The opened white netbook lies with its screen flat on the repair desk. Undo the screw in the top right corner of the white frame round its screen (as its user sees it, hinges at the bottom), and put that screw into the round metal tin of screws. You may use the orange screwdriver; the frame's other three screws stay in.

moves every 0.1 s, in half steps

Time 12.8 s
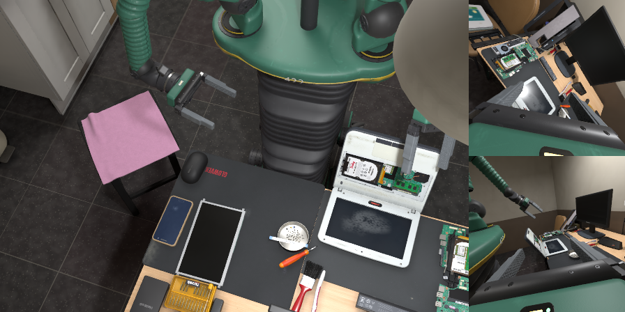C563 R472812446586513450450495413110e430727493 L596804391485573434414458473110e582699485

R501498501 L501498501
R503498500 L496500499500502500500
R504500496501502501495 L487506493499506499490
R509506489501504501500 L472516483496516496500
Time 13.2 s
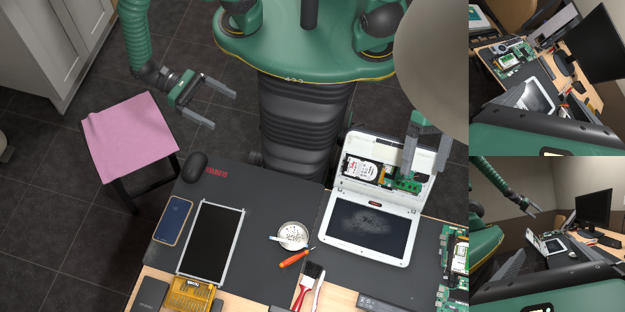C563 R472812445585513449449495414105e430727492 L593806389483573434412458476100e582699484

R513510479503506503492 L455526471494526494492
R519516468504510504500 L440534464494530491500
R523520458507512504491 L432538463493532490492
R526524455508514506500 L430540465492534491500
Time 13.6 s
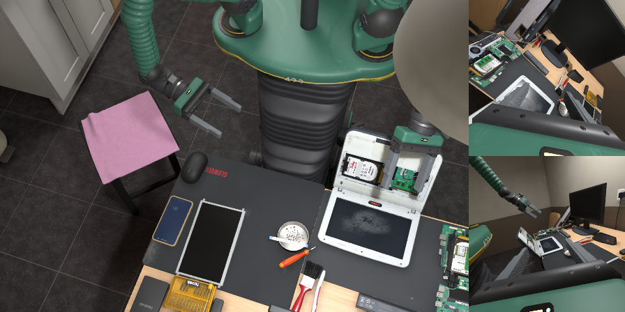C563 R476817437581517444444497417088e430728490 L580814381473572436407464498084e585701471

R529526452507514507492 L430540468490534493492
R527528451507516507500 L427540471489534491500
R527528451508516506492 L425540472489534491492
R526528449508516506500 L424542474489534491500
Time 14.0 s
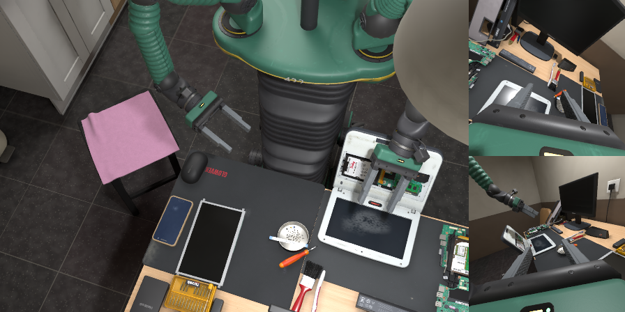C563 R482823426574524437435499424072e432730485 L564823375462570439408470525068e585707456

R526526449507516507492 L424544477489534491491
R527526451507516507500 L425544478490534490500
R527528451508516506492 L425542478487534490492
R527528451508516506500 L424544480487532490500
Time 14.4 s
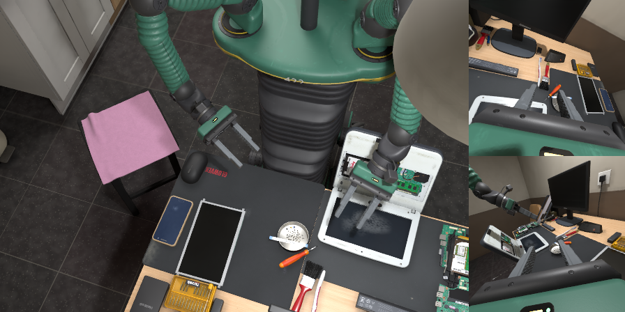C563 R488830415565530431427501431056e435732478 L548834369452568445415480549051e581715442

R524526451508516509492 L424544480489532491492
R524526451508516509500 L424544480489532491500
R526528452507516507492 L425544481487534490492
R527528451507516507500 L425544481489534489500
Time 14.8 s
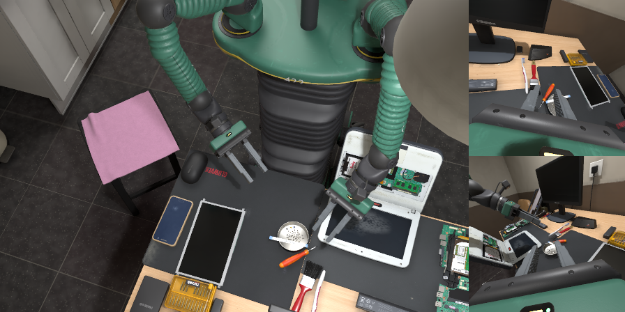C563 R494836404556538426420501440040e439735471 L531844364444568452429491570034e574726431

R526526449508518506491 L424544480490532490495
R524524451508516506500 L428546478493530487500
R524524454507516507495 L435550480499528484500
R523522461506514506500 L444554483504524482500
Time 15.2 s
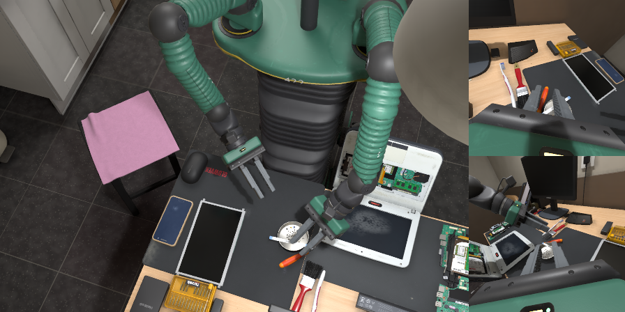C563 R499842393546544423414501449026e446738463 L516855359442573464446499584029e567737424

R516516468506512506500 L453556484509518477500
R510510479504508504500 L466544486509512480500
R506504489 L480526491506506486500
R504500496 L492512497503502492500
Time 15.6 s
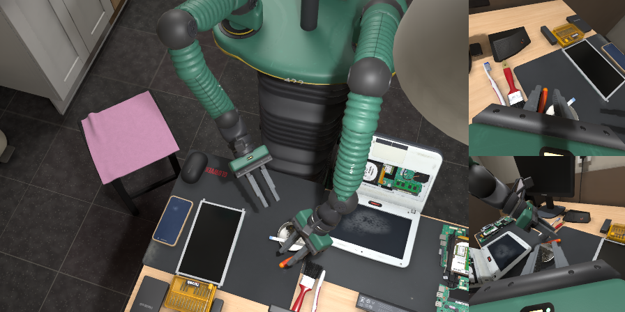C563 R501845389542547422412500453026e451739459 L509864356448581473453500588029e558746421

R501498499500502500500 L497504500
hold
L500496500500500500500
hold
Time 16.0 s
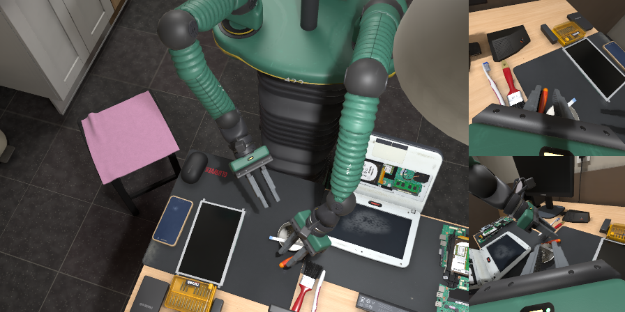C563 R501845389541547422411500454026e451740458 L509865356449582473453500588029e556747421

L500496503
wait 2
R501496501
R501494504 L501494504
R501494504
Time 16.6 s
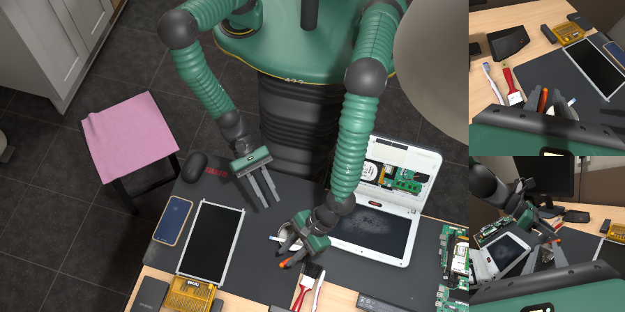C563 R501845389541547422411500454026e452739458 L509865356449582473453500588029e556747422

hold
hold
L496512499
L490526496500502500500
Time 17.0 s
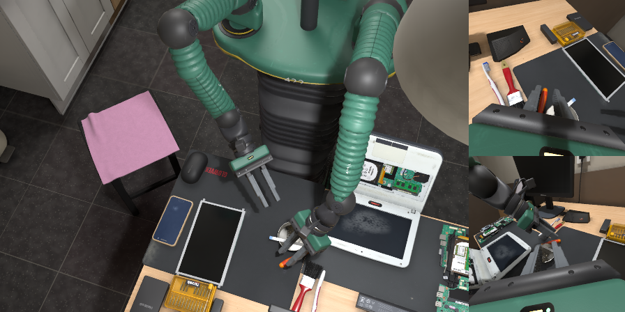C563 R501845389541547422411500454026e452739458 L509866356449582473453500588029e556748421

L487540493e496546484
L487546493e496550484
L494538497e499542487
L497522500e503526492
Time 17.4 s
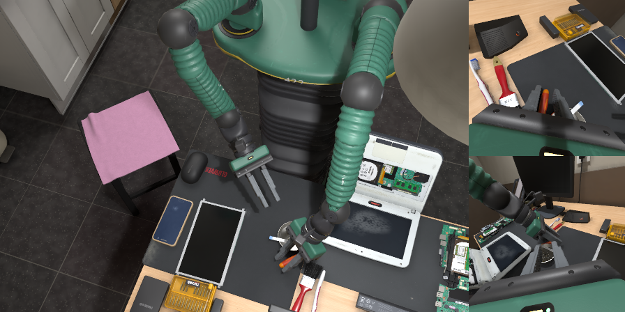C563 R501845389541547422411500454026e452739458 L506875355449582474454500589029e555757419

L501508501e501514496
Le499506499
hold
L500496503500500500470
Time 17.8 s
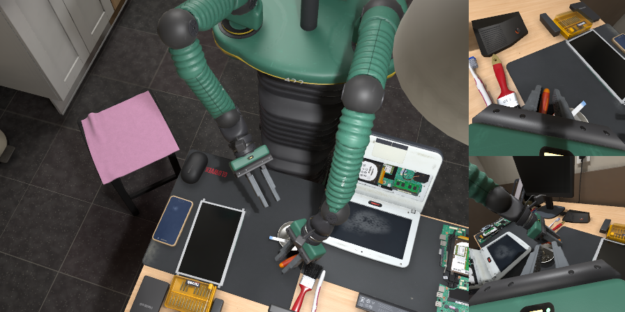C563 R501845389541547422411500454026e452739458 L506876355449582474454500589029e556758418

hold
hold
hold
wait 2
L501494501
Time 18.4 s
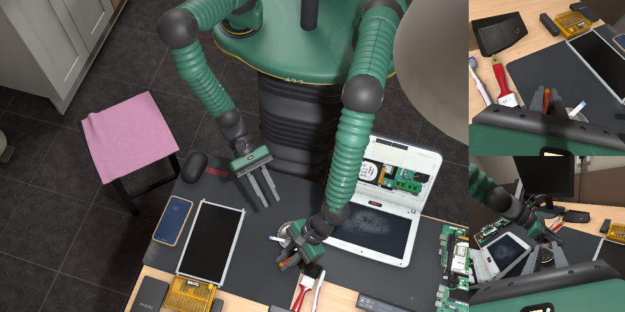C563 R501845389541547422411500454026e452739458 L506876355449582474454500589016e556758418

R501496501 L501490499
R503496500500502497500 L503484497
R504496496500502492500 L503478494
R507496490502504482500 L501470493
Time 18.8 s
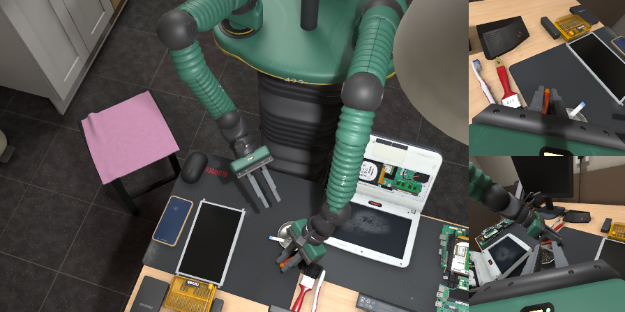C563 R502844388542545421411504455026e451740458 L507873353449582474454500589016e555756419

R509496486502506473500 L502462490499500501500
R510496485502508467500 L501456493499500504500
R511496483502508465500 L499452496496500507500
R514496483503508463500 L497450500494500511500
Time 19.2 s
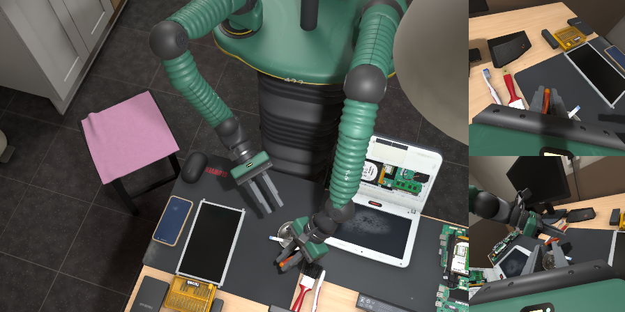C563 R504844384548536420412527460026e445748458 L506864352446579472454500589016e556751420

R514496483503508463500 L494448503494500514500
R511494483502508465500 L491446506491500517500
R510494482502508465500 L490446510490500518500
R511494483503510463500 L489446511491502520500
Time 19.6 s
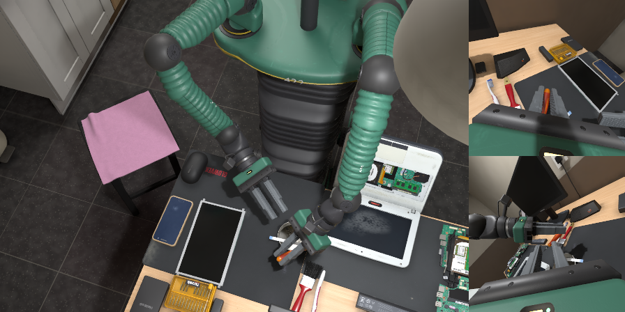C563 R507844380551524417421551466026e439759458 L504853353437570467454501589016e564744421

R511496483503510463500 L489446511491502520500
R510496482500508463500 L489446511491500520500
R510496482500508463500 L490448510490500518500e528486503
R511494483502508465500 L491450508490500518500
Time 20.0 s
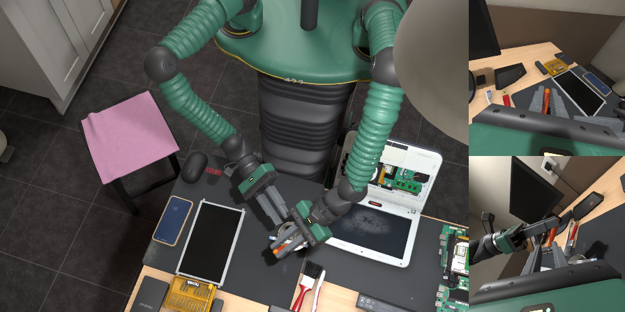C563 R509844375550512414436571472026e436771458 L502842354428559462454501589016e570739422

R511494483502508465500 L491452508491502517500
R509496483503508466500 L491458508494502514500
R507496485503508469500 L493468507494500511500
R504496490502506479500 L496480507496500507500
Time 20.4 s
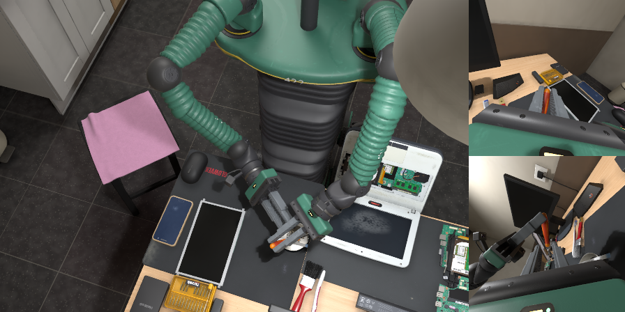C563 R511843372547502412453585477026e435782458 L501835356423550460454500589016e573737423

R504496496499504487500 L499488504499500504500
R501496499499502493500 L500492503
hold
hold
hold
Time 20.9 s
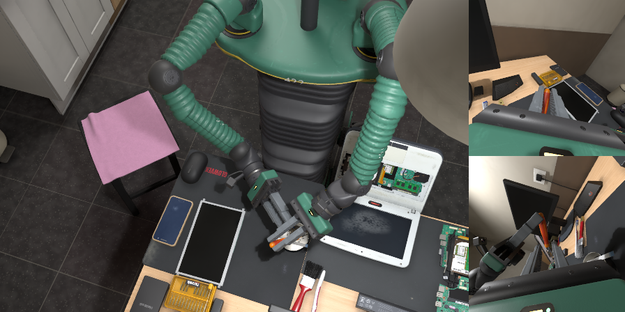C563 R511843371546500411457587478026e436785458 L500834356422549460454500589016e573736424

R507496493
R511496483501500499500 L500498503
R517498469
R522498459503500497500
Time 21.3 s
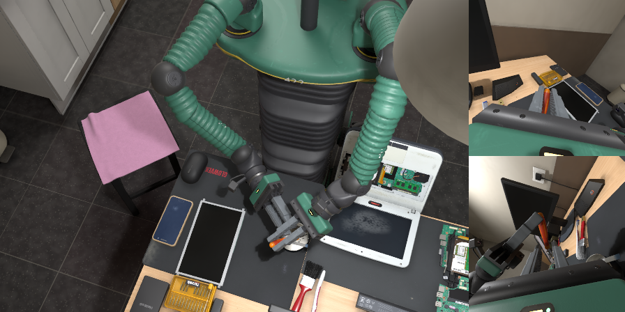C563 R514843367546500411457588478026e438785456 L500834356423549460454500589016e573736424

R520496463 L499498501
R514496478
R507496490
R501496499
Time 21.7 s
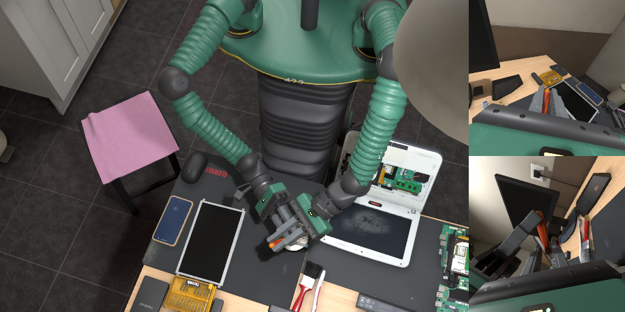C563 R517843361546500411458588479026e442787454 L500835356422549460454500589016e573737423

hold
R499496501500500500474
hold
hold
hold
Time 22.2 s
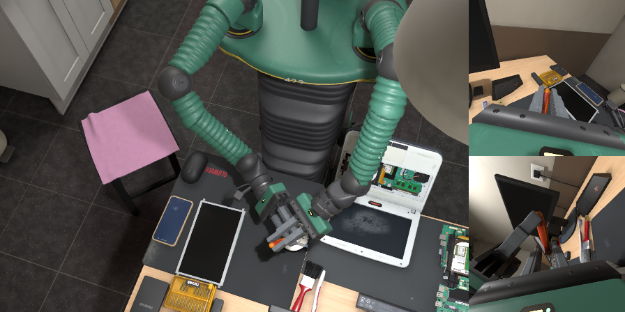C563 R517843361546501411458588479026e442786454 L500835356422549460454500589016e573737423

hold
hold
hold
hold
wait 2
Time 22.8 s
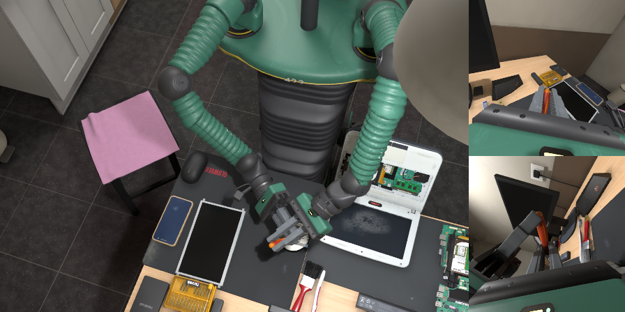C563 R517843361546501411458589479012e442786454 L500835356422549460454500589016e573737423

L500498503500500500515
L500498503499500501511
hold
hold
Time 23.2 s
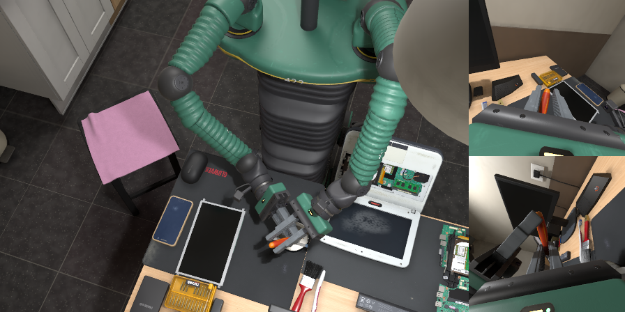C563 R517843361546501411458588479012e442786454 L500835356422548460454500589027e573737423

R500498503496500507500 L501494504504502493500
R500498503489500520500 L503492506511502480500
R500496503484500530500 L506488506516500470500
R500494503484500532500 L508488506516500468500
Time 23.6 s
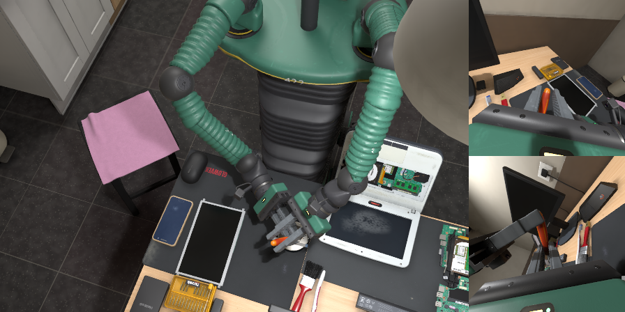C563 R516843361546500411445579472012e443785453 L501833356430563465455499589027e570732427

R500496503484500532500 L510490507514500466500
R501496501483500531500 L510494507514500466500
R499496501483500531500 L511496509516498468500
R500496503484500532500 L513498510517498466500
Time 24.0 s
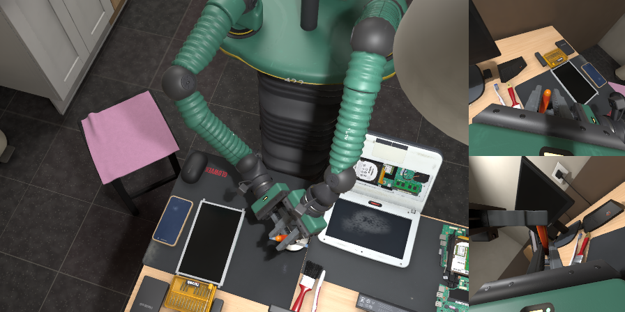C563 R516843361546500411429560463012e445782451 L503833357447580473454500589027e559727433

R500498503484502532500 L515500510517500466500
R501498501483500531500 L517504511517500466500
R503496500483500531500e520488489 L521506513517500466500
R500496500483500534500 L522508514517500466500
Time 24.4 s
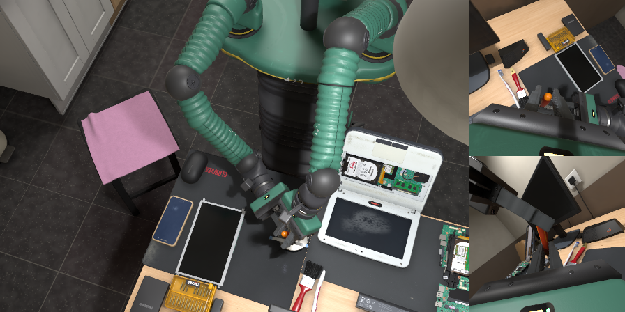C563 R517843361546500411417536457012e448780449 L507834359468593484455500589027e546730437

R501498501484500532500 L524508516516500468500
R500496503484500532500 L525510517516500468500
R501496501483500531500 L528510517516500468500e459552493
R501498501484500530500 L528510517516500470500e459556493
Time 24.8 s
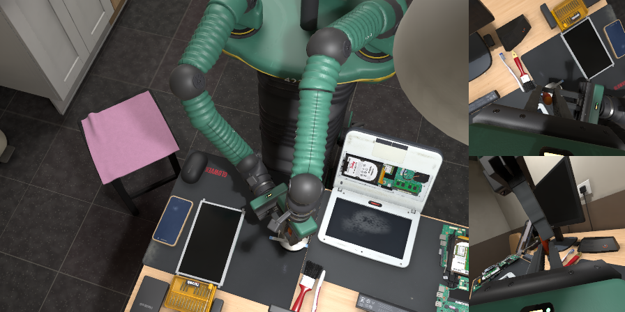C563 R517843361546500411412510454012e452777448 L513836362491599495454500589027e537738437

R501496501488500523500 L522508514513500476500e470548493
R503496503493500513500 L513504510506500486500
L506500506503500494500
hold
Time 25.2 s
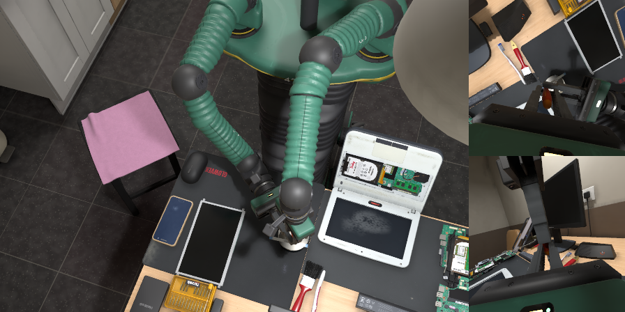C563 R517843361546500411411500454012e453776447 L515837363500600500454500589027e533744436

L503498503
hold
L500498503500500500472
hold
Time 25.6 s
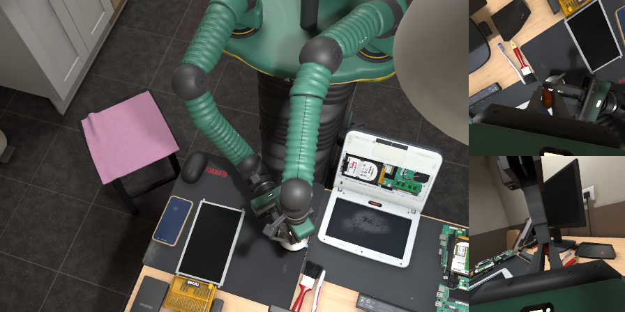C563 R517843361546500411411500454012e453776447 L515837363500600500454500589018e533744436

hold
hold
R501496501499500501500
L503496503
hold
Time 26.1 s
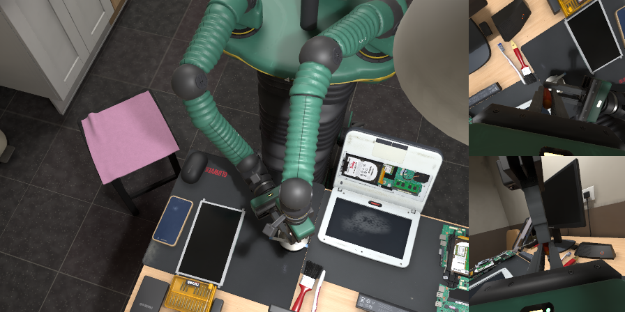C563 R517843361546500411411500454012e453776447 L515837363500600500454500589017e533744436

hold
hold
R500498500500500500518
hold
hold
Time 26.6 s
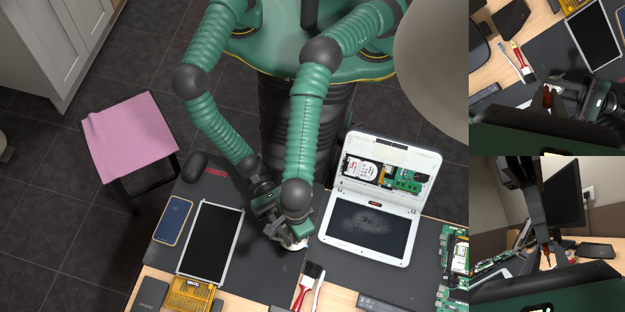C563 R516843361546500411411500454030e453776447 L515837363500600500454500589017e533744436

hold
R499496507
R496496516
R488496528 L504498504500502500500
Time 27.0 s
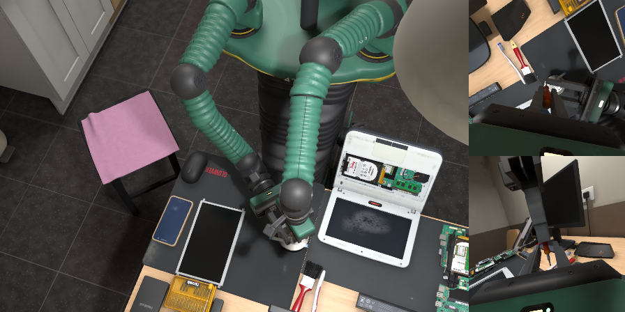C563 R516843363546500411411500454030e452776447 L515837363500600500455500589017e533744436

R483498545501500501500 L510502507500506500500
R484504555506498503500 L524506513500514500500e499496504
R492510555510498507500 L541512519500524500500e498488510
R509518550517496511500 L552518522499530501500e506480509
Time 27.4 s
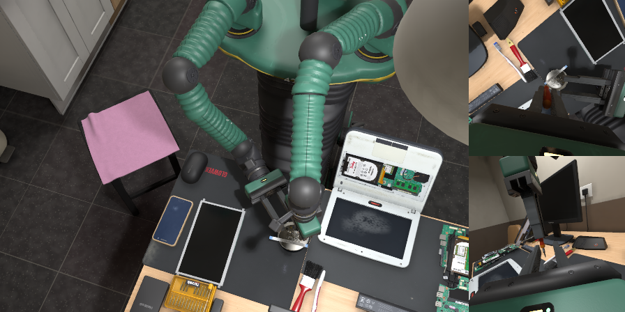C563 R513845374546507412412499453030e448772450 L521840366500600500467500594017e533742437

R522526543522494514500 L561522525500534500500
R529530538527492516500 L562522526500536500500
R531528537527492516500 L562524526500538500500e508488503
R531528537527494516500 L552526522500536500500
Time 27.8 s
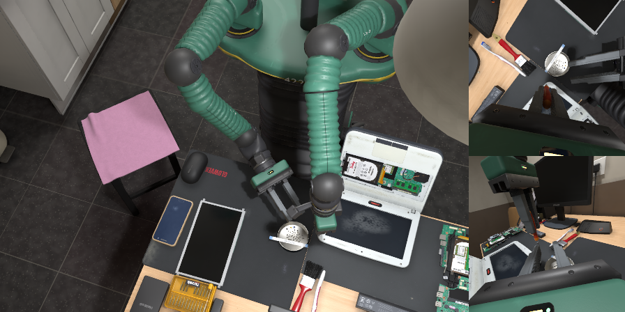C563 R519852382549529418414499449030e451763449 L534846371500600500494500600017e536737439

R529530538528494517500 L537528514500534500500
R527526538527494516500 L521532510500532500500
R524524536525494514500 L510534507500530500500
R520518528520496511500 L503528503499524499500
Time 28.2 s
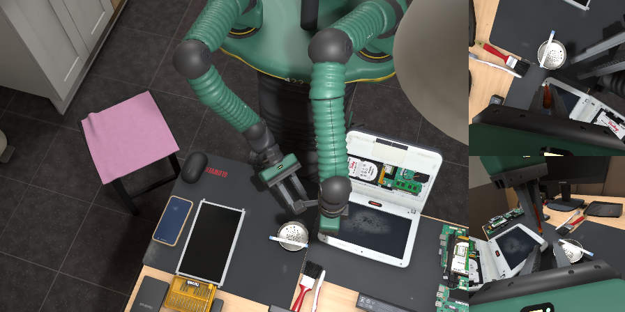C563 R524858389548549427416500445030e458755448 L538853373500600500517500599017e538738436

R513510518513496507500 L500518500499516499500
R507504510507498504500 L501508501500508500500
hold
R501498504 L500498503
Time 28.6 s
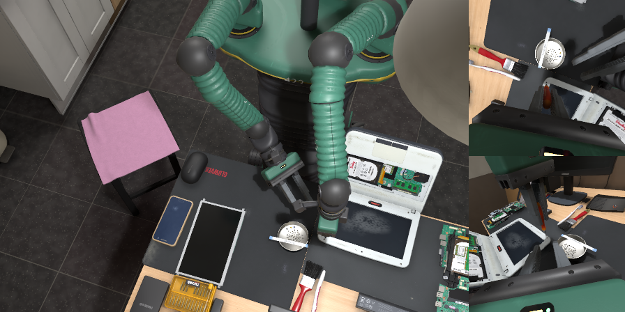C563 R525859391547553430417500444030e461752448 L538856373500600500522500598017e538740435

R500498503
hold
hold
hold
L500498503500540500500e497504500
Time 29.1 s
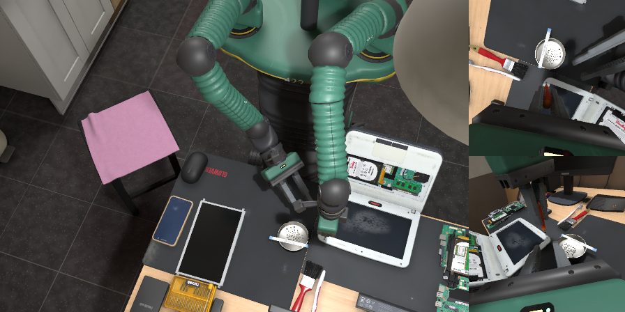C563 R525860391547553430417500444030e461752448 L538856373500600500525500597017e538740435

L499498504500580500500e499504499
L499498504500594500500e500504497
L500498503500594500500
L503498503500594500500
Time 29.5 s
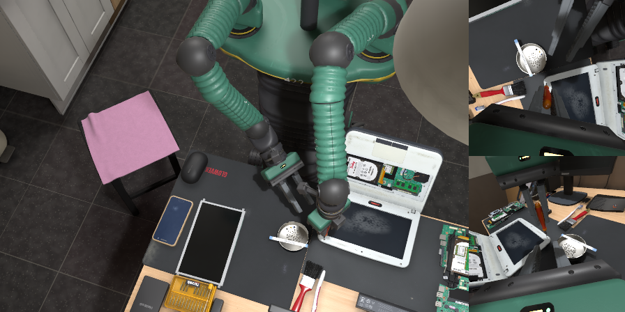C563 R525859391547553430417500444030e461752448 L538856373500600500582500558017e538739435

L504498501500588500500
L503498503500556500500
hold
hold
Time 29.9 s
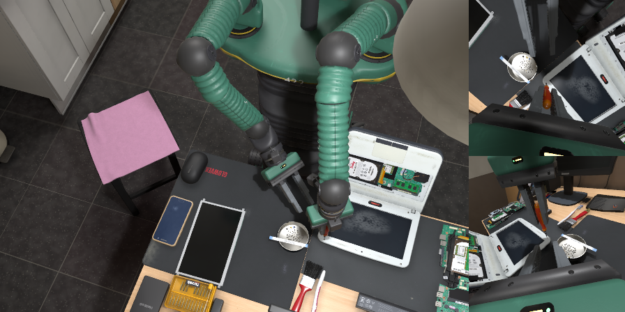C563 R525859391547553430417500444030e461752448 L538856373500600500596500528017e542738434

L500496503500500500500
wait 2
L500502500
L500508500
L500512500
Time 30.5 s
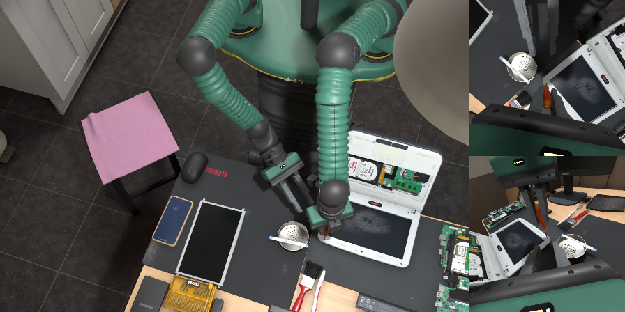C563 R525859391547553430417500444030e461752448 L538857373500600500596500528017e541739433

L501510501
L501506504
hold
hold
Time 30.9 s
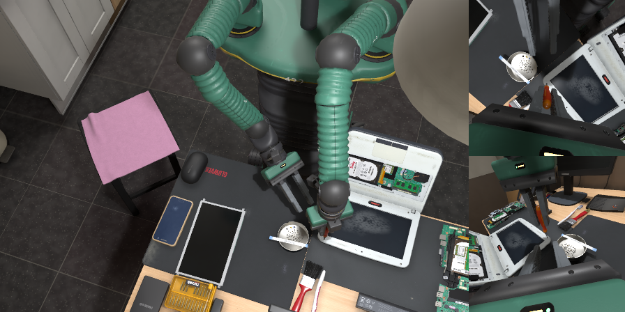C563 R525859391547553430417500444030e461752448 L538858373500600499596500528017e541739433

hold
L500506503501454501500
L500506503500406500500
L500506503501388499500
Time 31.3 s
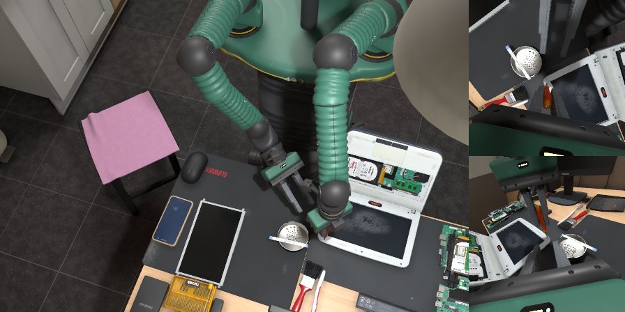C563 R525859391547553430417500444030e461753448 L538858373500600500582501558017e539740434

L499506501501386499500
L500506500500386500500
L500506500500386500500
L501506501500386500500e484516504
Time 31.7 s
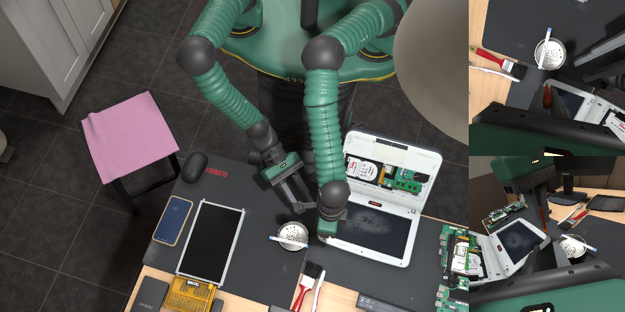C563 R525859391547553430417500444030e461753448 L537858372499600500512500599017e533744436

L501506501500386497500e494508500
L501506501501386499500e499506499
L501506501500386500500e499508496
L501506501500384500500e500506497
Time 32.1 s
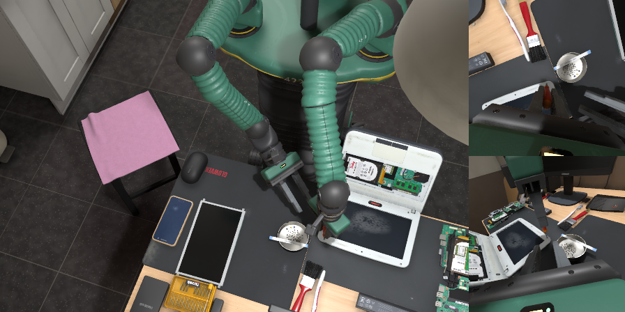C563 R525859391547553430417500444030e461753448 L537858372500600500434500575017e533745436

L501506501500386500500e500506497
L501506501500386500500e500506497
L501506501500386500500e500506497
L501506501500386500500e497508497
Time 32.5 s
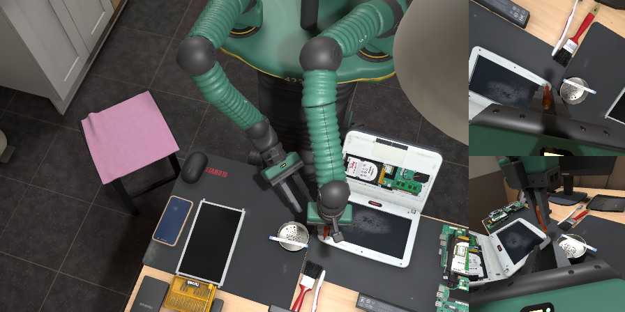C563 R525859391547553430417500444030e461753448 L538858372500600500400500500017e533745436

L503506503500386500500e499508496
L503506503500386500500e500506497
L503506503500386500500e500506497
L503506503500386500500e500504497
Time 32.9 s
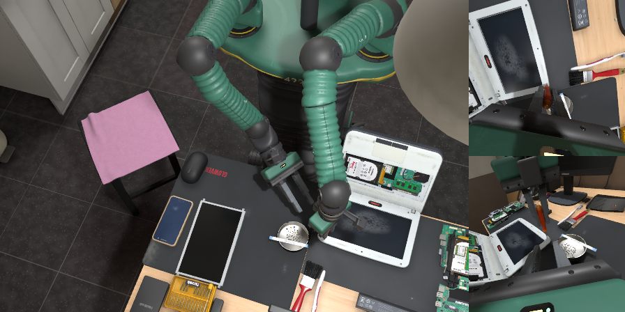C563 R525859391547553430417500444030e461753448 L538858372500600500433500426017e533745436

L501506504500384500500e500504497
L500506503500384500500e500506497
L500506503500386500500e500506497
L500506503501386501500e500506497
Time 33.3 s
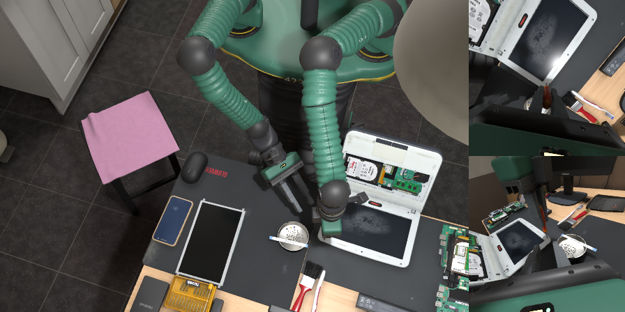C563 R525859391547553430417500444030e461753448 L538858372501600500511500401017e533744436

L500506503501386501500e501504496
L500506503500386500500e500504497
L500506503500386500500e499504499
L500506503499386501500e501502499
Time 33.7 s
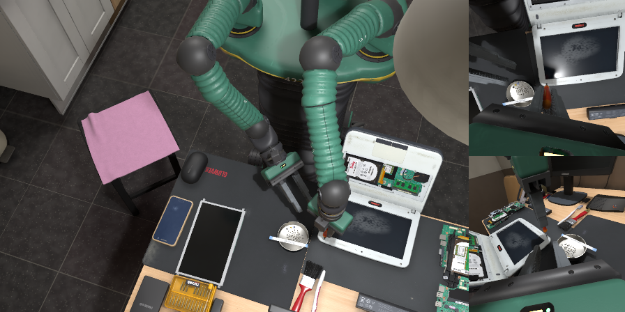C563 R525859391547553430417500444030e461753448 L538858373500600500582500442017e533744436

L500506503500394500500e499506499
L500506503500432500500
L500506503500474500500
hold
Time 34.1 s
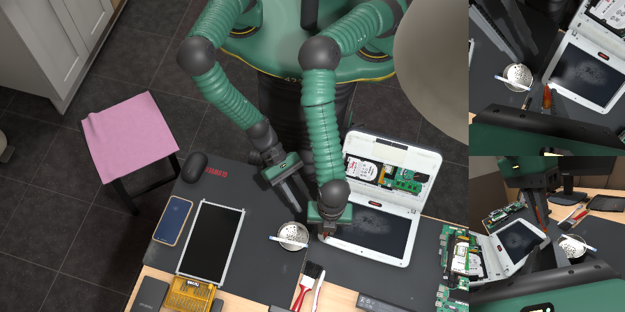C563 R525859391547553430417500444030e461752448 L538858373500600500599500489017e532745437

hold
L503500503500548500500
L501494504501598501500e513490496
L503494503501618501500
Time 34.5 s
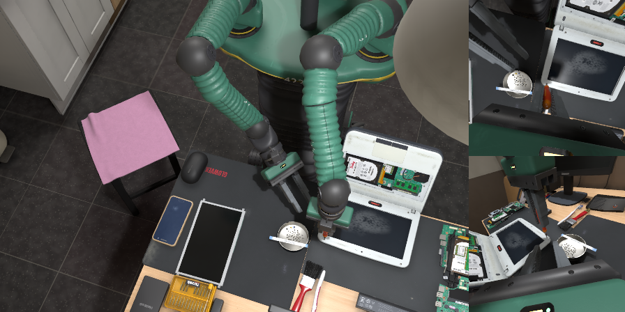C563 R525860391547553430417500444030e461753448 L538858373500600500590500456017e533743436

L503494500500620500500
L501494501500620500500
L501496501500620500500
L500496500499620501500e507498496
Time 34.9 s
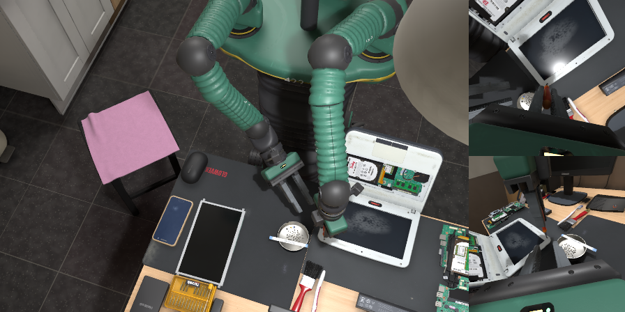C563 R525859391547553430417500444030e461752448 L538857373500600500521500402017e538741434

L500498500499618501500e494506500
L499498501500618500500e493506501
L499496501500620500500e500504497
L501496501500620500500e503502497
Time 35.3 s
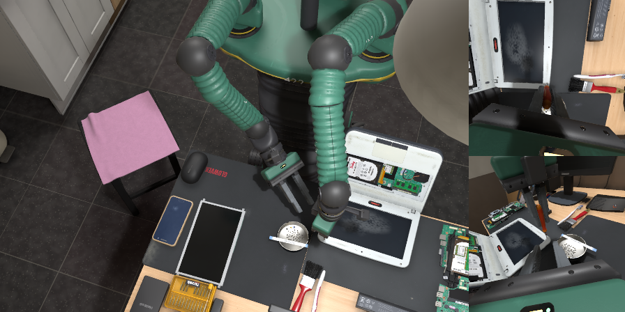C563 R525859391547553430417500444030e461752448 L538857372500600501438500422017e538741434

L501498501499620501500e501502499
L499498501499620501500e497504500
L499496501499620501500e499504499
L499496501500620500500e500504497
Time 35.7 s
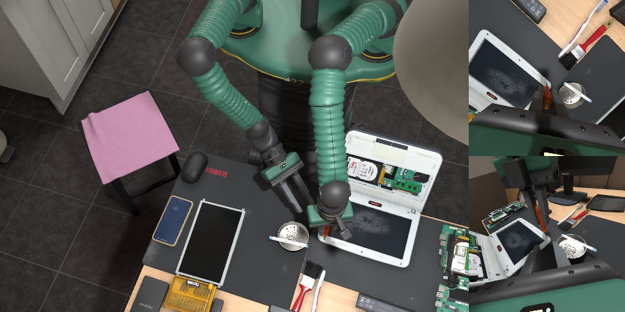C563 R525859391547553430417500444030e461752448 L538857372500600500400500500017e538741434

L500496503500620500500e500504497
L500498503500620500500e499504499
L500498503499618501500e499504499
L500496503499620501500e499502499
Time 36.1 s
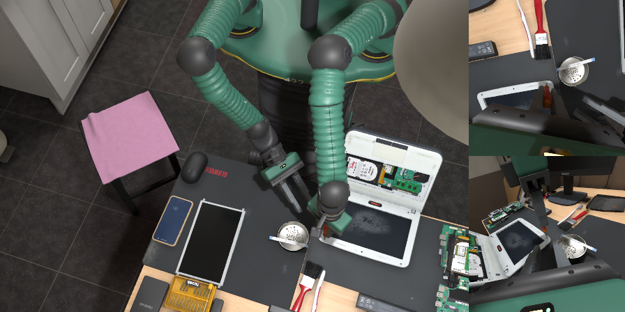C563 R525859391547553430417500444030e461752448 L538858372500600500437500578017e537741435

L500496503500620500500e500502497
L500496503500620500500e500504497
L500498503500620500500e503504497
L501500504500620500500e501504496
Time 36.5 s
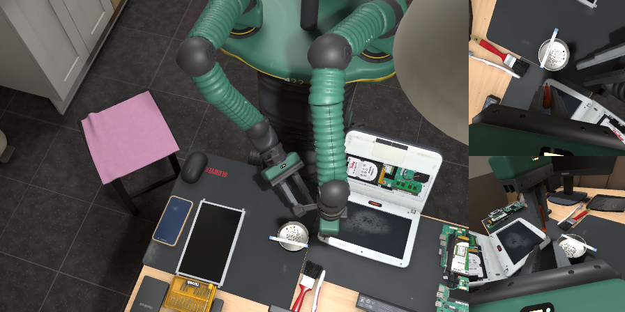C563 R525860391547553430417500444030e461752448 L537858373500600500522500598017e538741435

L501502504500602500500
L501504501500520500500
L500506500500432500500
L500506500500388500500
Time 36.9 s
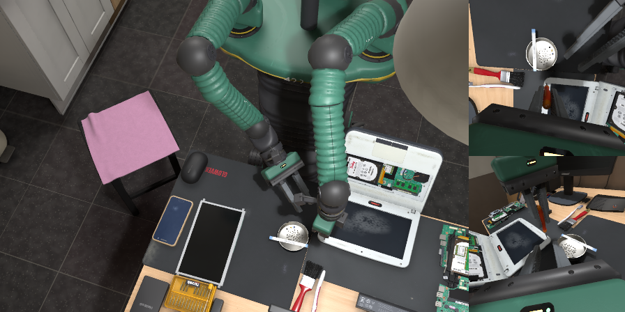C563 R525859391547553430417500444030e461752448 L538858373500600500539500592017e537742434

L500506500500378500500
L500506500500378500500e480520505
L500506500500378497500e490514501
L503506500500378497500e497510497
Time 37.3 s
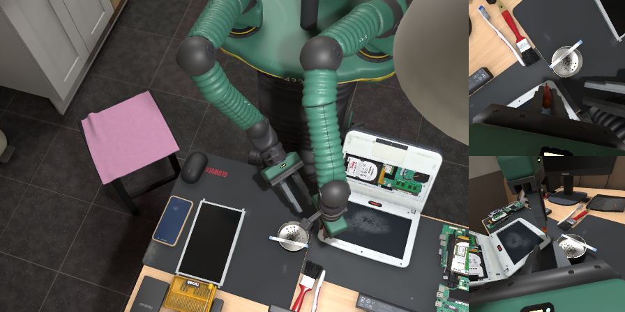C563 R525859391547553430417500444030e461753448 L537858372500600500453500588017e533744436

L503506500500378500500e497508497
L504506501500378500500e500506497
L503506503500378500500e499506499
L503506503500378500500e496508499
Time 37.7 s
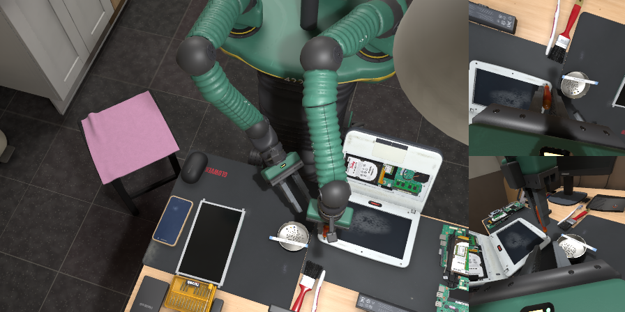C563 R525859391547553430417500444030e461753448 L538858372499600500402499519017e533744436

L503506503501378499500e497508497
L503506503501378499500e499508496
L503506503501378499500e500506497
L503506503501378499500e499506499
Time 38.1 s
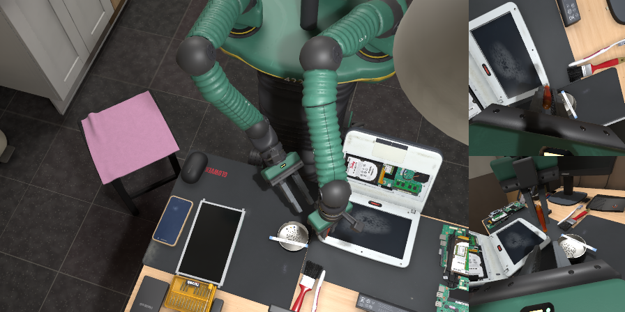C563 R525859391547553430417500444030e461753448 L538858372500600499424499436017e533744436

L501506504501378499500e499506499
L503506506500376500500e499504499
L503506506500376500500e499504499
L501506504503378500500e501506496
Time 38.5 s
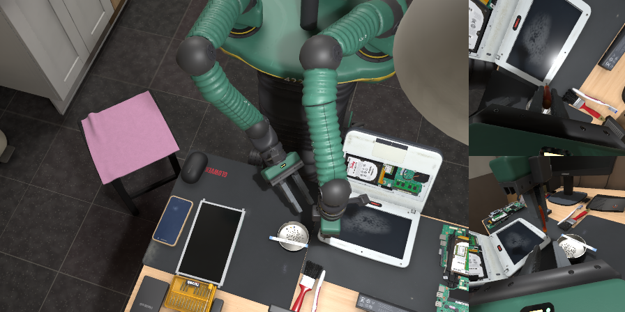C563 R525859391547553430417500444030e461752448 L538858372500600499503499400017e533744436

L501506504503378500500e499510496
L500506506501378501500e499508496
L499506504500378500500e499506499
L499506504501378499500e500508494
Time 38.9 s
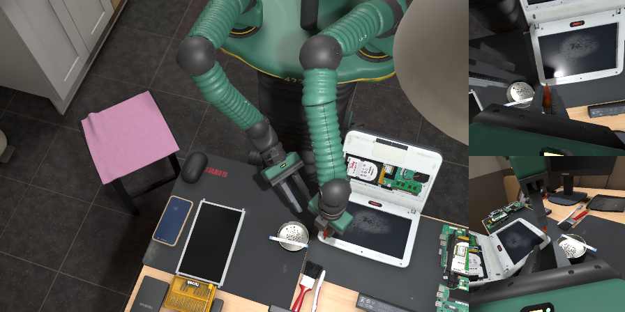C563 R525859391547553430417500444030e461753448 L538858373500600499580499439017e533744436

L499506504501386501500e501506496
L500506503501428501500
L500506503501472501500
hold
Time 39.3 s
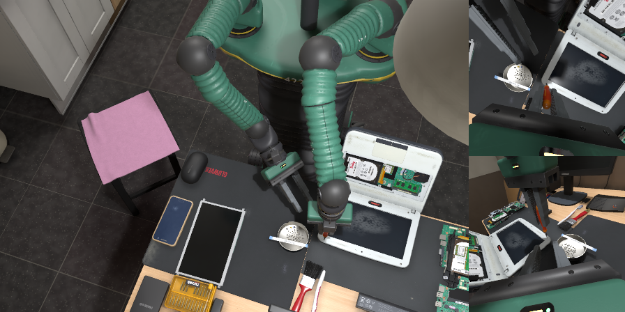C563 R525859391547553430417500444030e461752448 L538858373500600500599500489017e532744436

hold
L500500503500548500500
L500494503500598500500e510492496
L500494503501616501500
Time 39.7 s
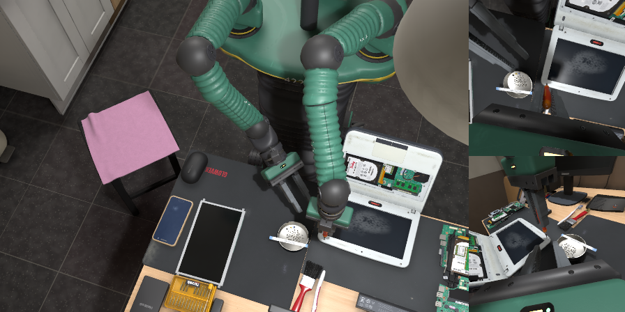C563 R525860391547553430417500444030e461753448 L538858373500600500589500455017e534743436

L501494501500618500500
L501494501500620500500
L503496503500620500500e514494492
L501496501499620501500e504500496
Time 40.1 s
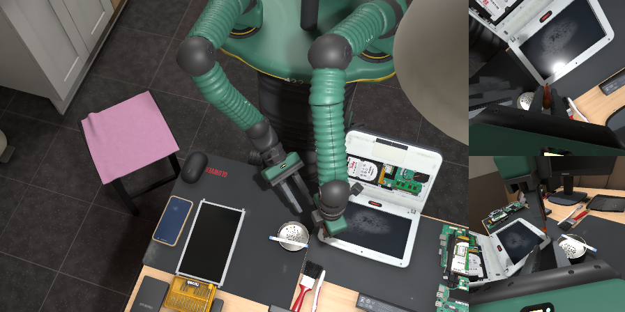C563 R525859391547553430417500444030e461752448 L538857373500600500522500402017e538741434

L501498501499620501500e499504499
L500496500500620500500e499506499
L500496500500618500500e496506499
L500498500500618500500e500504497
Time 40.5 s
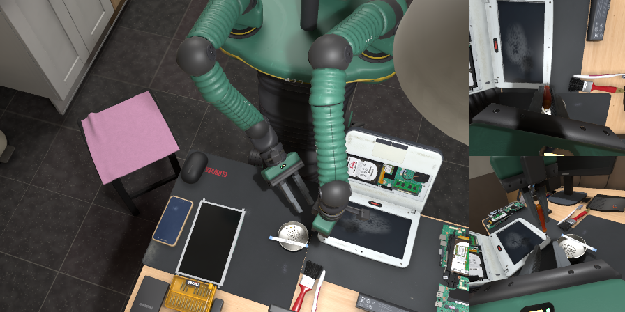C563 R525859391547553430417500444030e461752448 L538857372500600500438500422017e537741434

L500498500499620501500e501502499
L500496500499620501500e500502500
L500496503500620500500e499504499
L500498503500620500500e500504497
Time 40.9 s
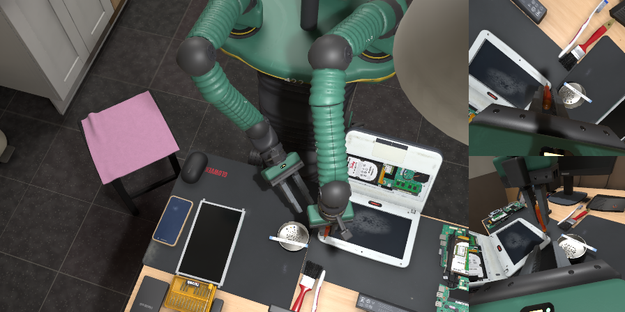C563 R525859391547553430417500444030e461752448 L538857372500600500400500500017e537741434

L499498501499620501500e499504499
L499496501499620501500e499502499
L500496503500620500500e503502497
L500498503500620500500e503502497
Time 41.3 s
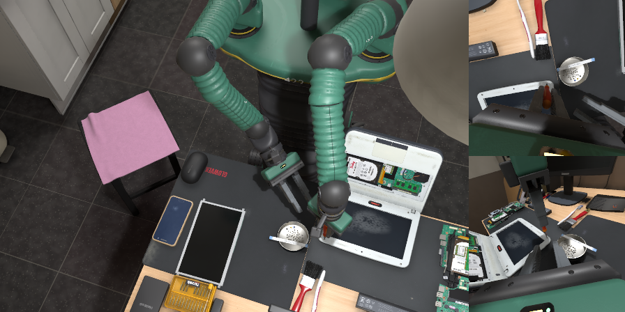C563 R525859391547553430417500444030e461752448 L538857372500600500437500578017e538741434

L500498503500620500500e499504499
L500496503500618500500e497504500
L500498503500618500500e500504497
L500500503500620500500e501504496
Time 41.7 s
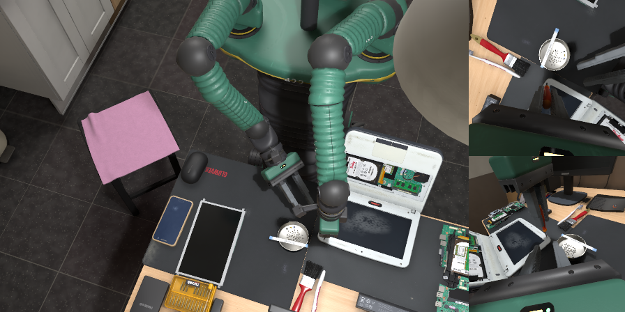C563 R525859391547553430417500444030e461752448 L538858372500600500521500598017e537741435

L501502504500604500500e497508497
L501504504500520500500
L500504503500432500500
L500504500501390499500
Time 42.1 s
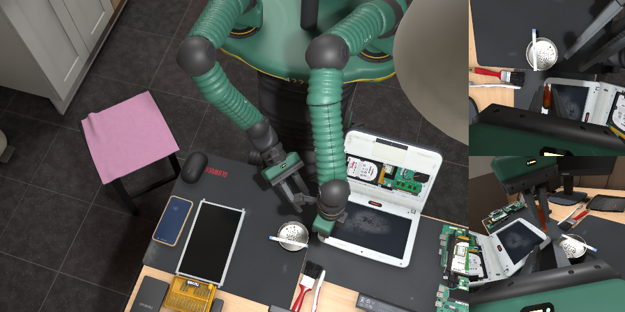C563 R525859391547553430417500444030e461752448 L538858373500600499539501592017e535742435

L500504500501380499500e479522504
L500504500500378500500e492512500
L501504501500376500500e497508497
L501504501500376500500e499506499
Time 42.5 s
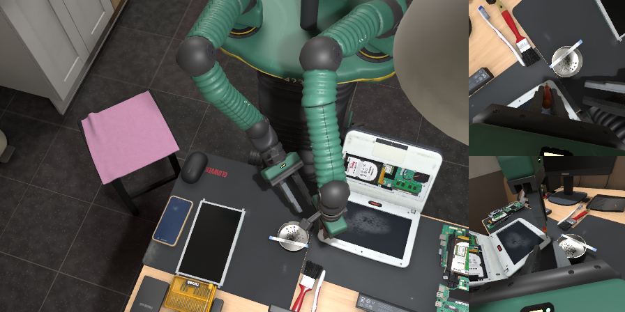C563 R525859391547553430417500444030e461753448 L538858372500600500453500588017e533744436

L501504501500378500500e500504497
L503504503500378500500e499506499
L503504503500378500500e499506499
L503504503501378499500e499506499
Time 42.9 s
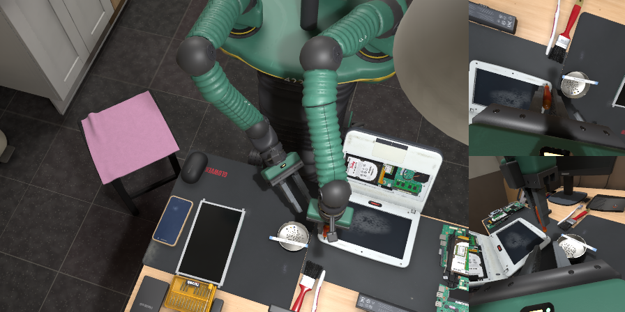C563 R525859391547553430417500444030e461753448 L538858372499600500402499519017e533744436

L503504503501378499500e499506496
L501504504501378499500e497506497
L501504504501378499500e500506497
L501504504501378499500e499506499
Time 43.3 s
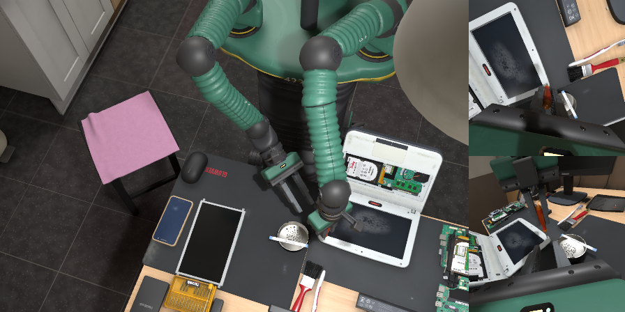C563 R525859391547553430417500444030e461753448 L538858372500600500423500436017e533744436

L501504504500376500500e500506497
L501504504500376500500e499506499
L500504506501378501500e500506497
L500504506501378501500e499506496
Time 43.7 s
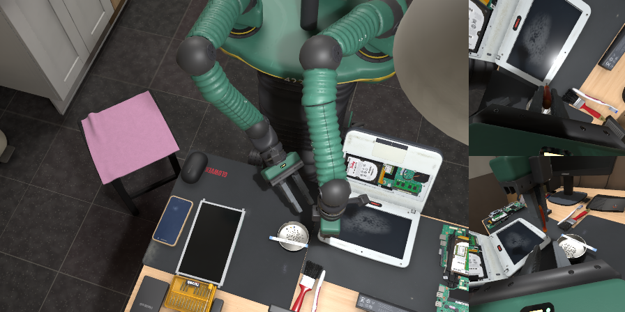C563 R525859391547553430417500444030e461752448 L538858372500600499503499400017e533744436

L499504504503378500500e500508494
L499504504503378500500e503506494
L499504504501378501500e501506496
L499504504500378500500e501504496
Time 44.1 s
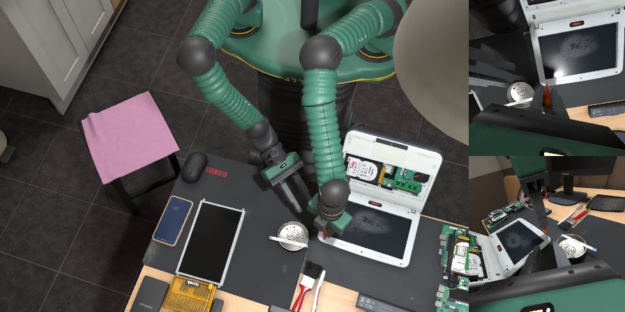C563 R525859391547553430417500444030e461753448 L538858373500600499579500439017e533744436

L499504504500386500500e499508496
L500504503501426501500
L500504503
hold
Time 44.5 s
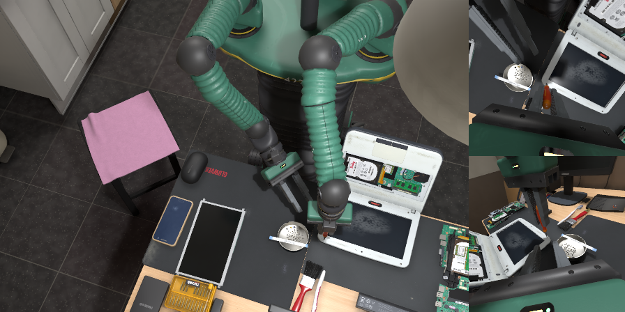C563 R525859391547553430417500444030e461752448 L538858373500600500599500489017e532744437

L500504503500498500500
L500504503500506500500
L500498503500546500500
L500494503501592501500e510494496
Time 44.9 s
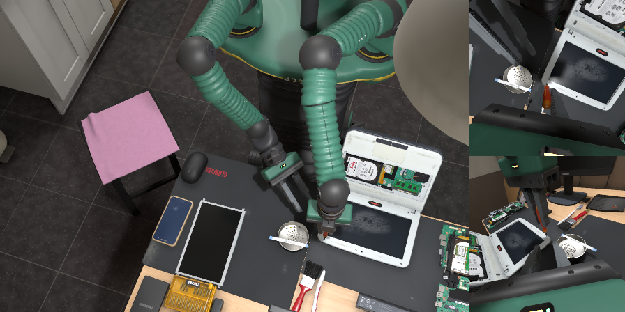C563 R525859391547553430417500444030e461753448 L538858373500600499597499475017e533744437

L501494501501614501500
L503494503500618500500
L503494503500620500500
L501496501500620500500
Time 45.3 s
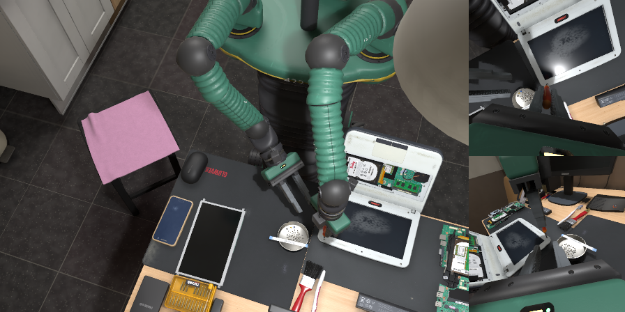C563 R525859391547553430417500444030e461752448 L538857373500600500543500410017e537741435

L500496500499620501500e507498493
L500496500499620501500e496504499
L501496501500620500500e494506500
L501498501500618500500e497506500
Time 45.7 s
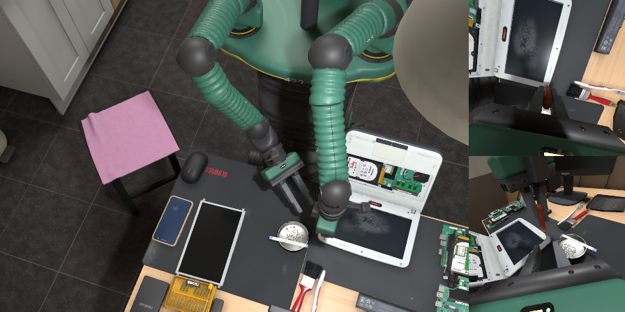C563 R525860391547553430417500444030e461752448 L538857373500600500456500410017e538741435

L500498500499618501500e501502499
L500498500499620501500e503502497
L500496500500620500500e500504497
L499496501500620500500e497504500
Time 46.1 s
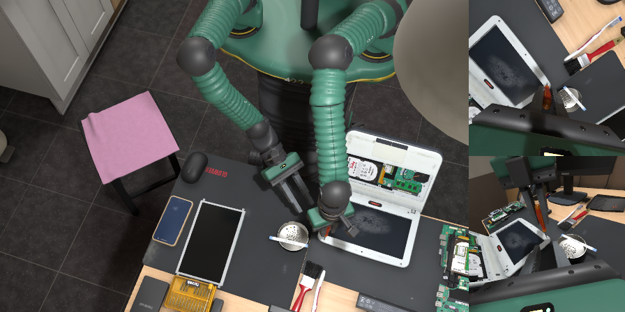C563 R525859391547553430417500444030e461752448 L538857372500600500403500477017e538741434

L499498501499620501500e500502500
L500498503499620501500e501502499
L500496503500620500500e500504497
L500496503500620500500e499504499
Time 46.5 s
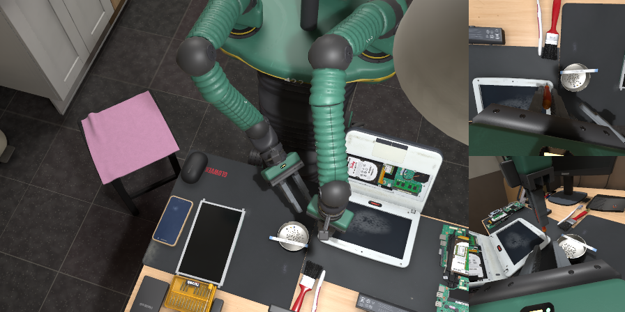C563 R525859391547553430417500444030e461752448 L538857372500600500422500562017e538741434

L500498503500620500500e499504499
L500498503500620500500e499504499
L499496501500620500500e499504499
L500496503500618500500e503502497
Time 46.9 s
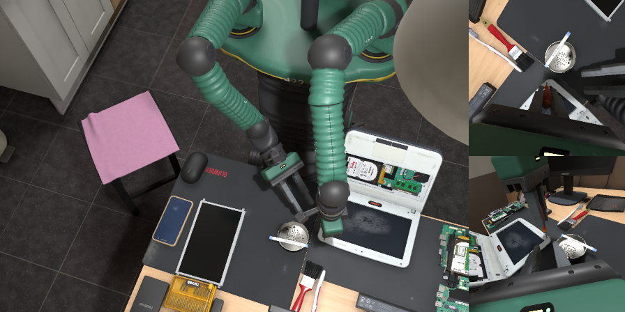C563 R525859391547553430417500444030e461752448 L538857372500600500499500600017e537741435

L500500503500618500500e504502496
L500502503501604501500
L500504503501522501500
L500504503500432500500
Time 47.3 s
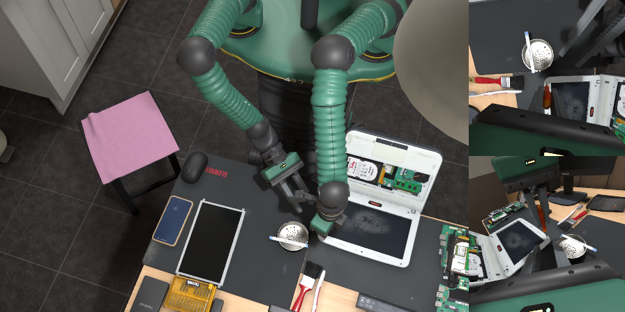C563 R525859391547553430417500444030e461752448 L538858372500600500555500583017e539741434

L501504501500388500500
L501504501500378500500
L501504501499378499500e474520508
L501504501500378497500e484516504
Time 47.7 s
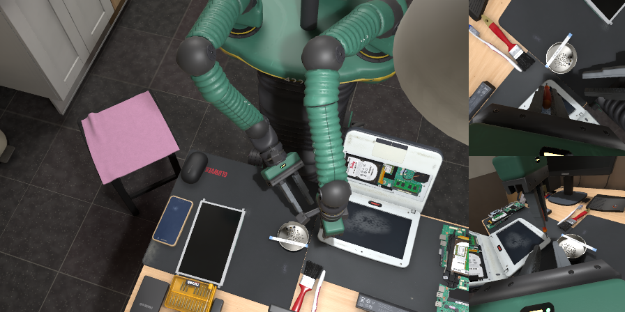C563 R525859391547553430417500444030e461752448 L538858372499600500474500597017e533744436

L501504501501376499500e496510499
L503504503500376500500e497508497
L503504503500378500500e499504499
L503504503501378499500e499506499
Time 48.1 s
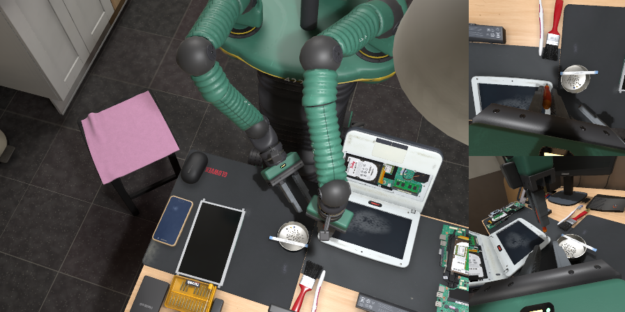C563 R525859391547553430417500444030e461752448 L538858372499600499409500540017e533744436

L503504503501378499500e497508497
L501504504501378499500e499506499
L501504504500376500500e499506499
L501504504500376500500e499506499
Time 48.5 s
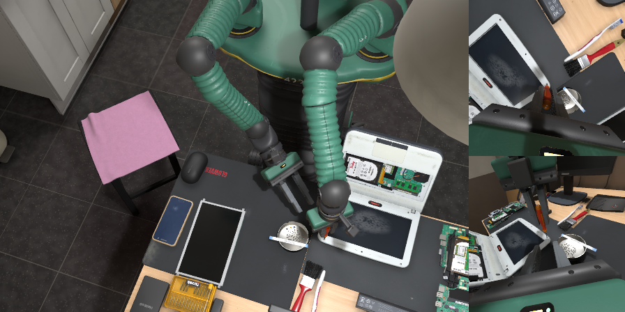C563 R525859391547553430417500444030e461753448 L538858372500600499411500454017e533744436

L501504504501378501500e500504497
L500504506503378500500e499508496
L500504506503378500500e500506497
L500504506501378499500e499506499
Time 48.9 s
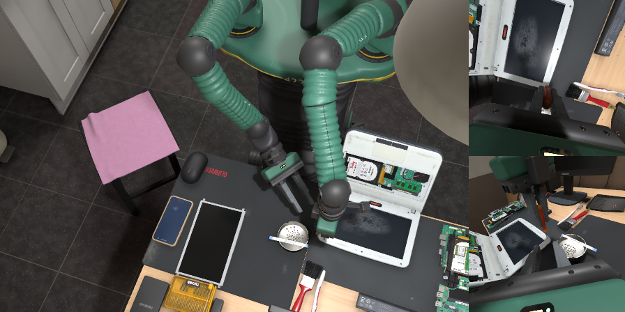C563 R525859391547553430417500444030e461753448 L538858372500600499480500402017e533744436

L499504504500378500500e500504497
L499504504501378501500e500506497
L499504504501376501500e501506496
L499504504501376501500e501504496
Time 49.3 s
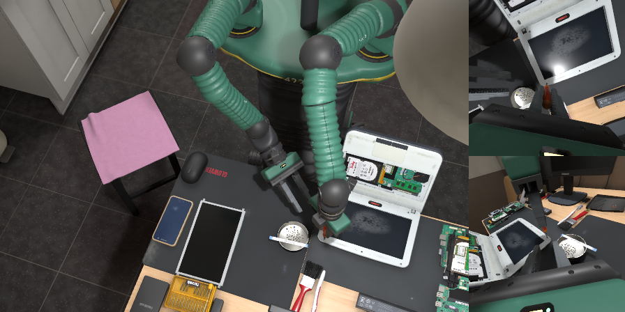C563 R525859391547553430417500444030e461753448 L538858373500600499564499423017e533744437

L497504503501378501500e501506496
L497504503501386501500e499508496
L497504503500426500500
hold
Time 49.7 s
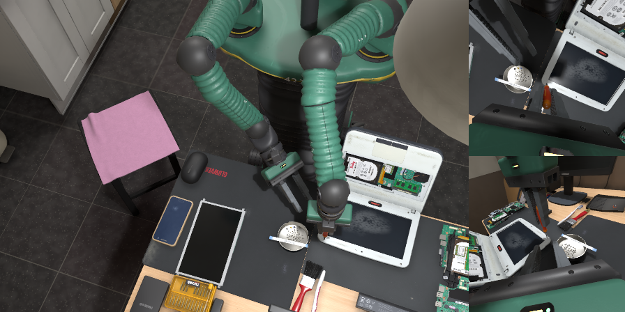C563 R525859391547553430417500444030e461752448 L538858373501600500599499487017e532744437

hold
hold
L500498503501546501500
L503494503501596501500
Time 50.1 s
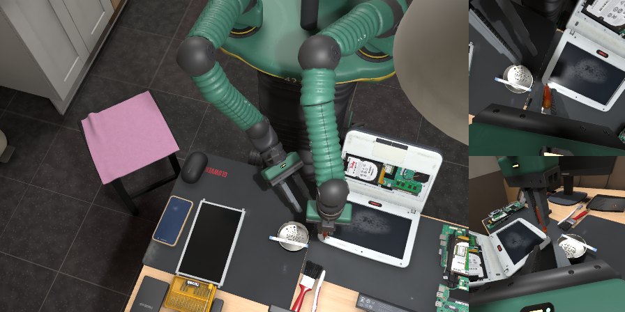C563 R525859391547553430417500444030e461753448 L538858373501600500597499476017e532744437

L503494503501616501500
L501494501500618500500
L501494501499620501500e516494493
L501494501499620501500
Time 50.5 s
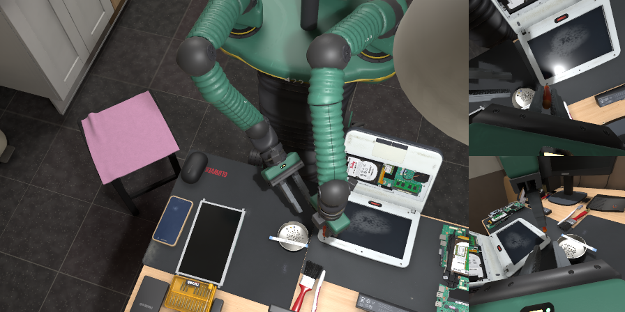C563 R525859391547553430417500444030e461752448 L538857373500600500543500410017e537741435

L501496501500620500500e504502496
L503498500500620500500e497506497
L500498500500620500500e496506499
L500498500500620500500e499504499
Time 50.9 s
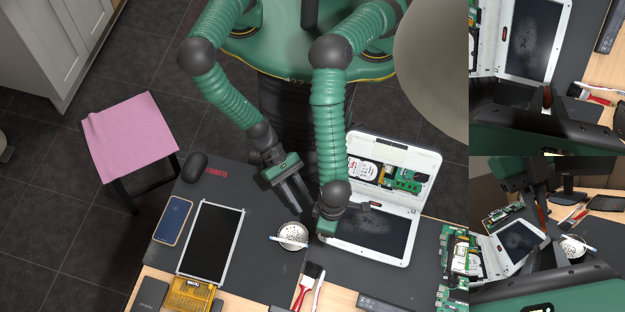C563 R525859391547553430417500444030e461752448 L538857373500600500456500410017e538741434

L500496500500620500500e499504499
L501496501499620501500e499504499
L500498503499620501500e499504499
L499498501500618500500e500504497
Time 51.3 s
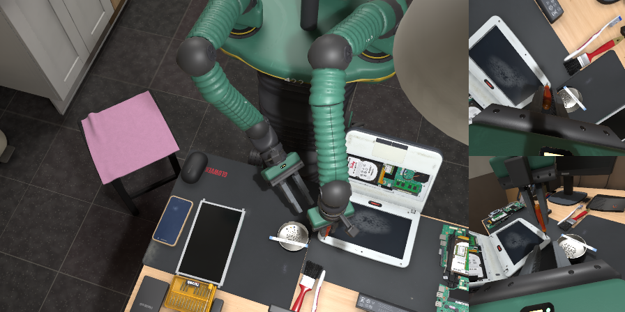C563 R525860391547553430417500444030e461752448 L538857372500600500402500478017e537741435

L499496501500618500500e500504497
L500496500500620500500e499504499
L499496501499620501500e499504499
L500498503499620501500e503502497
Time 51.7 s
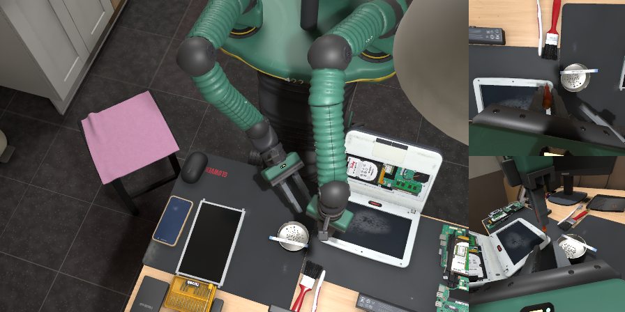C563 R525859391547553430417500444030e461752448 L538857372500600500421500562017e537741435

L500498503500620500500e503502497
L500496503500620500500e500504497
L500496503500620500500e497504500
L500498503500620500500e500504497
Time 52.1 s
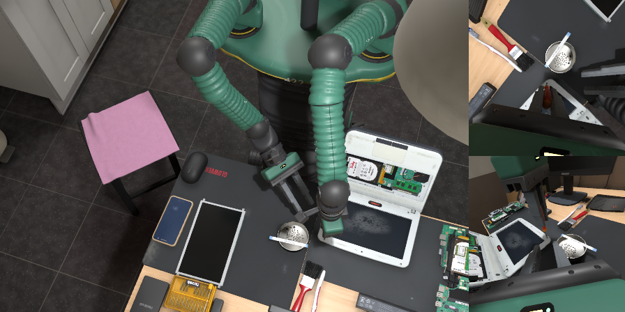C563 R525860391547553430417500444030e461752448 L538857372500600500499500600017e537741435

L500500503500620500500e501504496
L500502503500602500500e497508497
L500504503500520500500
L500504503500432500500
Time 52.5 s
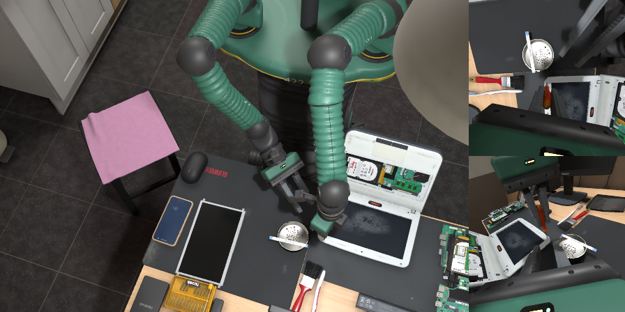C563 R525859391547553430417500444030e461752448 L537858372500600500555500584017e537741435

L500504503500388500500
L501504501500380500500e479520504
L501504501500378500500e489514500
L501504501500378500500e497508497
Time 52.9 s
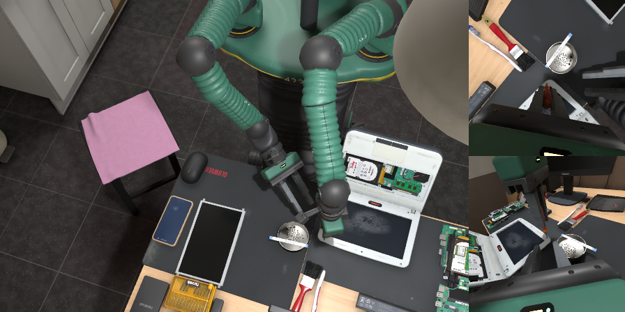C563 R525859391547553430417500444030e461752448 L537858372500600500474500597017e533744436

L501504501501378499500e499510496
L501504501500378500500e499508496
L503504503500378500500e500506497
L503504503500378500500e500506497
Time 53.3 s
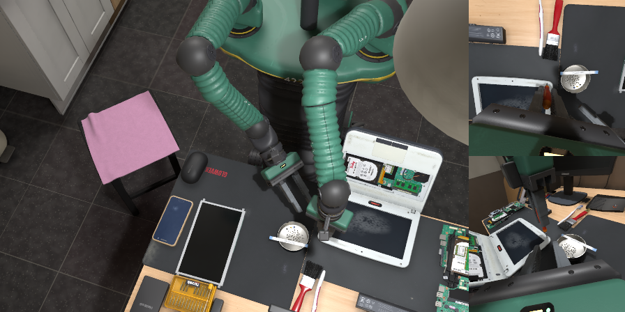C563 R525859391547553430417500444030e461753448 L538858372500600500409500541017e533744436

L501504504500376500500e500504497
L501504504501376499500e500504497
L501504504503378500500e499508496
L501504504501378501500e500506497
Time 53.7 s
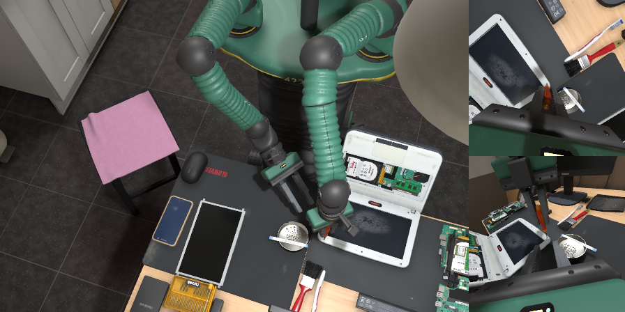C563 R525859391547553430417500444030e461752448 L538858372500600500411500454017e533744436

L500504506500378500500e499506499
L500504506501378499500e499506499
L499504504501378501500e501504496
L499504504501378501500e501504496
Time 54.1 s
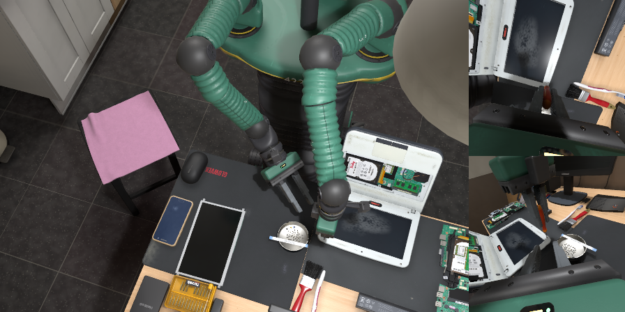C563 R525859391547553430417500444030e461752448 L538858372500600499480499402017e533744436

L499504504501378501500e500506497
L499504504501378501500e499508496
L499504504501378501500e500506497
L497504503500378500500e501504496
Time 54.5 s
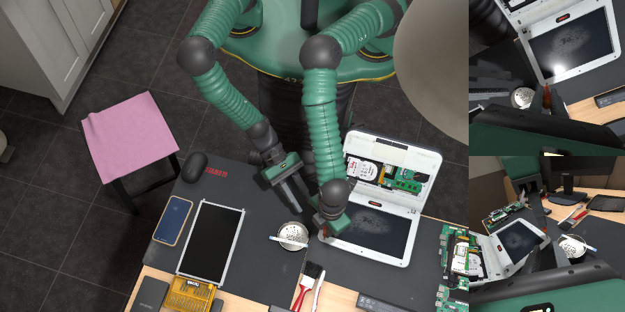C563 R525859391547553430417500444030e461752448 L538858373500600499564500423017e533744437

L497504503500378500500e501504496
L497504503501386501500e503506494
L499504501501426501500
hold
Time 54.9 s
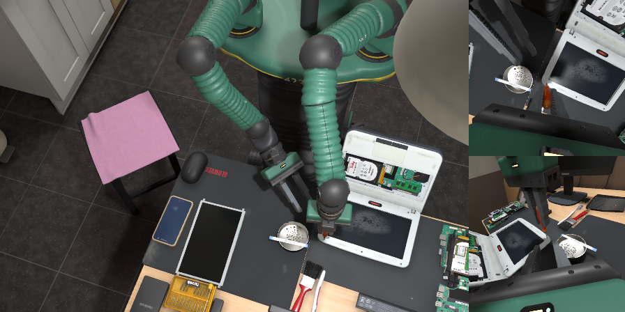C563 R525859391547553430417500444030e461753448 L538858373500600500599500487017e533744437

hold
hold
L500498503500546500500
L501494504501596501500
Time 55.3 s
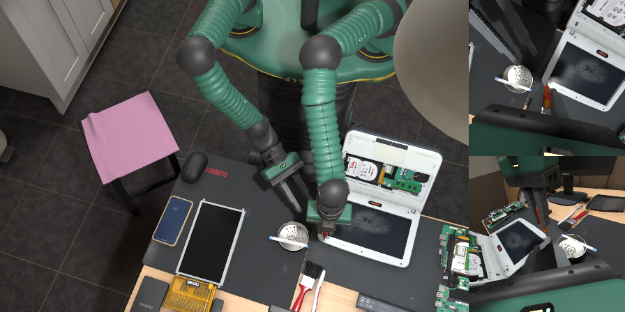C563 R525859391547553430417500444030e461753448 L538858373501600500597499476017e533744436

L503494503501616501500
L504494501499620501500
L501494501499620501500e513494493
L501496501500620500500e500502497
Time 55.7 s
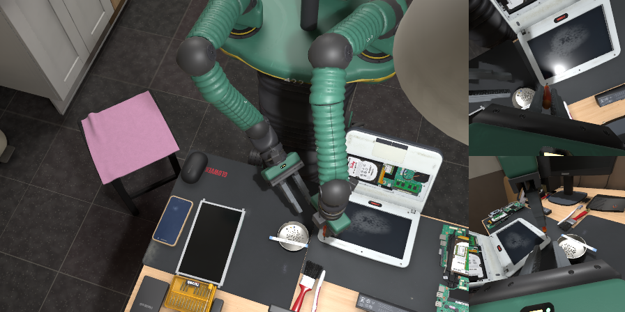C563 R525859391547553430417500444030e461752448 L538857373499600500543500410017e538740435

L501498501500620500500e500504497
L500498500500620500500e500504497
L500496500500620500500e499504499
L501496501499620501500e499504499
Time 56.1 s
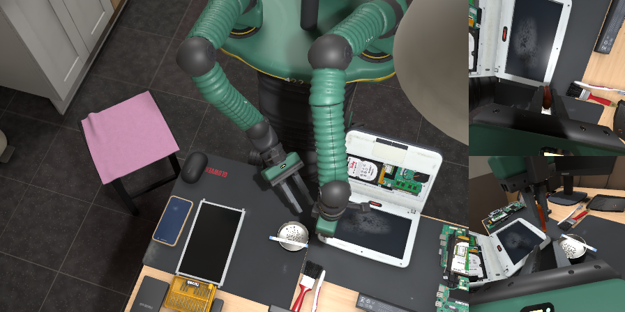C563 R525859391547553430417500444030e461752448 L538857373500600501456501410017e538741434

L501498501499618501500e501502499
L500496500499618501500e500504497
L500496500500620500500e499504499
L499498501499620499500e503502497
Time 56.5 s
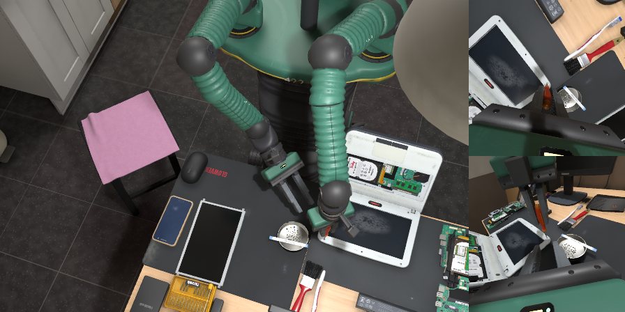C563 R525859391547553430417500444030e461752448 L538857372500600500403500477017e537741434

L499498501499620501500e503502497
L499496501499620501500e499504499
L500496503500620500500e496506499
L500496503500620500500e496506499
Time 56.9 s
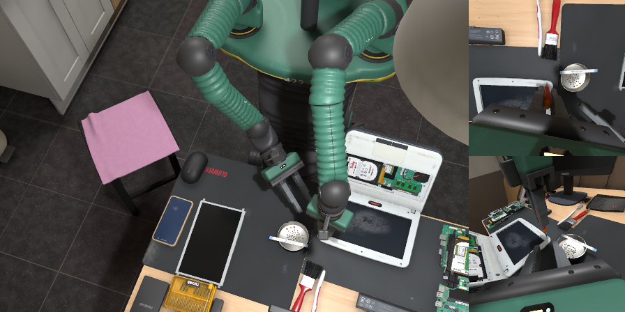C563 R525859391547553430417500444030e461752448 L538857372500600500422500562017e537741435

L500498503500620500500e501504496
L500498503500620500500e503502497
L500496503500620500500e500504497
L500496503500618500500e497504500
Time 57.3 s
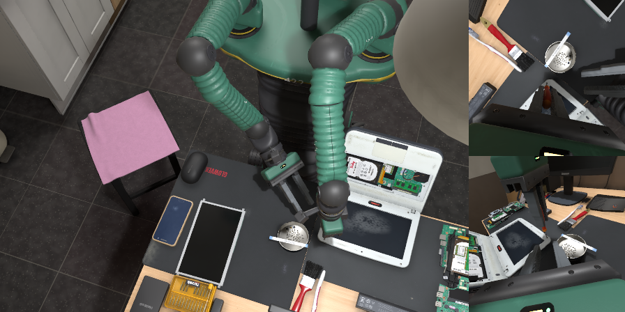C563 R525859391547553430417500444030e461752448 L538857372500600500499500600017e538741435

L500500503500618500500e500504497
L500502503500604500500e501504496
L500504503501522501500
L501504501501432501500
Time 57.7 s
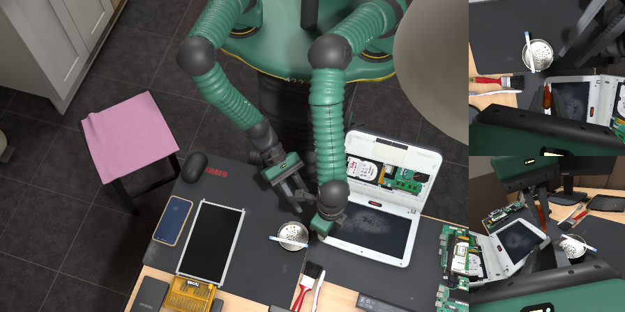C563 R525859391547553430417500444030e461752448 L537858372500600500555500583017e537741434

L501504501500388500500
L499504501500378497500
L500504500500378497500e484516504
L501504501500378500500e497508497
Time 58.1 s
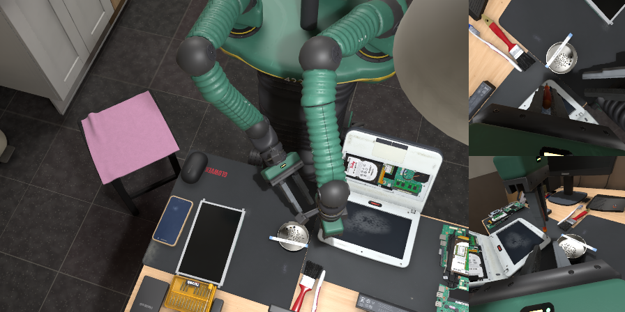C563 R525859391547553430417500444030e461753448 L537858372500600500474500597017e533744436

L503504503500378500500e501504496
L503504503500378500500e500506497
L503504503500378500500e499506499
L501504504501378499500e499506499
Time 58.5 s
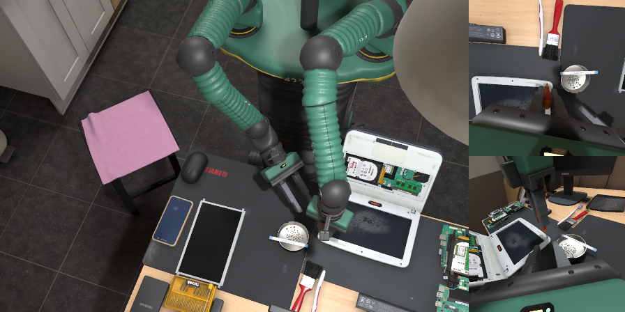C563 R525859391547553430417500444030e461753448 L538858372499600499408500540017e533744436

L501504504501378499500e497508497
L501504504500378500500e500504497
L501504504500378500500e501504496
L501504504501378501500e500506497
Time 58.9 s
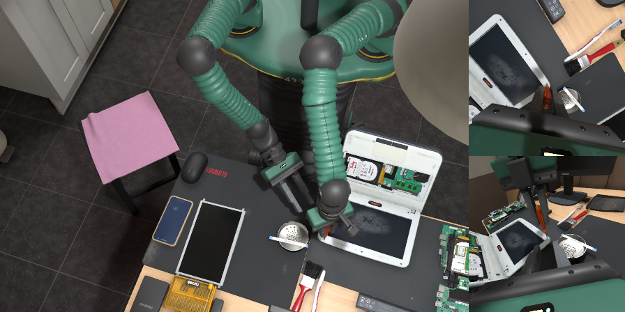C563 R525859391547553430417500444030e461752448 L538858372500600499411500454017e533744436

L501504504501378501500e500506497
L500504506503378500500e499508496
L499504504503378500500e499508496
L499504504501378499500e499506499
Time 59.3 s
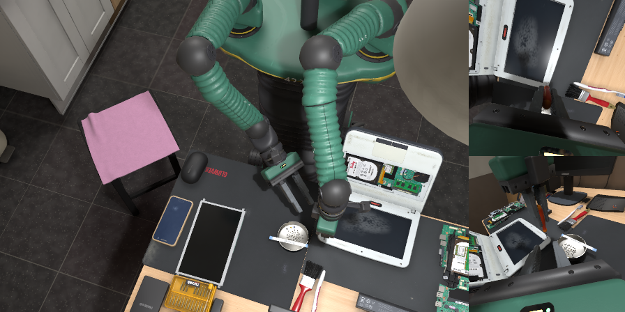C563 R525859391547553430417500444030e461752448 L538858372500600500480500402017e533744436

L497504506500378500500e500504497
L499504504501378501500e500506497
L499504504501376501500e501506496
L497504503501378501500e503504494
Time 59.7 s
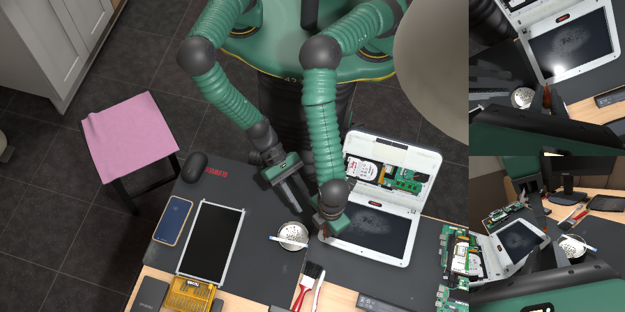C563 R525859391547553430417500444030e461753448 L538858373501600500564499423017e533744437

L497504503501378501500e501504496
L497504503501386501500e500506497
L497504503500428500500
L499504504499472501500
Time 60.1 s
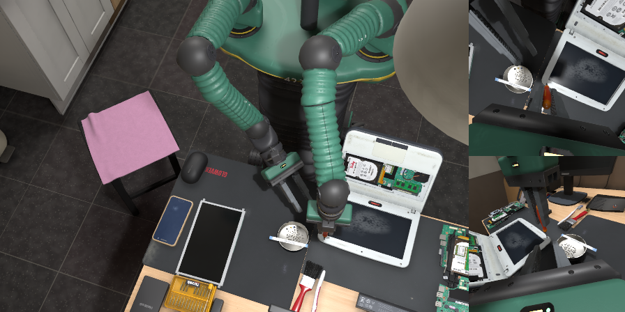C563 R525859391547553430417500444030e461753448 L538858373501600500599499486017e532744437

hold
L500504503501498501500
L499504501
hold
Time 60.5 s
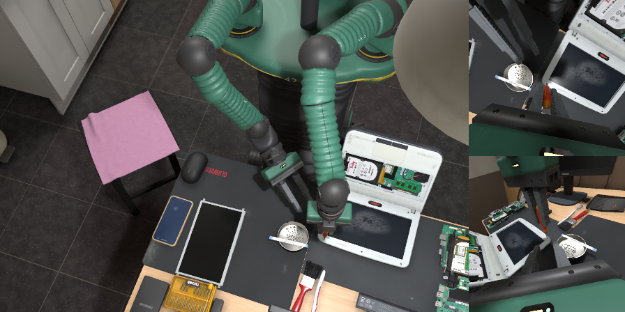C563 R525859391547553430417500444030e461752448 L538858373500600500599500489017e532744437

L500502503500506500500
L500498503500548500500
L503494503501592501500e514492494
L503494503501614501500
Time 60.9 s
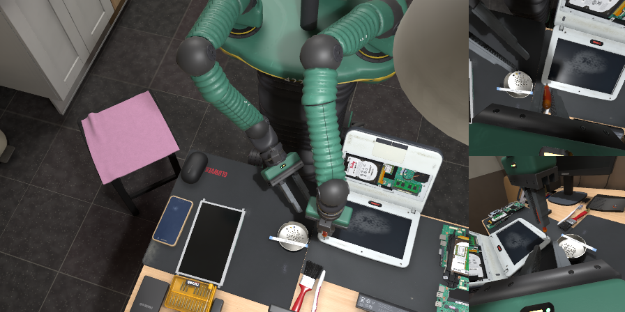C563 R525860391547553430417500444030e461753448 L538857373500600500590500455017e533743436

L503494503500618500500
L501494501500620500500
L501496501500620500500e514494492
L501496501499620501500e504500496
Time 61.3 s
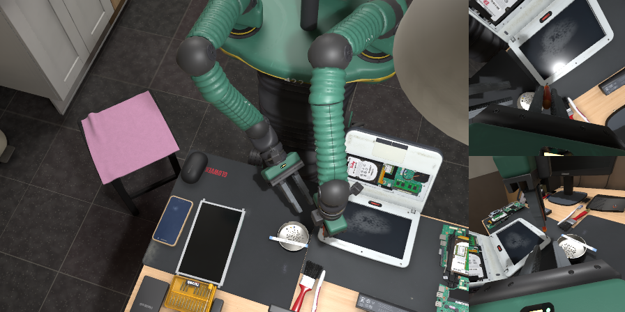C563 R525859391547553430417500444030e461752448 L538857373500600500522500402017e538740435

L501498501499618501500e500504497
L500496500500620500500e497506497
L500496500500620500500e497506497
L500498500500620500500e500504497
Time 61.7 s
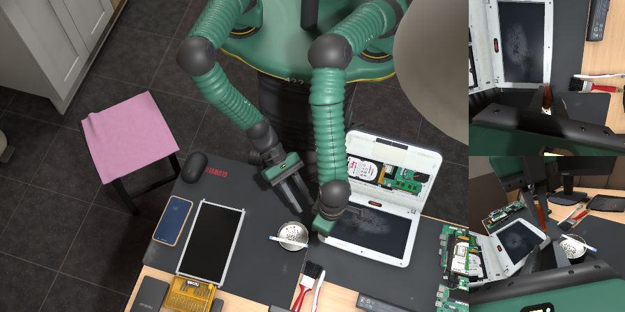C563 R525859391547553430417500444030e461752448 L538857373500600500437500422017e537740435

L501498501500620500500e500504497
L501496501499620501500e500504497
L500496500499620501500e501502499
L499498501500620500500e500504497
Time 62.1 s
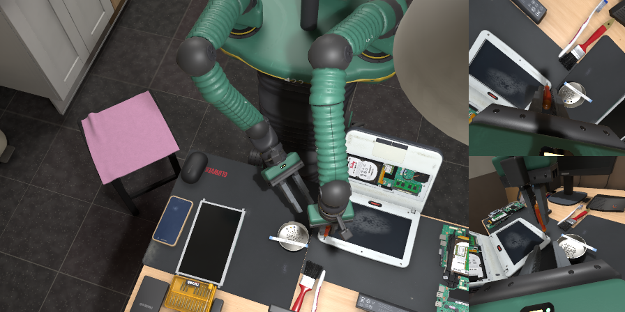C563 R525860391547553430417500444030e461752448 L538857372500600500400500500017e538741435

L499498501500618500500e499504499
L499498501500618500500e499504499
L500496503499620501500e501502499
L500496503499620501500e501502499
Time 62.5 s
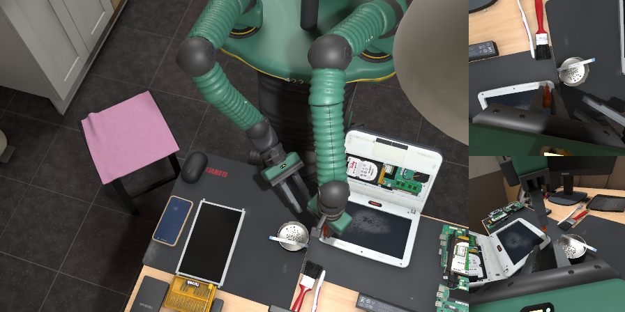C563 R525860391547553430417500444030e461752448 L538857372500600500437500578017e538741435

L500496503500620500500e500504497
L500496503500620500500e497506497
L500498503500620500500e500504497
L500500503500620500500e503504494
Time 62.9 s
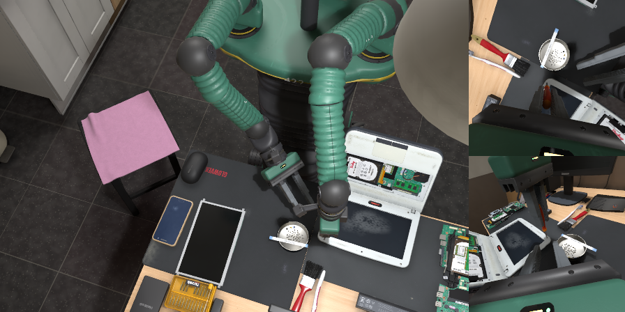C563 R525860391547553430417500444030e461752448 L538857372500600500521500598017e538740435

L500502503500604500500e497508497
L500504503500520500500
L500504503500432500500
L500504503501388499500
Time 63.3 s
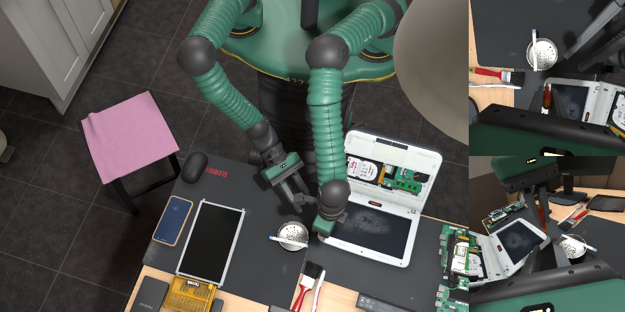C563 R525859391547553430417500444030e461752448 L537858372500600499539501592017e535742435

L500504500501378499500e479522504
L501504501500378500500e492512500
L501504501500378500500e499506499
L501504501500378500500e499506499
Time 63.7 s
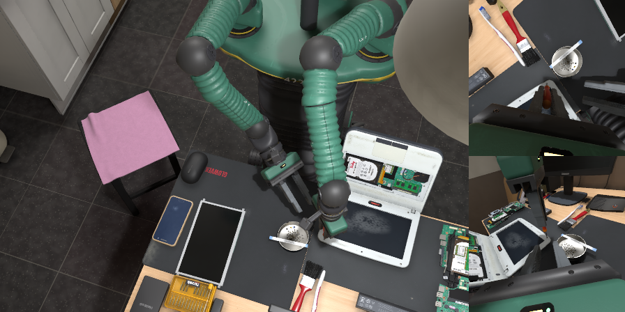C563 R525859391547553430417500444030e461753448 L537858372500600500453500588017e533744436

L501504501500378500500e500504497
L503504503500378500500e500504497
L503504503500378500500e500504497
L501504504501378499500e499506499
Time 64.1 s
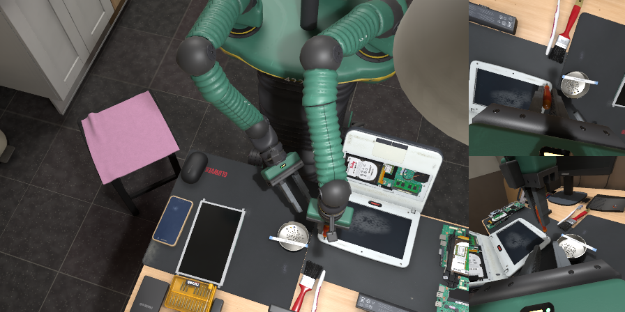C563 R525859391547553430417500444030e461753448 L538858372499600499402500519017e533744436

L501504504501378499500e499506499
L501504504500378500500e499506499
L501504504500376500500e500504497
L500504506501376501500e499506496
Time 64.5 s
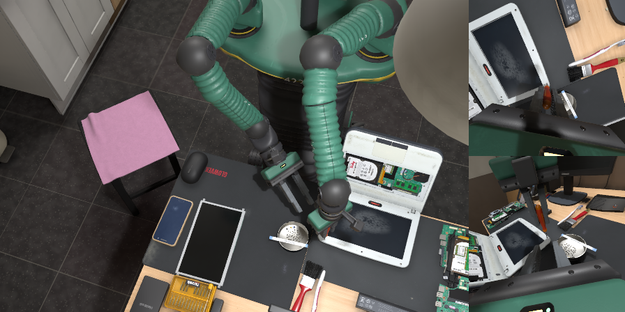C563 R525859391547553430417500444030e461752448 L538858372500600499424499435017e533744436

L500504506501378501500e499506496
L499504504503378500500e500506497
L499504504503378500500e500508497
L499504504501378501500e501506496
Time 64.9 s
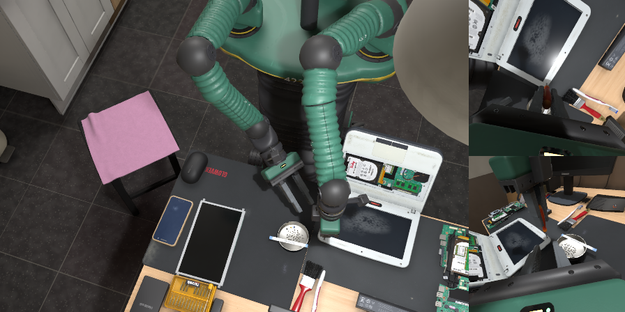C563 R525859391547553430417500444030e461753448 L538858372500600500503500400017e533744436

L499504504500378500500e501504496
L499504504501378501500e501504496
L497504503501378501500e501506496
L497504503501378501500e500506497
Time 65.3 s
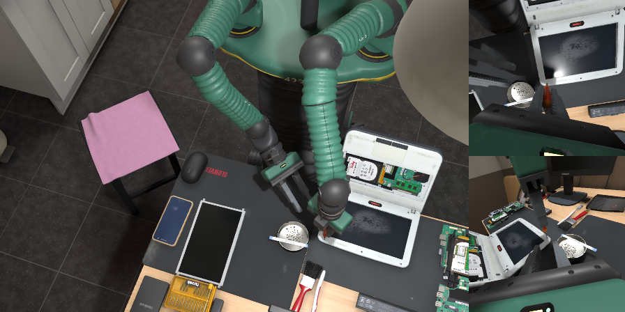C563 R525859391547553430417500444030e461753448 L538858373500600500579500439017e533744436

L497504503500386500500e501504496
L497504503499426501500
hold
L499504501501494501500
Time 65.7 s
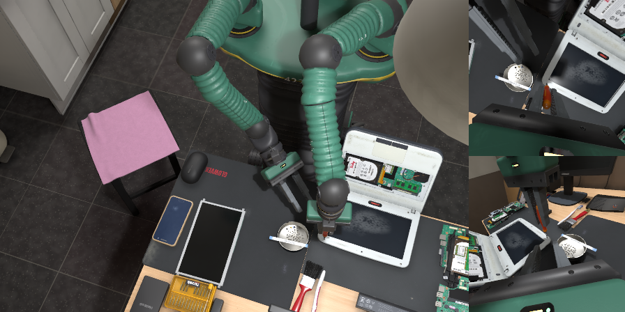C563 R525859391547553430417500444030e461752448 L538858373500600499599499488017e533743437

hold
hold
hold
L500498503499548501500e503498500
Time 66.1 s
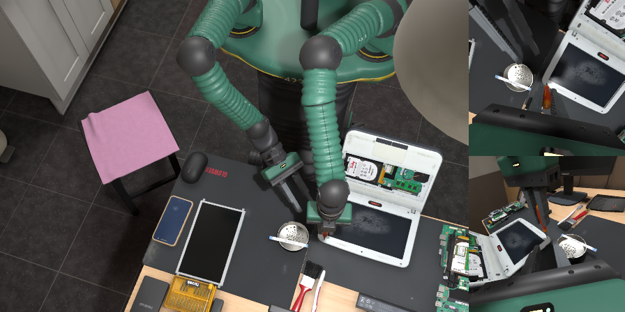C563 R525859391547553430417500444030e461752448 L538858373501600500599499489017e533744436

L501494504500596503500
L503494503501616501500
L504494501500620500500
L501494501499620499500
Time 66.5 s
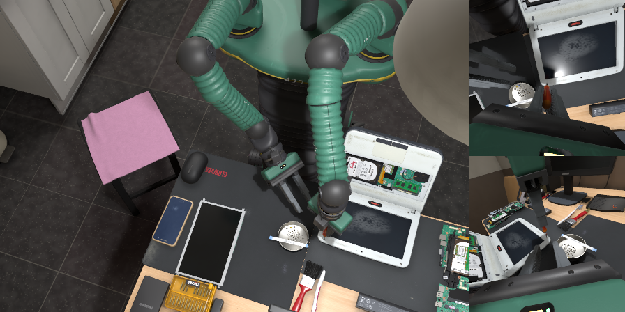C563 R525859391547553430417500444030e461752448 L538857373500600500562500421017e537741435

L501496501500618500500e506498497
L501496501500620500500e500504497
L500498500499620501500e500504497
L501498501499620501500e500504497
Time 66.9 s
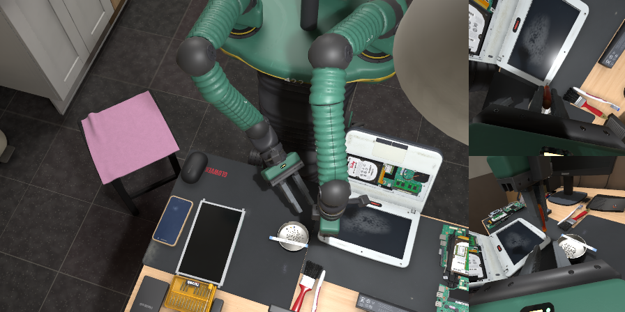C563 R525860391547553430417500444030e461752448 L538857373500600500477500403017e538740435

L501496501500620500500e499504499
L501496501500620500500e500504497
L500498500500620500500e499504499
L500498500499618501500e499504499
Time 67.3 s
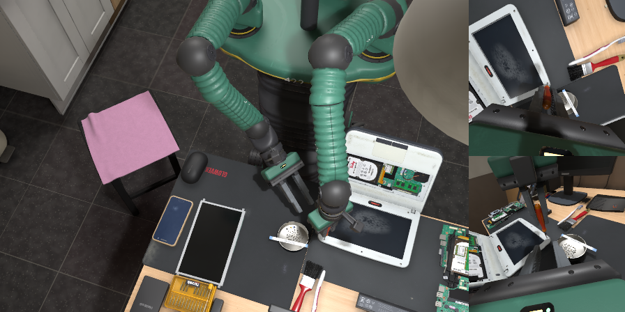C563 R525859391547553430417500444030e461752448 L538857372500600500410500457017e538741434

L500496500499618501500e499504499
L500496503500620500500e501502499
L499496501500620500500e501502499
L499498501499620501500e499504499
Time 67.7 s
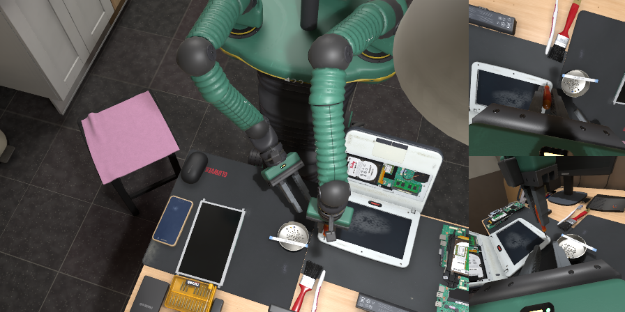C563 R525859391547553430417500444030e461752448 L538857372500600500410500543017e538741434

L500498503499620501500e497504500
L500498503500620500500e503502497
L499496501500620500500e501504496
L500496503500620500500e500504497
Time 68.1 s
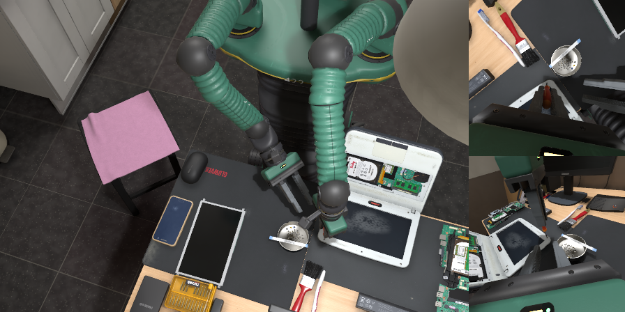C563 R525859391547553430417500444030e461752448 L538857372500600500477500597017e538741435

L500498503500620500500e497504500
L500500503500620500500e500504497
L500502503500602500500e501506496
L500502503500520500500
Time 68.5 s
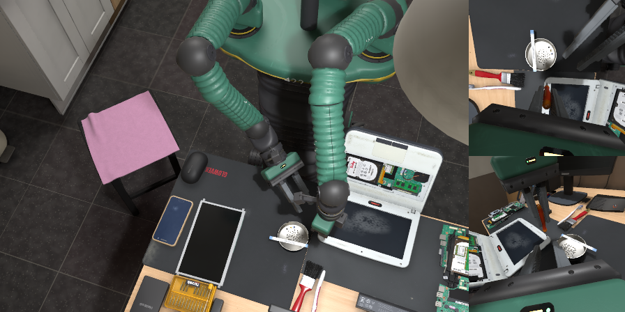C563 R525859391547553430417500444030e461752448 L537857372500600500558500582017e538741435

L501504501500432500500
L501504501500388500500
L501504501500378500500
L501504501501378499500e487514501
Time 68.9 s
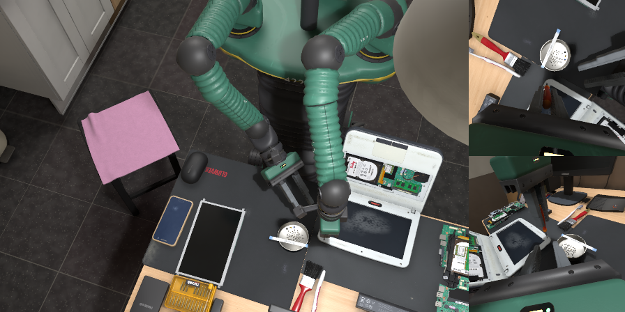C563 R525859391547553430417500444030e461752448 L538858372499600500496500600017e533744436

L501504501501378499500e497508497
L501504501500378500500e500506497
L501504501500378500500e499506499
L503504503500378500500e497506497
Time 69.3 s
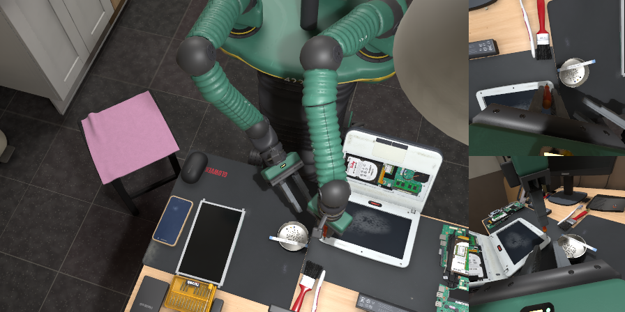C563 R525859391547553430417500444030e461753448 L538857372500600500420500559017e533744436

L501504504500378500500e499504499
L501504504501378499500e499506499
L501504504501378499500e500506497
L501504504500378500500e501504496
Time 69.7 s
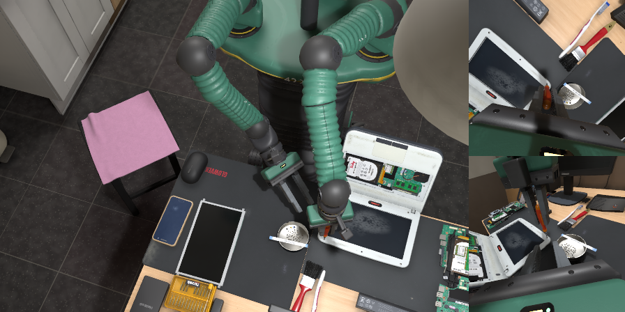C563 R525859391547553430417500444030e461752448 L538857372500600499403500475017e533744436

L501504504500378500500e500506497
L501504504501378501500e499508496
L499504504503378500500e497508497
L499504504503378500500e500506497
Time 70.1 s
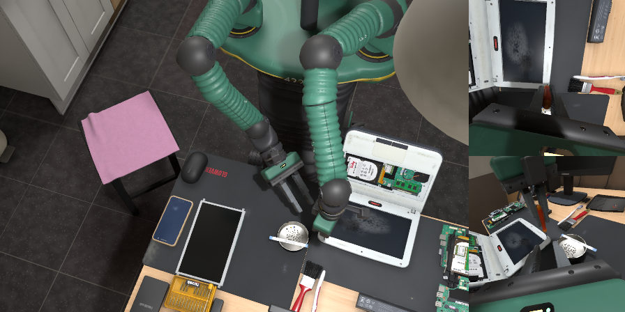C563 R525859391547553430417500444030e461752448 L538857372500600499459499409017e533744436

L499504504500378500500e500504497
L499504504500378500500e500504497
L499504504501378501500e499508496
L499504504501378501500e501506496
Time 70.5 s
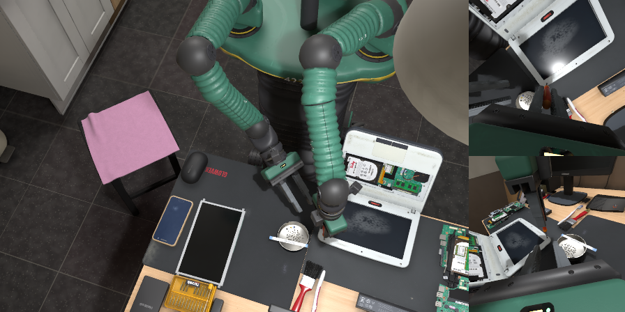C563 R525859391547553430417500444030e461753448 L538857373500600499545499411017e533744437

L497504503501378501500e503504494
L497504503501378501500e501506496
L497504503501386501500e500506497
L497504503500426500500
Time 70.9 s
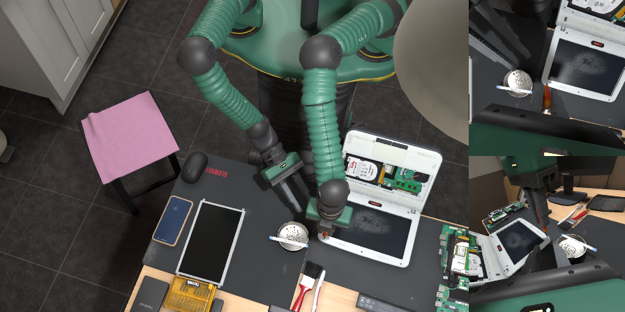C563 R525859391547553430417500444030e461753448 L538857373500600500597500477017e533744437

hold
L500504503
L500504503500498503500
hold
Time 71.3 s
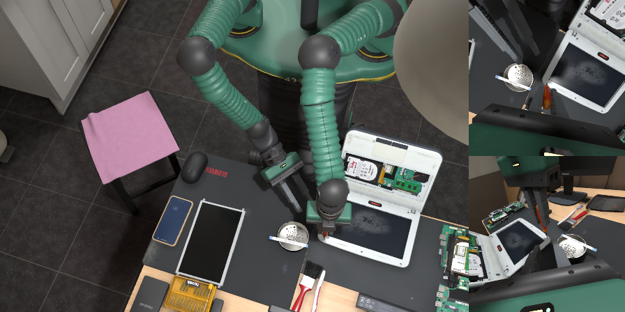C563 R525859391547553430417500444030e461752448 L537857373500600500599500489017e532744437

hold
L500498503501548501500
L503494503500598500500e513492493
L503494503500616500500
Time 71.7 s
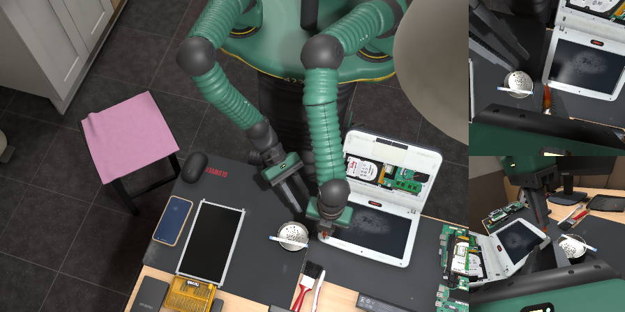C563 R525860391547553430417500444030e461753448 L538857373500600500590500455017e534743436

L503494503500618500500
L501494501500620500500
L503494500500620500500e514496492
L501496501500620500500e504502496
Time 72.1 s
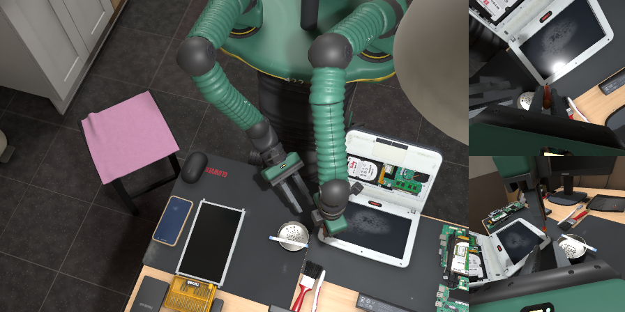C563 R525859391547553430417500444030e461752448 L538857373500600500522500402017e538740435

L501498501500620500500e499504499
L500498500499620501500e497504500
L500496500499620501500e496506499
L501496501500620500500e499504499
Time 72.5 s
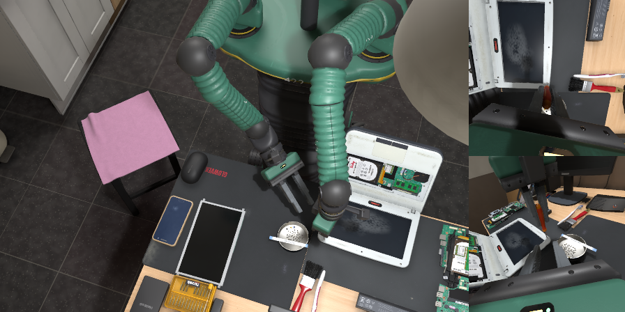C563 R525859391547553430417500444030e461752448 L538857373500600500437500422017e537740435

L500498500500618500500e501506496
L500498500500618500500e500506497
L500498503499620501500e500502500
L500496503499620501500e501500499
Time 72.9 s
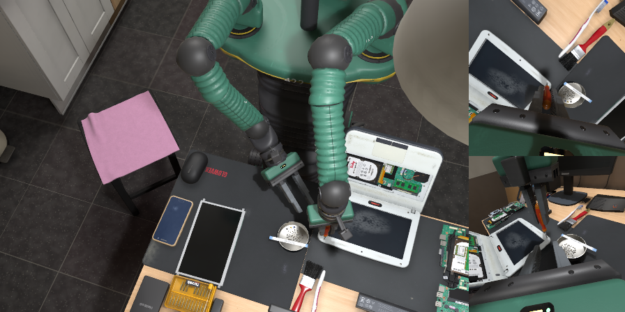C563 R525859391547553430417500444030e461752448 L538857372500600500400500500017e538741435

L499496501500620500500e500504497
L500496500500620500500e497506497
L500498503500620500500e500502497
L500498503500620500500e503502497
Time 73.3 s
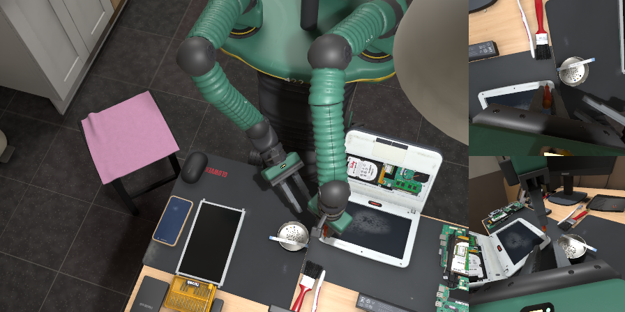C563 R525859391547553430417500444030e461752448 L538857372500600500437500578017e537741435

L500496503500620500500e500504497
L500496503501620501500e497504500
L500496503501620501500e500504497
L500500503500620500500e503504497
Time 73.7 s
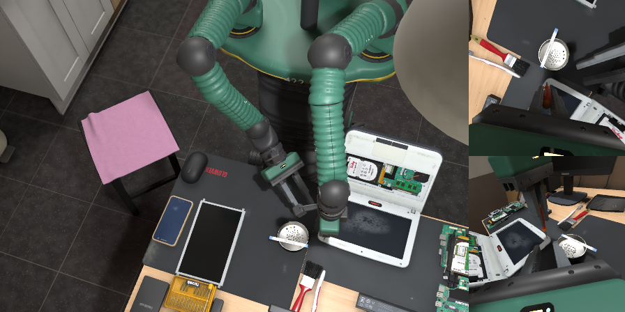C563 R525859391547553430417500444030e461752448 L538857372500600500522500598017e537741435

L500502503499602501500e497506497
L500504503500520500500
L499504501500432500500
L499504501500388500500
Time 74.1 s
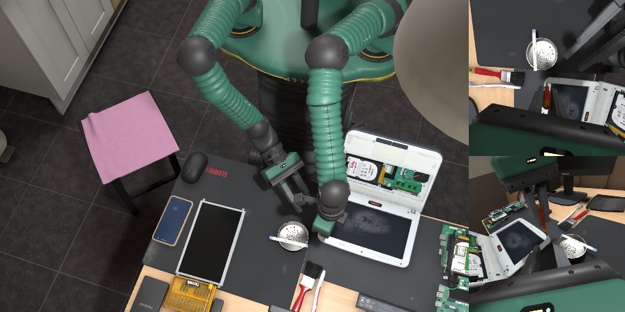C563 R525859391547553430417500444030e461752448 L538857372500600500539500592017e535742435

L500504500500380500500e482520504
L500504500500378500500e492514500
L501504501500378500500e499508499
L501504501500378500500e499504499
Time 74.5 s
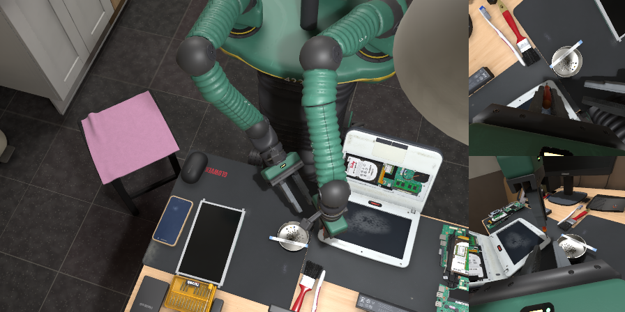C563 R525859391547553430417500444030e461753448 L538857372500600500453500588017e533744436

L501504501500378500500e500504497
L501504501500378500500e500504497
L501504504500378500500e499504499
L501504504501378499500e499506499
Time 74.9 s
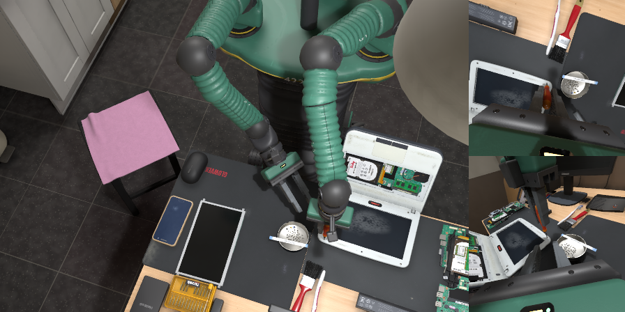C563 R525859391547553430417500444030e461752448 L538857372499600500402499519017e533744436

L501504504501378499500e500506497
L501504504501378499500e500506497
L501504504500378500500e500504497
L501504504500378500500e499504499
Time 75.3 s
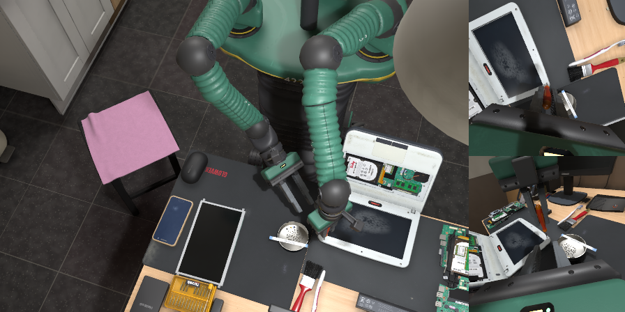C563 R525859391547553430417500444030e461752448 L538857372500600499424499435017e533744436

L501504504501378499500e499506499
L500504503503378500500e500506497
L499504504501378501500e500506497
L499504504500378500500e500504497
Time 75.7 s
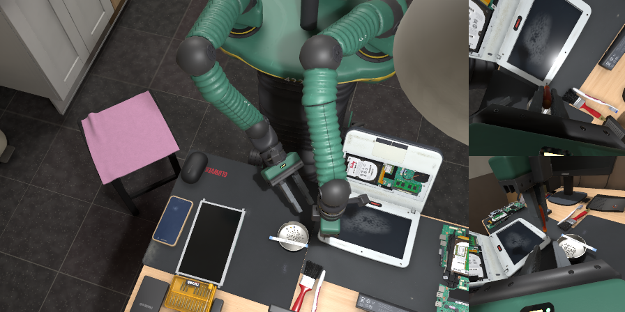C563 R525859391547553430417500444030e461752448 L538857373500600499503500400017e533744436

L499504504500378500500e500504497
L500504503501378501500e501506496
L500504503501378501500e501506496
L499504504501378501500e499508496
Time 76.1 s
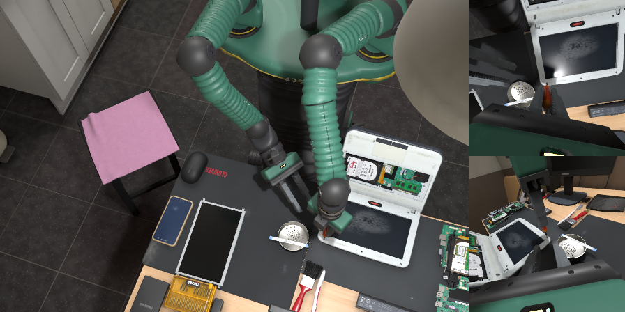C563 R525859391547553430417500444030e461753448 L538857373500600499580500440017e533743437

L497504503501386501500e501506496
L497504503501428501500
L500504503501472501500
hold
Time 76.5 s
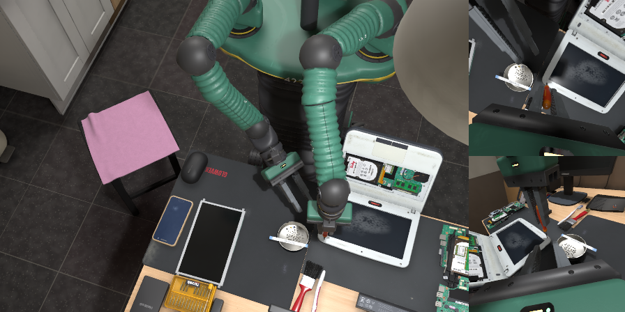C563 R525859391547553430417500444030e461752448 L538857373500600499599500489017e533744437

hold
L499492504501514499500
L499482504501534499500
L499482501500564500500e506490500
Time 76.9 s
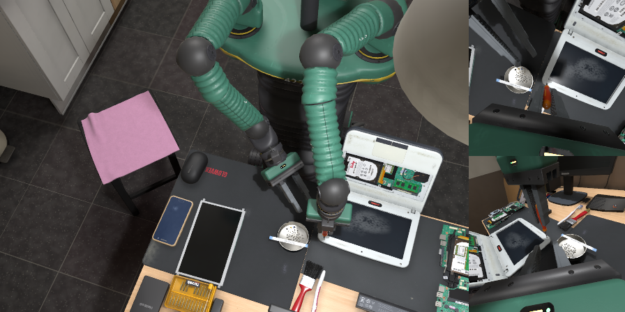C563 R525860391547553430417500444030e461753448 L537856373500600500597500477017e533742437

L503488503500588500500
L503492503500598500500
L501492501500600500500
L503494500500600500500
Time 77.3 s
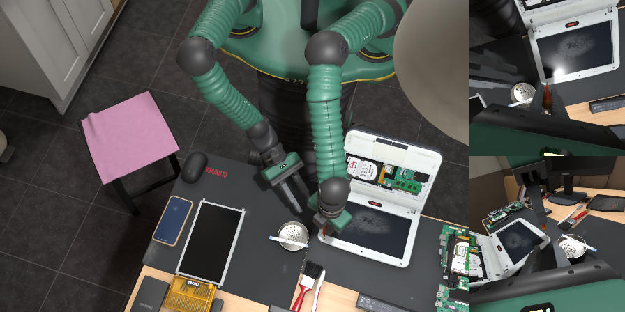C563 R525859391547553430417500444030e461752448 L538855373500600500560500420017e536740436

L503494500500600500500e507498496
L501492501500600500500e499502499
L500492503500600500500e497502500
L501492501500602500500e500502500
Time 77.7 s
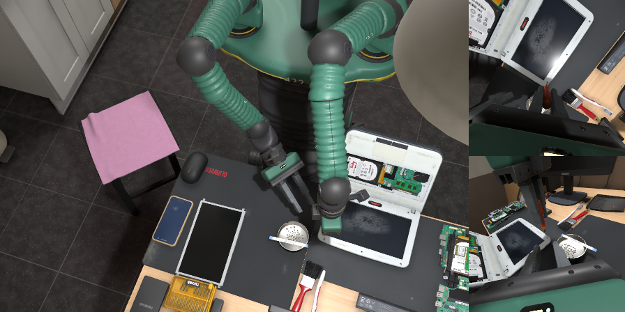C563 R525859391547553430417500444030e461752448 L538854373500600500490500401017e537739436

L501494501499602501500e501502499
L500494500499600501500e501502499
L500494500500600500500e500502497
L500492500500602500500e500502497
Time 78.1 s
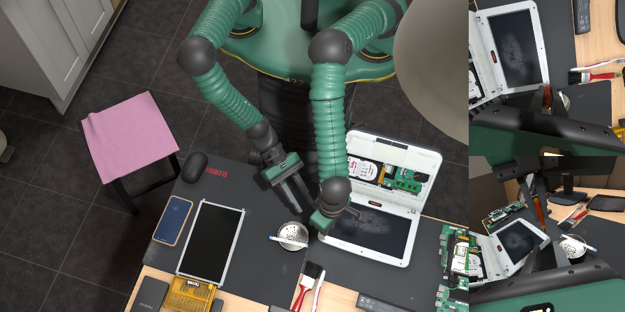C563 R525859391547553430417500444030e461752448 L538853372500600500424500435017e538738436

L501494501500602500500e499502499
L501494501500600500500e497504500
L499494501500600500500
L499492501500600500500e501500499
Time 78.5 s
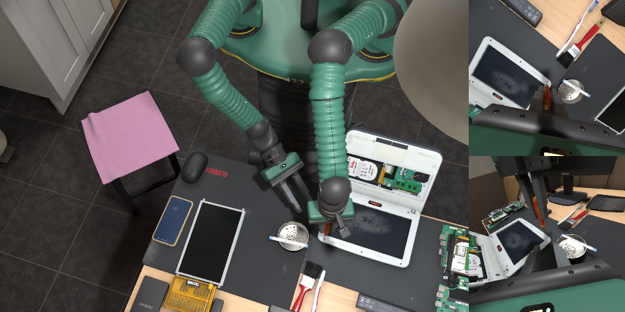C563 R525860391547553430417500444030e461752448 L538852372500600500400500504017e538738436

R499494499499500499500 L499492501499594501500e493504501
R494488491493502496500 L496492501499564501500e493506501
R489482483486506494500 L490490498500532500500
R483476477482508490500 L480482494500522500500
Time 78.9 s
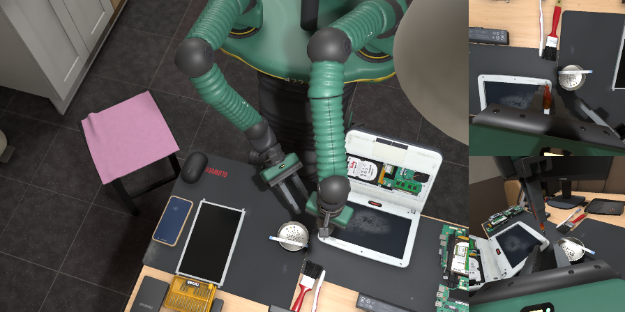C563 R524858389547548426416499446030e459754448 L537851372500600500414500551017e537738437

R480474474477510488497 L470478490500526500500
R478472472476510487497 L463474486500530500500e489512500
R478472472476510487500 L462472487500534500500e484516501
R479472473477510488500 L461472488500534500500e489514500
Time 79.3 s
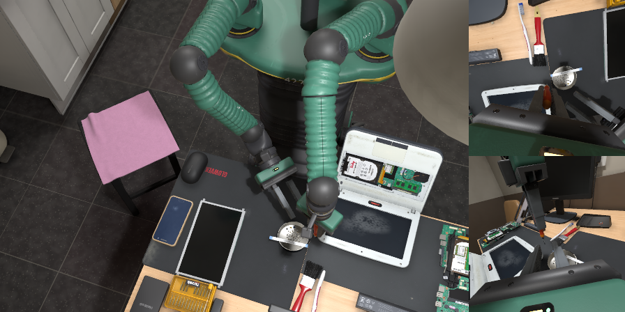C563 R519852383545532416412499452027e454761448 L529846369500600500427500569017e535739437

R480472474477510488500 L459472487500534500500e490516498
R479472473476510487500 L461472486500536500500e487520498
R479472473476510487500 L462472487500536500500e492518497
R482472473477508488500 L463472488501532501500e497518491
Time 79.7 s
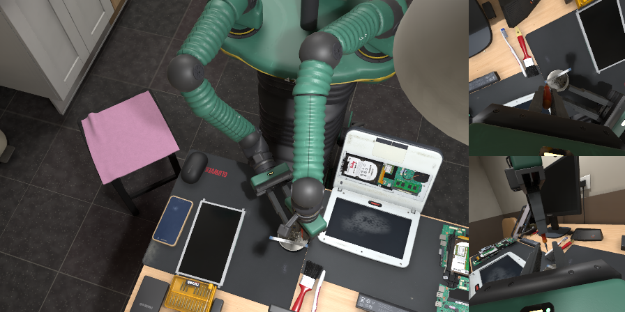C563 R515847376541513410409499459027e452769448 L521841366501600500448500585017e533742437

R486474472480508491500 L468476490501528501500e502516490
R496480465485506493500 L476482493499522501500
R507488459490504496500 L486488497499514501500
R513494456 L494492500
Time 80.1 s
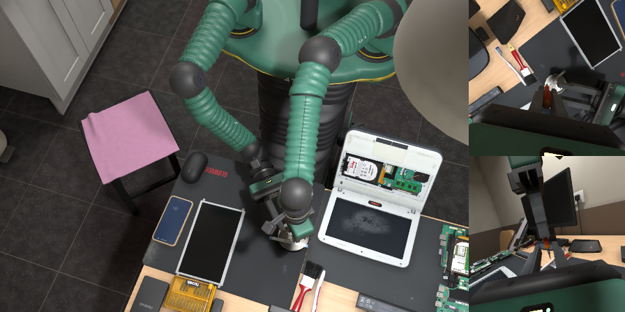C563 R513843368537500407407500463027e453775447 L515837364500600500463500593017e532744436

R517496458
R514496469
R510496482
R504496493
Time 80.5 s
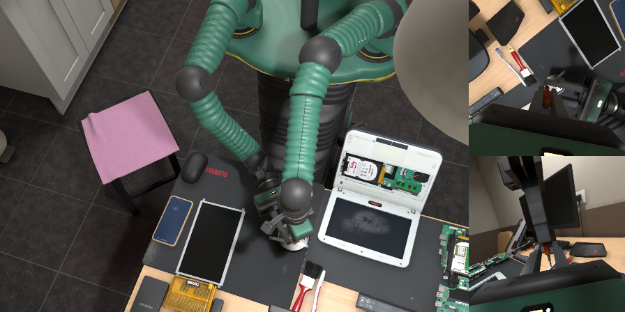C563 R516843361537500407407500463027e456776446 L515837363500600500463500593017e533744436

hold
hold
R500498503500500500473
hold
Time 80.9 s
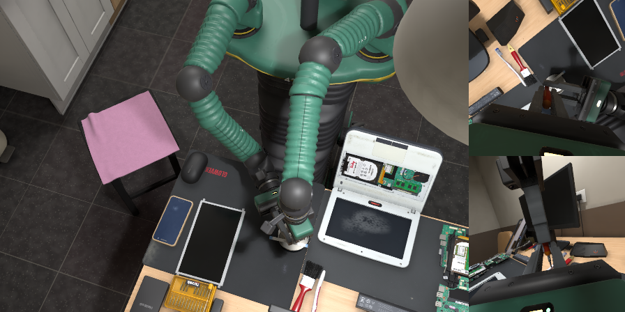C563 R516843361537500407407500463014e456776446 L515837364500600500463500593017e533744436

hold
R501496501
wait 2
L501498501500500500514
L501498501500500500511
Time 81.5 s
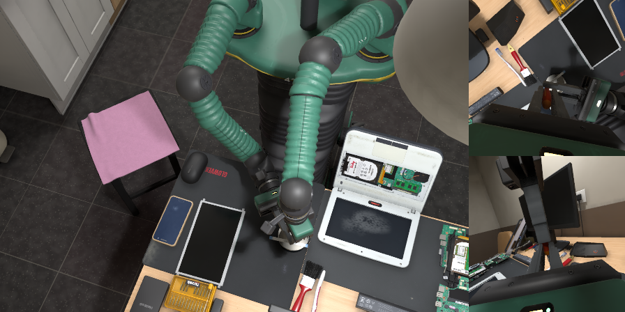C563 R516843361537500407407500463012e456776446 L515837363500600500463500593026e533744436

hold
hold
R501496501503500492500 L494492500496500507500
R501496501507500479500 L480488494491500520500
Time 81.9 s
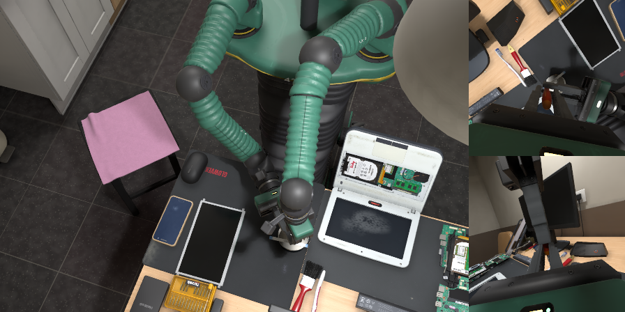C563 R516843361537500407407503463012e456777446 L514837363498600499463500593028e533743437

R500496503510500470500 L472484491488500531500
R500496503513500468500 L472484491487500535500
R501498501514500466500 L475484491487500535500
R501498501513500465500 L476486493487500532500
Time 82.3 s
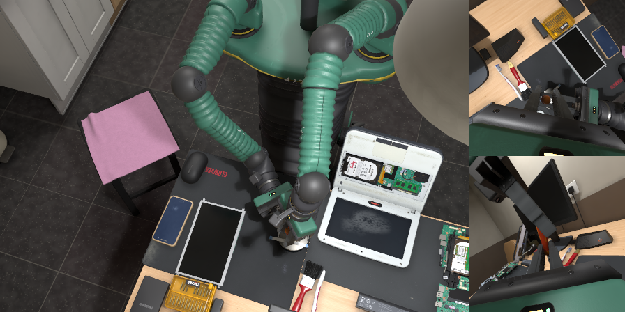C563 R516843361537500407411528465012e452779448 L508834361475596490463500593028e539735438

R501496501512500466500 L477488494487500532500
R500496503513500468500 L482490496487500535500
R500496503513500468500 L484490496487500535500
R501496501512500466500 L486492494487500535500
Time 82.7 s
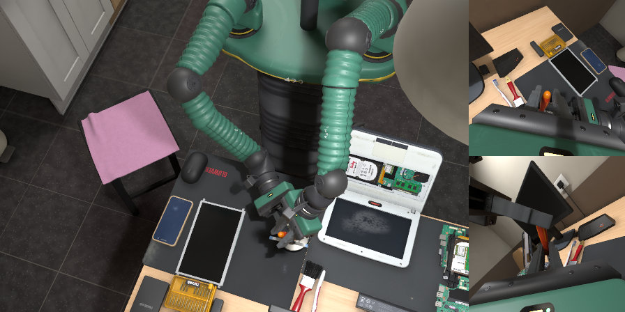C563 R516843361536500407421553469012e448782449 L504833359452586481463500593028e548730436

R501498501512500466500 L487494496487500535500
R501496501513500468500 L489498497486500534500
R500498503513498468500 L490500498486500534500
R500496503512498466500e489512508 L490502498487502535500
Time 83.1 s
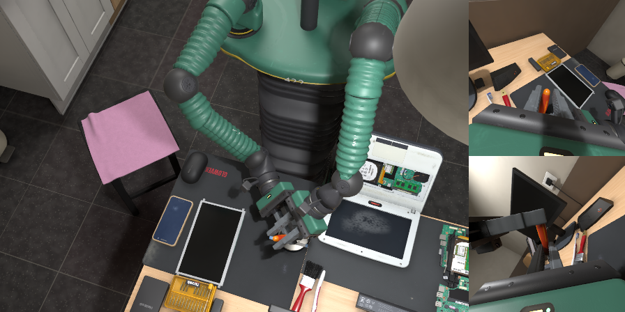C563 R516843361537500407437573475012e445786452 L501833358433570473463500593028e560730431

R500496503513500465500 L492502497487502535500
R501498501514500466500 L493504499487500535500
R501498501510500476500 L496502499490498527500
R500496503503500489500 L499500501494500514500
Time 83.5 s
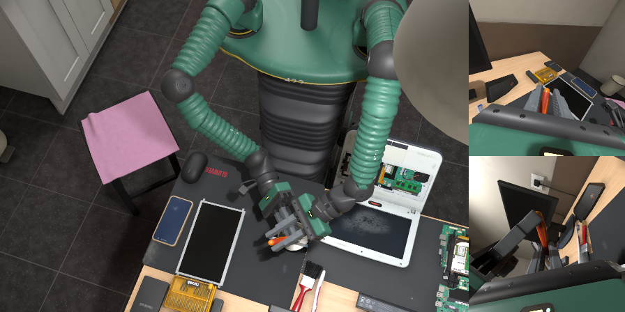C563 R516843361537500407456588483012e443788453 L500834357420550468463500593028e568737424

hold
R499496501500500500500 L500496503
L500496503500500500472
hold
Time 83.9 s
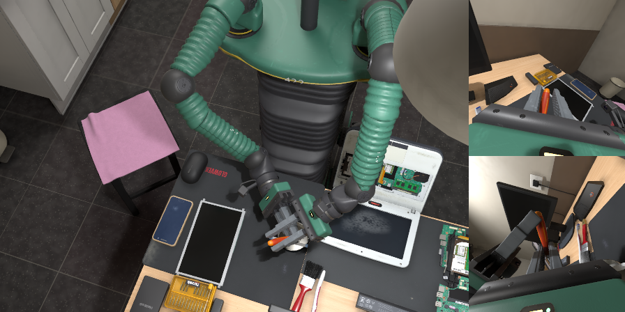C563 R516843361537500407457589483012e443789453 L499834357419549468464500593023e568738423

hold
hold
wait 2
R500496503500500500514
hold
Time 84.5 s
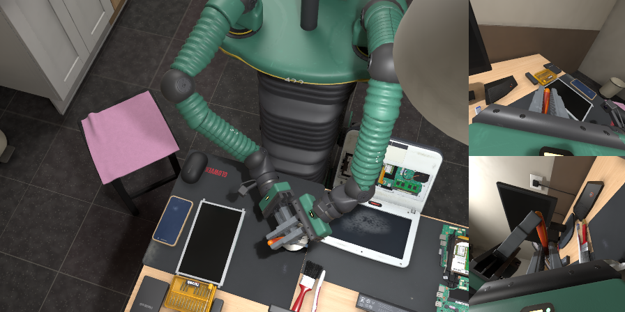C563 R516843361537500407457589483016e443789453 L499835358419549468464500593016e568738423

hold
hold
R499498507
R494498520
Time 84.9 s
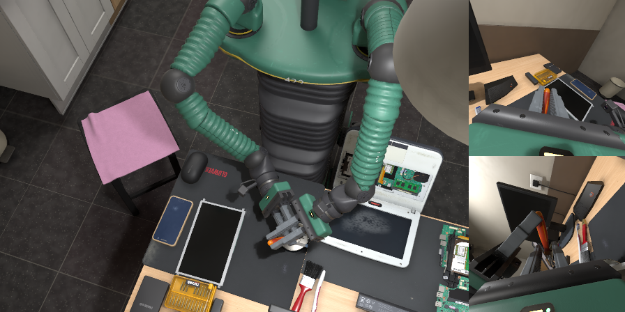C563 R516843361537500407457589483026e443789454 L499835357419549468464500593016e568738423

R487496538499498501500
R480494556499498504500 L501498501
R475496561500496511504 L503504500501498499500
R478496552498490521500 L504514499503498494500
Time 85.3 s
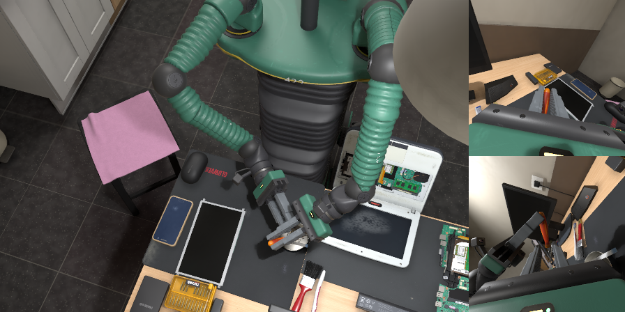C563 R512843371538502408453587483030e437785457 L500835357419549468463500593016e568738423

R484496541497486528503 L506528497504498487500
R487496532497486531500 L509540494507496482500
R488494531498484533504 L511550492509494480500e485518493
R487496530498484535500 L514556492509494477500
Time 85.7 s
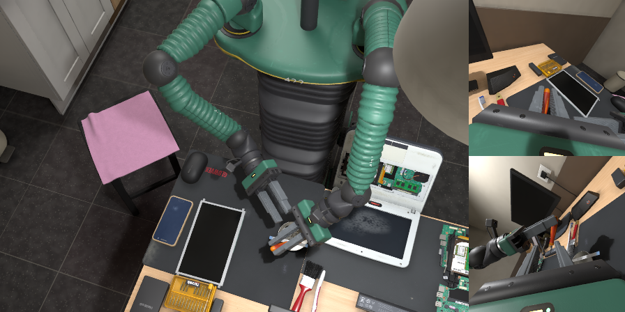C563 R509843379546510412438574476037e434774459 L501844356426559469461499592016e565741422

R487496530498484535504 L516558493510494476500
R487496530497484534500 L517560492510494476500
R487496530497484534503 L516556490510494476500
R487496530498484533500 L516554493509494477500
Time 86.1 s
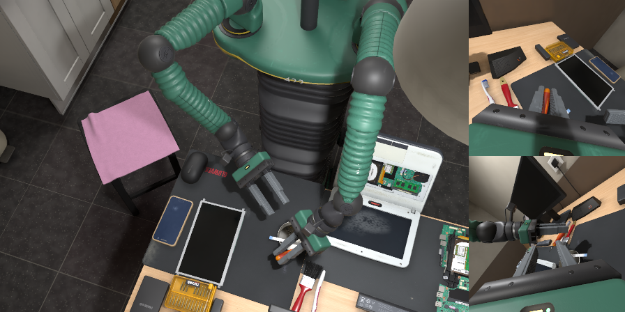C563 R506843385552521417424555466044e434762461 L505857353438573472458499591016e559746421

R487496530500486534504 L513550496507494479500
R487496530498486535500 L510544499504496484500
R487496530498484535504 L507538501504496490500
R487496530498484533500 L504532504
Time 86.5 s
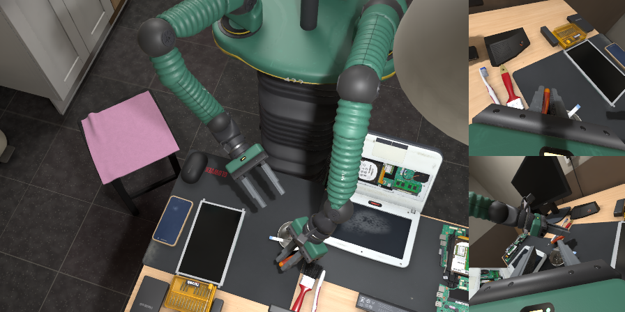C563 R502842391554534423416534457052e437749463 L506868353448581474455500589016e553753421

R487496530498484533503 L501526507500500497500
R487498530498484535500 L500522508
R486496528498486535504 L500520508
R486496528500486531500 L500516506
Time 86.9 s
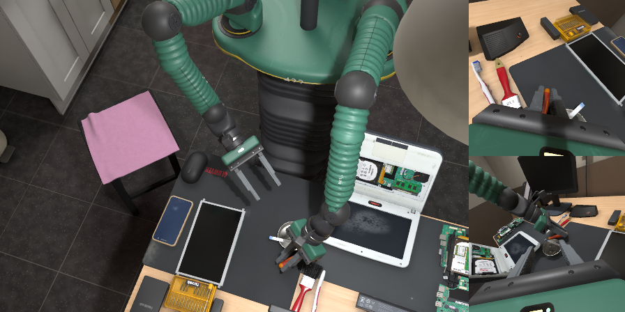C563 R499842397552546428416512447059e443738465 L506874354449582474455500589016e552757420

R488496523500488525500 L501510504
R493498515500492517500 L501506504
R497498508500496508500 L500502503500500500515
L501498501500500500511
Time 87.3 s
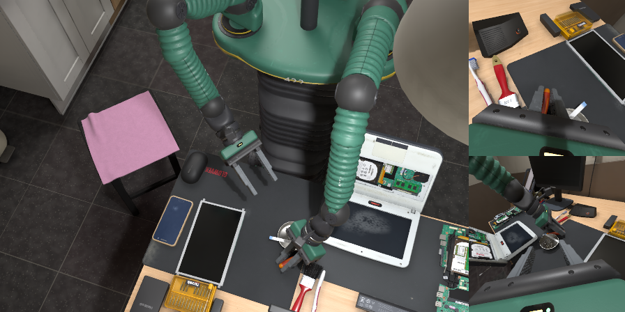C563 R497842401550553431419501442059e446732467 L506876354449582474454500589025e552758419

hold
hold
hold
R501496504499500501500
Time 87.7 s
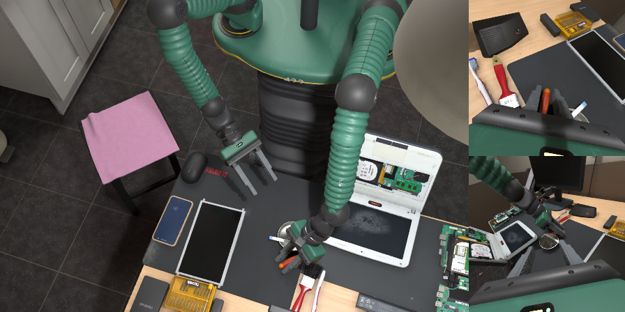C563 R497842401550553431419500442059e446732467 L506876354449582474455500589027e552758419

hold
R501498501
hold
L500492503
L500482503
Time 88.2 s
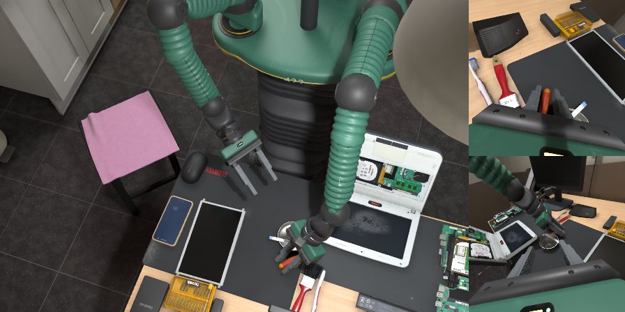C563 R497842401549553431419500442059e446732467 L506876354449582474455500589027e552758419

L504466504
L511450509501500499500
L527448516506498492500
L548466529510498482500
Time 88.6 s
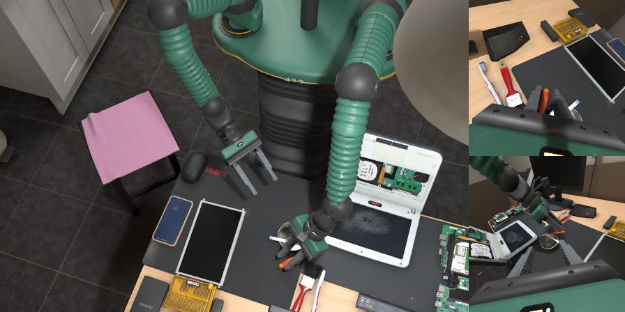C563 R497842401549553431419500442059e446732467 L509867355451584475454500589027e552750422

L562484537514494475497
L563498539519488473500
L560504536521484470496
L559504534521480470500
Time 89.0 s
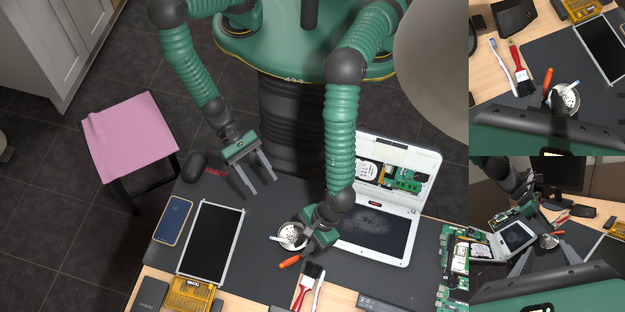C563 R497842401549553431419500442059e446732467 L522866363469594483447498585021e544745428

L556502534520480469497
L556502534520480469500
L553506532520480472497
L546510527517482475500
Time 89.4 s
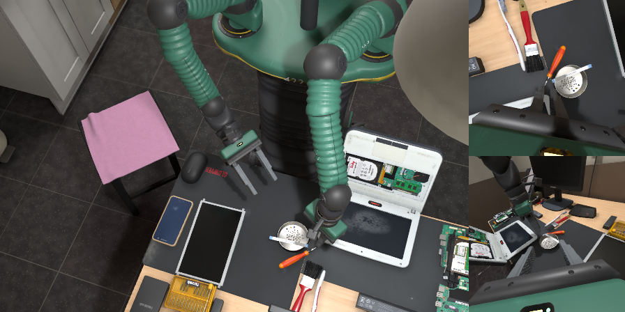C563 R497842401549553431419500442059e446732467 L533867370491599494435498576015e534748433

L535518522513488482500
L521528513507494490500
L508530506
L503526503
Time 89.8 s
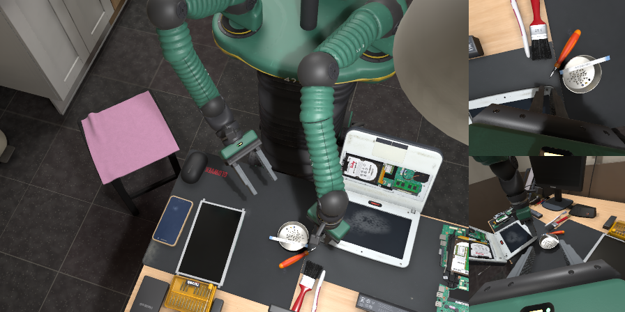C563 R497842401549553431419500442059e446732467 L538872372499600500430500572015e532754432

L500518503
L501510501
hold
hold
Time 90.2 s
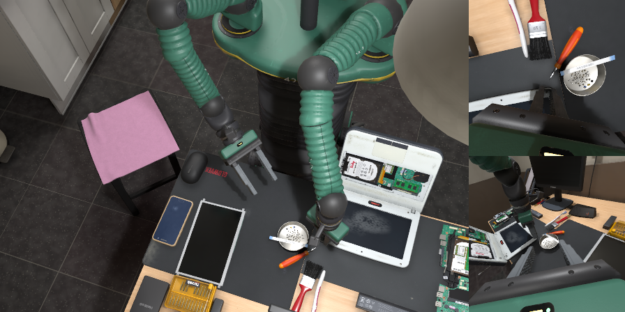C563 R497842401549553431419500442059e446732467 L537875372499600500430500572015e532756432

hold
L501498501
L501496501500500500497
hold
R501496501 L501496501500500500497
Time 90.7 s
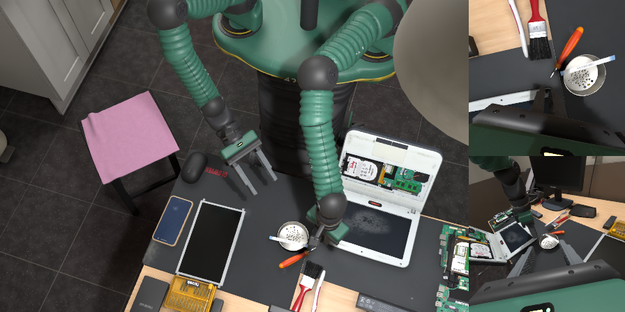C563 R497842401549553431419500442059e446732467 L538875372500600500430500572007e531756432

hold
L501498501500500500497
hold
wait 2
L500496503500498500500
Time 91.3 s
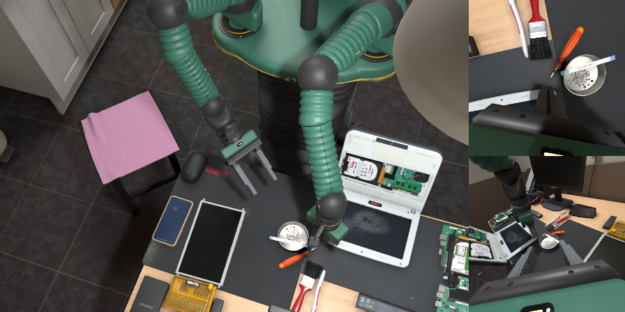C563 R497842401549553431419500442059e446732467 L538875372500600500430500572003e531756432

L500494503500496500508
L501492501500494500500
L501490501500494500500
L501490501500496500500
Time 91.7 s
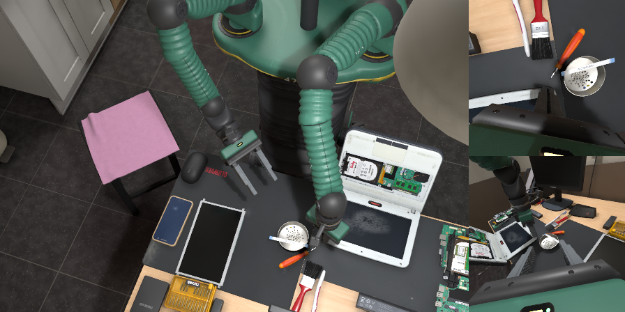C563 R497842401549553431419500442059e446732467 L538874372500600500428500569004e531755432

L500492503500498500500
L501494501500498500500
L501496501
hold
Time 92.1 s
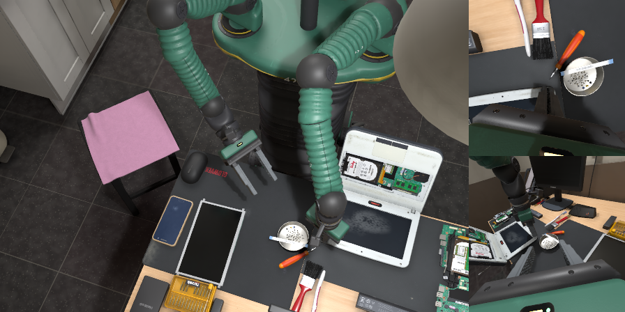C563 R497842401549553431419500442059e446732467 L537873372500600500427500568004e531755432

hold
Le513494493
L503498503e531482483
Le541478479
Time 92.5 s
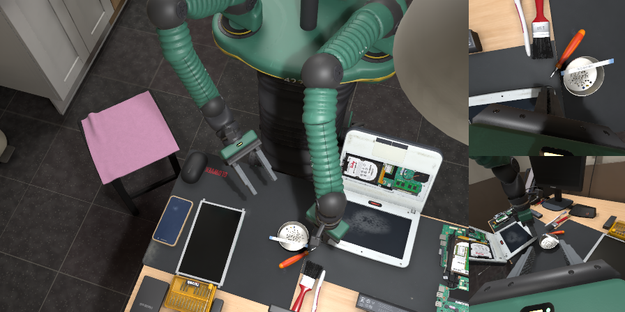C563 R497842401549553431419500442059e446732467 L538874373500600500427500568004e534753431

Le543480478
Le543484478
L500494500e543486481
L500490500500496500500
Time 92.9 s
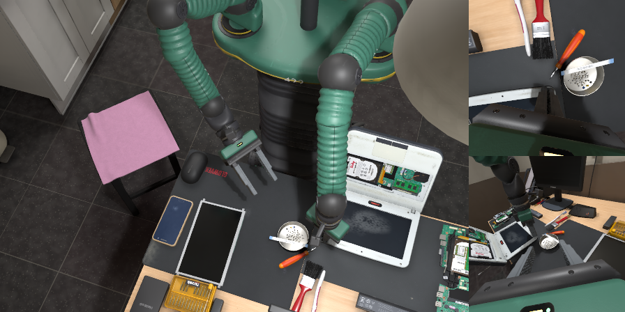C563 R497842401549553431419500442059e446732467 L538873372500600500426500568004e543749427

L499484501500492500500
L486480506500484500500
L470478507500478500500
L450484509500472500500
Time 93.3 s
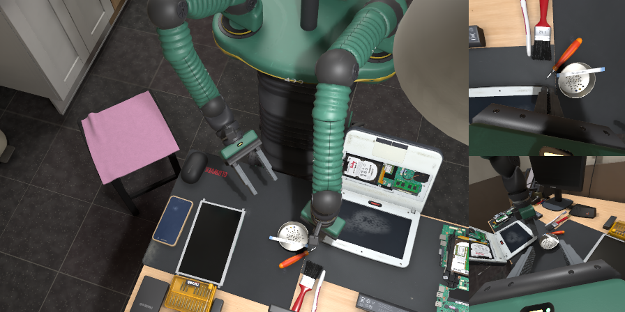C563 R497842401549553431419500442059e446732467 L533870373500600500418500557004e541747429

L433492512500470500500
L431498515500470500500
L433500512500472500500
L450498509499478501500
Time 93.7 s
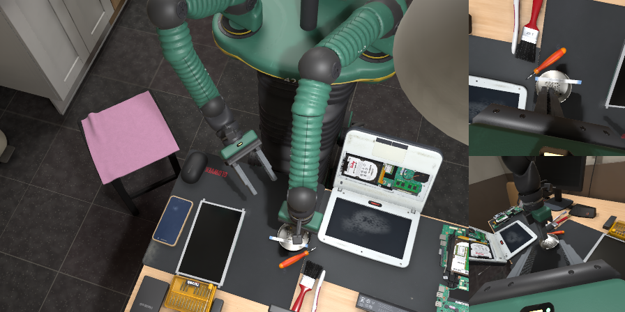C563 R497842401549553431419500442059e446732467 L518870376500600500408500538004e532750433

L470498507499486501500
L487498504500494500500
hold
hold
L501496501
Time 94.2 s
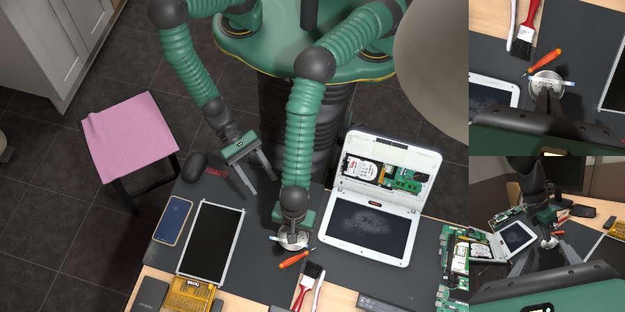C563 R497842401549553431419500442059e446732467 L515870376500600500406500534004e530751435

hold
hold
L501502501
L501510501
L503520500
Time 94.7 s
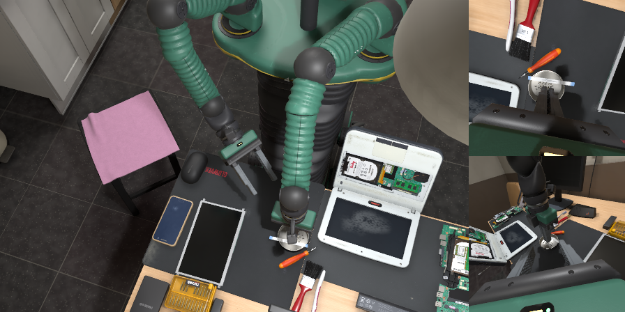C563 R497842401549553431419500442059e446732467 L515871376500600500406500534004e530752435

L503524500
L501520501
L501512501
L501504501
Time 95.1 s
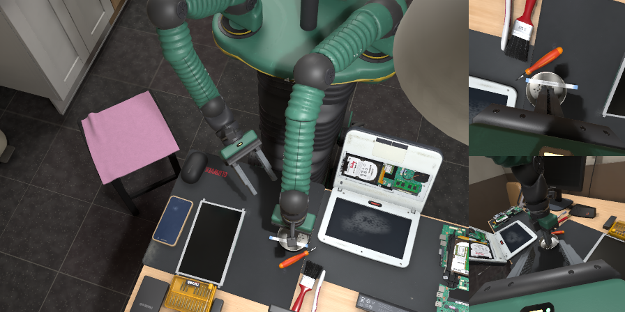C563 R497842401549553431419500442059e446732467 L515876376500600500406500534004e529756433

L501500501499500501514
L501498501500500500510
hold
hold
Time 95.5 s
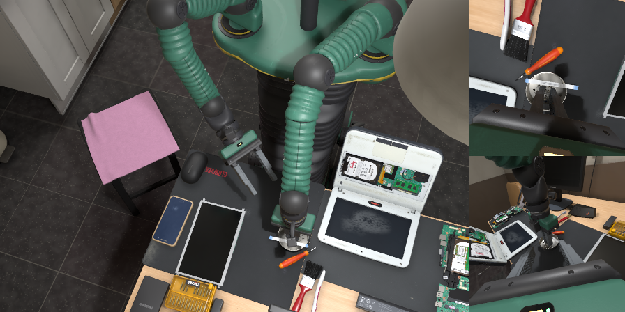C563 R497842401549553431419500442059e446732467 L515876376500600500406500534014e529756433

hold
hold
L501488501
L503476500499500501500
L504460501496500501500
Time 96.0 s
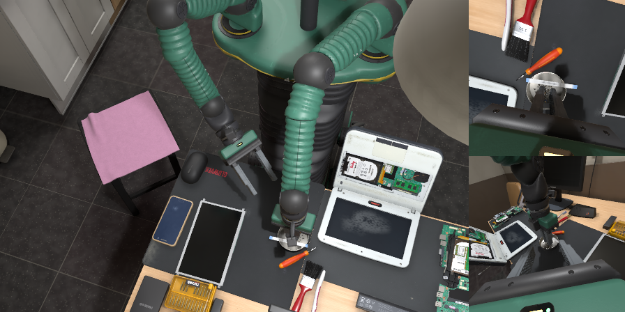C563 R497842401549553431419500442059e446732467 L515874376500600500406500534014e530754434

L506448500493502504507
L507448496486508508500
L513454493479510513511e520438520
L516458493473512515500
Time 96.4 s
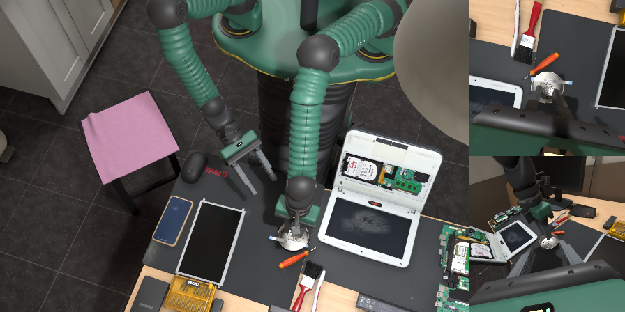C563 R497842401550553431419500441059e446732467 L517864375494599490408498539028e532742438

L517460492469512517506
L517460492469512517500
L517460492469512517507
L518462493470514515500
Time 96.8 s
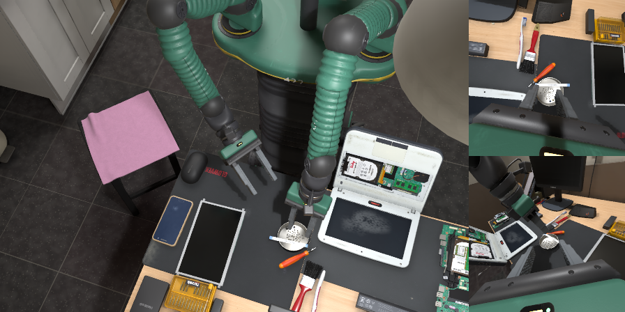C563 R497842401550553431419500441059e446732467 L520856373480593468412497547041e549728437

L518460493470514515507
L516458490472514517500
L511456489472512517500
L506466492479510515500
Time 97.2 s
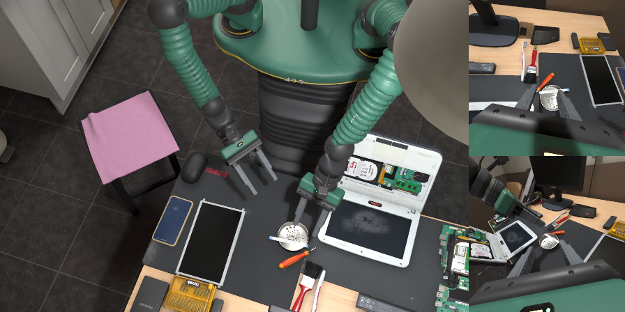C563 R497842401549553431419500442059e446732467 L524848371468582452417500556048e581727430

L501478496486506511500
L500490500e541518490
Le521512493
hold
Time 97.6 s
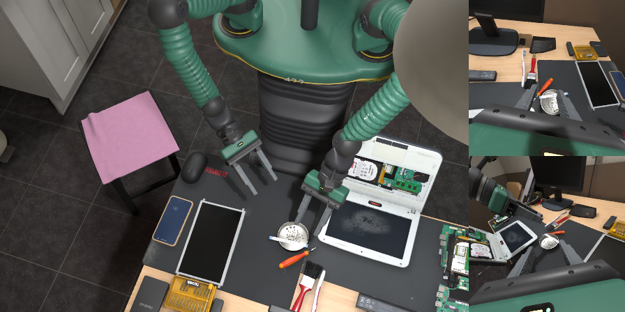C563 R497842401549553431419500442059e446732467 L524845370463577448418500558048e590730429

L499498501
L499498501499500501500
hold
hold
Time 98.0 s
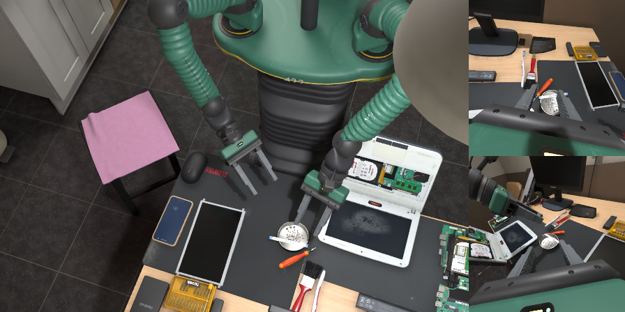C563 R497842401549553431419500442059e446732467 L524845370463576447419500558048e591731428

hold
hold
hold
hold
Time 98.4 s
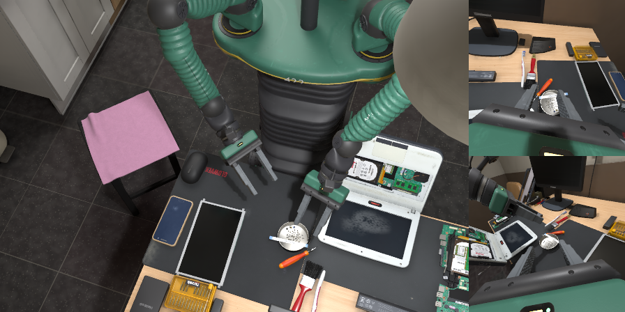C563 R497842401549553431419500442059e446732467 L524845370463576447419500558048e591731428

hold
hold
hold
hold
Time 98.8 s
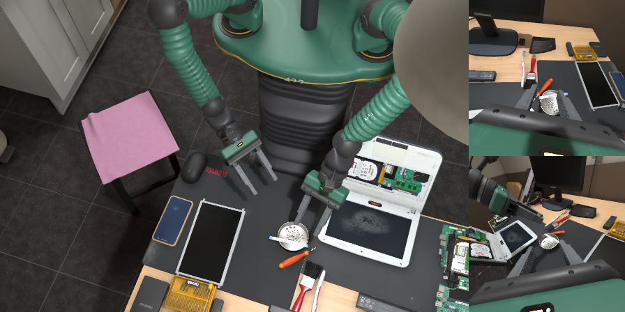C563 R497842401549553431419500442059e446732467 L524845370463577447419500558048e591731428

done
